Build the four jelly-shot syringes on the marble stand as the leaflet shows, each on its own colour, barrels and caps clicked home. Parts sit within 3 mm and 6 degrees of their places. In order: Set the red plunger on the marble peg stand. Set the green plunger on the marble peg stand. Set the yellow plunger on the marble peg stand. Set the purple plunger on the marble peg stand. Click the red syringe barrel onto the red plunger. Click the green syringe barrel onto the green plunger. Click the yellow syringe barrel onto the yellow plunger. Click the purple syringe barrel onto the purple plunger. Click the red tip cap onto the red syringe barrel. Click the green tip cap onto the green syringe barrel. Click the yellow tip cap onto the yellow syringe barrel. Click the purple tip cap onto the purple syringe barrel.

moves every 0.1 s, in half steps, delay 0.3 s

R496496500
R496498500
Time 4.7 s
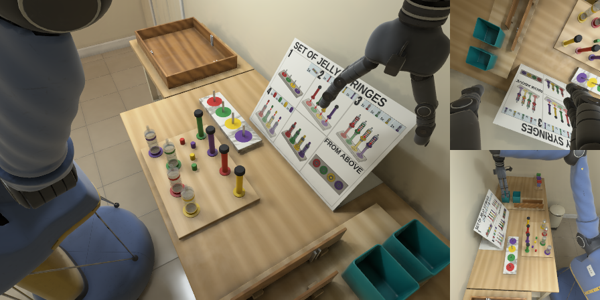C548 R571583351500600501424499565152t500408677i515590678m485590678e464507315

hold
Re511500493
Re513496487
Re513494483
Re515494483
R498498500e515492481
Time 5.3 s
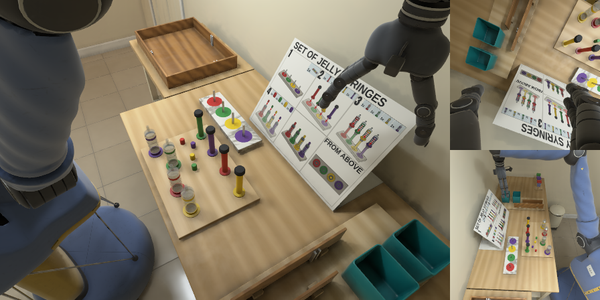C548 R571583351500600501424499565152t500408677i515590678m485590678e464507314

Re516490477
Re518488475
Re518486475
R496498500e518484473
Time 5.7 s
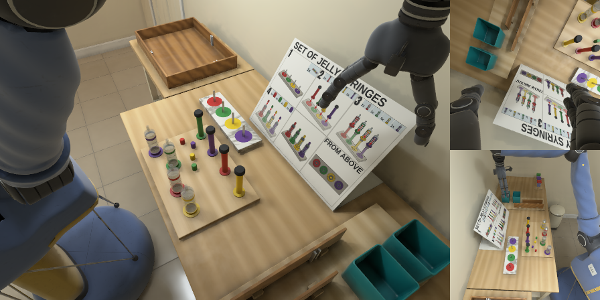C548 R571583351500600501424499565152t500408677i515590678m485590678e465504310

Re518484473
Re520484473
Re520484475
Re520484475
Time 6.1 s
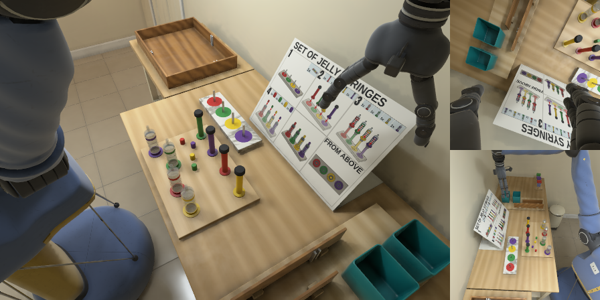C548 R571583351500600501424499565152t500408677i515590678m485590678e467500305

Re522484477
Re520484477
Re519484479
Re519484481
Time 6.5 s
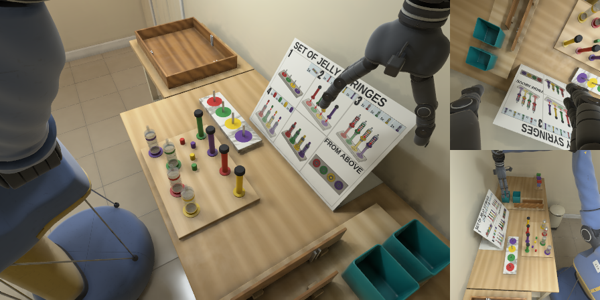C548 R571583351500600501424499565152t500408677i515590678m485590678e470495299

Re519484481
Re519484481
Re519484483
Re521486483
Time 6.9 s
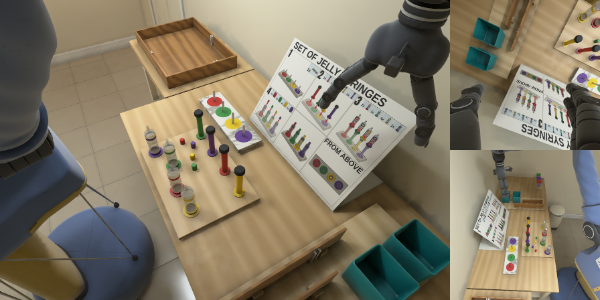C548 R571583351500600501424499565152t500408677i515590678m485590678e473491295

Re521486485
Re517486487
R496496500e515490491
Re513494493
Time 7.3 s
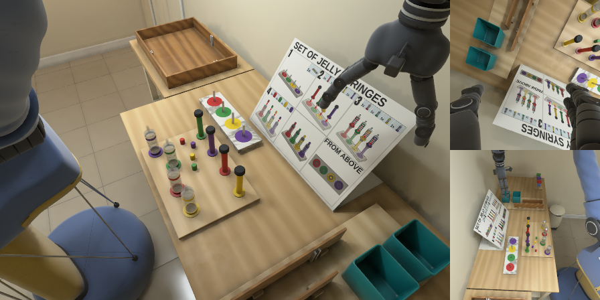C548 R571583351500600501424499565152t500408677i515590678m485590678e475486291

R496494500e512496495
Re512498497
hold
Re508502501
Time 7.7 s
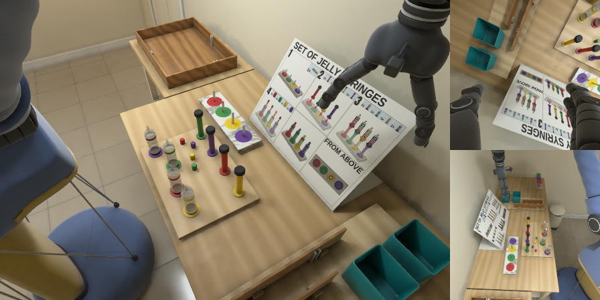C548 R571583351500600501424499565152t500408677i515590678m485590678e477483289

hold
hold
hold
hold
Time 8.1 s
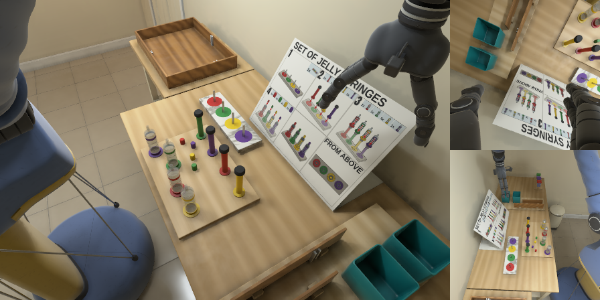C548 R571583351500600501424499565152t500408677i515590678m485590678e478482288

B498503500
B494511500
B487522500
B480533500
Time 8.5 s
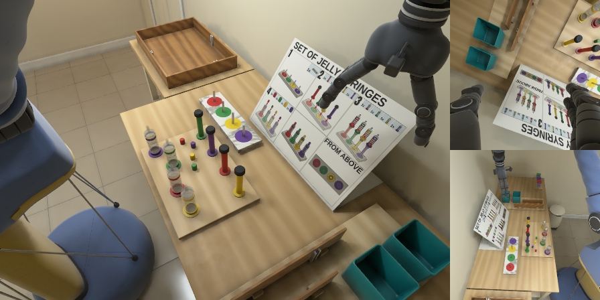C548 R571583351500600501424499565152t500408677i515590678m485590678e478481288

B475542500
B471549499
B468553499
B467555500
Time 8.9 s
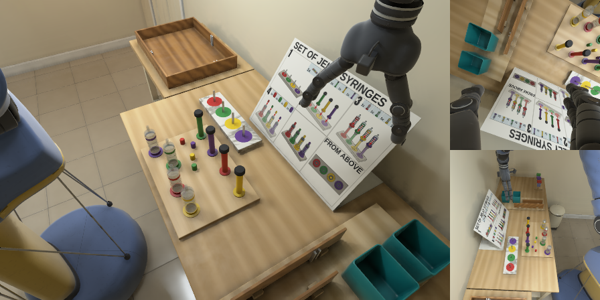C548 R561583352500600501424499565152t500408677i515590678m485590678e468481289

B468553500
B471549499
B476542499
B481532500
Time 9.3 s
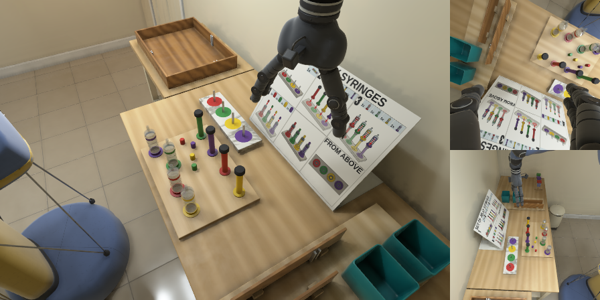C548 R532583357500600501424499565152t500408677i515590678m485590678e443481294

B487521500
hold
hold
hold
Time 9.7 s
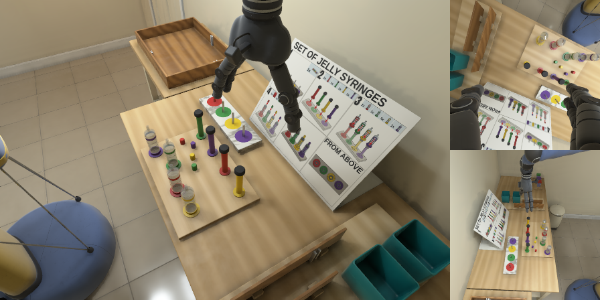C548 R514583360500600501424499565152t500408677i515590678m485590678e423482297

hold
hold
hold
hold
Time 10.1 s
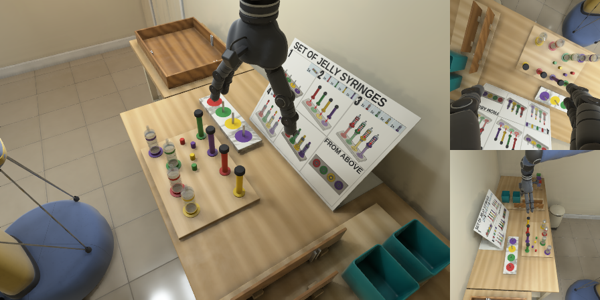C548 R514584360500600501424499565152t500408677i515590678m485590678e421482298

hold
R490506505500494500500t500504500i500496500m500496500e499494508
R481516513500486500500t500512500i500488500m500488500e499494508
R470528522500476500500
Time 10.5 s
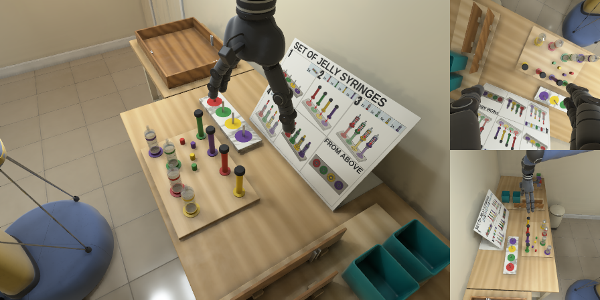C548 R513583360500600501424499565152t500408677i515590678m485590678e420481297

R466540528500470500500t500510499i500490499m500490499
R462548530500468500500t500508499i500490499m500490499
R462550528500470500500t500507500i500489500m500489500
R466542526500472500500t500506500i500488500m500488500
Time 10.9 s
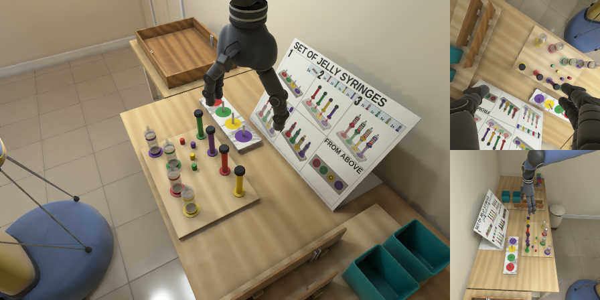C548 R510587362500600501418499558139t500418677i515580679m485580679e419480298

R472536522500476500500t500506500i500487500m500487500
R477530519500480500500t500507500i500488500m500488500
R483528511500486500500t500508500i500488500m500488500
R490528505t500508500i500488500m500488500
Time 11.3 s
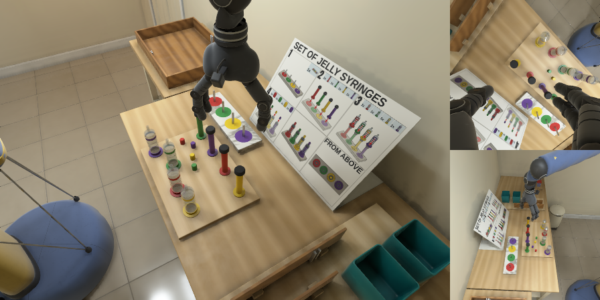C548 R503598368500600500407500538118t500427677i515567678m485567678e421482297

R494528502t500509500i500488500m500488500
R496518500t500509500i500488500m500488500
Rt500510500i500488500m500488500
Rt500510500i500490500m500490500
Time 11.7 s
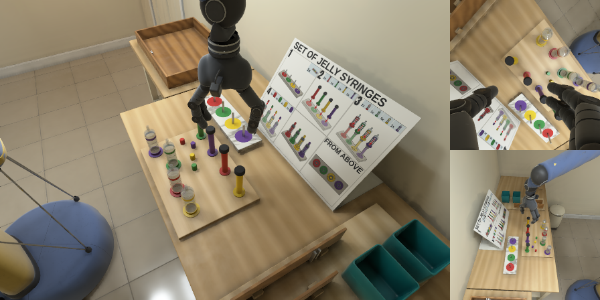C548 R500606371500600500404500528091t500437677i515551678m485551678e423484297

Rt500511500i500495500m500495500
Rt500512500i500497500m500497500
Rt500512500i500498500m500498500
R496496500t500502500i500496500m500496500
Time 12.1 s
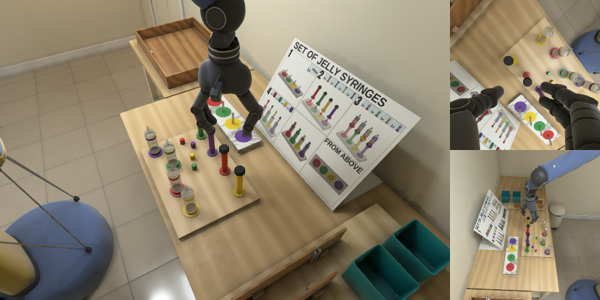C548 R500607371500600500404500528066t500449677i515538678m485538678e424486297

R494494500t500502500i500499500m500499500
Rt500505499i500497499m500497499
Rt500514497i500492498m500492498
Rt500501500i500500499m500500499
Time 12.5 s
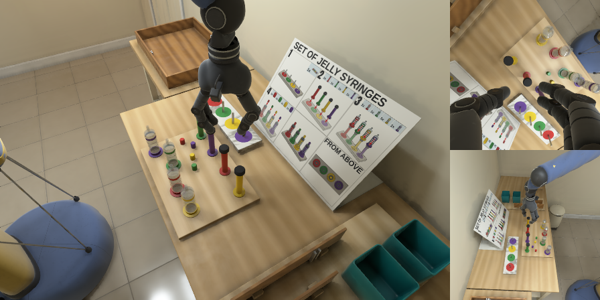C548 R500607371500600500404500528053t500459677i515535678m485535678e424486297

Rt500499501i500503501m500503501
R496502500
R496516502
R494534504
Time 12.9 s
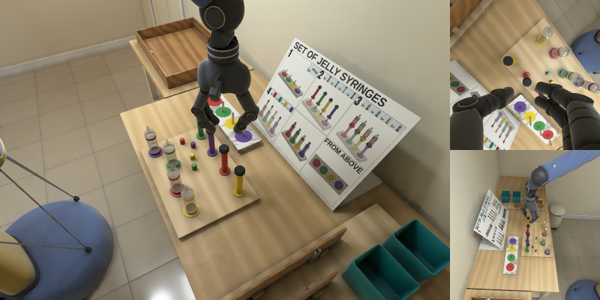C548 R499607371500600500404500528043t500466676i515531677m485531677e424486296

R492552503
R492564503
R494564504
R496556504
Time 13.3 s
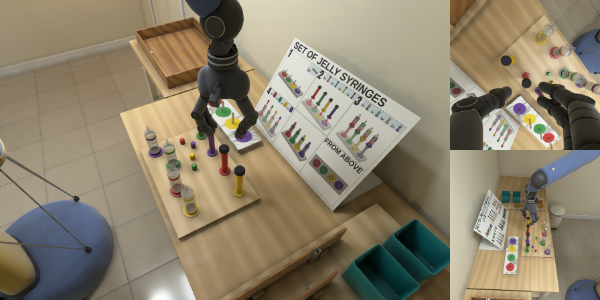C548 R499611371500600500404500528049t500463677i515535678m485535678e425488296

R494542502
R496524500
R496508500
hold
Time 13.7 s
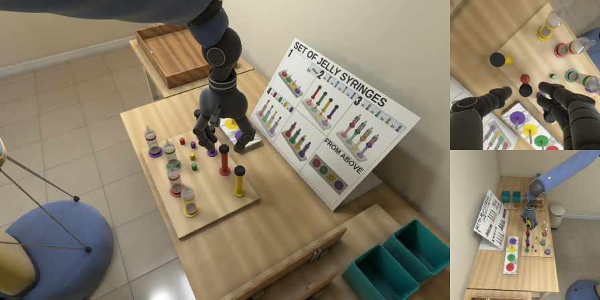C548 R498626372499600500404500528049t500463677i515535678m485535678e431495296

hold
hold
Rt500505500i500495500m500495500
hold
Rt500505500i500495500m500495500
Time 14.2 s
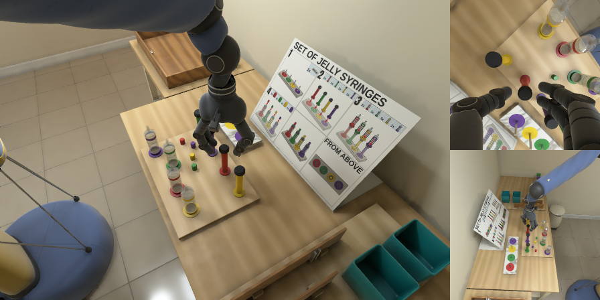C548 R498629372500600500404500528049t500463677i515535678m485535678e432497295

Rt500505500i500495500m500495500
Rt500505500i500495500m500495500
Rt500505500i500495500m500495500
Rt500505500i500495500m500495500
Rt500505500i500495500m500495500
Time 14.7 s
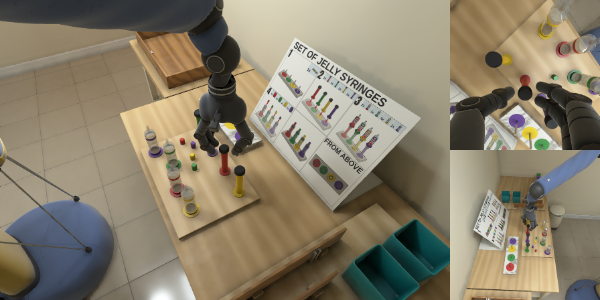C548 R498629372500600500404500528039t500468677i515530678m485530678e432497295

Rt500505500i500495500m500495500
Rt500505500i500495500m500495500
Rt500505500i500495500m500495500
Rt500500499i500499500m500495500
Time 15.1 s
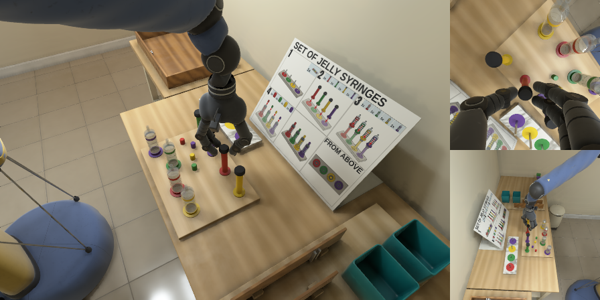C548 R498629372500600500404500528026t500475677i515524678m485524678e432497295

Rt500504499i500497499m500497499
Rt500512496i500492497m500493497
Rt500519493i500487495m500489495
Rt500514494i500489496m500491496
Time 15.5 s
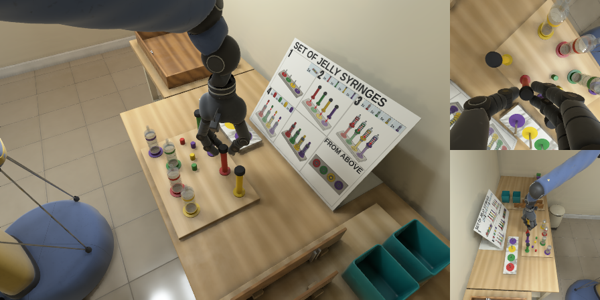C548 R498629372500600500404500528019t500478677i515521679m485520679e432497295

Rt500514494i500488496m500489496
hold
R498490500
R498474500
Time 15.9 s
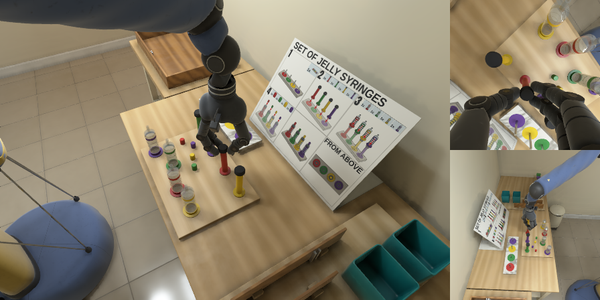C548 R498629372500600500404500528016t500480676i515520678m485519678e432497295

R498462500t500515494i500487495m500488496
R496458500
R496466500i500486495
R498480500t500516494
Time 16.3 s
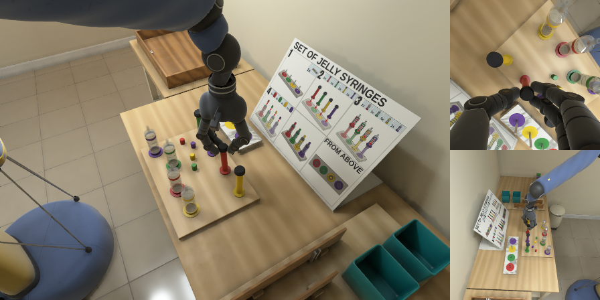C548 R498627372500600500404500528016t500480676i515520678m485519678e431496295

Rm500487495
Rt500517493
Ri500485495
R496488500m500486495
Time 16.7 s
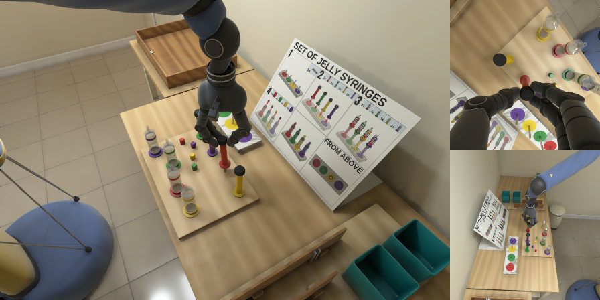C548 R498621372500600500404500528016t500480676i515520678m485519678e429493295

R496470500t500518492
R496446500i500484494
R498420502t500519492e473464508
R497406512m500485495e473456520
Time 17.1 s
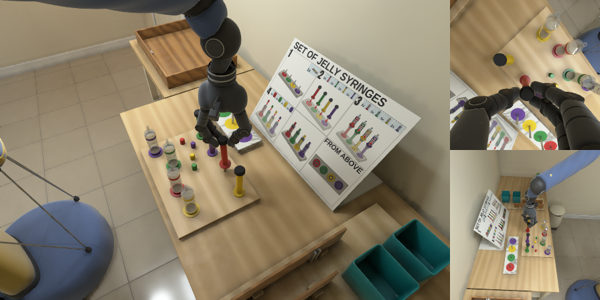C548 R498620372500600500404500528016t500480676i515520678m485519678e429492295

R494408536500500500500e482456535
R492430562
R488462587
R487488601500500502500
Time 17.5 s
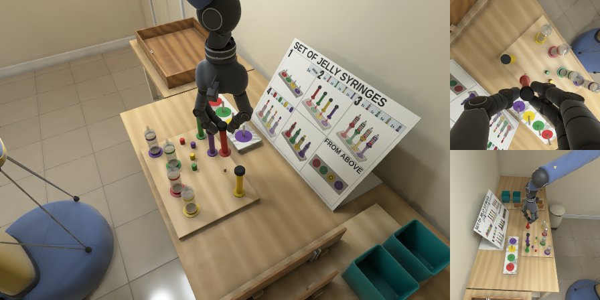C548 R498606373500600500404500528016t500481676i515520678m485519678e423485297

R487496607
R485496607502500502500
R483496605e537510571
R485496605e544526563
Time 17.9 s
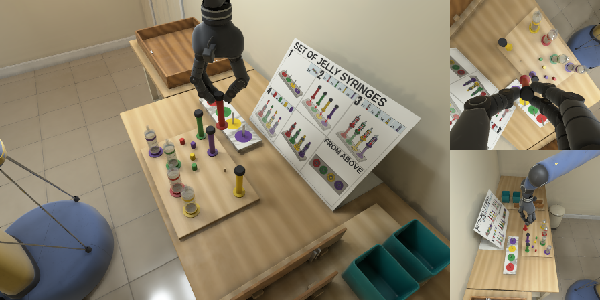C548 R496596390500600499404500528016t500481676i515520678m485519678e424479310

R487498605502500500500e542524569
R487498605502500502500e544530569
R485496607e537526575
R485498605e529520580
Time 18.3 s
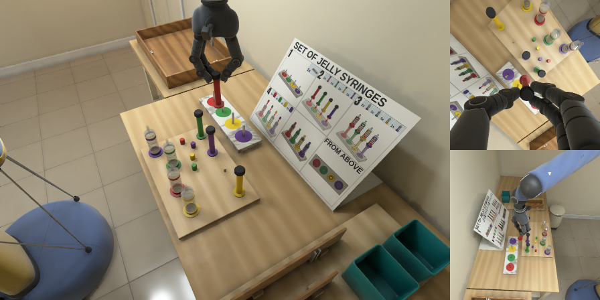C548 R493596413498600499404499528016t500481676i515520678m485519678e431479326

R485498607e533528580
R486510595502500502500e533534572
R489536569e530536558
R493550544e526534538
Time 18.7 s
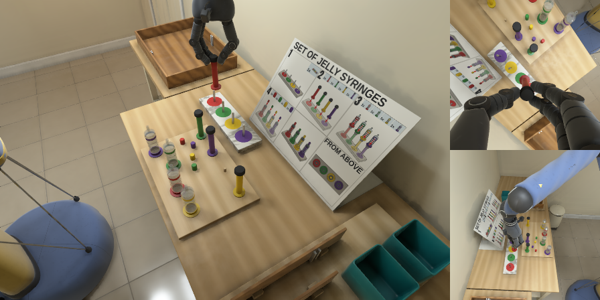C548 R491597435497600499404498528016t500481676i515520678m485518678e437482343

R495546518
R496532502
hold
R496500498
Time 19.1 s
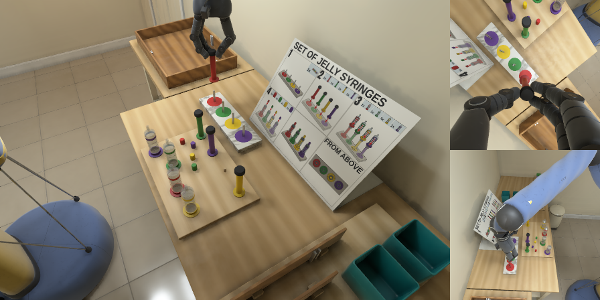C548 R489603451496600499404496528016t500481676i515520678m485519678e443488356

hold
hold
R498508502502500500500
R496516502502500502500
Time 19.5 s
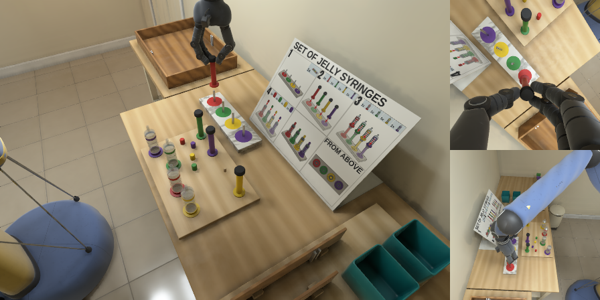C548 R489608452496600500404496528016t500481676i515520678m485519678e444490356

R496520502
R496518502
hold
hold
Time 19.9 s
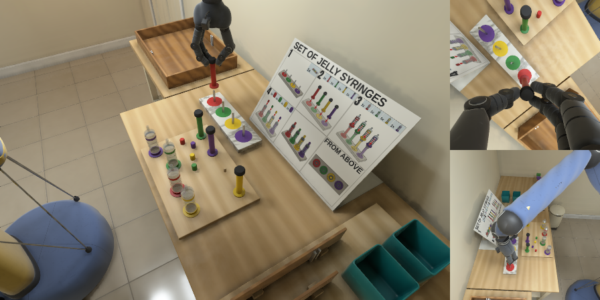C548 R489610452495600500404495528016t500481676i515520678m485519678e445492355

R496496500
hold
R496500500
R496504500
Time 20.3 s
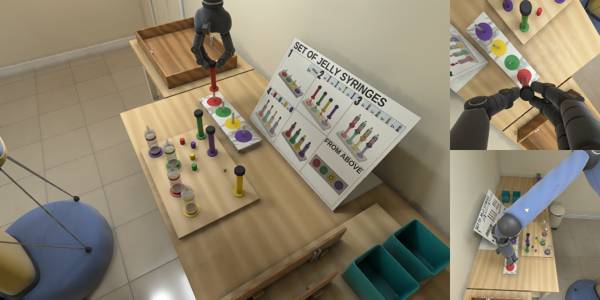C548 R489613452495600501404495528016t500481676i515520678m485519678e446493355

R496510500
R496514498
R496518498
R496528500
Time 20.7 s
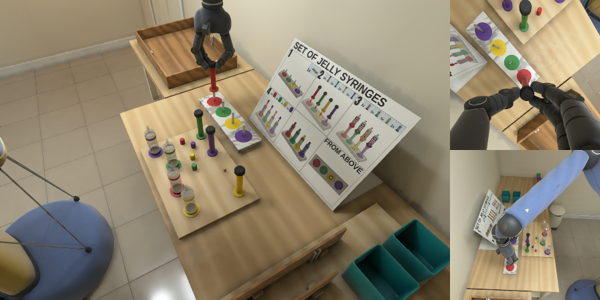C548 R489614452495600501404495528016t500481676i515520678m485519678e446493356

R498538500
R498540500
R496534500
R496522500
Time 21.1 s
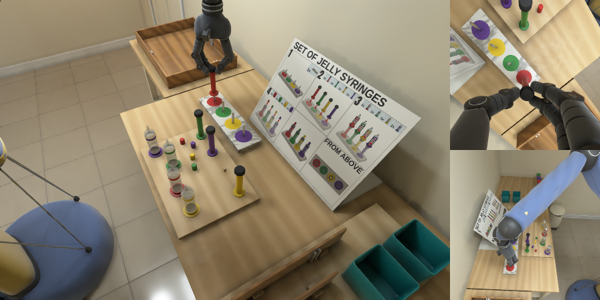C548 R488617452495600501404495528016t500481676i515520678m485519678e448495356

R496514500
hold
hold
hold
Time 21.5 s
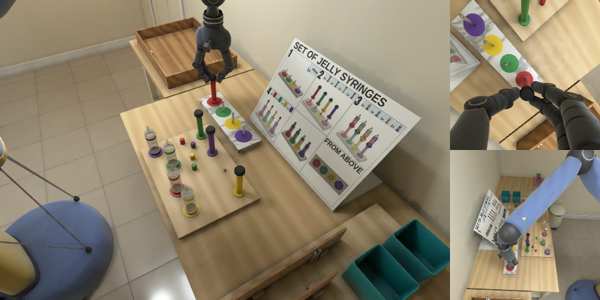C548 R488626452495600500404495528016t500481676i515520678m485519678e450499357

Rt500509496i500492497m500492497
R498498498t500499500i500499500m500499500
Rt500499500i500501500m500501500
R496494500t500498500i500503500m500503500
R496478498t500497500i500504500m500504500
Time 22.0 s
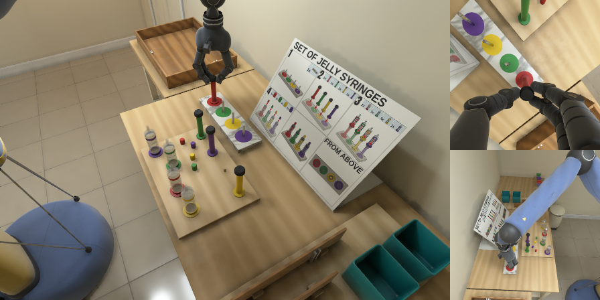C548 R488627452495600501404495528016t500480676i515520678m485518678e450499357

R495460490t500492500i500508500m500509500
R486450463t500486500i500514500m500515500e493488457
R478452434500500498500i500511500e491490427
R474466410500500496500m500508500e490496409
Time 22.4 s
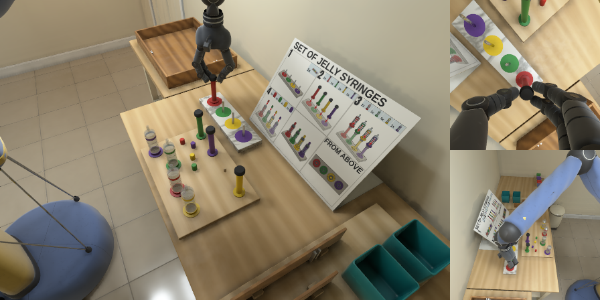C548 R488624452495600501404495528023t500476676i515523678m485522678e449498356

R471478398498500496500e488502401
R471486394
R469488396498500498500
R471490400498500498500
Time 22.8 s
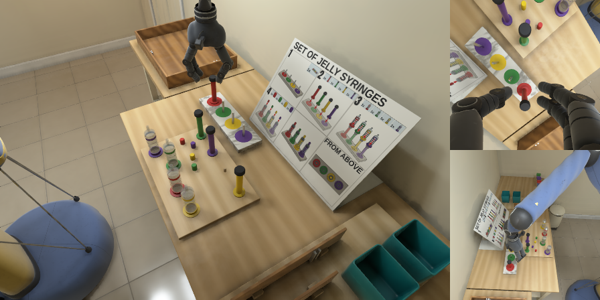C548 R484616437497600501404497528049t500464676i515535678m485535678e447495341

R472492410496500498500
R482510443
R492526475
R496522496
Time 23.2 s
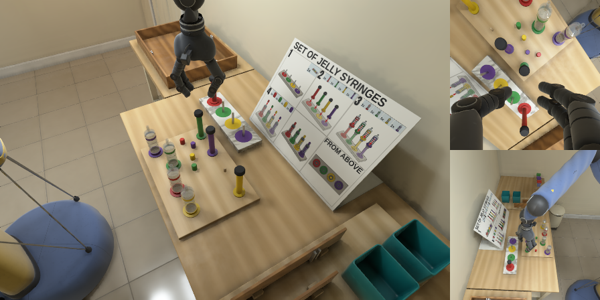C548 R479615415500600502404499528049t500463676i515535678m485536678e443498317

hold
R496496500
hold
R498500498t500504500i500496500m500496500
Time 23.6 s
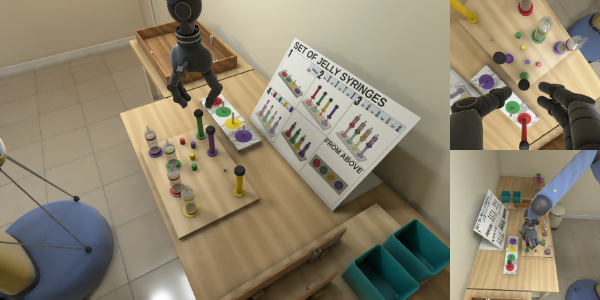C548 R478619410500600500404500528049t500463676i515535678m485536678e443501311

R500516496t500505500i500495500m500495500
R503534492i500495500m500495500
R501542492t500505500i500495500m500495500e516534493
R498538496t500505500i500495500m500495500
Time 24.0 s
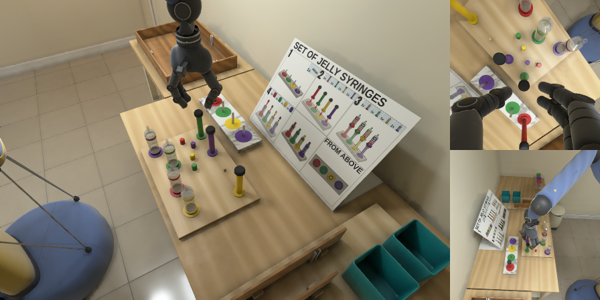C548 R478619410500600500404500528046t500465676i515534678m485534678e443501311

R496522500i500495500m500495500
Rt500504500i500495500m500495500
Rt500504500i500495500m500495500
R498496500t500504500i500495500m500495500
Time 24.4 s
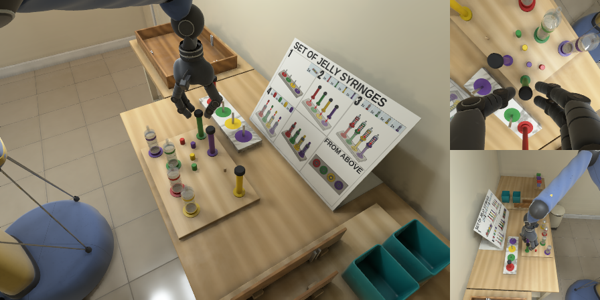C548 R478628408499600500404499528034t500471676i515528678m485528678e445506311

Rt500504500i500495500m500495500
Rt500504500i500495500m500495500
Rt500504500i500495500m500495500
Rt500499500i500495500m500499500
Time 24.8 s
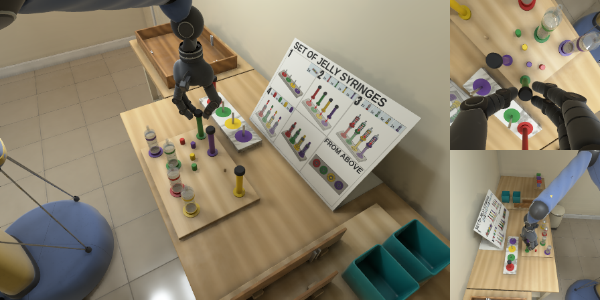C548 R478628409500600500404500528024t500476676i515522678m485522678e445506311

Rt500503499i500497499m500497499
Rt500511496i500493497m500492497
Rt500518493i500489495m500487495
R496494500t500514494i500491496m500489496
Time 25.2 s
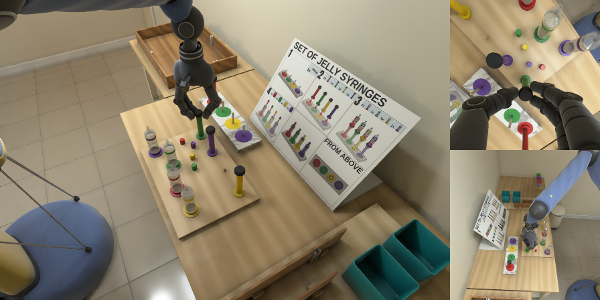C548 R478628409500600500404500528019t500477677i515518679m485520679e445506311

R496480500t500513495
R498466500i500491497
R498458500
R498462500m500488496
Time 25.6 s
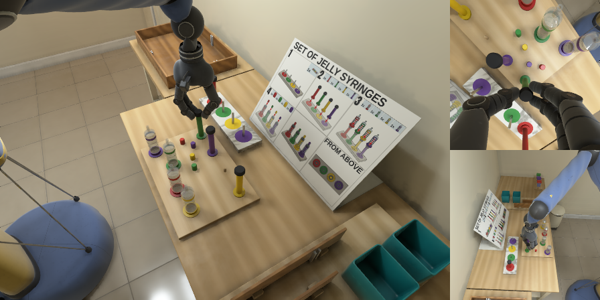C548 R478628409499600500404500528016t500479676i515517678m485519678e445506311

R496476500
R496490500
Rt500514495i500490496
Rm500487495
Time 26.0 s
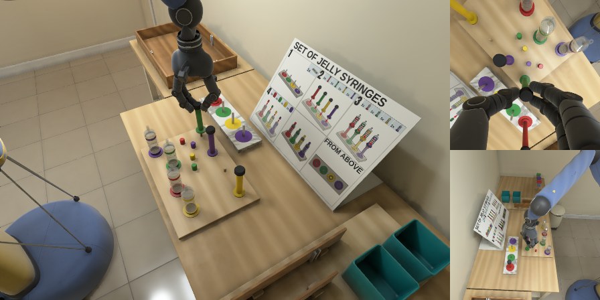C548 R478621409500600500404500528016t500479676i515517678m485519678e443503310

R498494500t500515494i500489496
R498476500
R498454502t500516494m500486495e482466505
R501428510i500488496e469440518
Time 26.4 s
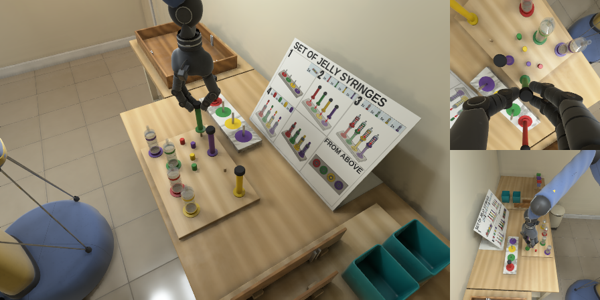C548 R478620409500600500404500528016t500479676i515517678m485519678e443502310

R511414521e470440530
R529430548500500500500t500517494m500485495
R547462575502500502500
R558486590t500518493i500487495m500484494
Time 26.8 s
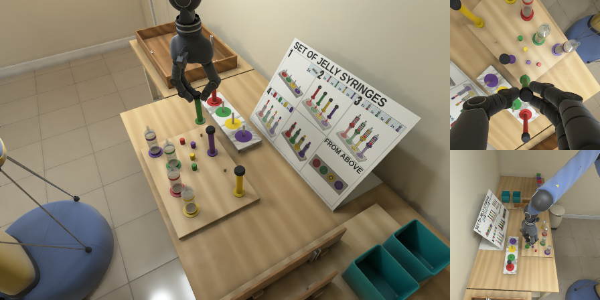C548 R479610410500600500404500528016t500479676i515517678m485519678e439495311

R558498590502500502500
R547518577e537526581
R534536558
R520546529
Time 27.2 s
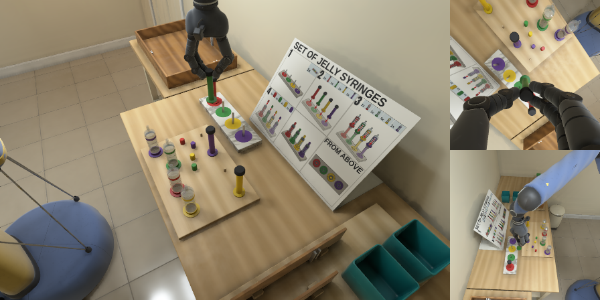C548 R489603426498600500404498528016t500480676i515517678m485519678e439487328

R505540510
R498522500
hold
R496496500502500500500
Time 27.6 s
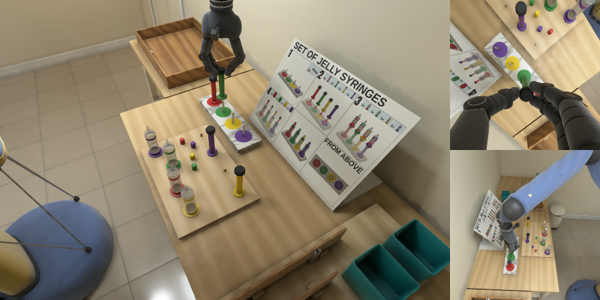C548 R496611436497600501404497528015t500480676i515517678m485519678e444491343

hold
R498498500
R498504500
R498510500502500498500
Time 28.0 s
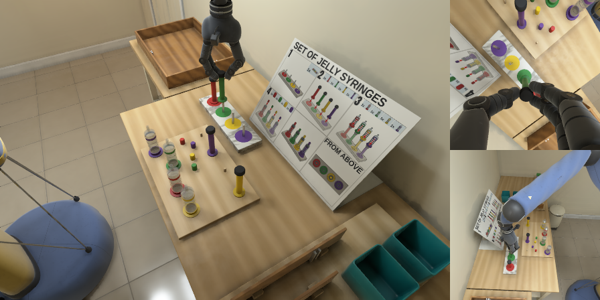C548 R496613436497600501404497528015t500480676i515517678m485519678e445493342

R498516500
R498518500
R496528500
R496538500
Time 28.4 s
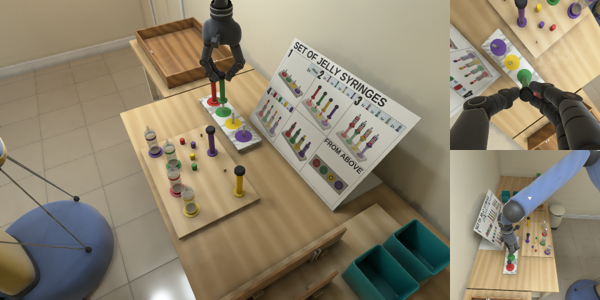C548 R496615437498600502404497528015t500480676i515517678m485519678e446494342

R496540500
R498532500
R498524500
R496516500
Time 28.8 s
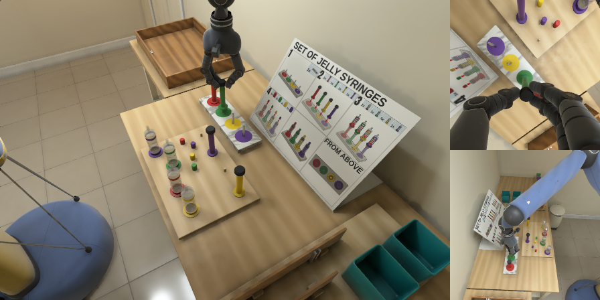C548 R496621437498600502404497528015t500480676i515517678m485519678e448497342

hold
hold
R498502500
hold
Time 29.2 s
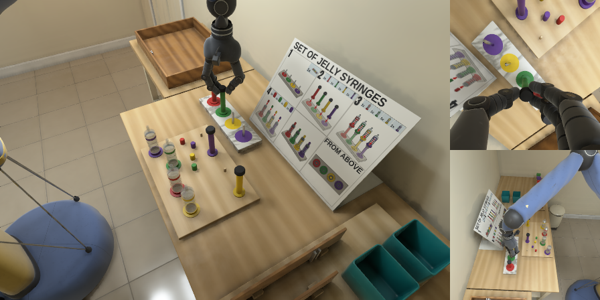C548 R496627437498600502404497528015t500480676i515516678m485519678e450500343

Rt500513495i500490497m500488496
R496500498t500505499i500497499m500496499
R496498498t500499500i500501500m500501500
R498498500t500498500i500502500m500502500
R498494500t500497500i500503500m500503500
R496478500t500496500i500504500m500504500
R496460494t500487500i500516500m500513500
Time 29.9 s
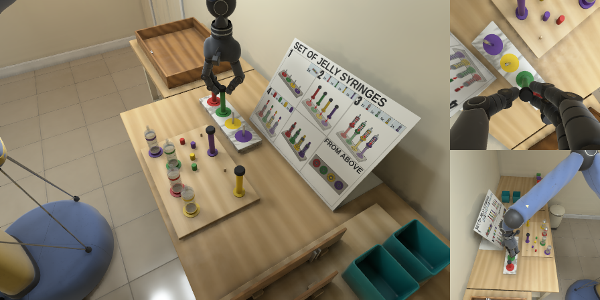C548 R496627437498600503404497528018t500478676i515518678m485520678e450500342

R500446474t500487500i500516500m500514500
R503444448m500511500e489492457
R509460420t500496500m500505500
R512482405498500500500
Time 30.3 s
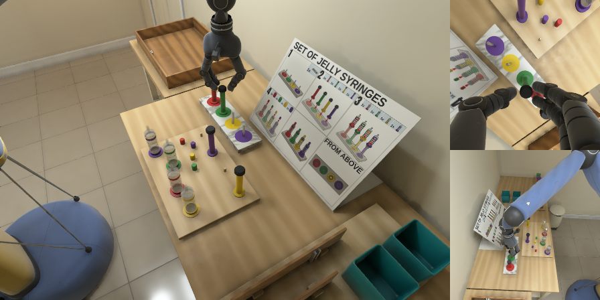C548 R496622436498600503404497528035t500470677i515527678m485528678e448498341

R511494396
R511494396
R511494396
R509494396496500500500
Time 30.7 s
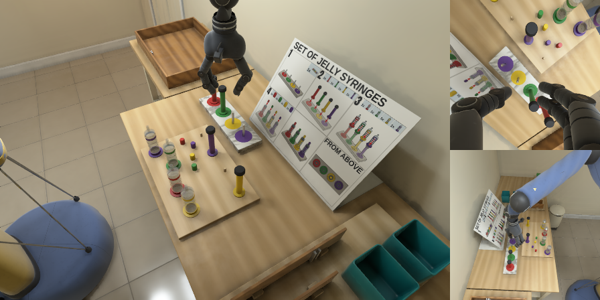C548 R499615418498600503404498528050t500463677i515536678m485536678e445497327

R511494396496500498500e474494444
R511492396e469488448
R511490396
R511494394496500500500e471496450
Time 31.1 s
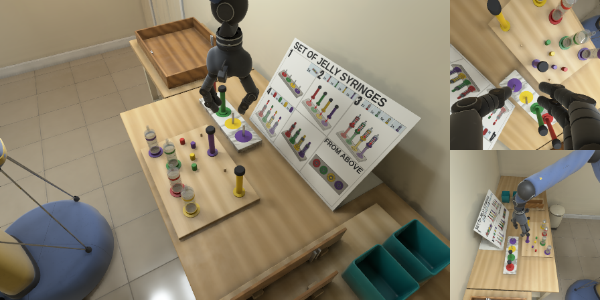C548 R502615399498600503404498528050t500463677i515536678m485536678e441500309

R511494394e464480464
R511492396e464486462
R510494402498500498500e473502458
R510502414e481510461
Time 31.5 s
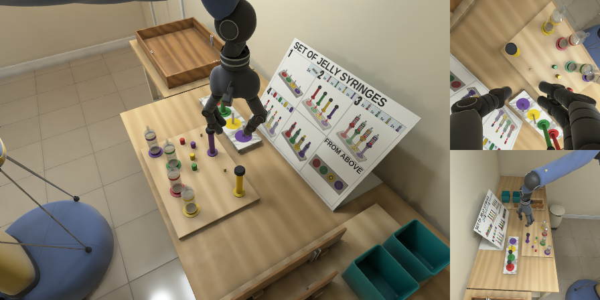C548 R505614377499600502404499528050t500463677i515536678m485536678e434499296

R506516446e497514478
R499526478e510518495
R496520496496500500500e514514505
hold
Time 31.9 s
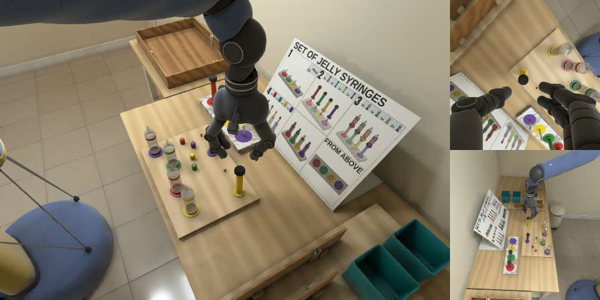C548 R508615355500600502404499528050t500463677i515536678m485536678e426498286

hold
hold
R498516500t500504500i500496500m500495500
R500538500t500505500i500495500m500494500
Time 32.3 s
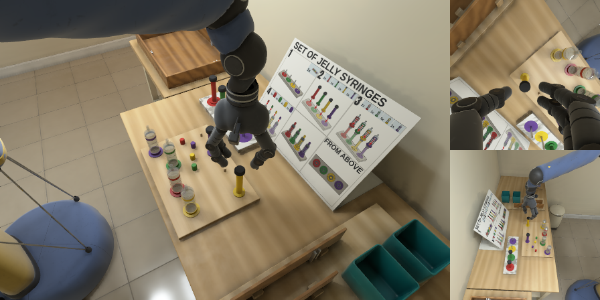C548 R508619354500600500404500528050t500463677i515536678m485536678e427499285

R500548500t500505500
R500540500t500505500i500495500m500494500
R498522502t500505500i500495500m500494500
Rt500505500i500495500m500494500
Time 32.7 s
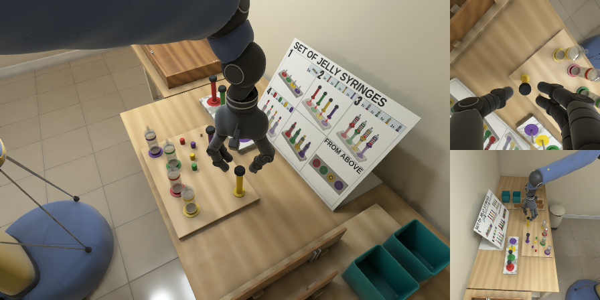C548 R508624353500600500404500528042t500467677i515532678m485531678e429502285

Rt500505500i500495500m500494500
Rt500505500i500495500m500494500
Rt500505500i500495500m500494500
R498498500t500505500i500495500m500494500
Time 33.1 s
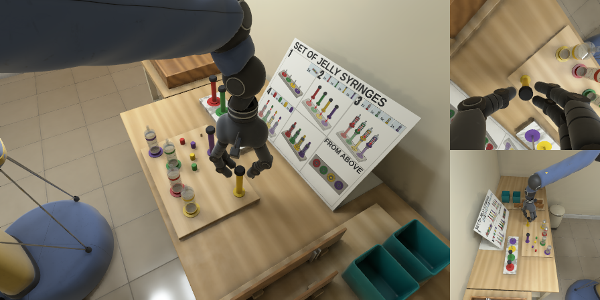C548 R508629354500600500404500528031t500473677i515527678m485525678e431505284

Rt500505500i500495500m500494500
Rt500499500i500495500m500499499
Rt500501500i500499500m500498499
Rt500509497i500495498m500493497
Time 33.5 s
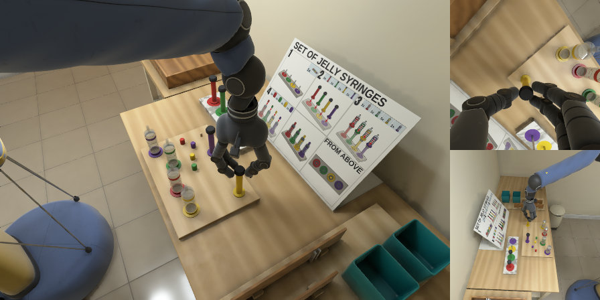C548 R509629354500600500404500528020t500478677i515521678m485519679e431505284

Rt500517494i500492497m500488496
R498494500t500515494i500491496
R496480500i500490497m500488496
R496464500i500490496
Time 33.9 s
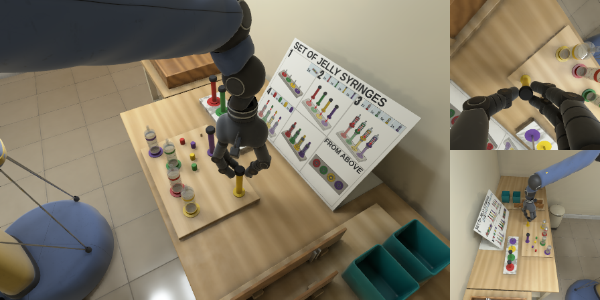C548 R508629354500600500404500528018t500478677i515520678m485518678e431505284

R496458500
R498462500
R498476500
hold
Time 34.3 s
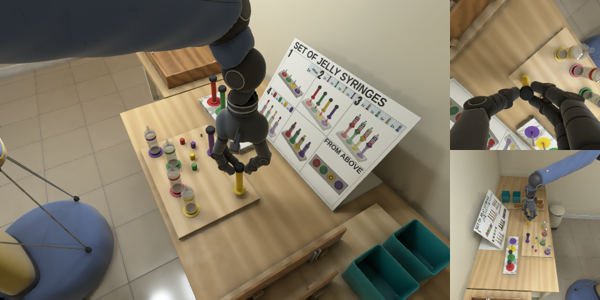C548 R508624354500600500404500528016t500480676i515520678m485518678e429503284

hold
R498476500
R498452502
R495426510
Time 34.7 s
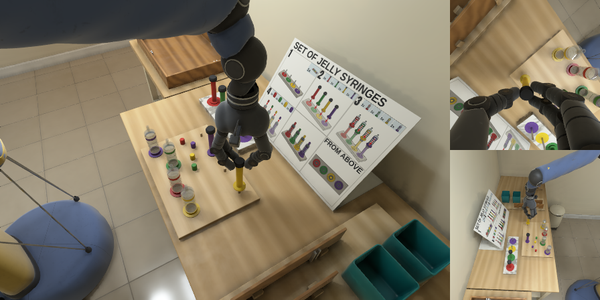C548 R508621354500600500404500528016t500480676i515520678m485518678e428501285

R494416524
R494430556
R494458588
R495484606502500502500
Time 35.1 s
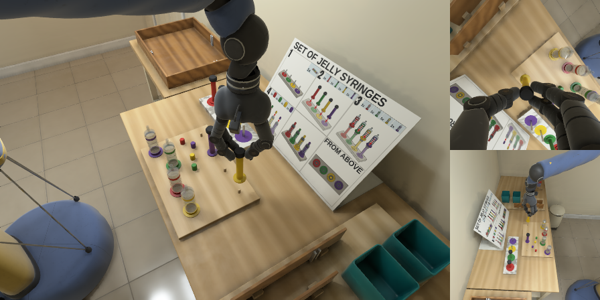C548 R508610355500600500404500528016t500480676i515520678m485518678e426496286

R495494610t500515494i500489496m500486495
R493498610t500517493i500487495m500485494
R489496609t500519492i500486495m500484494
R489496611
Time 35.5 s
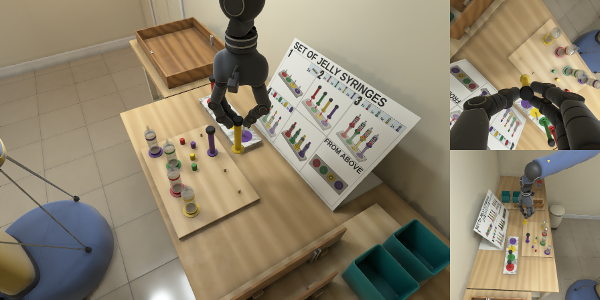C548 R508602374499600500404499528016t500480676i515520678m485518678e428490298

R491496612504500500500
R493498610
R493500606
R494518592
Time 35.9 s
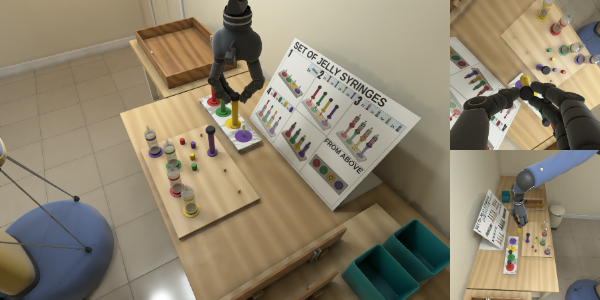C548 R506602397499600500404499528016t500480676i515519678m485518678e434487314

R495536572504500500500
R496544538
R497538510
R498522498
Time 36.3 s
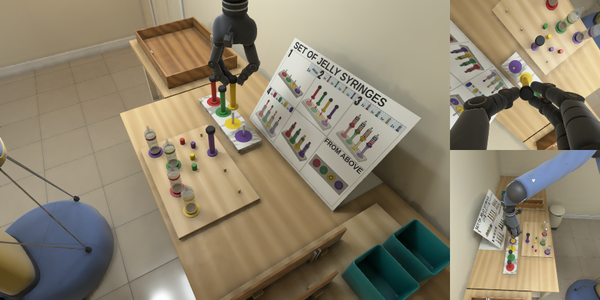C548 R505605419498600501404498528016t500480676i515519678m485518678e439486332

R496504498t500516494i500487496m500486495
Rt500513495i500490496m500488496
hold
R498498500
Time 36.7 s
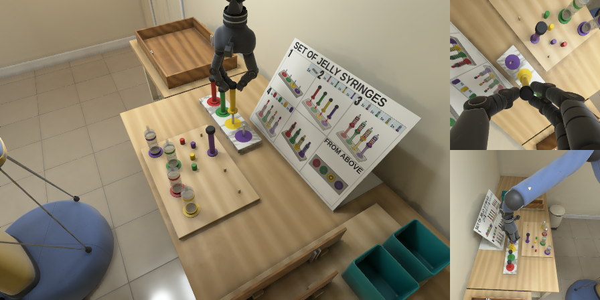C548 R505613422498600502404497528016t500480676i515519678m485518678e442490335

R500504500
R500510500498500500500
R498514500
R498518502
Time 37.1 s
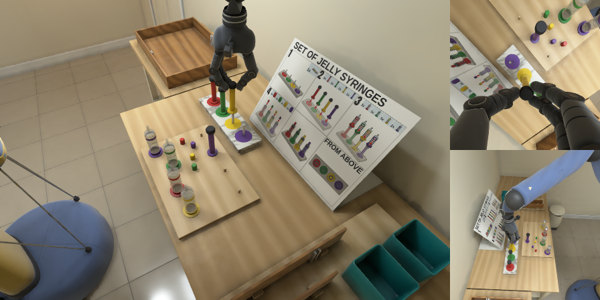C548 R505613422498600502404497528016t500480676i515520677m485518678e442490335

R496530500
R496538498
R496538498
R498532500
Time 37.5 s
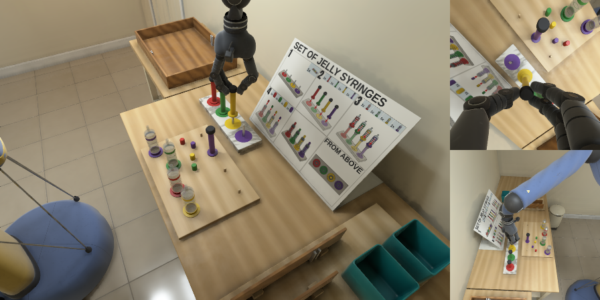C548 R505617422498600501404498528016t500480676i515520677m485518678e443492336

R498524500
R496514500
R496506500
Rt500514495i500489497
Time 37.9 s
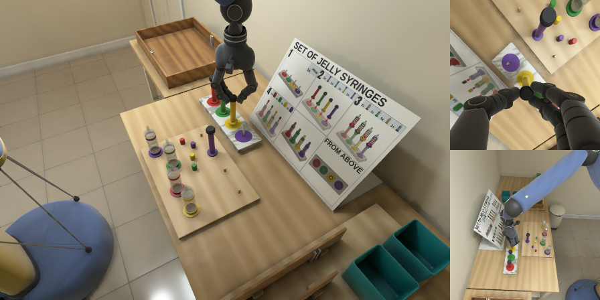C548 R505625422498600501404498528016t500480676i515520677m485518678e446495337

Rt500516494i500488496m500486495
Rt500518493i500486495m500484494
Rt500514495i500489496m500488496
R496498500t500505499i500496499m500496499
R496496500t500499500i500501500m500501500
Rt500498500i500502500m500502500
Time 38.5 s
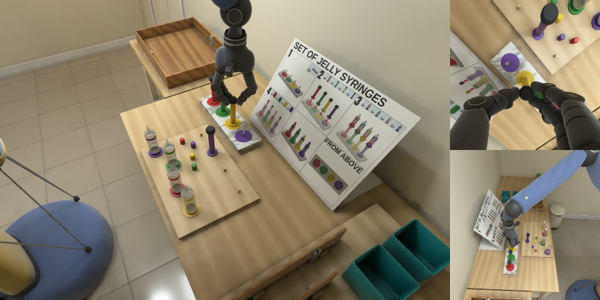C548 R505627422498600501404498528016t500480676i515520677m485518678e447497337

R498494500t500497500i500503500m500503500
R498480500t500496500i500504500m500504500
R494462496t500487500i500513500m500515500
R485446481t500487500i500513500m500515500
R475442460i500510500
R462458435
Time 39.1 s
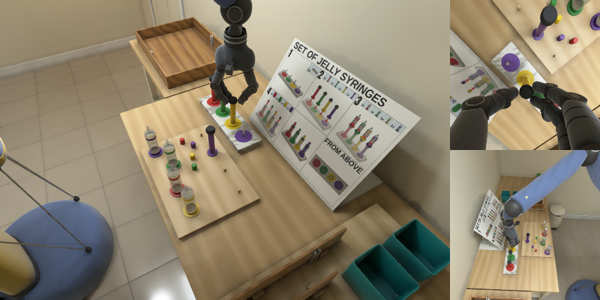C548 R505624422498600501404498528025t500475677i515524678m485522679e446496336

R455476419498500498500
R452488413
R452490415
R453496421496500500500
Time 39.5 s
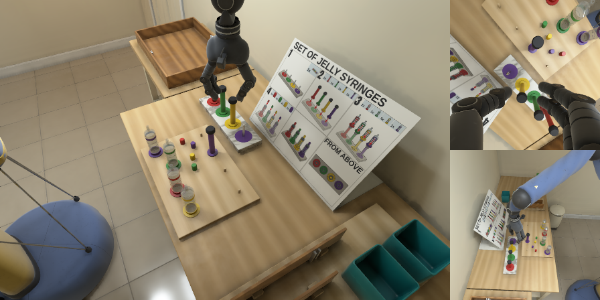C548 R500615412499600502404498528049t500463677i515535678m485536679e441491326

R458502431
R471516456
R487524481
R496518498
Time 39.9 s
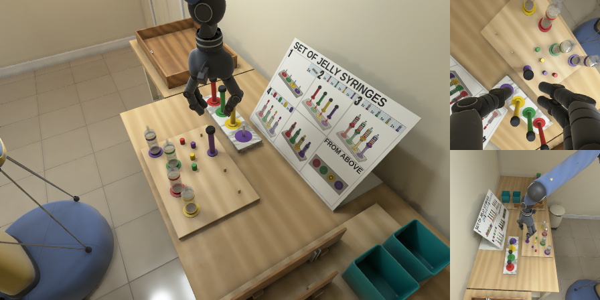C548 R490614394500600501404500528050t500463677i515535678m485536679e435493306

R498506502
hold
hold
hold
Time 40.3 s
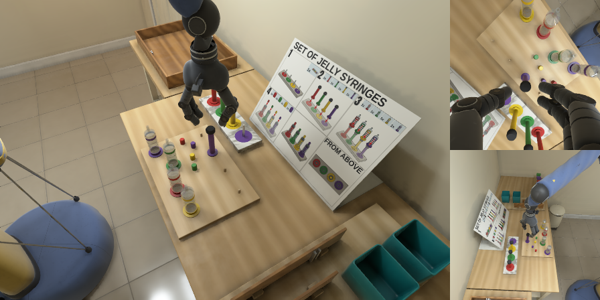C548 R488619390500600500404500528050t500463677i515535678m485536679e434496301

hold
R498518500t500505500i500495500m500494499
R498538502
R498546500t500505500m500494500
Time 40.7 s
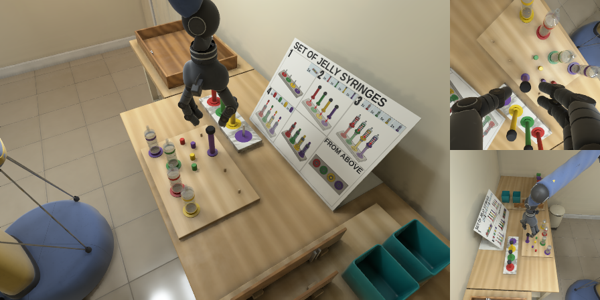C548 R488618390500600500404500528050t500463677i515535678m485536679e434495301

R498540502t500505500i500495500m500495500
R496522502t500505500i500496500m500496500
R496504500t500505500i500496500m500495500
Rt500505500i500496500m500495500
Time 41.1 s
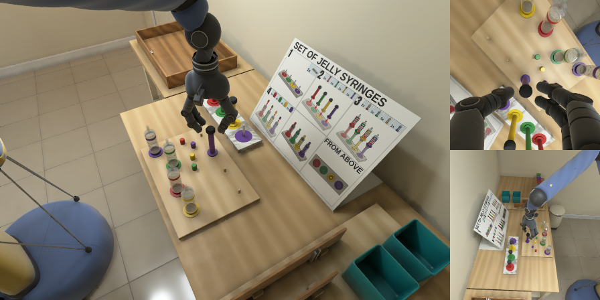C548 R488627390499600500404500528039t500468677i515531678m485530678e437499302

Rt500505500i500496500m500495500
Rt500505500i500496500m500495500
Rt500505500i500496500m500495500
Rt500505500i500496500m500495500
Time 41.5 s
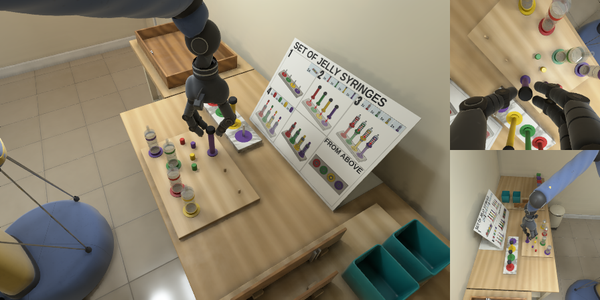C548 R488629390500600500404500528030t500474677i515527678m485525678e438500302

Rt500501500i500496500m500499500
Rt500499500i500496501m500501500
Ri500499500
Rt500509497i500496499m500493498
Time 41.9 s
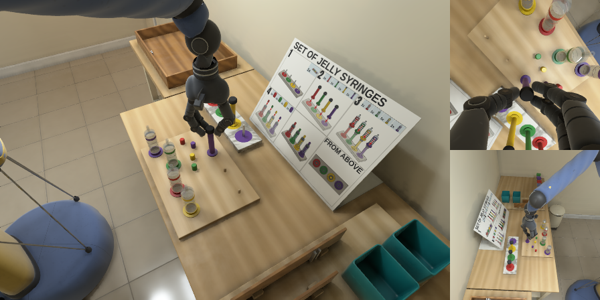C548 R488629390500600500404500528020t500479677i515522678m485521679e438500302

R498496500t500516494i500493496m500488496
R498482500t500511497i500495498m500492498
R498466500t500511496i500493497m500491497
R496458502t500512495i500491497m500489496
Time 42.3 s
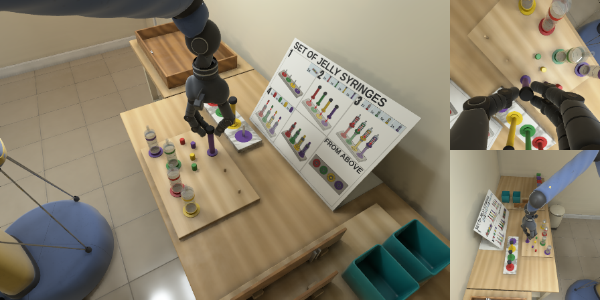C548 R488629390500600500404500528018t500479677i515520678m485521678e438500302

R496460502t500513495m500488496
R498474500
R498490500
hold
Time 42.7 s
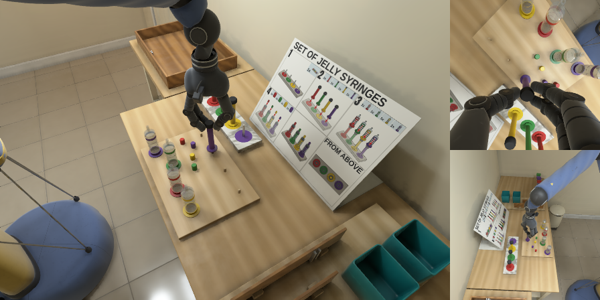C548 R488622391500600500404500528017t500481676i515520678m485521678e436498301

hold
R498478500
R498456500
R502430504
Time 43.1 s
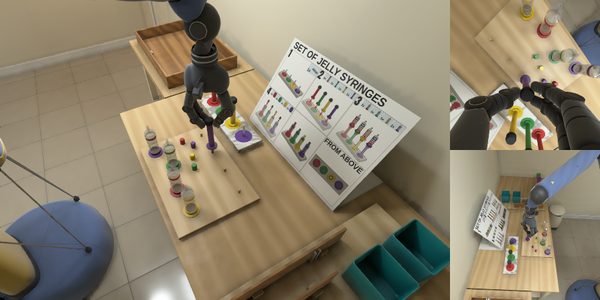C548 R488621391500600500404500528016t500481676i515520678m485520678e435497301

R511418511
R540430527t500514495i500490497m500487496
R567454541502500502500
R585480552t500514494i500489496m500486495
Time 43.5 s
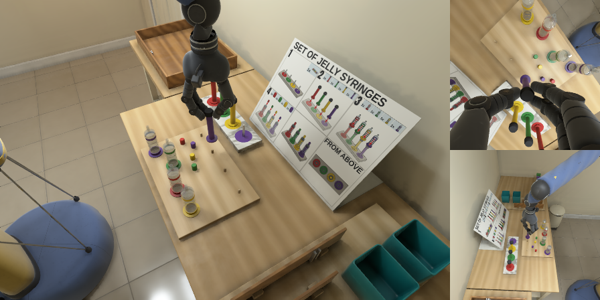C548 R489611391500600500404500528016t500481676i515520678m485520678e433493301

R587496552504500502500t500516493i500488495m500485494
R571518545t500518492i500486495m500483494
R550536531502500500500i500487495
R525542516
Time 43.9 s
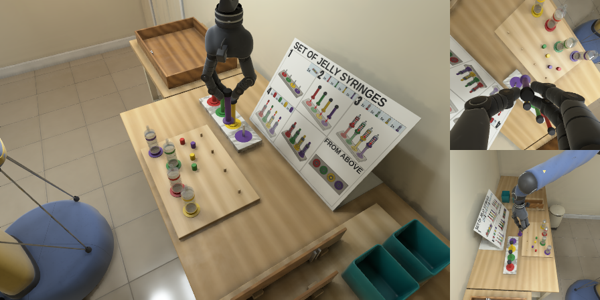C548 R504603400498600501404498528016t500481676i515520678m485520678e434487315

R506538504
R496520498
R496504498t500515494i500489496m500485495
Rt500512496i500491497m500488496
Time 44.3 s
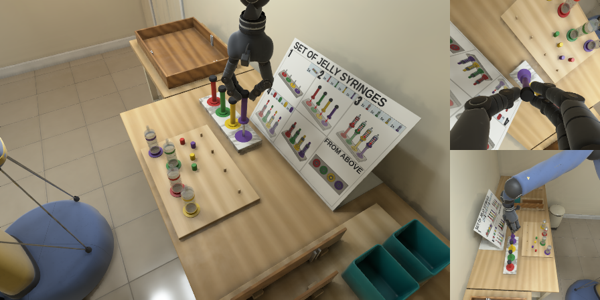C548 R514611406496600502404496528016t500481676i515519677m485520678e441490327

hold
Rt500512495
R498504500502500498500
R498512502
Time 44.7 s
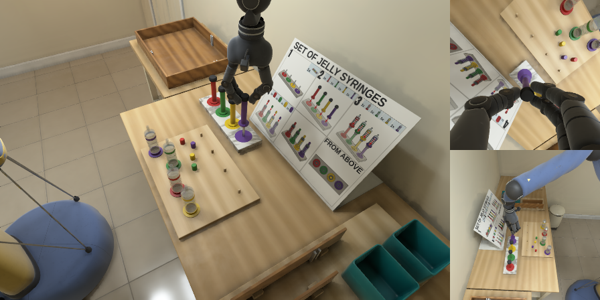C548 R514612406497600502404497528016t500481676i515519677m485520678e442492326

R496516500
R496518500
R498528500502500500500
R498538500
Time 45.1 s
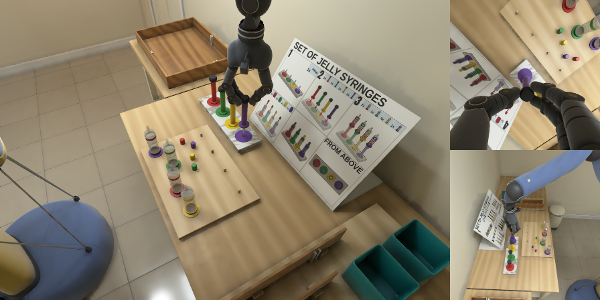C548 R514615406498600503404497528016t500481676i515519677m485520678e442493325

R496540500
R496534500
R496524500
R496514500
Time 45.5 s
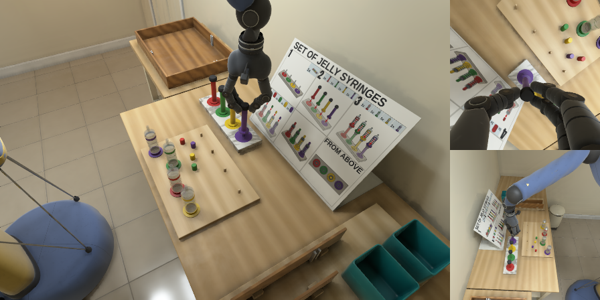C548 R514621406497600504404496528016t500481676i515519677m485520678e444496325

hold
R498502500t500513495m500487495
Rt500515494i500489496m500486495
Rt500517493i500488495m500484494
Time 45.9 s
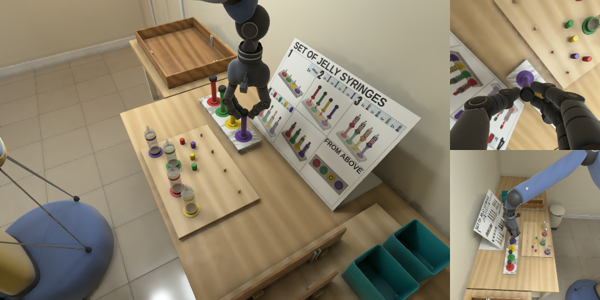C548 R514627406497600504404497528016t500481676i515519677m485520678e446499325

Rt500514495i500490497m500488496
R498500500t500505499i500497499m500496499
R498498500t500499500i500501500m500501500
R496498500t500498500i500502500m500502500
R496494500t500496500i500503500m500503500
R496476500t500496500i500504500m500504500
R492454495t500486500i500514501m500513500
R474440476t500481500i500519501m500517500
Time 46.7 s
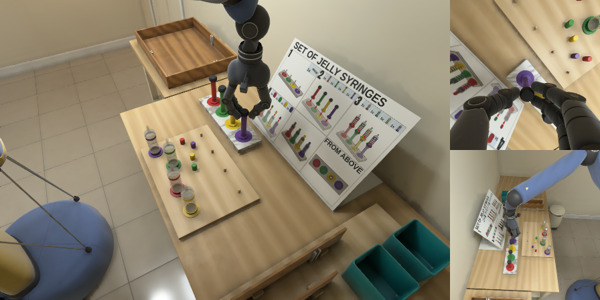C548 R514627406497600504404496528020t500479676i515521677m485522678e446499325

R451444453498500500500i500515500
R432462433i500508500
R425482425498500500500
R425494425498500500500i500501500e472520406
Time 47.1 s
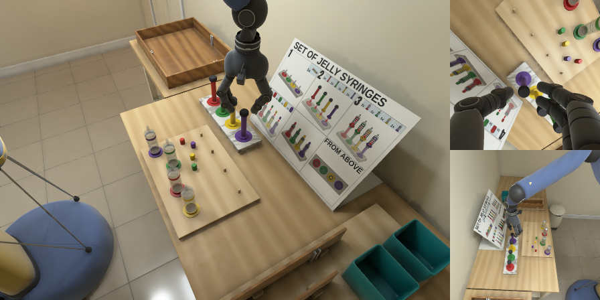C548 R512620404498600504404497528043t500467677i515532678m485532678e443496321

R427496429496500500500e478538406
R428494431
R430494433e458500437
R430492433496500502500e438452462
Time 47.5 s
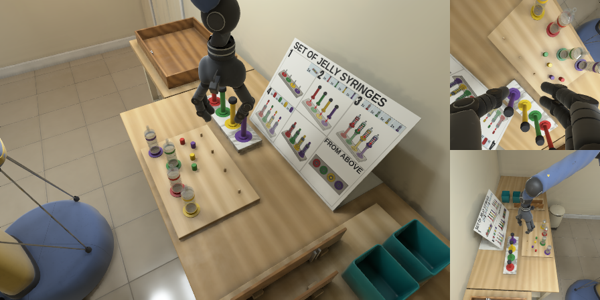C548 R496615388499600504404498528059t500458677i515540678m485540678e435496301

R425492429e419422477
R421490423496500500500e412428470
R421492421e419462451
R427498425e432490441
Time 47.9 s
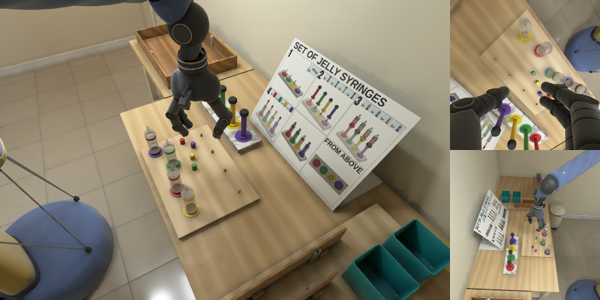C548 R482614373500600502404499528060t500458677i515540678m485540678e425496286

R449514449
R475528478
R492524497
hold
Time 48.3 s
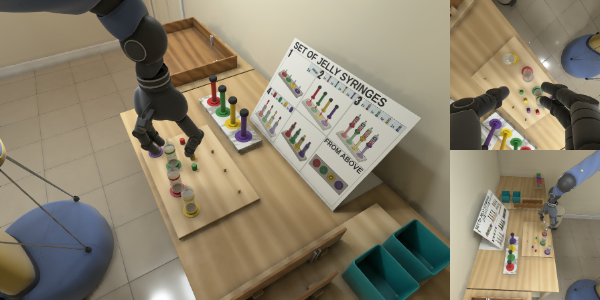C548 R466614357501600501404500528060t500458677i515540678m485540678e406486275

R496498500
hold
hold
hold
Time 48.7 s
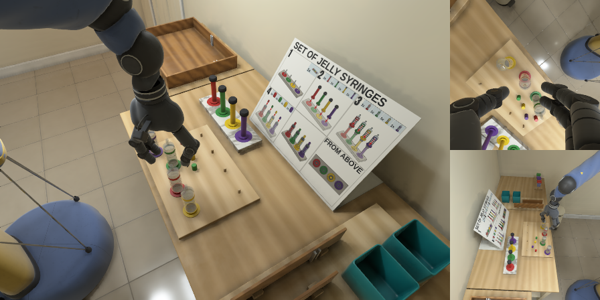C548 R465618356500600500404500528060t500458677i515540678m485540678e406487273

R500514500t500505500i500495500m500495500
R500532500
R500550500t500505500i500495500m500495500
R500556500t500505500i500495500m500495500
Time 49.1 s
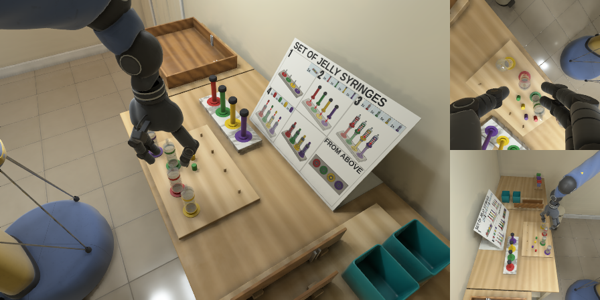C548 R465618356500600500404500528060t500458677i515540678m485540678e406487273

R498550500t500505500i500495500m500494500
R498536500t500505500i500495500
R498518500t500505500i500495500m500495500
Rt500505500i500495500m500495500
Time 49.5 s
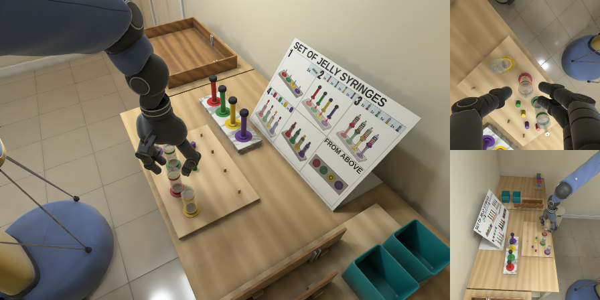C548 R465628356499600500404499528049t500463677i515535678m485535678e411493273

Rt500505500i500495500m500495500
Rt500505500i500495500m500494500
Rt500505500i500495500m500495500
Rt500505500i500495500m500495500
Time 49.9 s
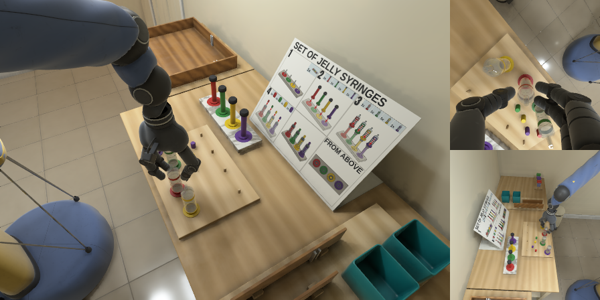C548 R466634356500600500404499528035t500471677i515528678m485528678e414496273

Rt500505500i500495500m500494500
Rt500501500i500499500m500499500
Rt500509497i500494498m500493498
Rt500517493i500488495m500487495
Rt500524489i500482493m500482492
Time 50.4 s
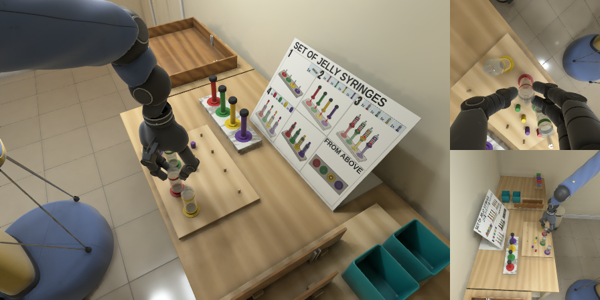C548 R466633356500600500404500528024t500475677i515523678m485522679e414496273

R496494500m500482493
R496480500t500522491i500482494m500482493
R498466500
R498460502
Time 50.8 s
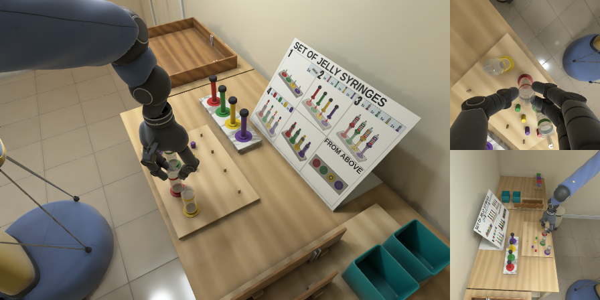C548 R466633356500600500404500528021t500478676i515522678m485521678e414496273

R496462500
R498476500
R498490500
hold
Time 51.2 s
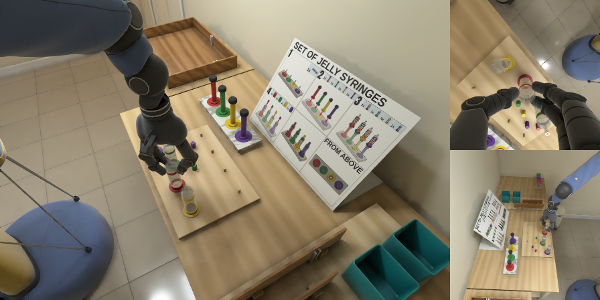C548 R465627356500600501404500528021t500478676i515522678m485521678e411493272

hold
R496476500
R496452500
R498424502e468462506
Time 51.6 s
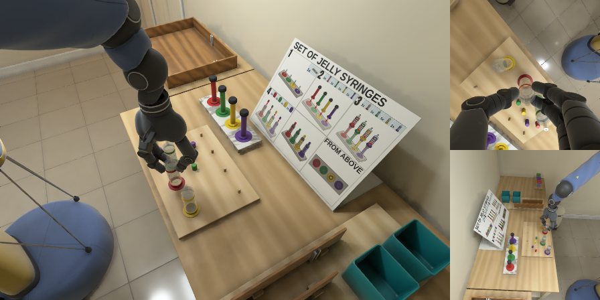C548 R466626356500600500404500528021t500478676i515522678m485521678e410492273

R498408504
R503400520
R507410541
R517442571
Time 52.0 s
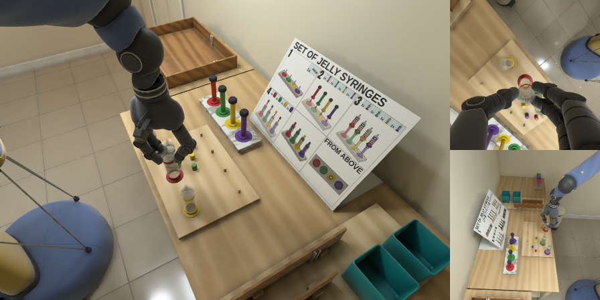C548 R466614356500600500404500528021t500478676i515522678m485521678e406487273

R522474596e551484574
R525494608e563488584
R525498610
R523498608502500502500
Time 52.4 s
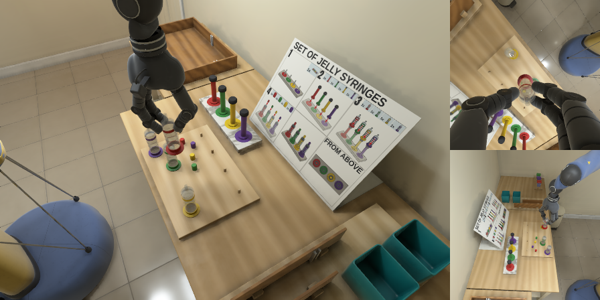C548 R468599367500600500404500528021t500478676i515522678m485521678e403479280

R521496606
R523496608e559514578
R523498608e563526574
R525500608e559524578
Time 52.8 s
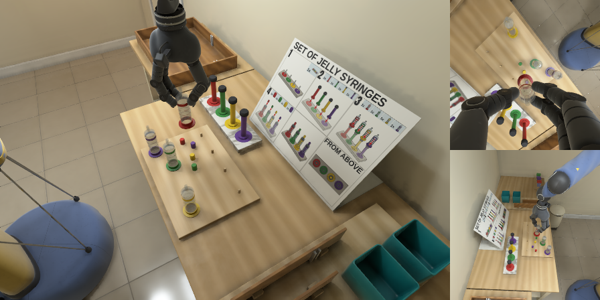C548 R474599390498600499404499528021t500478676i515522678m485521678e415475300

R525498608e559532578
R523496608502500500500e551528582
R523498608e548530585
R523496608502500500500e544528587
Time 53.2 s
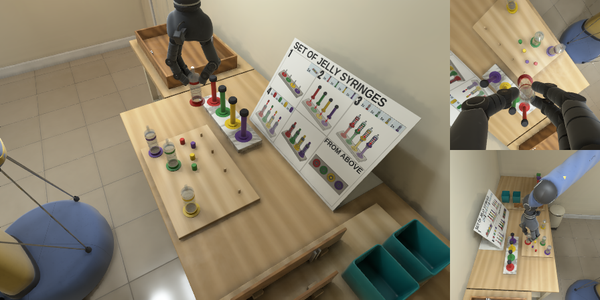C548 R479598413498600499404498528021t500478676i515522678m485521678e426477318

R523498606e546536585
R521500602e541538585
R518504589502500500500
R510516559
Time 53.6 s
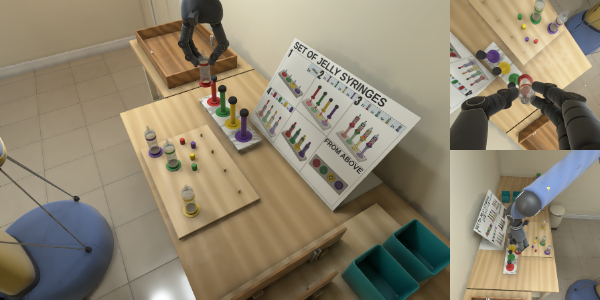C548 R484598436497600500404497528021t500478676i515522678m485521678e436481338

R502526526
R500520504
hold
hold
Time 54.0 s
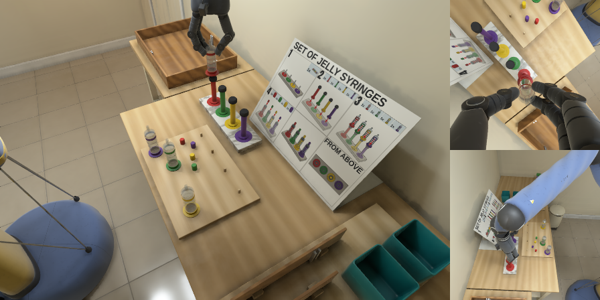C548 R488601452496600500404497528021t500478676i515522678m485521678e441486355

R496496500
R496498500
R496504500
R496512500
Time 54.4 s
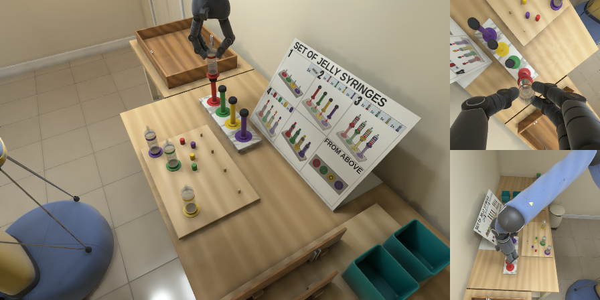C548 R488603452497600500404497528021t500478676i515522678m485521678e442487355

R496518500e518524499
R496522500e524534496
R498536498e530544494
R496546500e530544498
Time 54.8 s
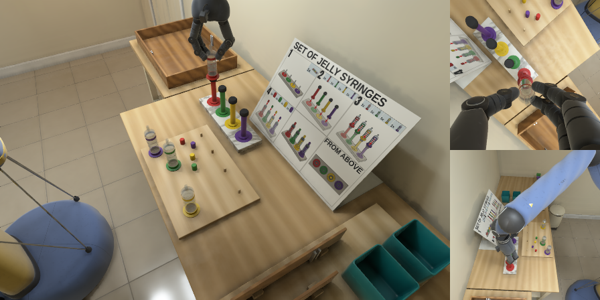C548 R488605452497600500404497528021t500478676i515522678m485521678e443488355

R496552500
R496552500
R496550500i500481493
R498542500
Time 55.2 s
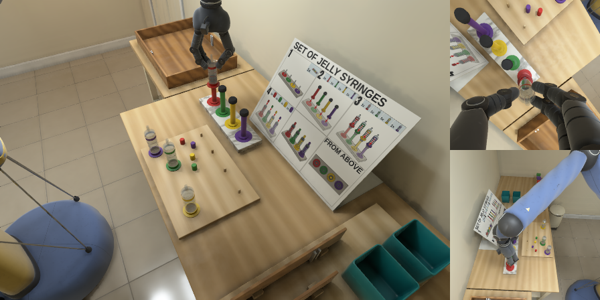C548 R488614452497600500404497528021t500478676i515522678m485521678e448495354

R498532500
R496522498
R496516498
R496518500
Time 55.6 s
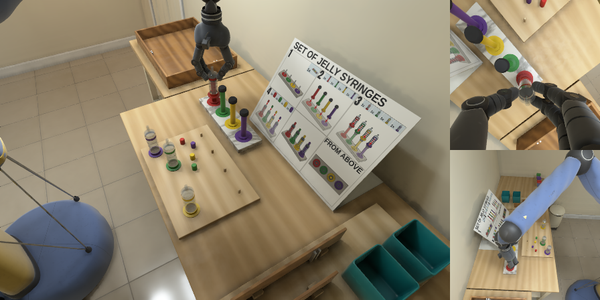C548 R488625452497600500404497528021t500478676i515522678m485521678e451500355

R498516500
hold
R496510498i500483494
hold
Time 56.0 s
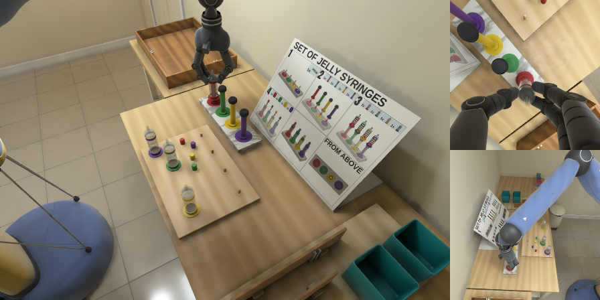C548 R488627452497600501404497528021t500478676i515521677m485521677e452502355

Rt500517494i500487496m500487496
R496506500t500506498i500495499m500495499
R496502500t500499500i500501500m500501500
R496500498t500498500i500502500m500502500
R496494498t500497500i500503500m500503500
R496476500t500496500i500504500m500504500
R494456496t500487500i500513500m500514500
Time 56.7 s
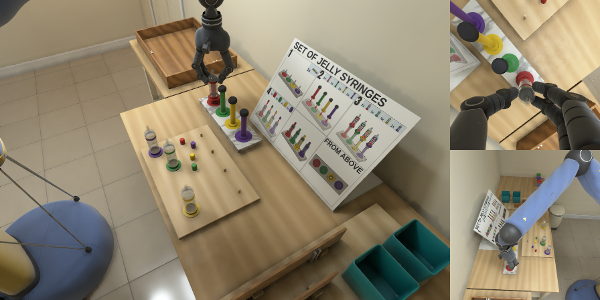C548 R488627452497600501404497528023t500476676i515522678m485522678e452502355

R484442471t500484500i500516500m500517500
R474442442i500513500m500513500e488488433
R465460418t500494500e492500409
R460482401e493510399
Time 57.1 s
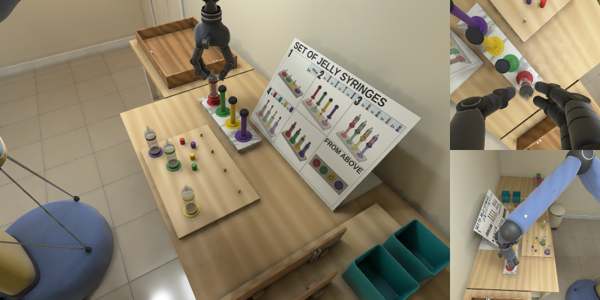C548 R488622451497600501404497528040t500468676i515531678m485530678e450500354

R457492395498500498500e491516395
R457494397
R455492397
R455492395
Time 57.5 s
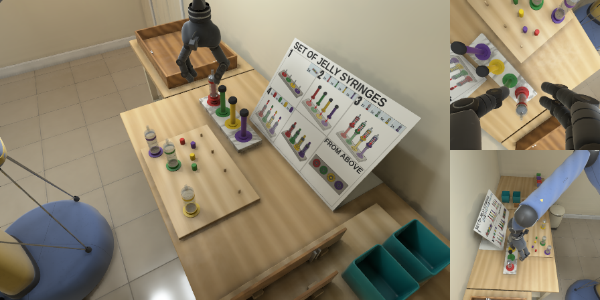C548 R481615433498600501404497528059t500458676i515540678m485540678e448498335

R455492393e483546393
R457494397496500500500e483554397
R464494415
R470494434
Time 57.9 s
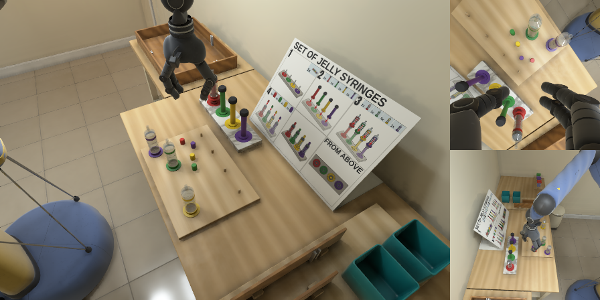C548 R473614414499600502404499528059t500458676i515541678m485540678e444504310

R476494444
R476496444e483530449
R476498444498500500500e473512450
R476496444e467500452
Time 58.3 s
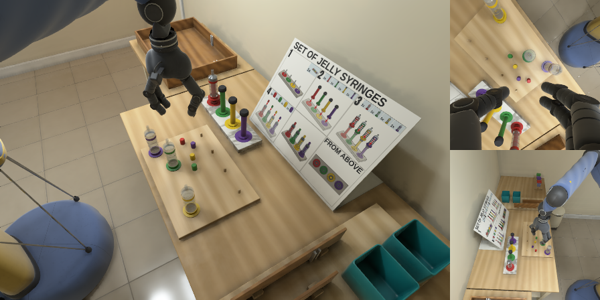C548 R465613394500600501404499528059t500458676i515541678m485540678e440514290

R475498448e467498456
R482512463e474492472
R489526479e481482491
R497522492e490484499
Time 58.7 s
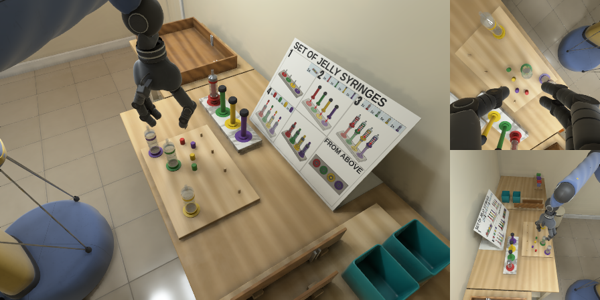C548 R461613382500600501404499528059t500458676i515541678m485540678e434518279

R496508498
hold
R496496500500500498500
hold
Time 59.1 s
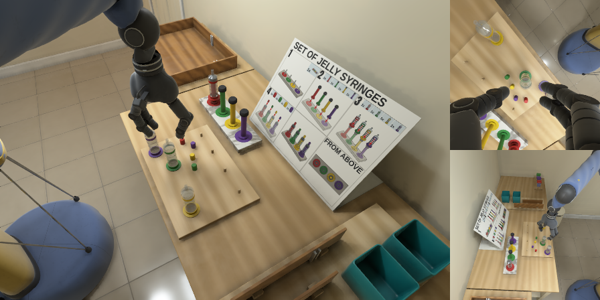C548 R459618378499600500404499528059t500458676i515541678m485540678e430515276

R498498502t500502500i500498500m500498500
R498512502t500504500i500495500m500495500e500496502
R498528500e494480506
R496544498t500504500i500495500m500495500e491466515
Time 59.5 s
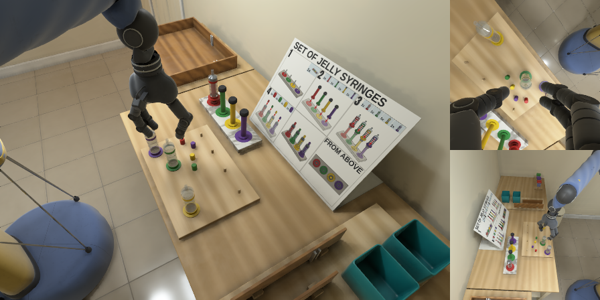C548 R459618378500600500404500528059t500458676i515541678m485540678e430514275

R496554498t500504500i500495500m500495500e499478516
R496550500t500504500m500495500e509504509
R498540500t500504500i500496500m500495500
R498524500t500504500i500496500m500496500
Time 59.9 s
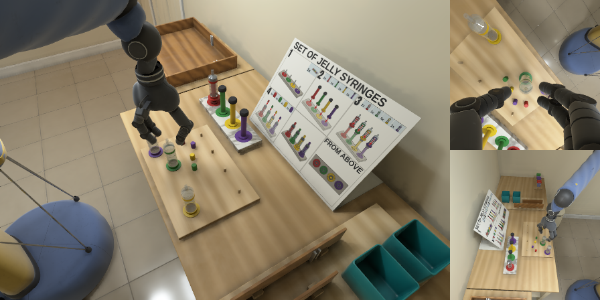C548 R459626378500600500404500528050t500463676i515536678m485535678e429509278

Rt500504500i500496500m500496500
Rt500504500i500496500m500496500
Rt500504500i500496500m500496500
Rt500504500i500496500m500496500
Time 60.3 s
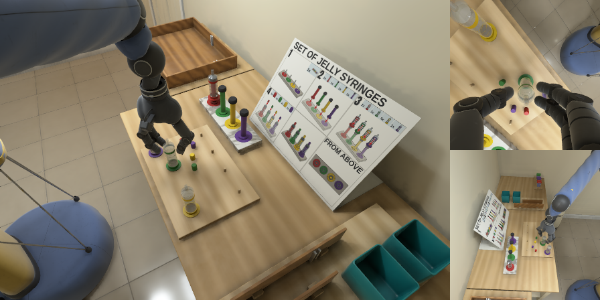C548 R459634378500600500404500528040t500468676i515531678m485529678e431510280

Rt500504500i500496500m500496500
Rt500504500i500496500m500496500
Rt500504500i500496500m500496500
Rt500504500i500496500m500496500
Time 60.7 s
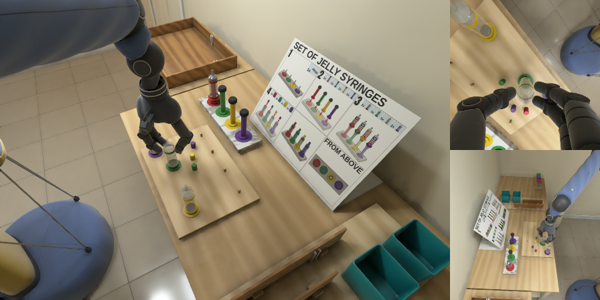C548 R459633378500600500404500528030t500472676i515526678m485525678e431510280

Rt500499500i500499500m500501500
Rt500506498i500496499m500495499
R496496500t500515494i500489496m500489496
R498484500t500523490i500483493m500482493
R498468500t500521491
R498460500t500521492i500483494m500483494
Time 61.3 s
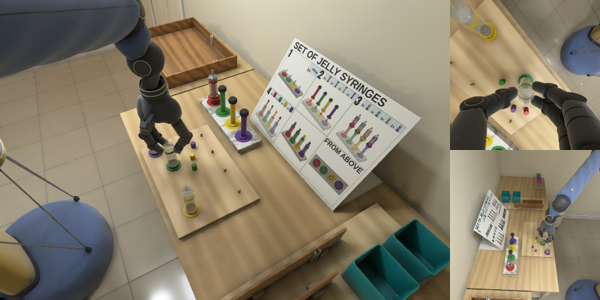C548 R459633378500600500404500528025t500475676i515523678m485522678e431510280

R496460500
R498474502
R498488502
hold
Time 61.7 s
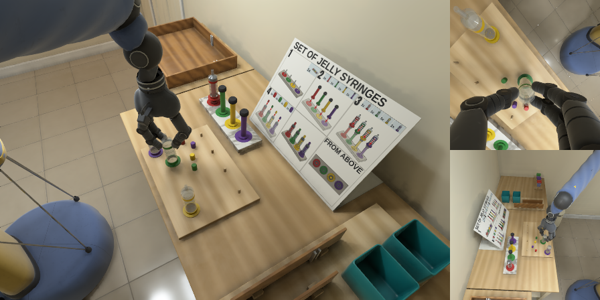C548 R459627378500600500404500528021t500478675i515522677m485521677e429508279

hold
R496478500e484470507
R498456500e465438516
R498428500e457436509
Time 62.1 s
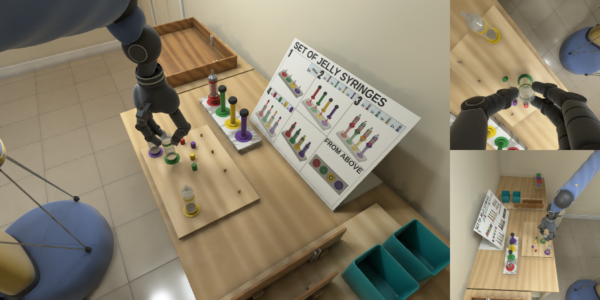C548 R459625378500600500404500528021t500478675i515522677m485521677e428506279

R498412502e460450501
R505404510
R516410527
R532438554
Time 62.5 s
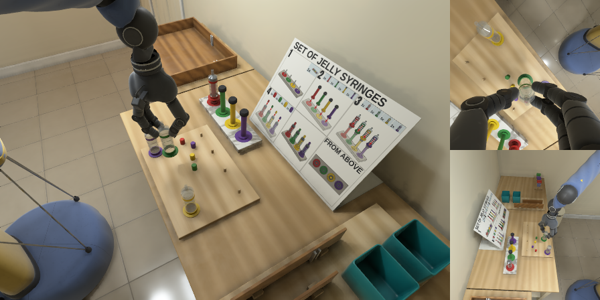C548 R459615378500600500404500528021t500478675i515522677m485521677e421495281

R545468577500502502500
R552488588
R554494588
R553496584502500500500e547502581
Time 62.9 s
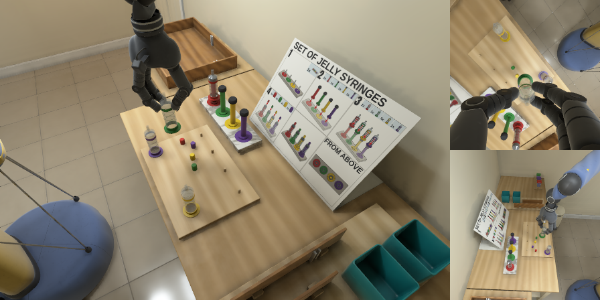C548 R464599386500600500404500528021t500478675i515522677m485521677e417485288

R551496584e545506579
R553496584
R554496588
R554496590
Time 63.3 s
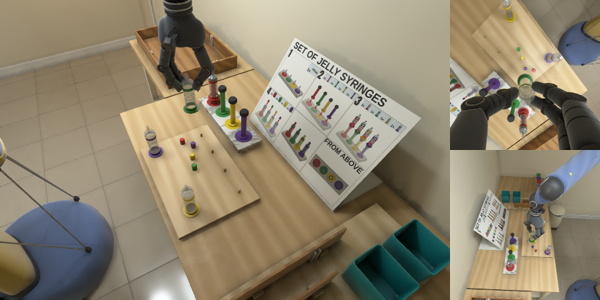C548 R476598405498600500404498528021t500478675i515522677m485521677e426481308

R554496588504500498500e541522583
R551498584e552546568
R545506571502500500500e548546565
R529518546
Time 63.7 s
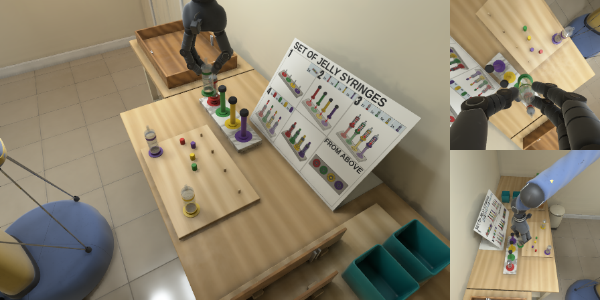C548 R488598424498600500404498528021t500478675i515522677m485521677e432479330

R511526521502500498500
R500518504
hold
hold
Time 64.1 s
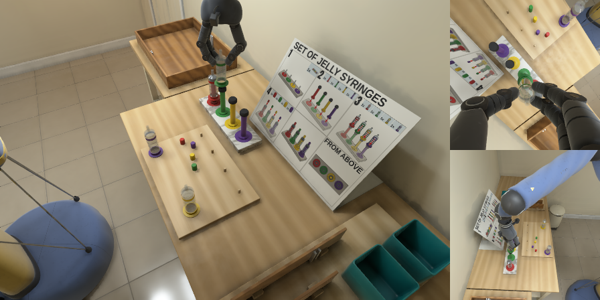C548 R497601437497600500404497528021t500478675i515522677m485521677e440486344

hold
R498506502
R498512502
R498518500
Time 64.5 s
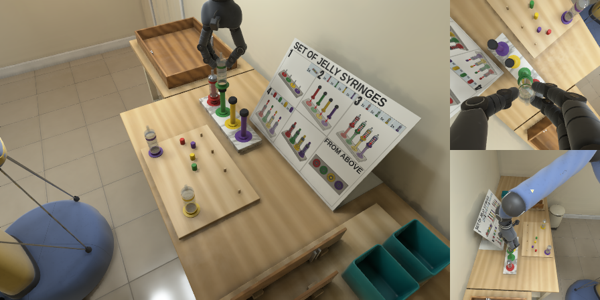C548 R497603437498600502404497528021t500478675i515522677m485521677e441487343

R496520500
R496532498
R496544498
R498552500
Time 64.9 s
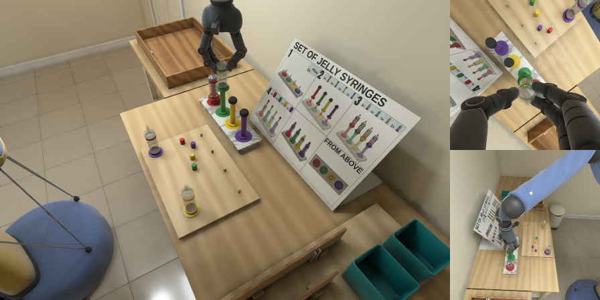C548 R497606437498600501404497528021t500478675i515522677m485521677e442488344

R498554500
R496550500
R496544500
R496532500
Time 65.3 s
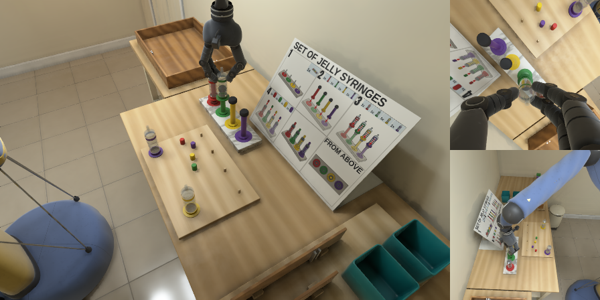C548 R497615437498600501404497528021t500478675i515522677m485521677e445493344

R496522498
R496516500
R498520500
R498518500
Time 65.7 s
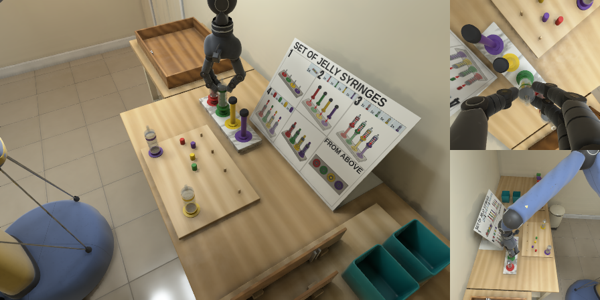C548 R497626437498600501404498528021t500478675i515522677m485521677e448497345

hold
hold
R496506500t500511496i500491497m500492497
R496504500t500499500i500499500m500499500
R496500500t500499500i500501500m500501500
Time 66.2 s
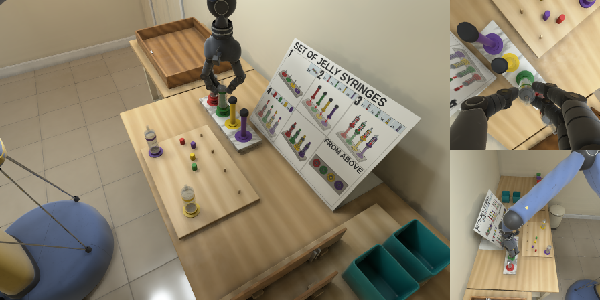C548 R497627437498600502404498528021t500478675i515522677m485520677e449498345

R498494500t500498500i500503500m500503500
R498480500t500497500i500504500m500504500
R496458498t500492500i500508500m500510500
R494428496t500483501i500517501m500518501
R493414486t500486501i500514501m500515501e481472485
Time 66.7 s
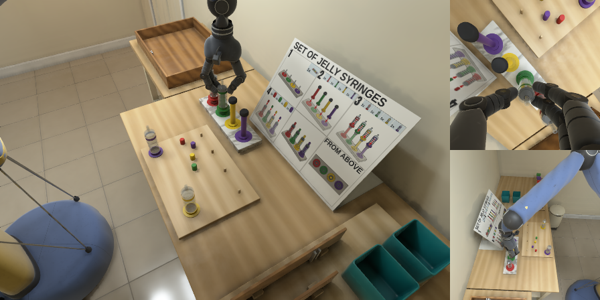C548 R497627437498600501404497528026t500475676i515524677m485523677e449498345

R487430453e481480457
R481458421498500500500e483494427
R476482400
R475492396t500499500
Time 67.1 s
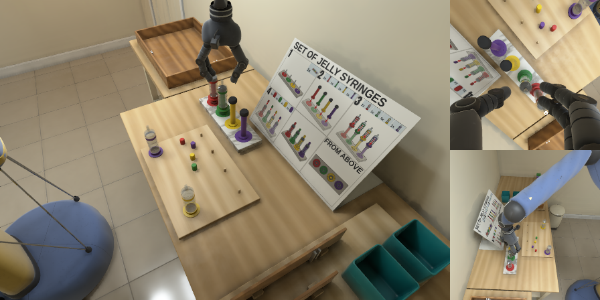C548 R496612435498600502404498528056t500460676i515539678m485539678e445492342

R473498394
R473498396
R473498394496500500500
R475498396
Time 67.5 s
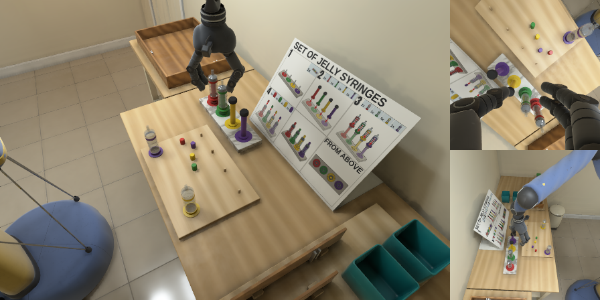C548 R492609414499600502404498528059t500459677i515540678m485540678e441492322

R475498400
R476498404
R478498410e467514430
R478498414e449476451
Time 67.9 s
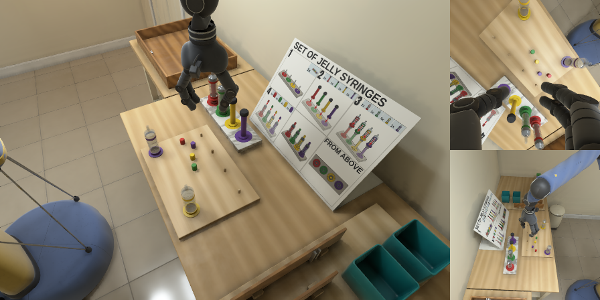C548 R487609392499600502404499528059t500458676i515540678m485540678e435497300

R478496412496500500500e432442467
R476494404e420434471
R475494396e425460455
R473496394e434488439
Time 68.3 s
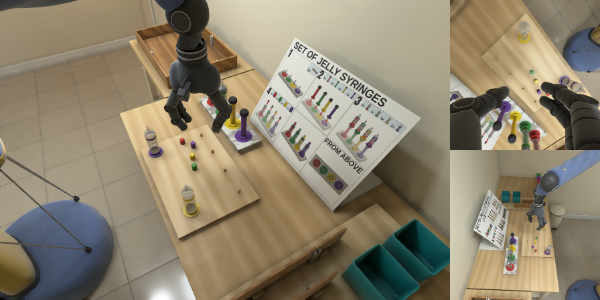C548 R483610373499600502404499528059t500458676i515540678m485540678e426499284

R475504398e442502440
R480516410498500498500
R482528433
R488534465
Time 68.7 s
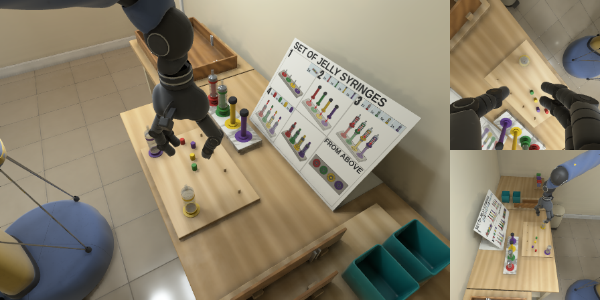C548 R478609352499600501404499528059t500458676i515540678m485540678e410490274

R495532490
R498518502
R498504502
hold
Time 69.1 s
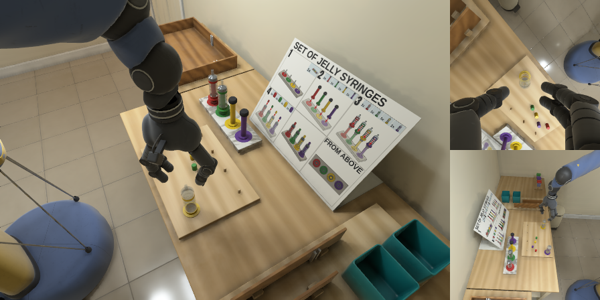C548 R476616340500600501404500528059t500458676i515540678m485540678e402492265

hold
hold
R498516500t500502500i500498500m500498500
R498534500t500505500i500495500m500495500
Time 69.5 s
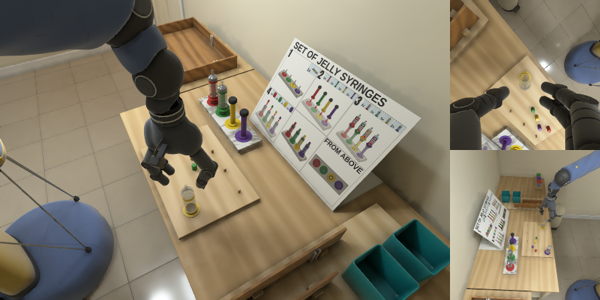C548 R476618340500600500404500528059t500458676i515540678m485540678e403493265

R500552502
R500556502t500505500i500495500m500494500
R498552502t500505500i500495500m500494500
R498538500t500505500i500495500m500494500
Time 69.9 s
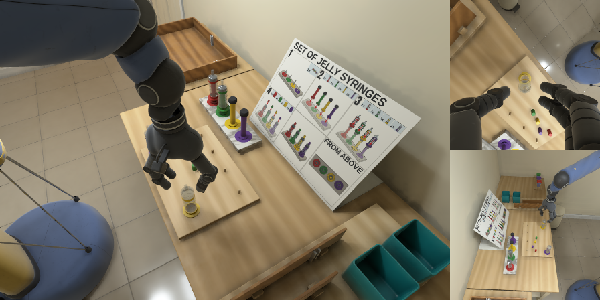C548 R476622340500600500404500528056t500460677i515539678m485539678e405495265

R498518502t500505500i500495500m500494500
Rt500505500i500495500m500494500
Rt500505500i500495500m500494500
Rt500505500i500495500m500494500
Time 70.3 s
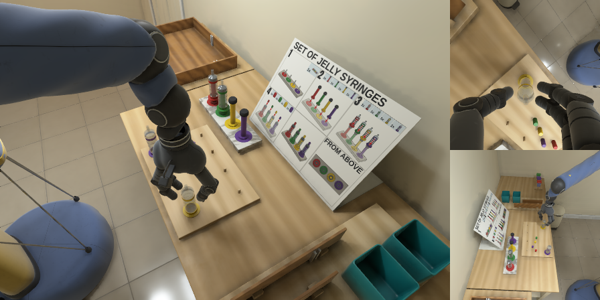C548 R476634340500600500404500528042t500467677i515532678m485531678e410501265

Rt500505500i500495500m500494500
Rt500505500i500495500m500494500
Rt500505500i500495500m500494500
Rt500499500i500495500m500499500
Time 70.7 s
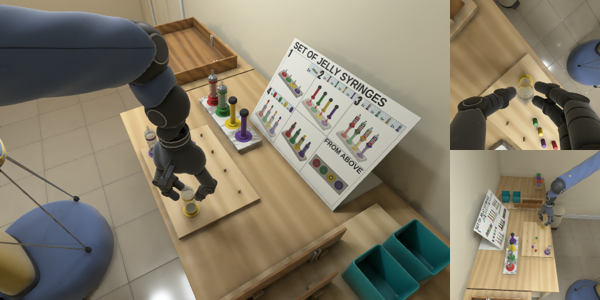C548 R476634340500600500404500528030t500473676i515526678m485524678e410502264

Rt500501500i500499500m500497499
R498496500t500510497i500493498m500491497
R498482500t500520493i500488496m500486495
R498466500t500518493i500488495
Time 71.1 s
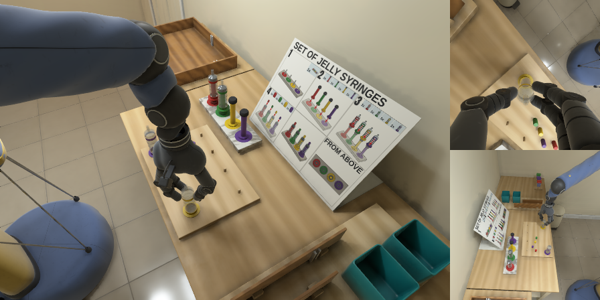C548 R476633340500600500404500528025t500475677i515523679m485522679e410502264

R496458500t500517493i500487495m500485495
R496462500
R498476500
Rt500516494
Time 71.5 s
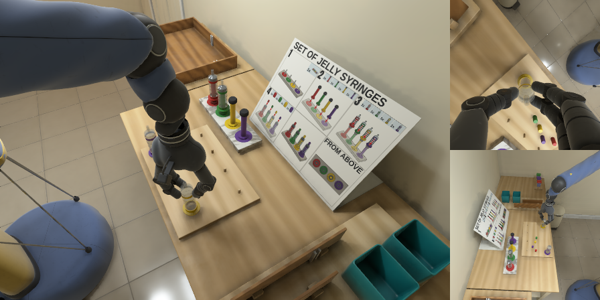C548 R477630340500600500404500528021t500477676i515522678m485521679e409500265

hold
hold
R496476500
R496452500
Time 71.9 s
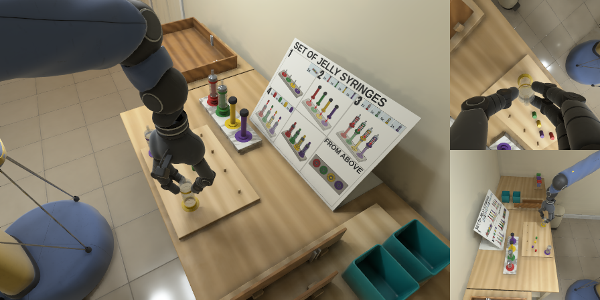C548 R477626340500600500404500528021t500477676i515521678m485520679e407498265

R496424502
R498408504
R505400518t500517493i500486495m500484494e480454525
R511408539t500520492i500484494m500482493e499458538
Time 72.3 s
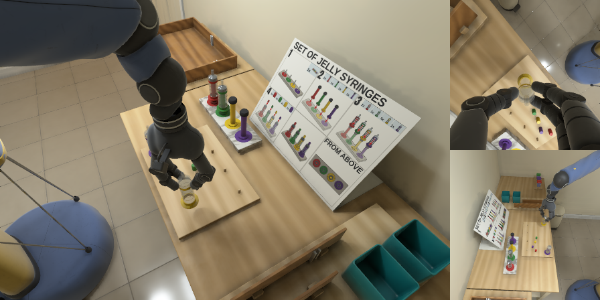C548 R476621340500600500404500528021t500477676i515521678m485520679e405495265

R522440568500500502500t500522491i500483494m500481493e533476552
R532474590t500523490i500482493m500480492e560494562
R537494603e571500571
R535498605e569500575
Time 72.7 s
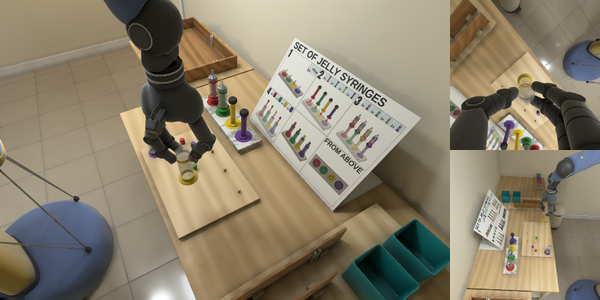C548 R478600346501600500404501528021t500477676i515521678m485520678e400486270

R533496604502500500500e565500576
R533496604e559500578
R533496604e555498582
R535496603504500500500e551498585
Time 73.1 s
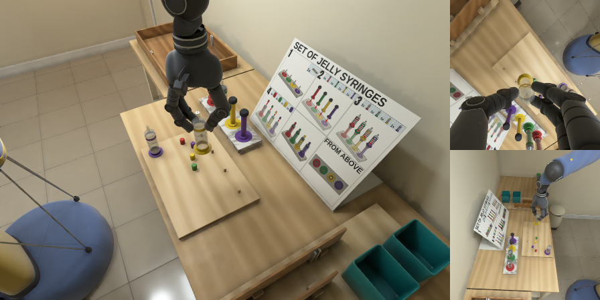C548 R486599367499600499404499528021t500477676i515521678m485520678e413483285

R535496605
R533498602
R535496603
R535496603
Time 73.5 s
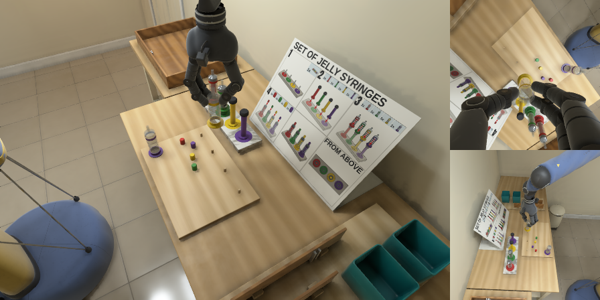C548 R494598390498600500404498528021t500477676i515521678m485520678e424481305

R533498600e543522581
R528502588e546536563
R519518553
R507528522
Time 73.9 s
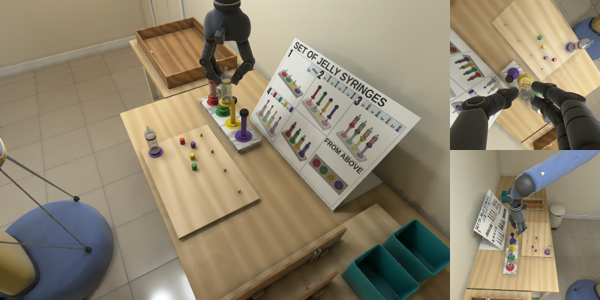C548 R501598412498600500404498528021t500477676i515521678m485520678e432479326

R498518504
Rt500517494i500486495m500484494
Rt500516495i500487496m500485495
R498498500502500500500
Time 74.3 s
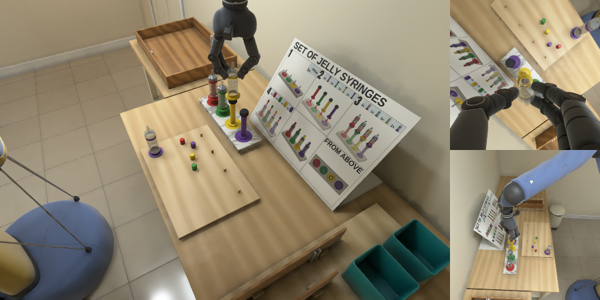C548 R505603422498600501404498528021t500477676i515521678m485520678e438484337

R498498500t500516494
R498498498
R498502498500500498500
R498510498
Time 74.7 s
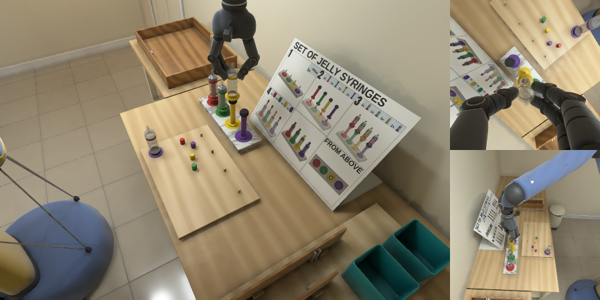C548 R505603422498600502404498528021t500477677i515521678m485520678e439485336

R496518500
R496522500
R498534500
R498546500
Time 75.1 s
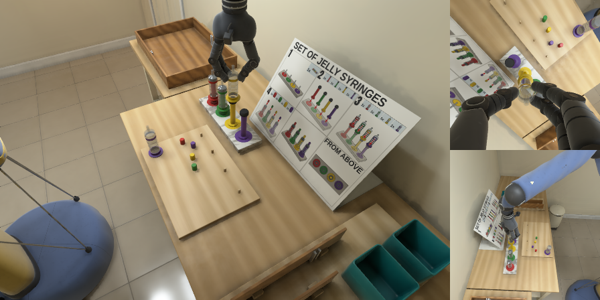C548 R505604422499600502404498528021t500477677i515521678m485520678e439486335

R496552500
R496552498
R496550498
R496544500
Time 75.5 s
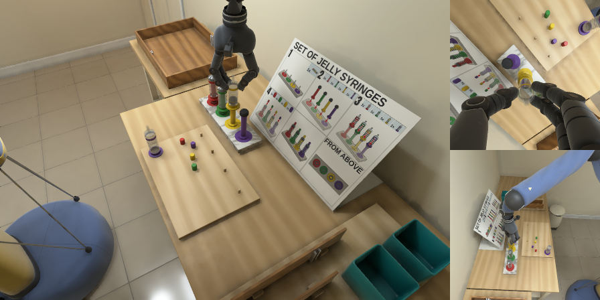C548 R505614422498600502404498528021t500477677i515521678m485520678e442489335

R496532500
R496522500
R498516500t500517493i500486495
R498520500t500520492i500484494m500483493
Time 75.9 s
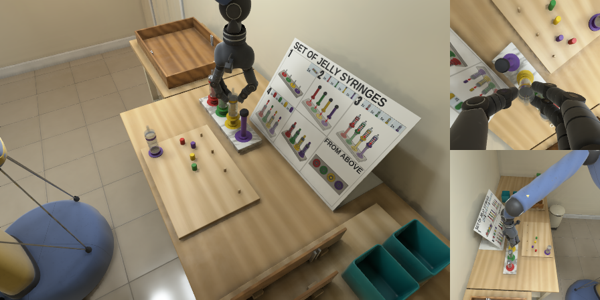C548 R505625422498600502404498528021t500477677i515521678m485520678e445494336

R498518500t500522491i500483494m500481493
Ri500482493m500480492
Rt500523491m500481493
hold
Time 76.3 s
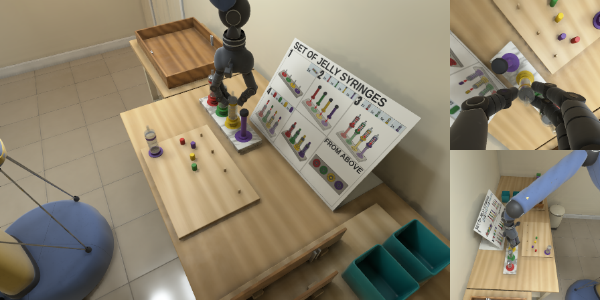C548 R505627422499600502404498528020t500477676i515521678m485520678e447496336

Rt500517493i500487496m500485495
R496506498t500506498i500495499m500495499
R496504498t500499500i500501500m500501500
R498500500t500498500i500502500m500502500
R498496500t500497500i500503500m500503500
R496478500t500496500i500504500m500504500
R494454498t500487500i500513500m500515500
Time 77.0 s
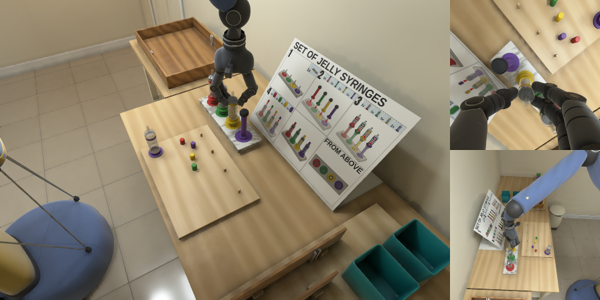C548 R505627422499600502404498528023t500476676i515522678m485521678e447496336

R490424497t500484500i500517500m500519499
R480410493t500488500i500513500m500515499
R449430477m500507500
R418462463498500500500
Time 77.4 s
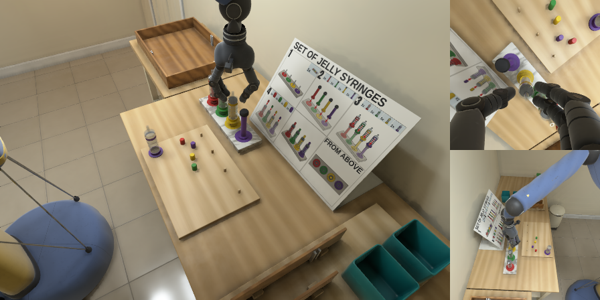C548 R505621422499600502404498528040t500467676i515530678m485530678e445494335

R403484454
R399494453498500500500e483510423
R397498451
R397500451
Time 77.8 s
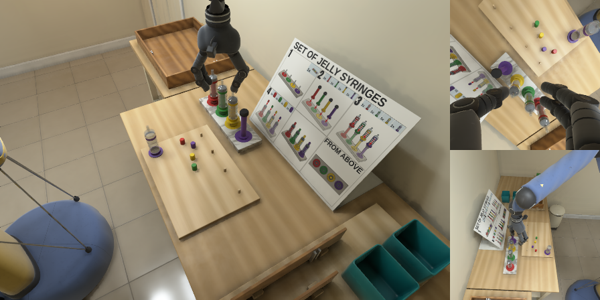C548 R493609416500600502404499528059t500458676i515540678m485541678e438488326

R395498453498500502500
R395498453
R397498453
R399500453498500502500
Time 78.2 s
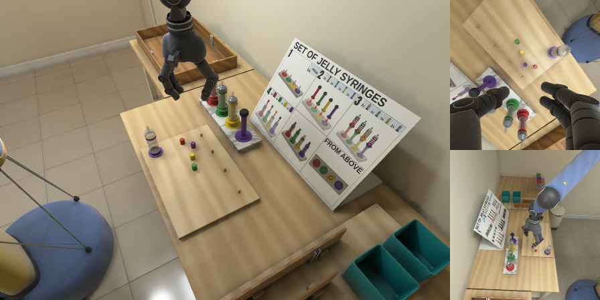C548 R472609406501600502404500528059t500458676i515540678m485541678e433489308

R407512458
R422528465
R453540479
R480538493498500502500
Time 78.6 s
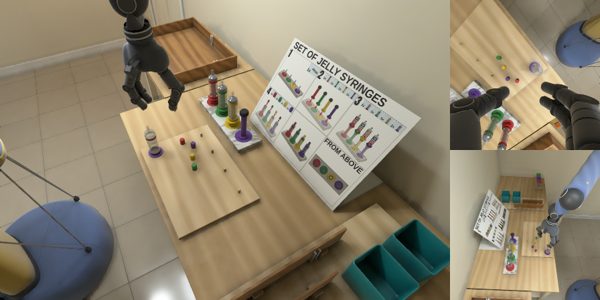C548 R451610396501600501404501528059t500458676i515540678m485541678e428492293

R496524500
hold
hold
hold
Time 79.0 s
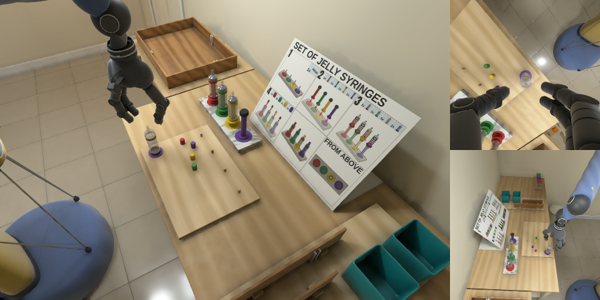C548 R443618392501600500404500528059t500458676i515540678m485541678e428497288

R496514500t500504500i500496500m500496500
R496534500m500495500
R496550500t500504500i500496500m500495500
R496554498t500504500i500496500m500495500
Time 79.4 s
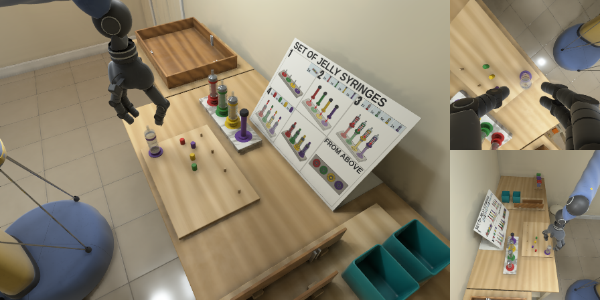C548 R443618392500600500404500528059t500458676i515540678m485540678e429498289

R494548498t500504500i500496500m500495500
R494536500t500504500i500496500m500495500
R496518500t500504500i500496500m500495500
Rt500504500i500496500m500495500
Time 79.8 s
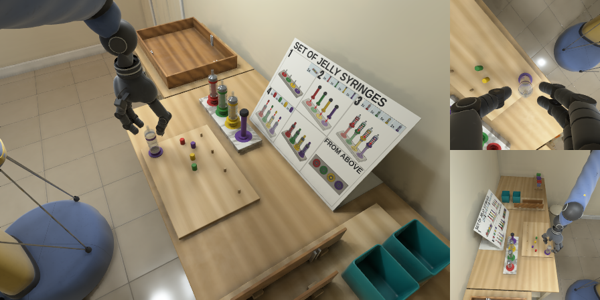C548 R443628392500600500404500528050t500463676i515536678m485535678e433502291

Rt500504500i500496500m500495500
Rt500504500i500496500m500495500
Rt500504500i500496500m500495500
Rt500504500i500496500m500495500
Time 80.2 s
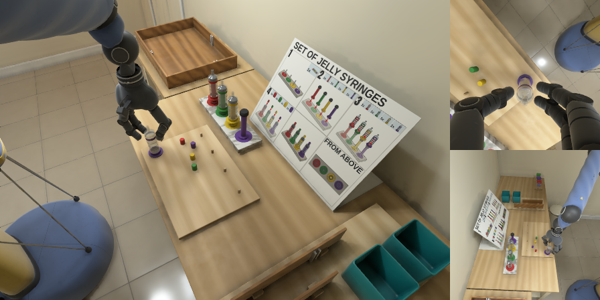C548 R443633391500600500404500528039t500468676i515531678m485529678e435505291

Rt500504500i500496500m500495500
Rt500504500i500496500m500495500
Rt500499500i500496500m500499500
Ri500496500
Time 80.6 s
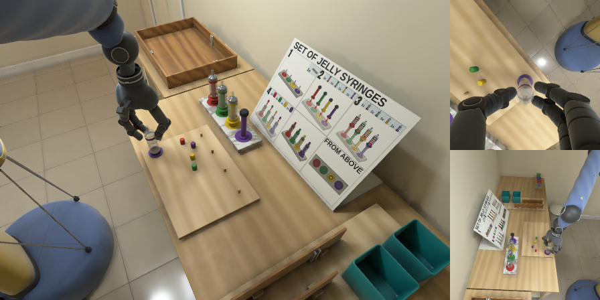C548 R443633391500600500404500528029t500473676i515526678m485523678e435505291

Ri500496500m500500499
R498494502i500496500
R498482502i500496500
R498466500i500501500
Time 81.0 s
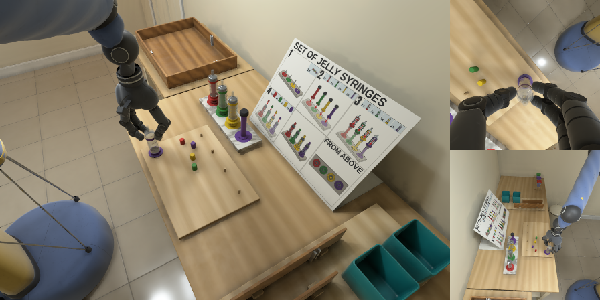C548 R443633391500600500404500528027t500472676i515522678m485522678e435505291

R496460500t500507498i500496499m500495499
R496462500t500511497i500493498m500492498
R498476500i500492497
Rt500511496i500491496m500491497
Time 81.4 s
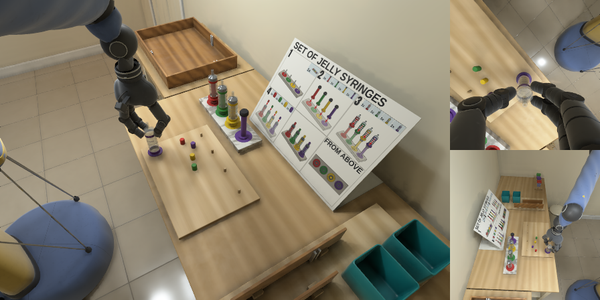C548 R443629391500600500404500528027t500472676i515520678m485522678e434503290

Rt500513496i500490496m500490497
Rt500515495i500489496m500489496
R496494500t500516495i500488496m500488496
R496478500m500487496
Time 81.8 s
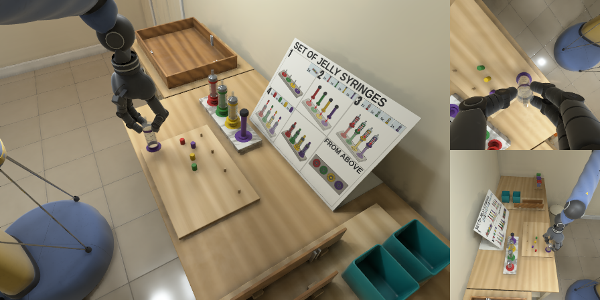C548 R443625391500600500404500528022t500474676i515519677m485520677e432501289

R498456502t500516494i500487495
R498430502t500517494m500486495
R500410502i500486495
R512402503t500518493i500485495m500485495
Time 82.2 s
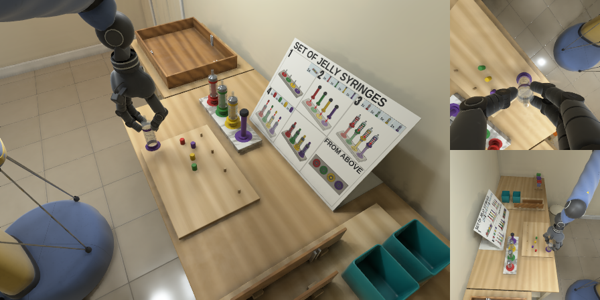C548 R443623391500600500404500528022t500475676i515519677m485520677e431501289

R532408508t500521492i500484494m500483494
R563438514500500502500i500483494e470444528
R589470518502500502500e488456537
R601488521504500500500e510484537
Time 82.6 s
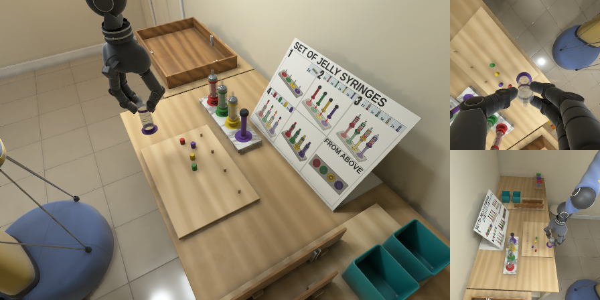C548 R445604392501600501404500528021t500475676i515518677m485520677e424493287

R603496521506500498500e526504532
R605498519506500498500
R603496519
R603496521504500498500e539520541
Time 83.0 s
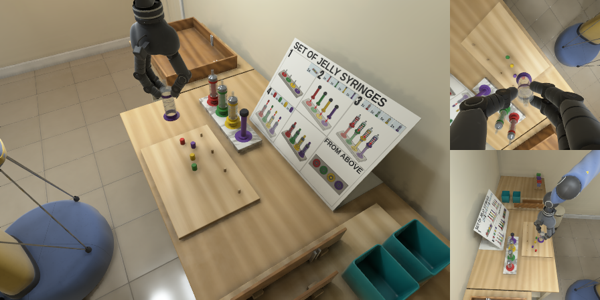C548 R464598396499600503404498528021t500475676i515518678m485520677e421484295

R603498521504500498500e544526539
R603500519504500498500
R601498519504500498500
R597500520504500496500
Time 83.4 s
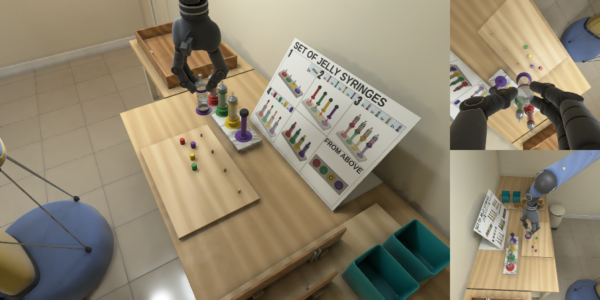C548 R486598401498600506404496528021t500475676i515518678m485520677e427485304

R587504518504500496500
R553518510
R520528503
R502522500
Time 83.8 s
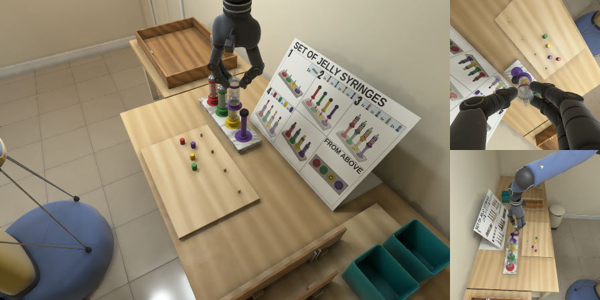C548 R508598405497600509404495527021t500475676i515518678m485520677e434487316

hold
hold
hold
hold
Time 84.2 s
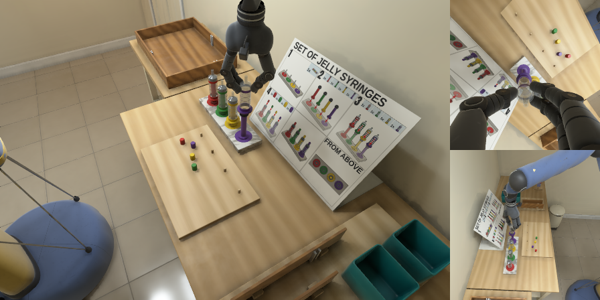C548 R513603406498600509404495528021t500475676i515518678m485520677e438489320

R496504500
R496512500
R496518500500500502500
R496522500
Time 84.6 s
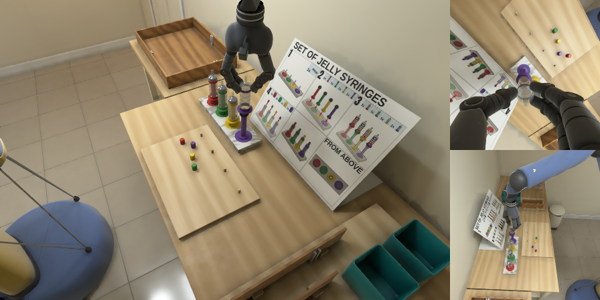C548 R513603406498600509404496528021t500475676i515518678m485520677e438489319

R496534500
R496546500
R498552500
R498552500
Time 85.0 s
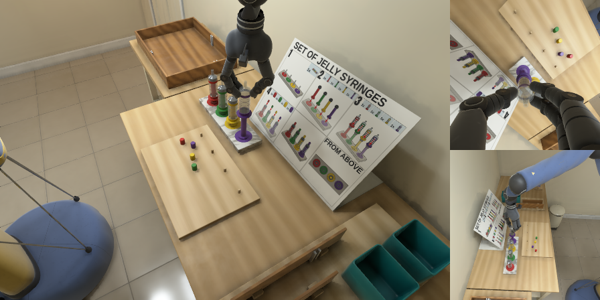C548 R513608406497600509404495528021t500475676i515518678m485520677e439491320

R496548500500500498500
R496542498
R496530500
R496522500
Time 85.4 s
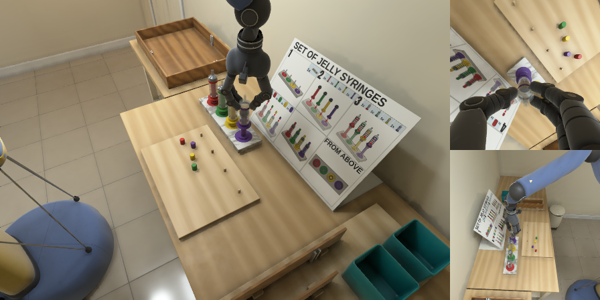C548 R513620406497600509404495528021t500475676i515518678m485520677e443496320

R496516500
R498518498
R498516500
hold
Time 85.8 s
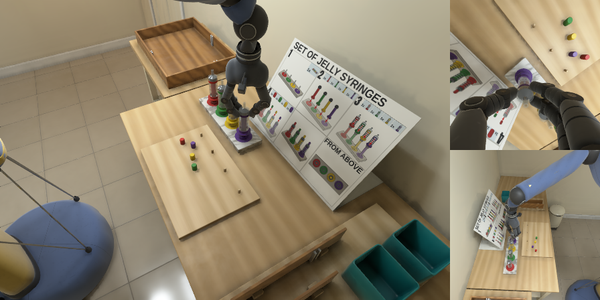C548 R513626406498600509404496528021t500475676i515518677m485520677e445500319

hold
R496506498t500516494i500488496m500488496
R496502498t500506499i500496499m500496499
R498500500t500499500i500501500m500501500
R498494500t500498500i500502500m500502500
R496476500t500497500i500503500m500503500
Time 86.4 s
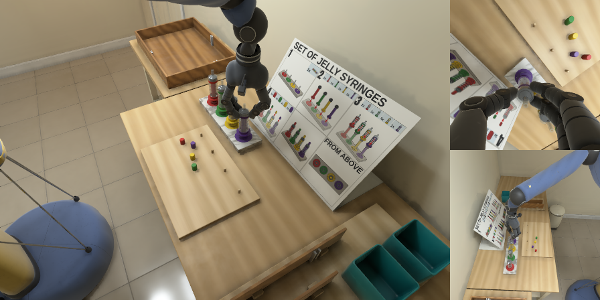C548 R513627406498600509404496528021t500475676i515518677m485520677e445501320

R494454500t500496500i500504500m500504500
R490426499t500492500i500512500m500510500
R482416499t500494500i500510500
R470434498498494500500t500498500m500506500
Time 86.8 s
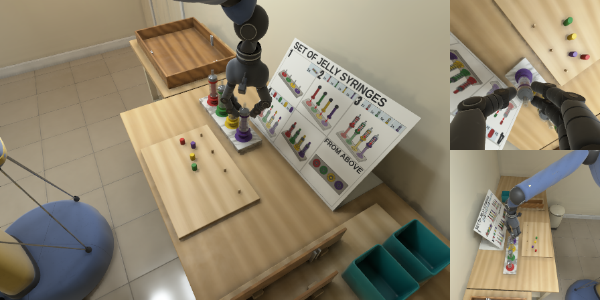C548 R513625406498600509404495528026t500472676i515520678m485522678e445500319

R460464497496484500500
R450484497496476500500
R438494494496472500500
R422496491496466498500
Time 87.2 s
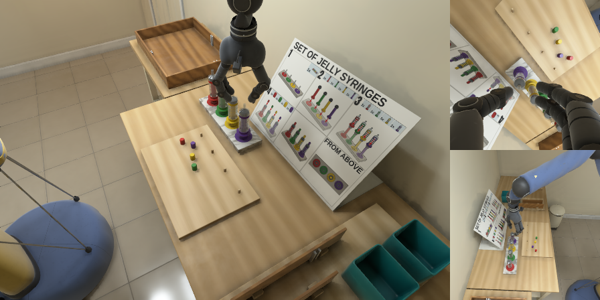C548 R508610406498600509403496525042t500466676i515531678m485531678e439493317

R412496492496464498500
R408494494496464498500
R408496494496462500500
R412498492494462500500
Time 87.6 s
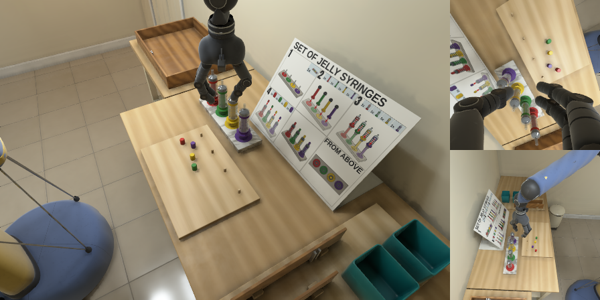C548 R495609404499600506400498502042t500467676i515531678m485531678e435488314

R418500493494464500500
R428506495496468500500
R440520496498474500500
R458542495498484500500
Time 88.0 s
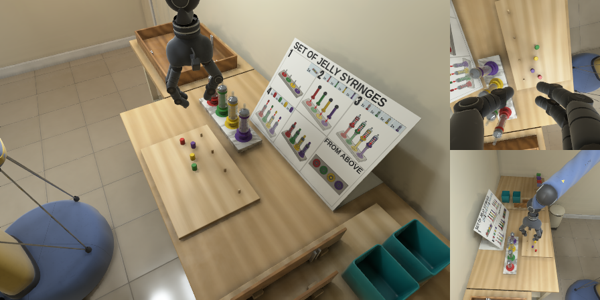C548 R476609403500600502403500475042t500467676i515531678m485531678e429484309

R472560498
R486570499
R492572499
R496570500
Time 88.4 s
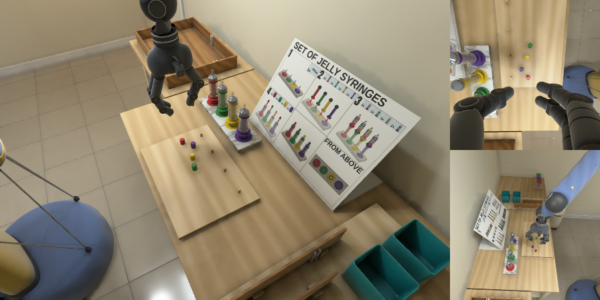C548 R466616402501600500408500460042t500467676i515531678m485531678e428483308

R496568500
R496558500
R496544500
R496524500
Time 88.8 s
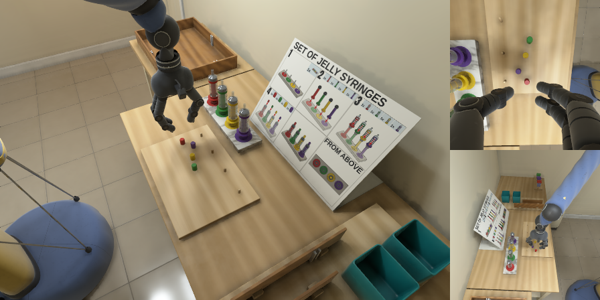C548 R465632402500600499408500460042t500467676i515531678m485531678e435490311

hold
R498496500
hold
R498500500t500503500i500497500m500497500
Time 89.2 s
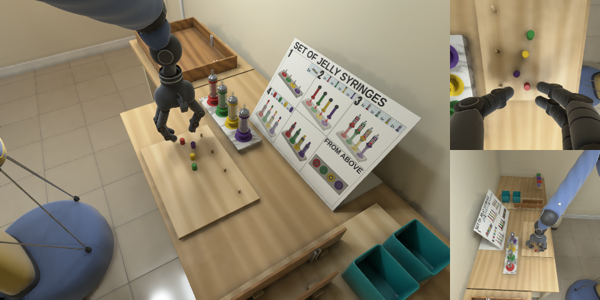C548 R464641402500600500408500460042t500467676i515531678m485531678e439495313

R496516500t500511500i500489500m500489500
R494532500t500511500i500489500
R494538500t500511500i500489500m500489500
R494534500t500507500i500493500m500493500
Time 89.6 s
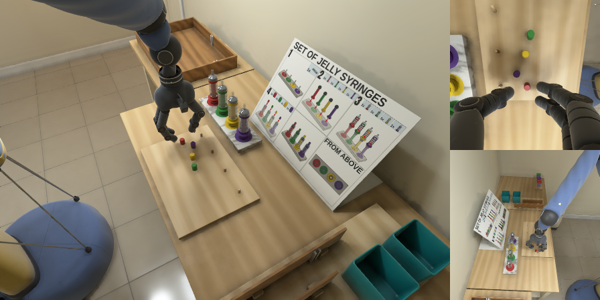C548 R464641402500600500408500460039t500469676i515530678m485530678e439495313

R496520498t500502499i500498499m500498499
Rt500502500i500498500m500498500
R496498500t500504500i500496500m500496500
Rt500503501i500497501m500497501
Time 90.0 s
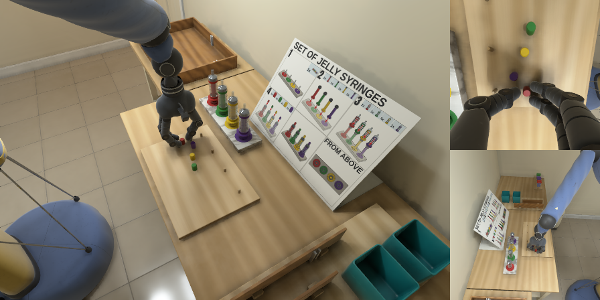C548 R464650402500600500408500460014t500481676i515518678m485518678e443499315

Rt500503500i500496500m500496500
R498496500i500498499m500498499
Rt500505498i500496498m500496498
Rm500497499
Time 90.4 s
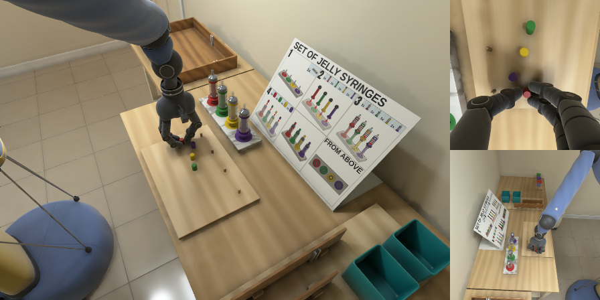C548 R464650402500600500408500460009t500484676i515515678m485515678e443499315

Rt500503499i500499500m500499500
Rt500501500i500499500
Ri500498500
Rt500502499i500497499m500499500
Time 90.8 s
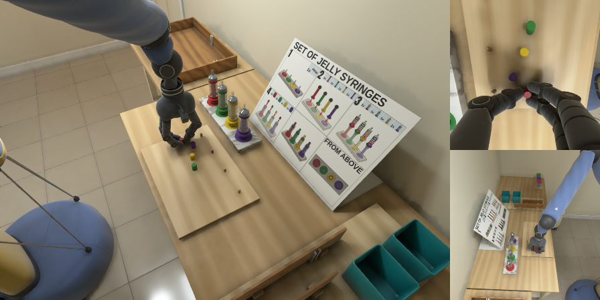C548 R464650402500600500408500460004t500486676i515514677m485513677e443499315

hold
R498494500t500503499
R498480500i500497499
R498466500
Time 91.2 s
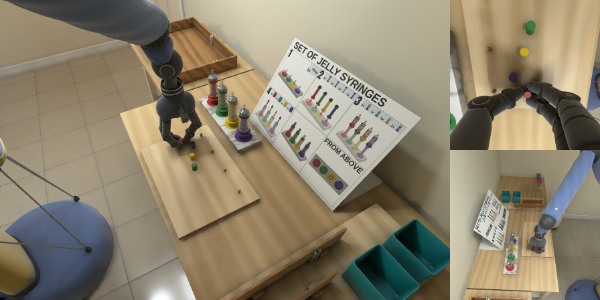C548 R464650402500600500408500460005t500486676i515514678m485513677e443499315

R496460500m500499499
R496464500i500496499
R498476502t500503499m500498500
Rm500499500
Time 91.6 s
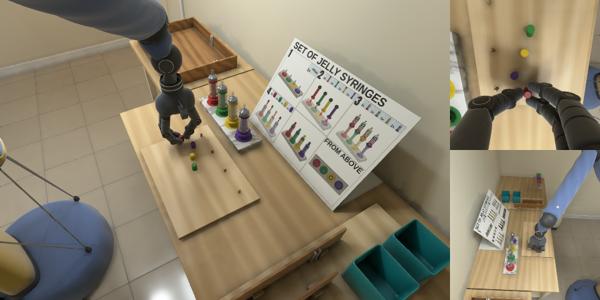C548 R464646402500600500408500460004t500486676i515514678m485512677e442498314

hold
Rm500499500
R496492500i500495498
R496476500t500503499m500498499
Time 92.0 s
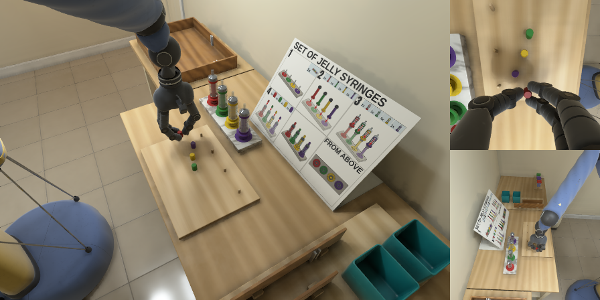C548 R464642402500600500408500460003t500486676i515514678m485512677e440496313

R498456500t500504499
R498430500
R498410500m500499500
R498396502i500496499
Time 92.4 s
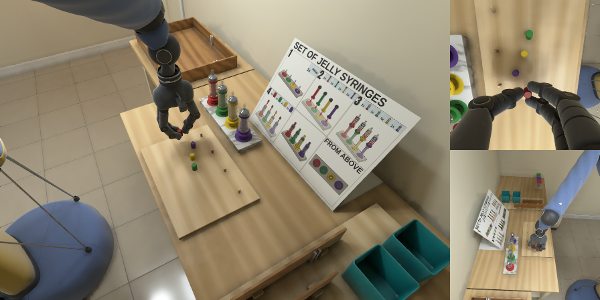C548 R464639402500600500408500460003t500486676i515513678m485511677e439495312

R500396506
R509414523500504502500
R518440537500510502500t500502499i500496499
R525466550498518502500i500497499m500501500
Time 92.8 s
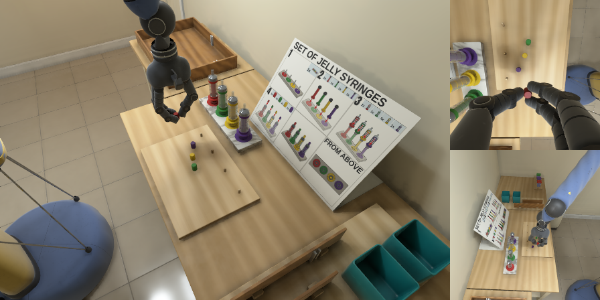C548 R464620402500600500408501460002t500487676i515514678m485511677e431487308

R528484558498528502500t500501499
R533492572500534504500t500501500
R539496581500534502500i500498499
R540496587500534502500t500503499i500496499m500499500e549534575
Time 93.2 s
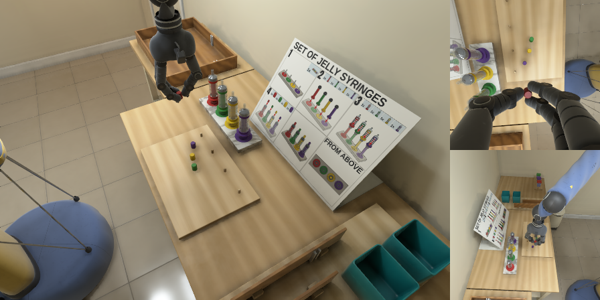C548 R468609410499600500405499469003t500487676i515514678m485511677e428480314

R540496589500534502500e552542570
R541496585500536502500i500497499e541534575
R540494587500534502500t500502499e541540573
R535496580502532502500i500498499m500500501e538542567
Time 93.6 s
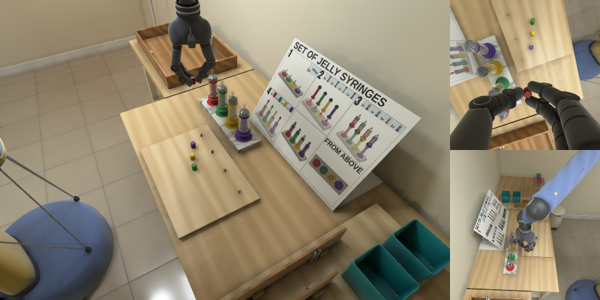C548 R477609428496600499400496494003t500487676i515514678m485512677e435482331

R532498568502528500500t500501500e526528562
R523498550500522500500e517518551
R514504533500516500500
R507518518t500501500i500499500
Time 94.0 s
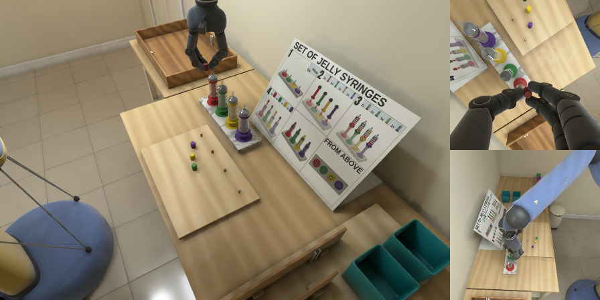C548 R485609445493600500402493519004t500487676i515514678m485512678e443489347

R503526508m500501500
R500518504
hold
R496496500t500500499
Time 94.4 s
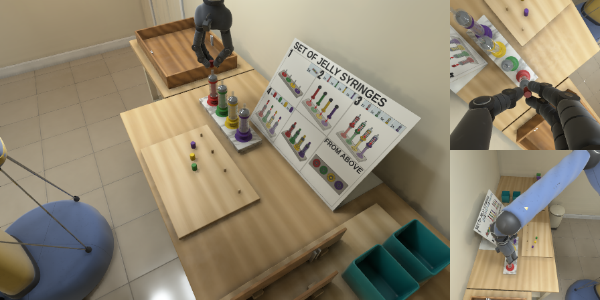C548 R489611452493600500404493528004t500486677i515514678m485512678e445492356

hold
R496498500502500498500t500501499i500498499m500499499
R496506500502500496500t500504498i500496498m500497498
R496512500502500496500t500507498i500494498m500495498
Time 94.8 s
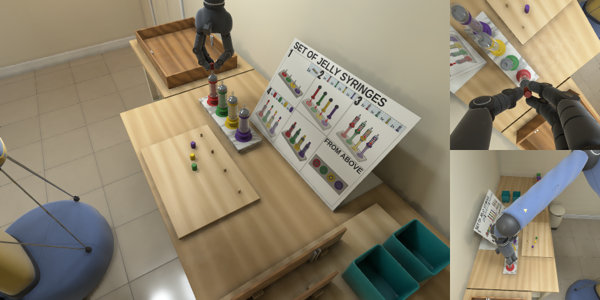C548 R489613452493600500404493528005t500486677i515515679m485512678e446493356

R496514500502500496500
R498514500m500497499
R498516500i500494498
R496516500t500506498m500496499
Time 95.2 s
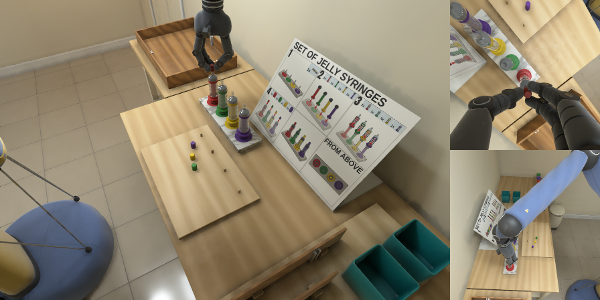C548 R489615452495600502404495528002t500487676i515514678m485511677e447494355

R496514500
R496516498i500494498
R498516498t500508497i500493498
R498512500i500492497m500496498
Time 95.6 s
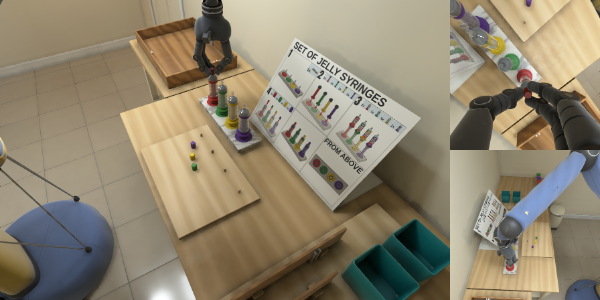C548 R489619452496600502404495528002t500487676i515513678m485510677e448496354

R498502500t500509496m500495498
R496494500
R496490500
R496484500
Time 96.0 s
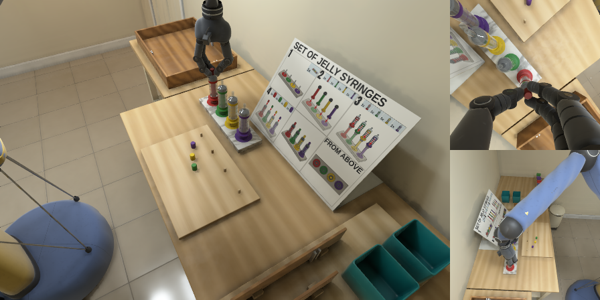C548 R489620452496600503404495528001t500488676i515513677m485510677e448496354

R496484500t500505498i500495498m500497499
hold
hold
Rm500497499
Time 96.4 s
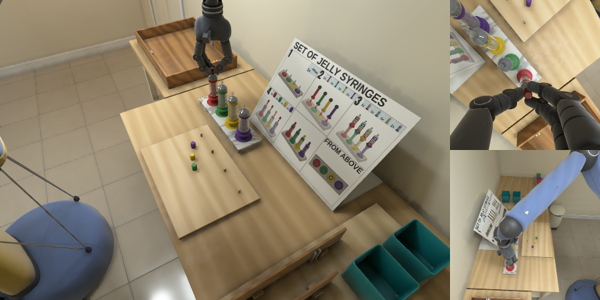C548 R489618452496600502404495528001t500488676i515513678m485510677e448495354

R498498500
R498506500
R498512500
R496510500
R496502500
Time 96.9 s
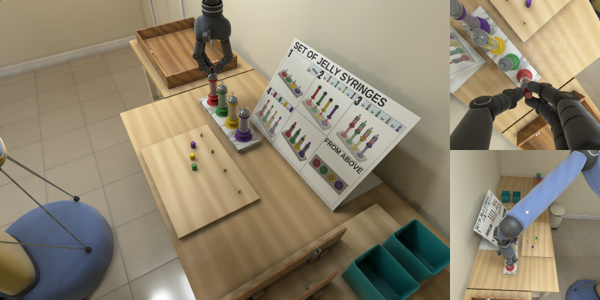C548 R489618452496600502404495528001t500488676i515513678m485510677e447495354

Rt500507497i500493498
Rt500508497m500496498
hold
Rt500502498i500498498m500501499
Rt500491500i500507500m500510501
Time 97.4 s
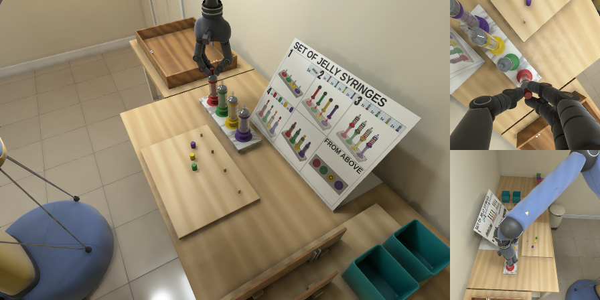C548 R489619452496600502404495528001t500488676i515513678m485510677e448496354

Rt500484501i500514500m500516501
Rt500483502i500514501m500517502
Rt500490501
Rm500504500
Ri500501500m500501500
R498492500
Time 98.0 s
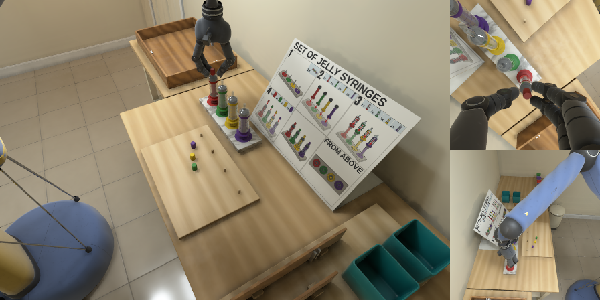C548 R489620452496600502404495528026t500475676i515524678m485523678e448496354

R498476500
R496456494
R492446473500498500500
R487450449500496500500
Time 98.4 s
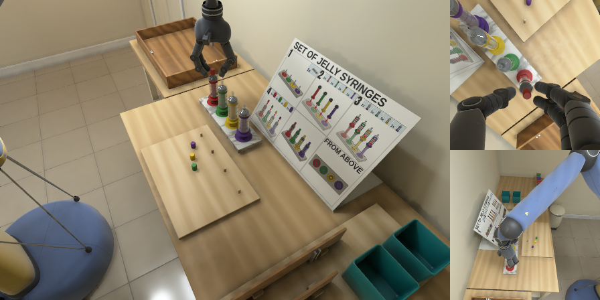C548 R489620452496600502404495528034t500471677i515528678m485527678e448496354

R485468429498492500500
R484486413498488498500e495504426
R481496401498486498500
R477498390498484500500
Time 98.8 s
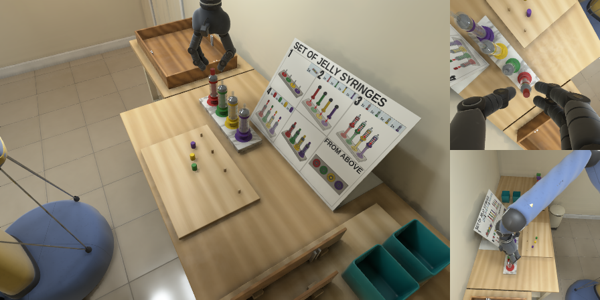C548 R488611447496600503404495527034t500471677i515528678m485527678e445491348

R475496386498484500500
R475496388498486498500
R477496386496486498500
R477498388496486500500e479534400
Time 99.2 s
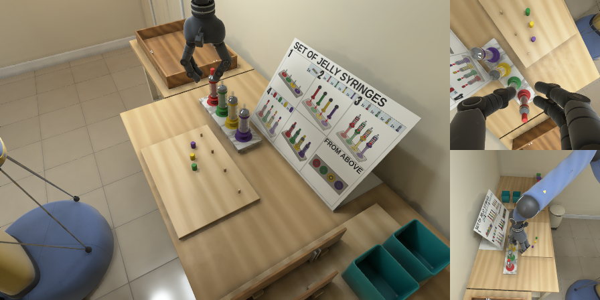C548 R485609429497600502402497518034t500471677i515528678m485528678e442492327

R479498396498486500500e480540404
R480498404498488500500e478538412
R482500411496488498500e479536424
R481508417496488498500e476532434
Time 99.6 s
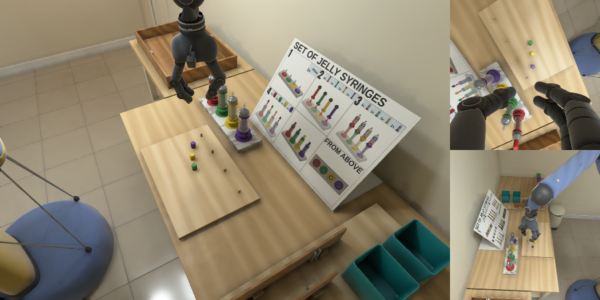C548 R480609402499600502400499506034t500471677i515528678m485528678e437498303

R485514425496488500500e465500452
R488534441e465472480
R491556461e476464502
R493570482e501492508
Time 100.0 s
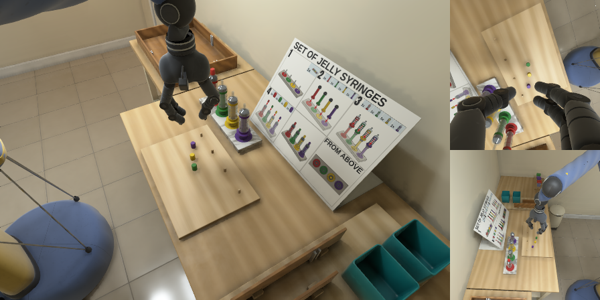C548 R477610383500600502400500497034t500471677i515528678m485528678e431506284

R496572494e520524503
R498572498500500498500
R498570498
R496560500
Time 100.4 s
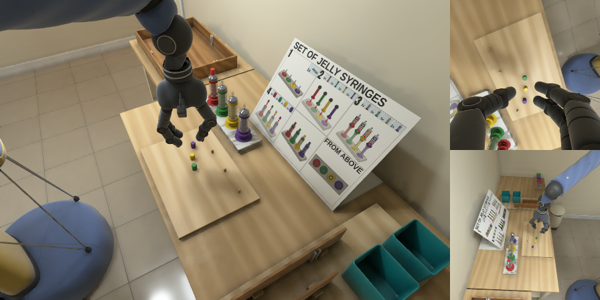C548 R475620375499600500400499494034t500471677i515528678m485528678e427501283

R496548502
R496526500
hold
hold
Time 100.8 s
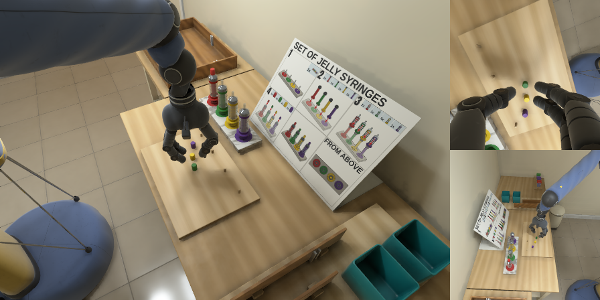C548 R476637374500600500400500494034t500471677i515528678m485528678e432509283

hold
R500514504t500503500i500497500m500497500
R501534508t500512500i500488500m500489500
R502542506t500512500m500488500
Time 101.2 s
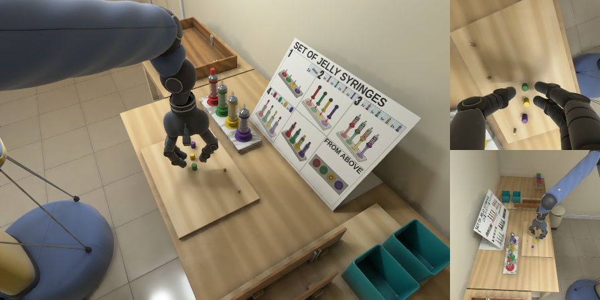C548 R475641374500600500400500494034t500471677i515528678m485528678e433511283

R498536502t500511500i500488500m500488500
R496520500t500503499i500497499m500497499
Rt500503500i500497500m500497500
Rt500502499i500498499
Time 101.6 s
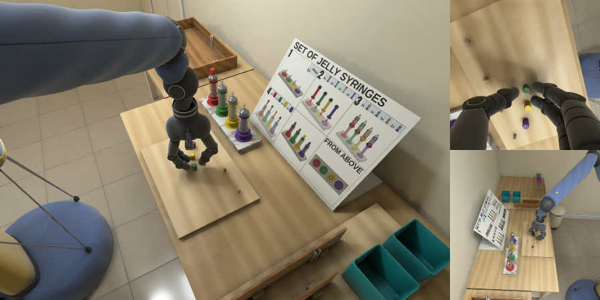C548 R476647375500600500400500494017t500480677i515519678m485520678e436514285

Rt500505498i500496499m500496499
Rt500504499i500497499m500497499
Rt500501500m500499500
hold
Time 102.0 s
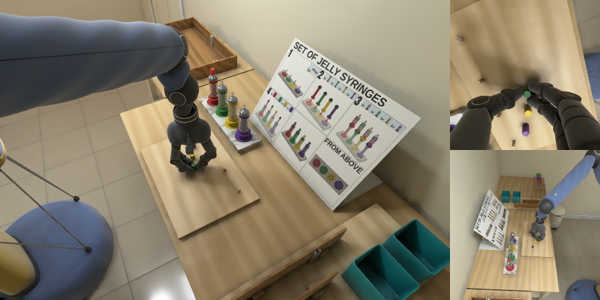C548 R476650375500600500400500494007t500485676i515515678m485515678e437516284

Rt500501500
hold
hold
hold
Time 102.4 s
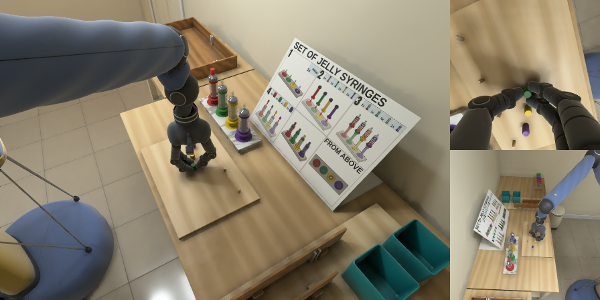C548 R476650375500600500400500494005t500486676i515514678m485513678e437516284

R498494500
R498480500
R498466500
R496460500
R496462502
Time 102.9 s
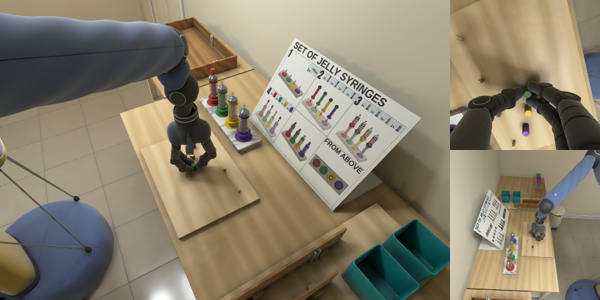C548 R476650375500600500400500494005t500486676i515514678m485513678e437516284

R498476502
hold
hold
hold
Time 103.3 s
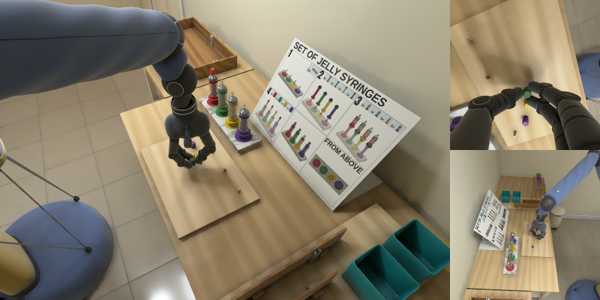C548 R476643375500600500400500494005t500486676i515514678m485513678e435513284

R496474500
R496450500
R498420500
R498402502
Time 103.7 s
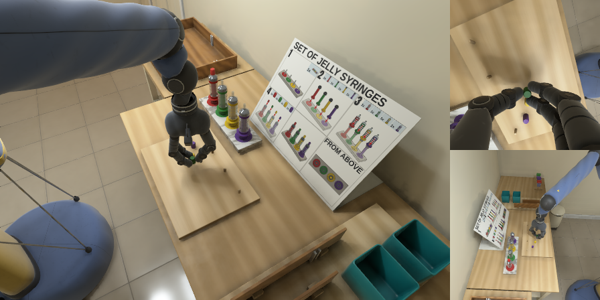C548 R476642375500600500400500494005t500486676i515514678m485513678e435512284

R500390506
R503392514t500503499m500499499
R515418545500506502500i500497499m500498499e495448548
R525446576498514502500t500504498i500496499e519452581
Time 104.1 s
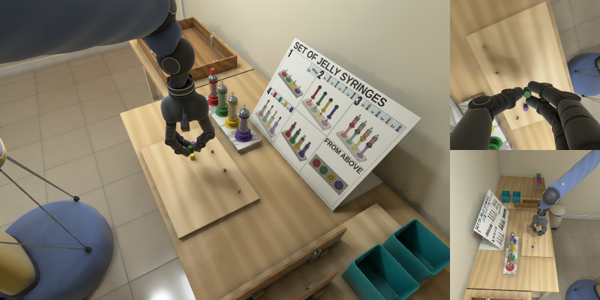C548 R476627375501600500400501494005t500486676i515514678m485513678e429504283

R532474594498518502500t500505498i500495499m500498499e529454604
R533490600500516500500m500497499e533466604
R533496602500516498500
R533496604502518498500i500495498
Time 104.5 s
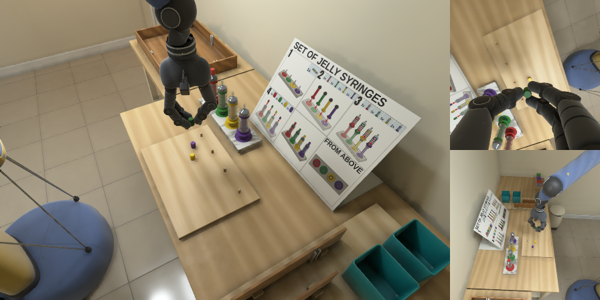C548 R479610384500600500400500498004t500486676i515514678m485512677e427492293

R533496606502518500500
R533496606502518500500
R533496604502516498500
R532496596502516498500e530516586
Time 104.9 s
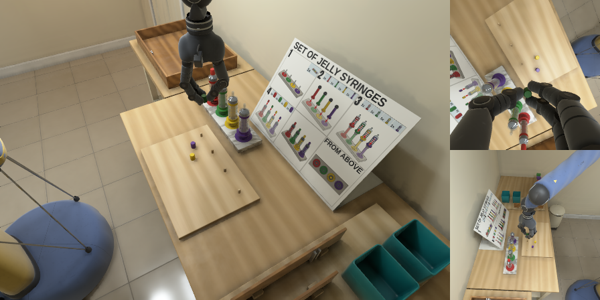C548 R486609406499600498401500511003t500487676i515514678m485512677e433485317

R525498578502514498500e530526566
R518502557502510498500e531534542
R512514533502506498500e535544518
R505526516e532542506
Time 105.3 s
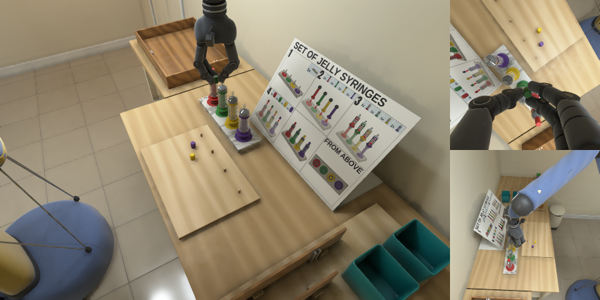C548 R494608428499600498403499523003t500487676i515514678m485512677e439485339

R500524506
hold
hold
hold
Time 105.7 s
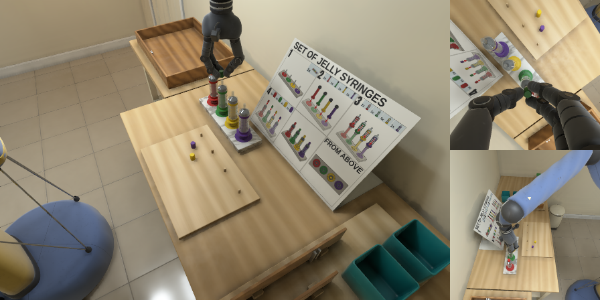C548 R497612437499600499404499528003t500487676i515514678m485512677e445492345

R500504500500500504500
R502514500497500510500t500506498i500493497m500496499
R502518500t500508497i500491497m500495499
R500516500
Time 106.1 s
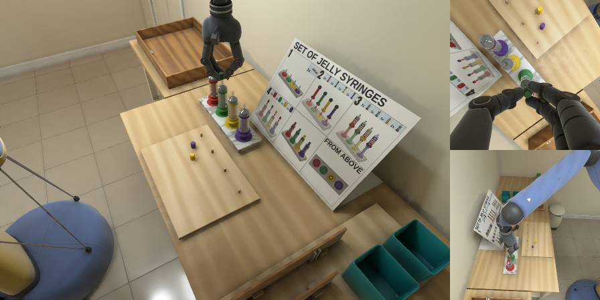C548 R497613437499600499404499528003t500487676i515514678m485512677e445493345

R496514498t500508497i500491497m500495498
R494514498t500509497
R496516500
R498516500
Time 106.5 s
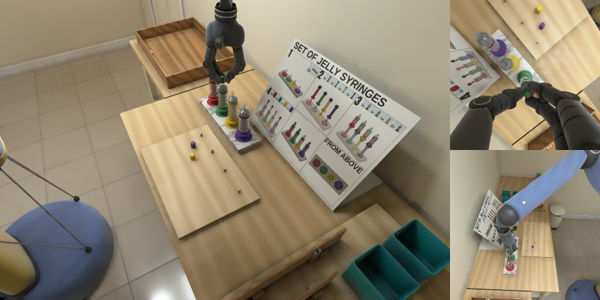C548 R498617437494600498404495528002t500487676i515513678m485511677e447495348

R498516500
R498512498
R498504498
R498496498
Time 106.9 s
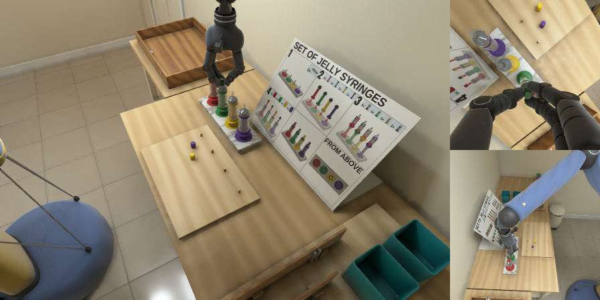C548 R497619437495600498404495528001t500488676i515513677m485510677e448496348

R498490500
R496484500
hold
hold
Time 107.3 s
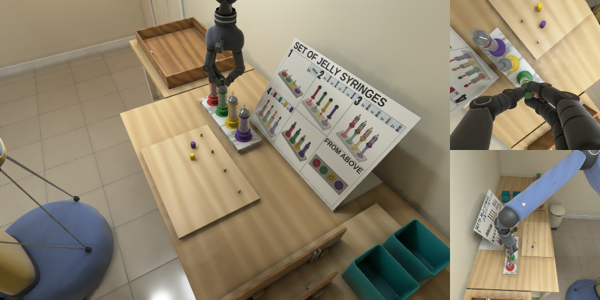C548 R497619437494600498404495528001t500488676i515513677m485510677e448496348

hold
R498496500
hold
R498502500
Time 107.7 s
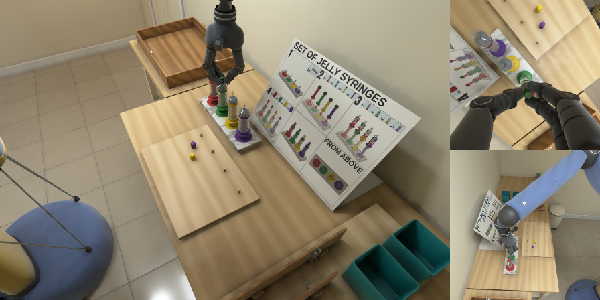C548 R497618437495600498404495528001t500488676i515513678m485510677e447495348

R496508500
hold
hold
R498498500
hold
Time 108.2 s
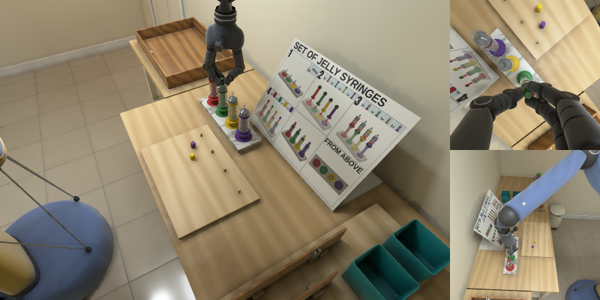C548 R497619437495600498404495528001t500488676i515513678m485510677e447495348

Rt500508496i500492497
Rt500502497i500498498m500500499
Rt500491500i500507500m500510501
Rt500484501i500514500m500516501
Rt500484502i500514501m500517502
Rt500490501
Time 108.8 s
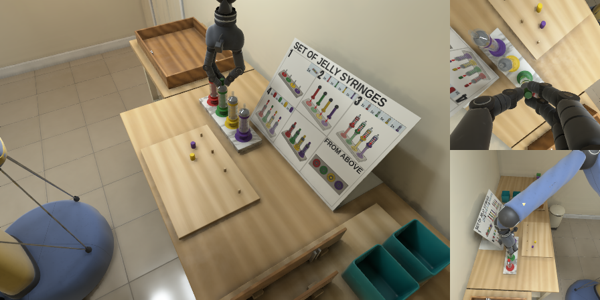C548 R497619437495600498404495528001t500488676i515513678m485510677e448495348

Ri500504500m500505500
Rm500501500
R496494500
R496476498
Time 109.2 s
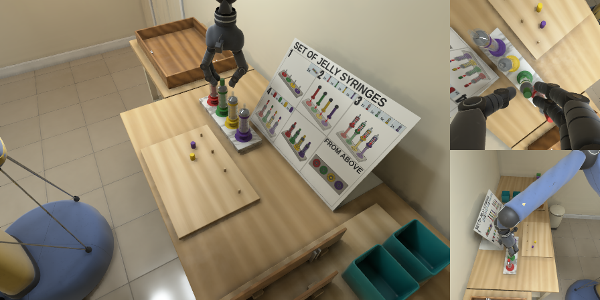C548 R497619437495600498404495528034t500471677i515528678m485528678e448495348

R494456494
R482444469
R468448440500500498500
R458466413
R452486401500500498500e487516387
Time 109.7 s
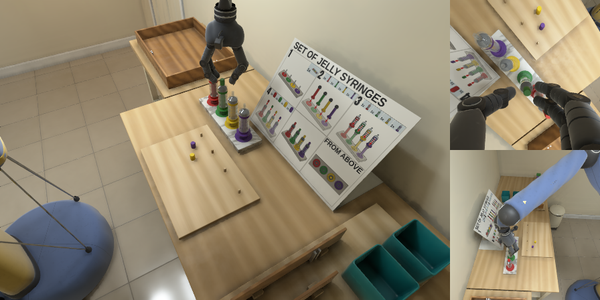C548 R497615437495600498404496528034t500471677i515528678m485528678e446493347

R451498395500500498500
R451498395500500498500
R450496401
R452498405498500498500
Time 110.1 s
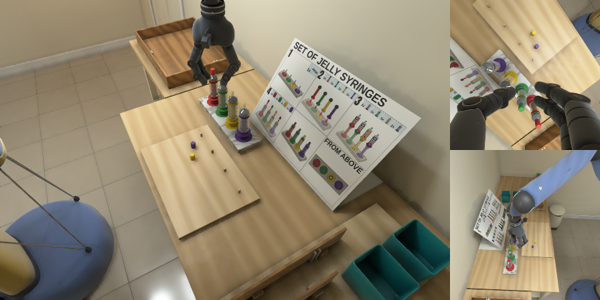C548 R490608420497600499404497528034t500471677i515528678m485528678e442492327

R456506413498500498500
R459516417498500498500
R466532432e487546431
R479554457498500500500e490514469
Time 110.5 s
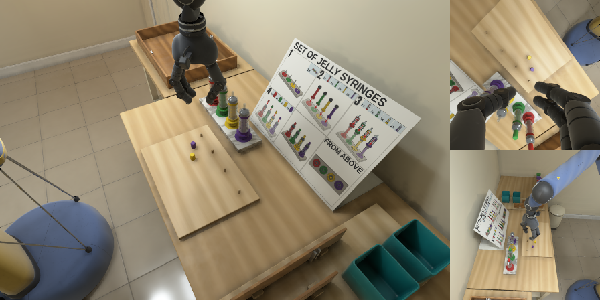C548 R481608401499600500404499528034t500471677i515528678m485528678e436498301

R487570479e491480507
R492572493e505486518
R496570500e519520509
R498570498e526540502
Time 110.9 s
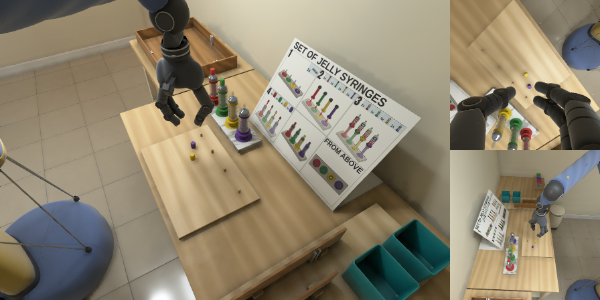C548 R474616385500600501404500528034t500471677i515528678m485528678e433506286

R498568498e526542500
R496556498
R496536500
R496514502
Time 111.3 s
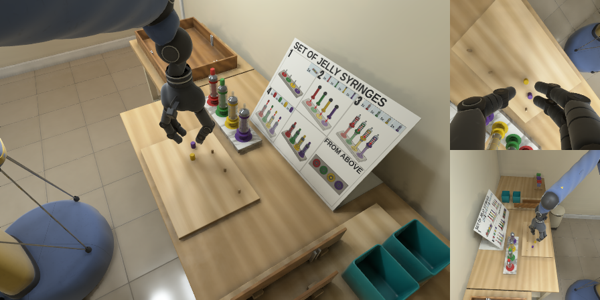C548 R474632384500600500404500528034t500471677i515528678m485528678e435506290

hold
hold
hold
R498516500t500508500i500493500m500492500
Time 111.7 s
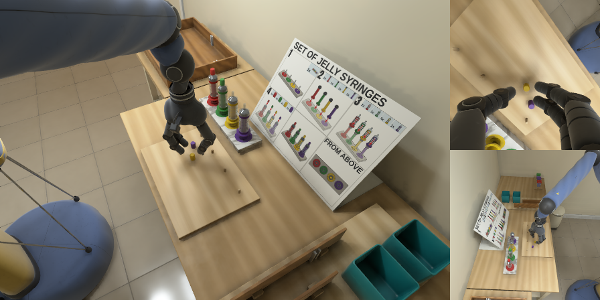C548 R474641384500600500404500528034t500471677i515528678m485528678e438511290

R498534502t500513500i500489500m500488500
R498542504t500513500i500488500m500488500
R498536504t500506500i500494500m500494500
R498520502t500504500i500495500m500495500
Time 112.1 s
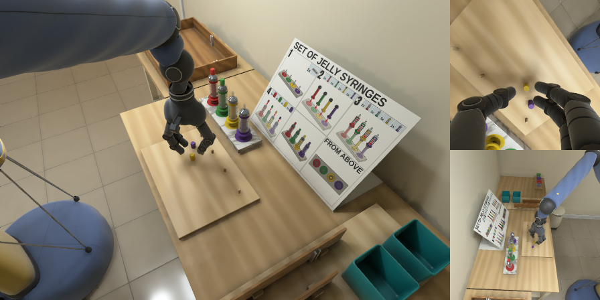C548 R473642384500600500404500528032t500472677i515527678m485526678e439512290

Rt500502499i500499499m500498499
R496498500t500505498i500497499m500496499
Rt500507497i500496498m500495498
Rt500504499i500497499m500497499
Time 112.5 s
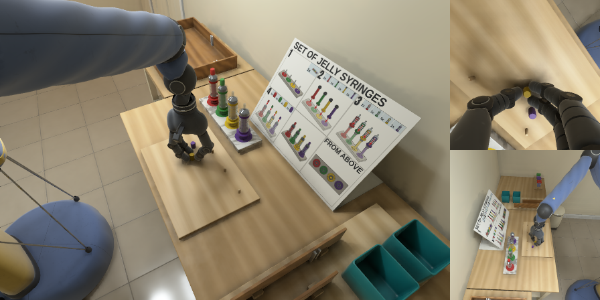C548 R474650385500600500404500528009t500484677i515516678m485516678e442515292

Rt500502500m500499500
Rm500498500
hold
Rt500503499m500497499
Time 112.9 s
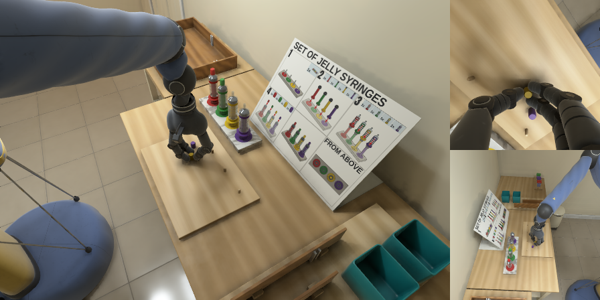C548 R474650385500600500404500528004t500487676i515515677m485513677e442515292

R498494500i500497500
R498482500
R498466500
R496458500
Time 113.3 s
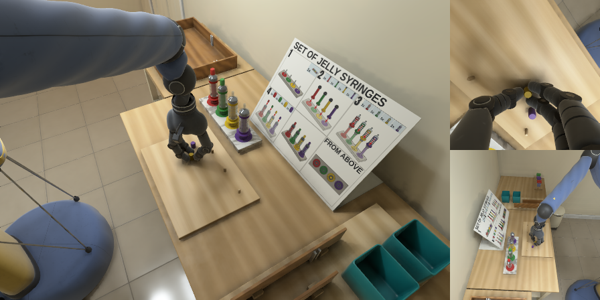C548 R474650385500600500404500528005t500487676i515515677m485513678e442515292

R498462500
R498476500m500498499
Rt500502499m500499499
hold
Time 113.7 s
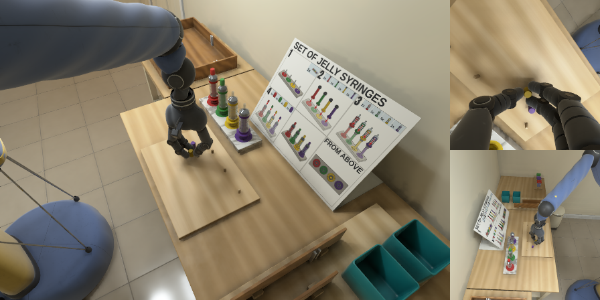C548 R474645385500600500404500528004t500487676i515515678m485512678e440513291

Rm500499500
R498494500t500503499i500497499m500498500
R498476500t500504498i500496498m500497499
R498452502t500504499
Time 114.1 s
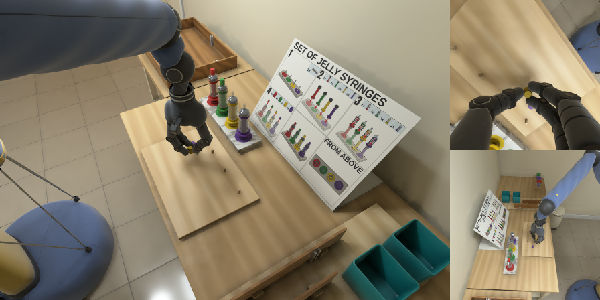C548 R474642385500600500404500528005t500486676i515515678m485513677e439512291

R496422502
R496400502
R502388504
R509390513i500497499
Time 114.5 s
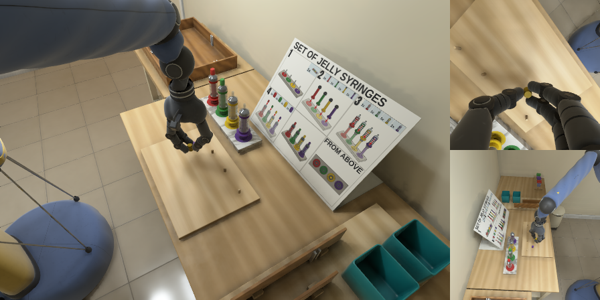C548 R474637385500600500404500528004t500487676i515514678m485512678e437509290

R532416538m500498500
R554446566t500503499m500499500
R569476581498500502500i500498500
R571490583t500502500i500499500
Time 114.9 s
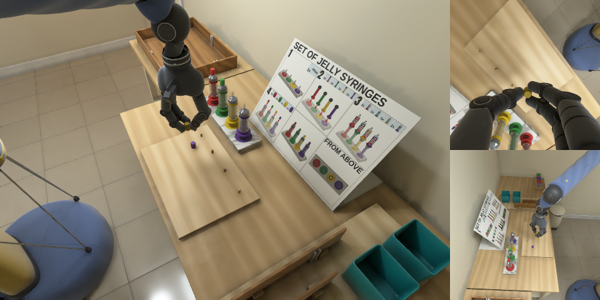C548 R475616386501600500404500528004t500487676i515514677m485512677e430499290

R571494583t500501500m500499500
R571494583
R571496583500500498500t500501499m500500499
R565500576m500500499
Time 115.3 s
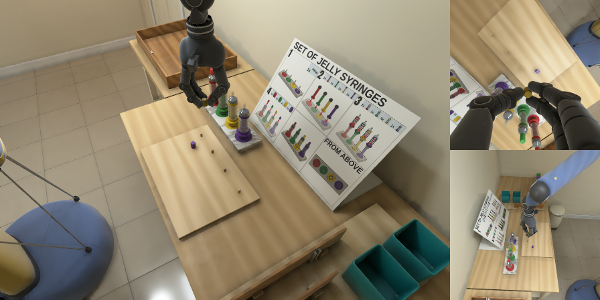C548 R488609401499600499404499528004t500487677i515515678m485513678e435490311

R543514553i500499500
R519528521i500499499
R504522502t500503499i500497499m500498500
Ri500496499m500497500
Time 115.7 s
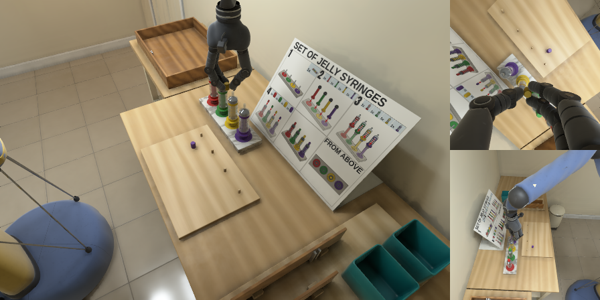C548 R503609419498600498404499528005t500486677i515515678m485513678e440487335

Rt500504498i500496498m500496499
Rm500497499
R498500500i500497499
R498506500502500498500t500506497i500495498m500496498
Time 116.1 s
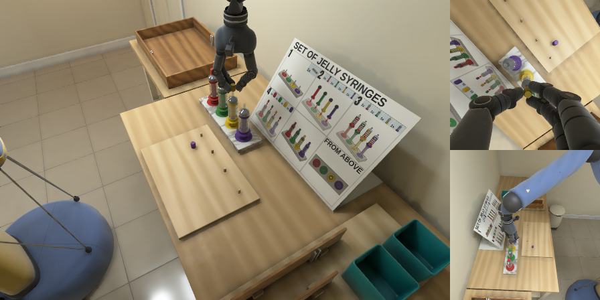C548 R506613422499600498404499528004t500487676i515515678m485513678e443490338

R496512500504500498500t500509496i500492497m500494497
R496514498t500509497
R498516500m500494498
R498516502
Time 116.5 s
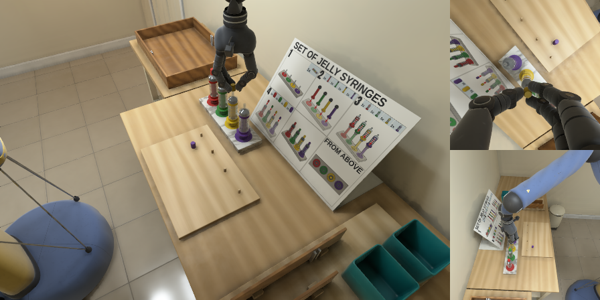C548 R506614422500600499404500528003t500487676i515514678m485512678e443490338

R496516502
R496516498
R496518498
hold
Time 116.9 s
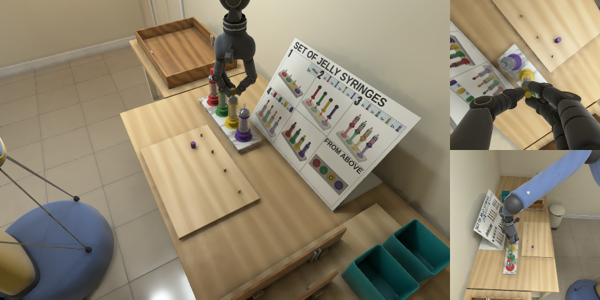C548 R506618422500600500404500528002t500488676i515514677m485511677e444493336

hold
R498506498
R498498498
R496492498
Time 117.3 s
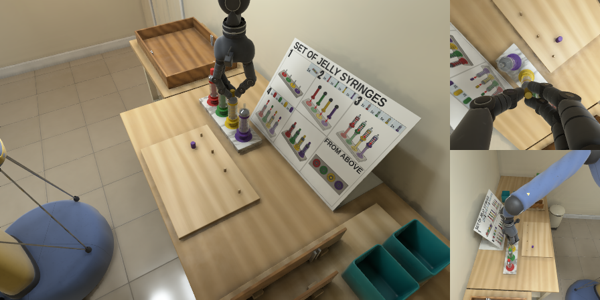C548 R506620422500600501404500528001t500488676i515514677m485510677e445493336

R496488500
R496488500
R496490500500500500500
hold
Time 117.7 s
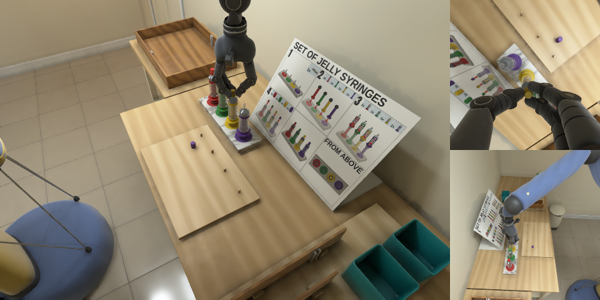C548 R506619422500600500404500528001t500488676i515514677m485510677e445493336

hold
R498502500
R496508500
R496508500
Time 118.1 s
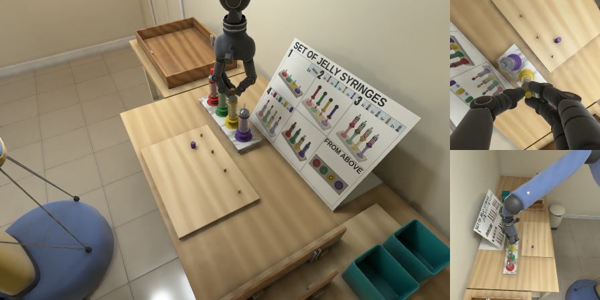C548 R506618422500600500404500528001t500488676i515514677m485510677e444492336

hold
hold
Rt500504498i500496499m500497499
Rt500499500i500499500m500499500
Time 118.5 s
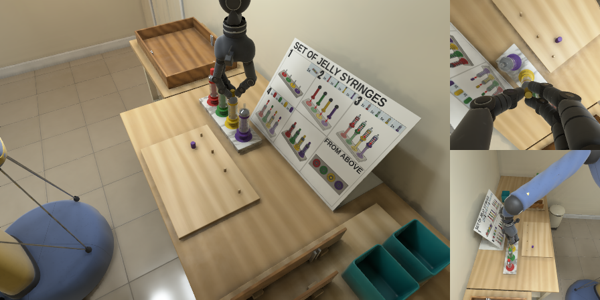C548 R506619422500600500404500528001t500488676i515514677m485510677e445493336

Rt500498500i500502500m500502500
Rt500498500i500503500m500503500
Rt500497500i500505500m500505500
Rt500491500i500509501m500511501
Rt500486500i500516501m500518501
Ri500511501m500513501
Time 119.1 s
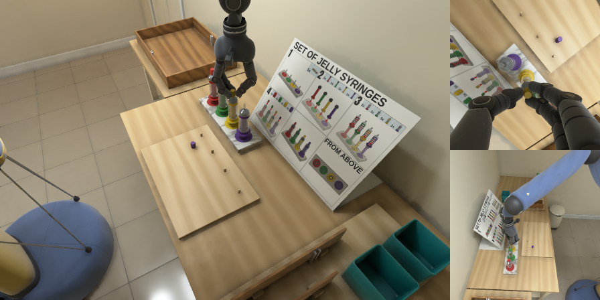C548 R506619422500600500404500528004t500486676i515515677m485511677e445493337

Ri500504500m500507500
Ri500499500
R498486500
R498466500
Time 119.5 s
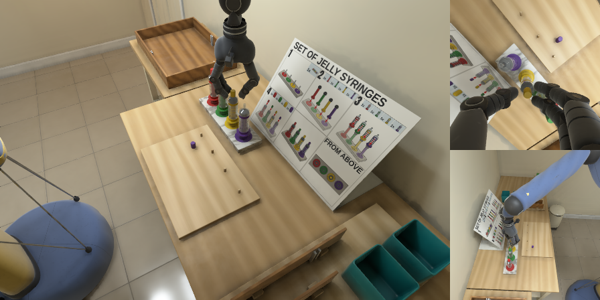C548 R506620422500600500404500528027t500476676i515526678m485524678e445493336

R485450491
R462442473
R439450456
R422474441
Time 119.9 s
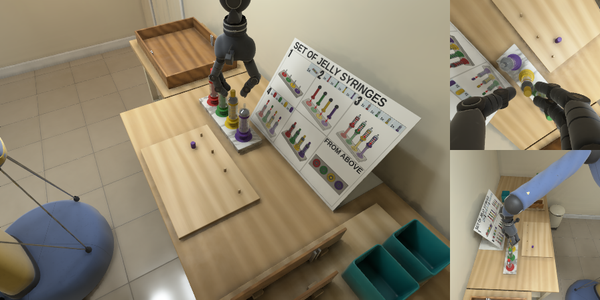C548 R506618422500600500404500528033t500471676i515528678m485527678e444492336

R412494434
R408498432
R414508436
R422524443
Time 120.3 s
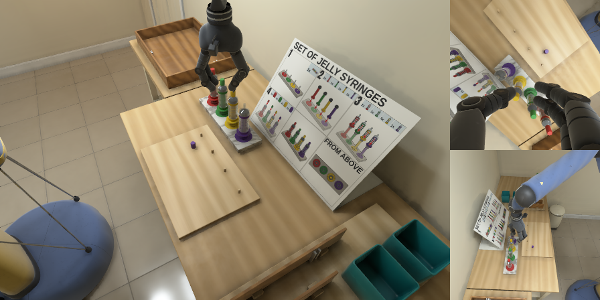C548 R495608413501600501404500528033t500471676i515528678m485527678e438488322

R441544458
R467560478
R486570493
R494572498
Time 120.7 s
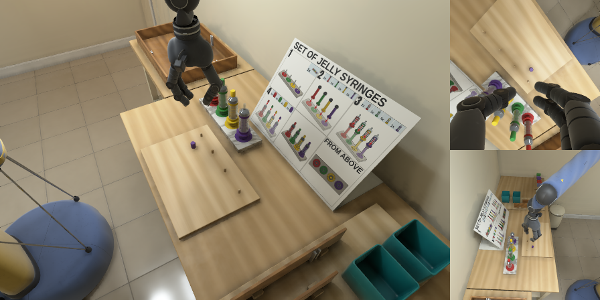C548 R477611400501600501404501528033t500471676i515528678m485527678e433492303

R494570498
R494568498
R496560500
R498550500
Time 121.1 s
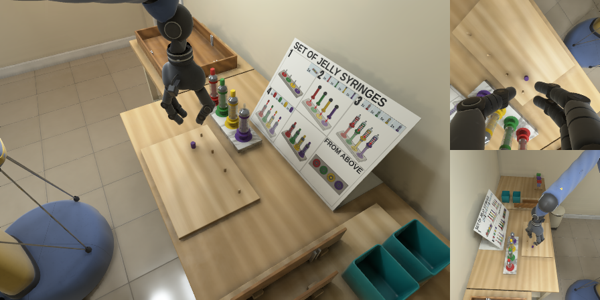C548 R474625397500600500404500528033t500471676i515528678m485528678e437499301

R498532500
hold
hold
R498496500
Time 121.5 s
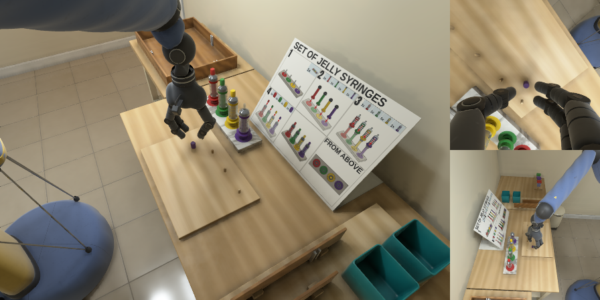C548 R473639397500600500404500528033t500471676i515528678m485528678e442505303

hold
hold
R496514502t500503500i500496500m500497500
R496532502t500511500i500488500m500489500
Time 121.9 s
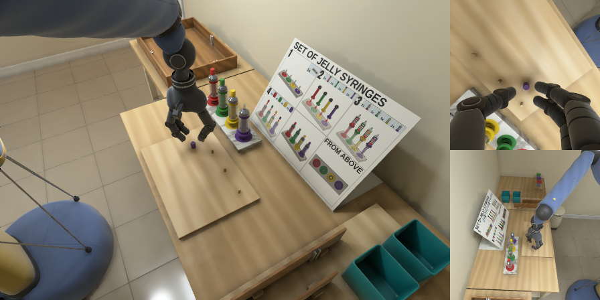C548 R473641397500600500404500528033t500471676i515528678m485528678e442506303

R496542500m500489500
R496538500t500511500i500489500m500488500
R496520500t500502499i500498499m500498499
Rt500501500i500497500m500498500
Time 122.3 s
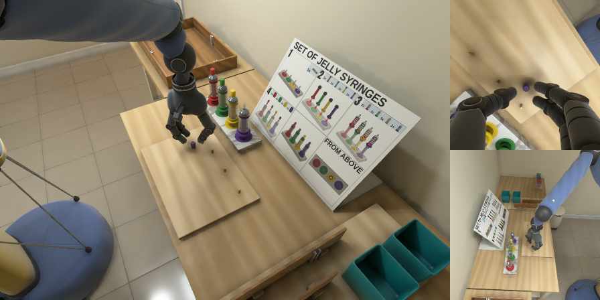C548 R473644397500600500404500528027t500475676i515524678m485525678e444507305

Ri500499500
Rt500504499i500496499m500496499
Rt500505499i500496499m500496499
hold
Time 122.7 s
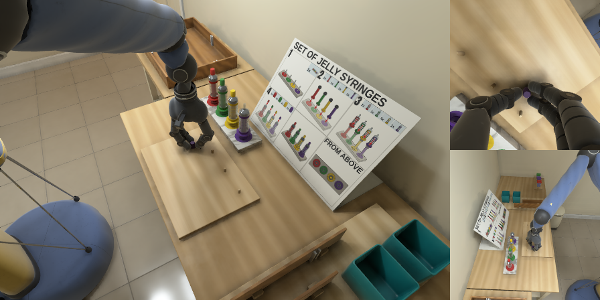C548 R473650397500600500404500528009t500483676i515515678m485516677e446510306

Rt500502500i500498500m500499500
Rt500501500
Ri500498499
Rt500502499
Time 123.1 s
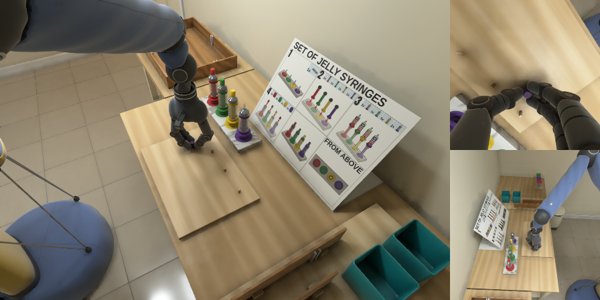C548 R473650397500600500404500528005t500485676i515513677m485513677e446510306

Rm500498500
R498494500i500499500
R498482500t500501500
R498466500t500502500i500498500
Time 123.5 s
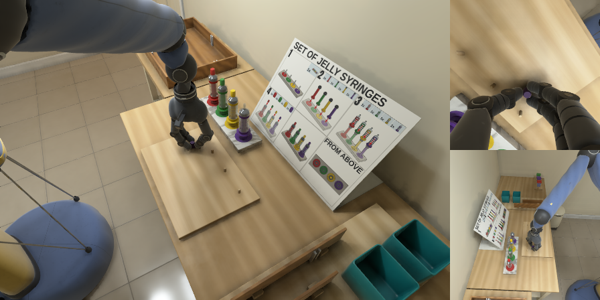C548 R473650397500600500404500528005t500485676i515513677m485514677e446510305

R496460500i500497499m500498499
R496462500t500503499
R498476500t500504499i500497499m500497499
hold
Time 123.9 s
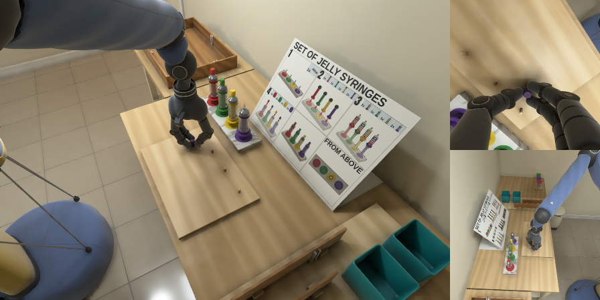C548 R473648397500600500404500528005t500485676i515513678m485513678e444509305

hold
Ri500496499
R498492500t500503499i500497499
R498476500
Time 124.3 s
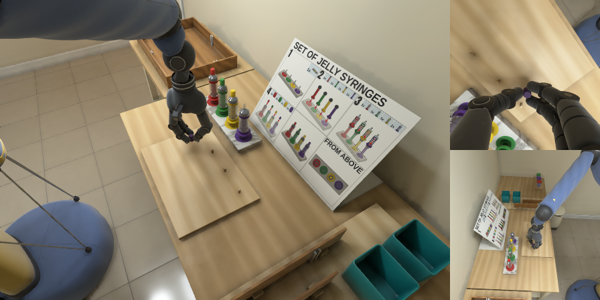C548 R473642397500600500404500528004t500486676i515513678m485513678e443507304

R498458500t500502499m500498499
R496432500i500498499
R496410500e475472488
R500396502
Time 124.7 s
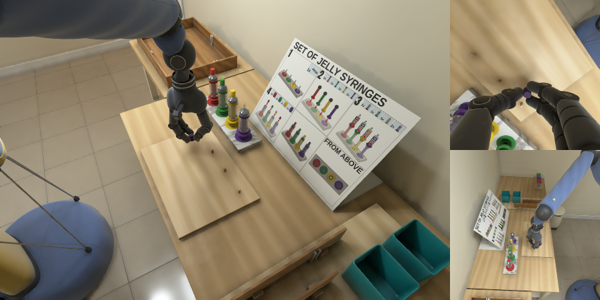C548 R473641397500600500404500528004t500486676i515513678m485513678e442506303

R506396502t500504498i500497499
R532410508m500497499
R561430516t500505498i500496499
R585462522m500496499
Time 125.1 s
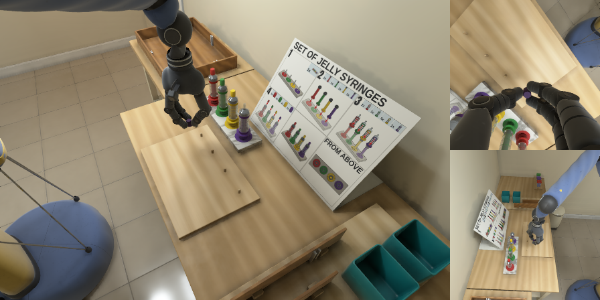C548 R473623397500600501404500528004t500485676i515513678m485513677e436499300

R597486522500500502500
R601496523
R601496523
R595496522
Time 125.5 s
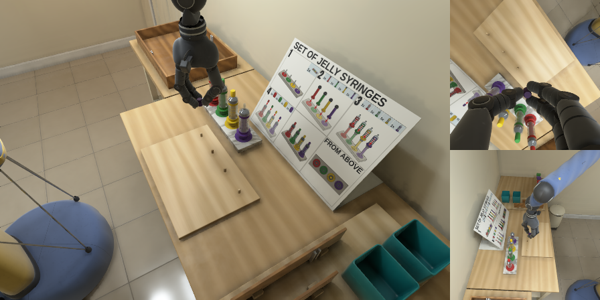C548 R482609399500600501404500528004t500486676i515512678m485513677e434491307

R583502519t500504499m500497499
R553516512t500503499
R522528503502500498500i500497499
R502520498m500498499
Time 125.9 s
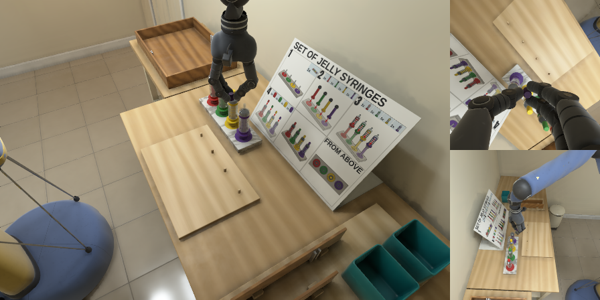C548 R504609404498600500404498528003t500486676i515512678m485512678e439490322

Rt500503499i500498499
Rt500502499
R496496502
hold
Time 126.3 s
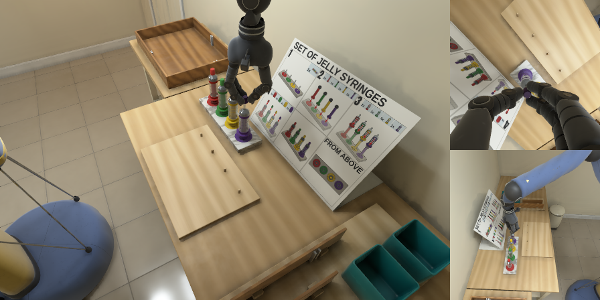C548 R514613407498600501404497528004t500486676i515512678m485513678e442493327

Rt500504499i500497499
R498502500t500507497i500495498m500495498
R498508498500500502500t500509496i500493497m500493497
R498514498t500509496
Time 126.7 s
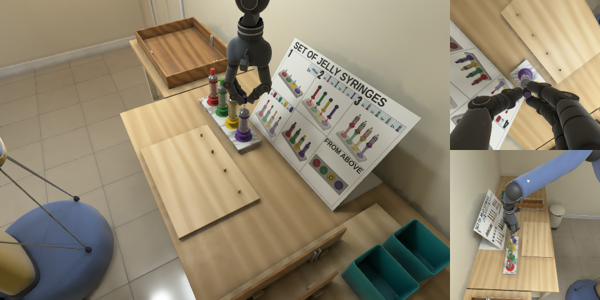C548 R514613407498600501404498528004t500485676i515512678m485513678e442493327

R498516500m500493498
R496516500
R496516500
R496516500
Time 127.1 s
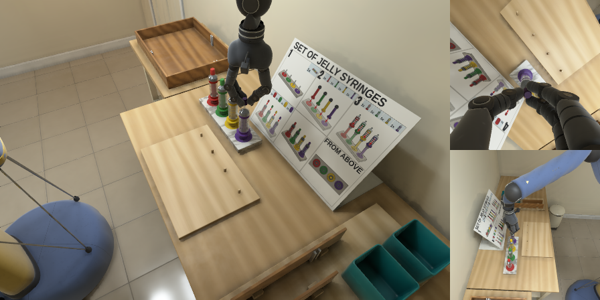C548 R514615407497600501404497528002t500487675i515512677m485512677e443494327

R496516500
R496518500
hold
R498508500
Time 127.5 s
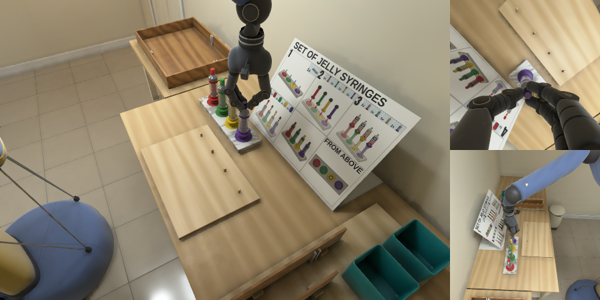C548 R514619407497600501404497528001t500487675i515511677m485511677e444496327

R496500500
R496494500
R496488500
R496486500
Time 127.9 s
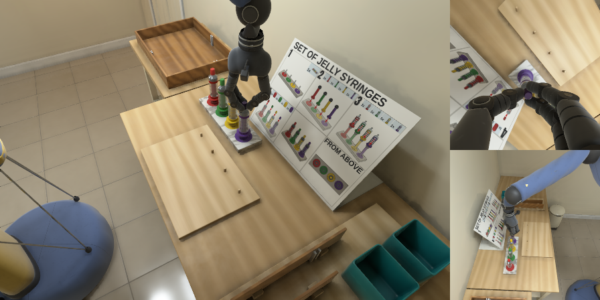C548 R514620407497600501404497528000t500488675i515511677m485510677e445496328

Rt500505498i500494498m500496498
Rt500504499i500495499m500497499
R496494500
hold
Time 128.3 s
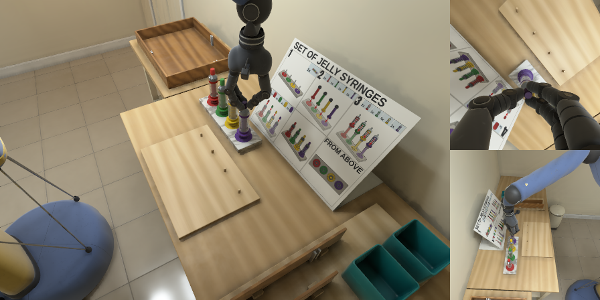C548 R514619407497600501404497528001t500488675i515512677m485511677e444495327

Rm500496498
R496498500
R496506500
R498514500
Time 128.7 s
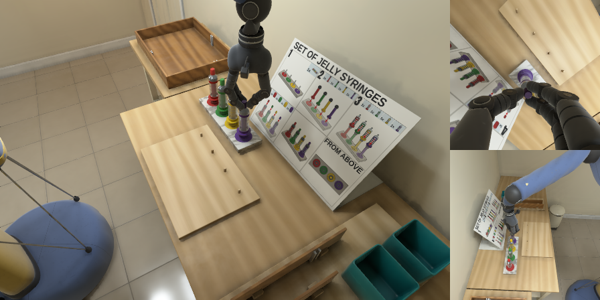C548 R514618407497600501404497528001t500488675i515512678m485511678e444495327

R498510500
Rt500505498i500495498
Rt500506498i500494498m500495498
Rt500507497i500493498m500494498
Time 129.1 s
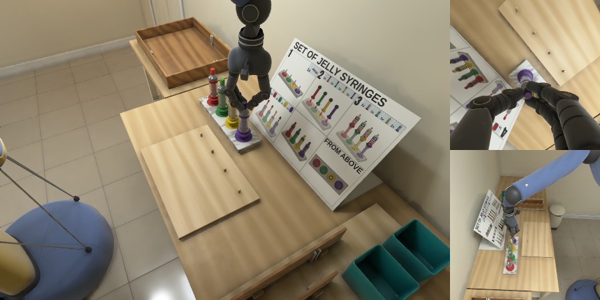C548 R514619407497600501404497528001t500488675i515511677m485511677e444496328

hold
Rt500502499i500499499m500500499
Rt500490501i500510501m500510501
Rt500483502i500515501m500515501
Rt500482501i500517501m500517501
Rt500490501i500513501m500513501
Ri500506500m500506500
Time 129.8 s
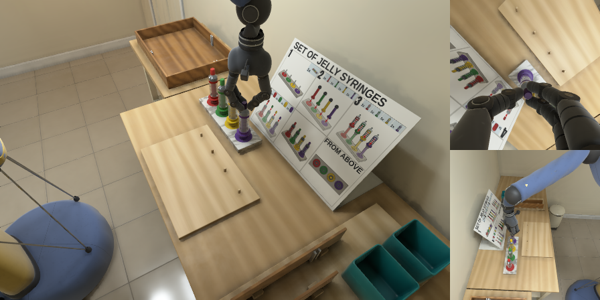C548 R514620407497600501404497528008t500484675i515514677m485514677e445496328

hold
R496494500
R498480500i500499500
R498462500
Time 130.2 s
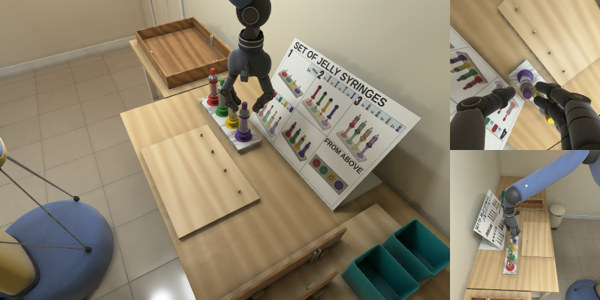C548 R514620407497600501404497528036t500470677i515529678m485529678e445496327

R496438500
R492424497
R480418495
R464422492
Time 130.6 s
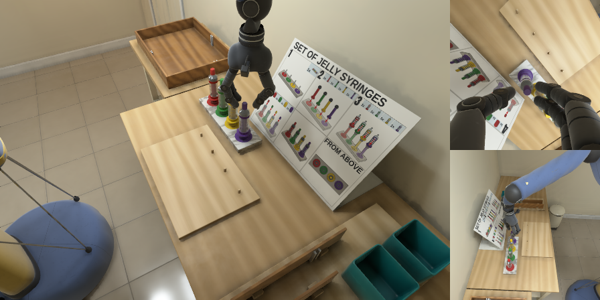C548 R514617407497600501404497528036t500470677i515529678m485529678e444494327

R449434489
R439450484
R447466486
R463476490
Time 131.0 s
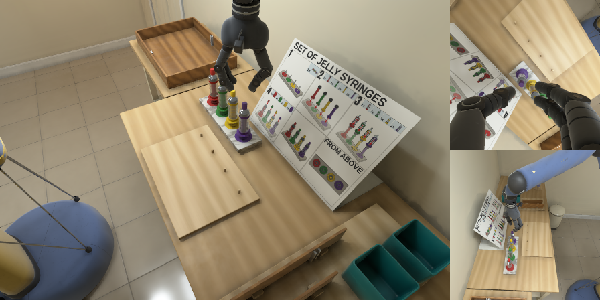C548 R511601406498600502404497528036t500470677i515528678m485529678e437487325

R480486495
R492494499498500502500
hold
hold
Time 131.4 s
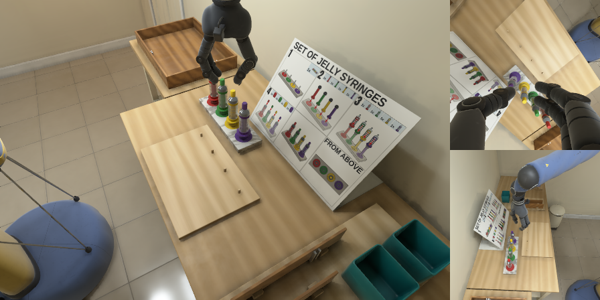C548 R500593403498600502404498528036t500470677i515528678m485529678e432483317

hold
hold
hold
hold
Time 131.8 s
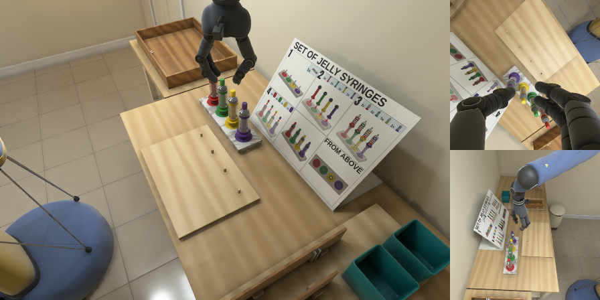C548 R500593403497600501404497528036t500470677i515528678m485529678e431482318

hold
hold
hold
hold
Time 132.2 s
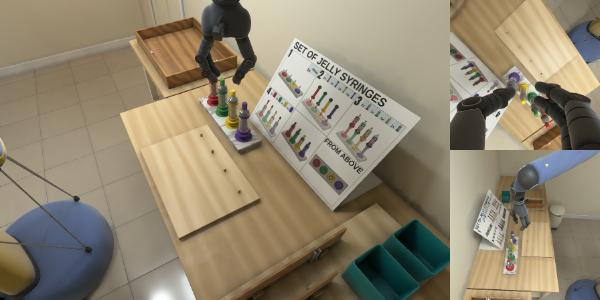C548 R500593403497600501404497528036t500470677i515528678m485529678e431482318

hold
hold
hold
hold
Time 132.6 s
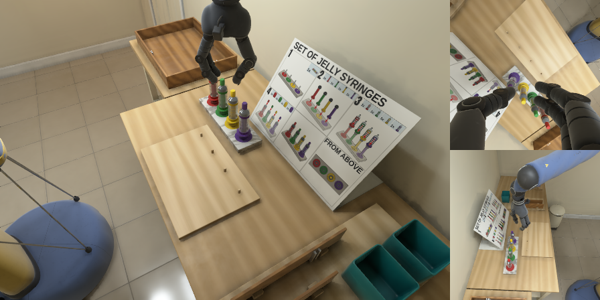C548 R500593403497600501404497528036t500470677i515528678m485529678e431482318

done
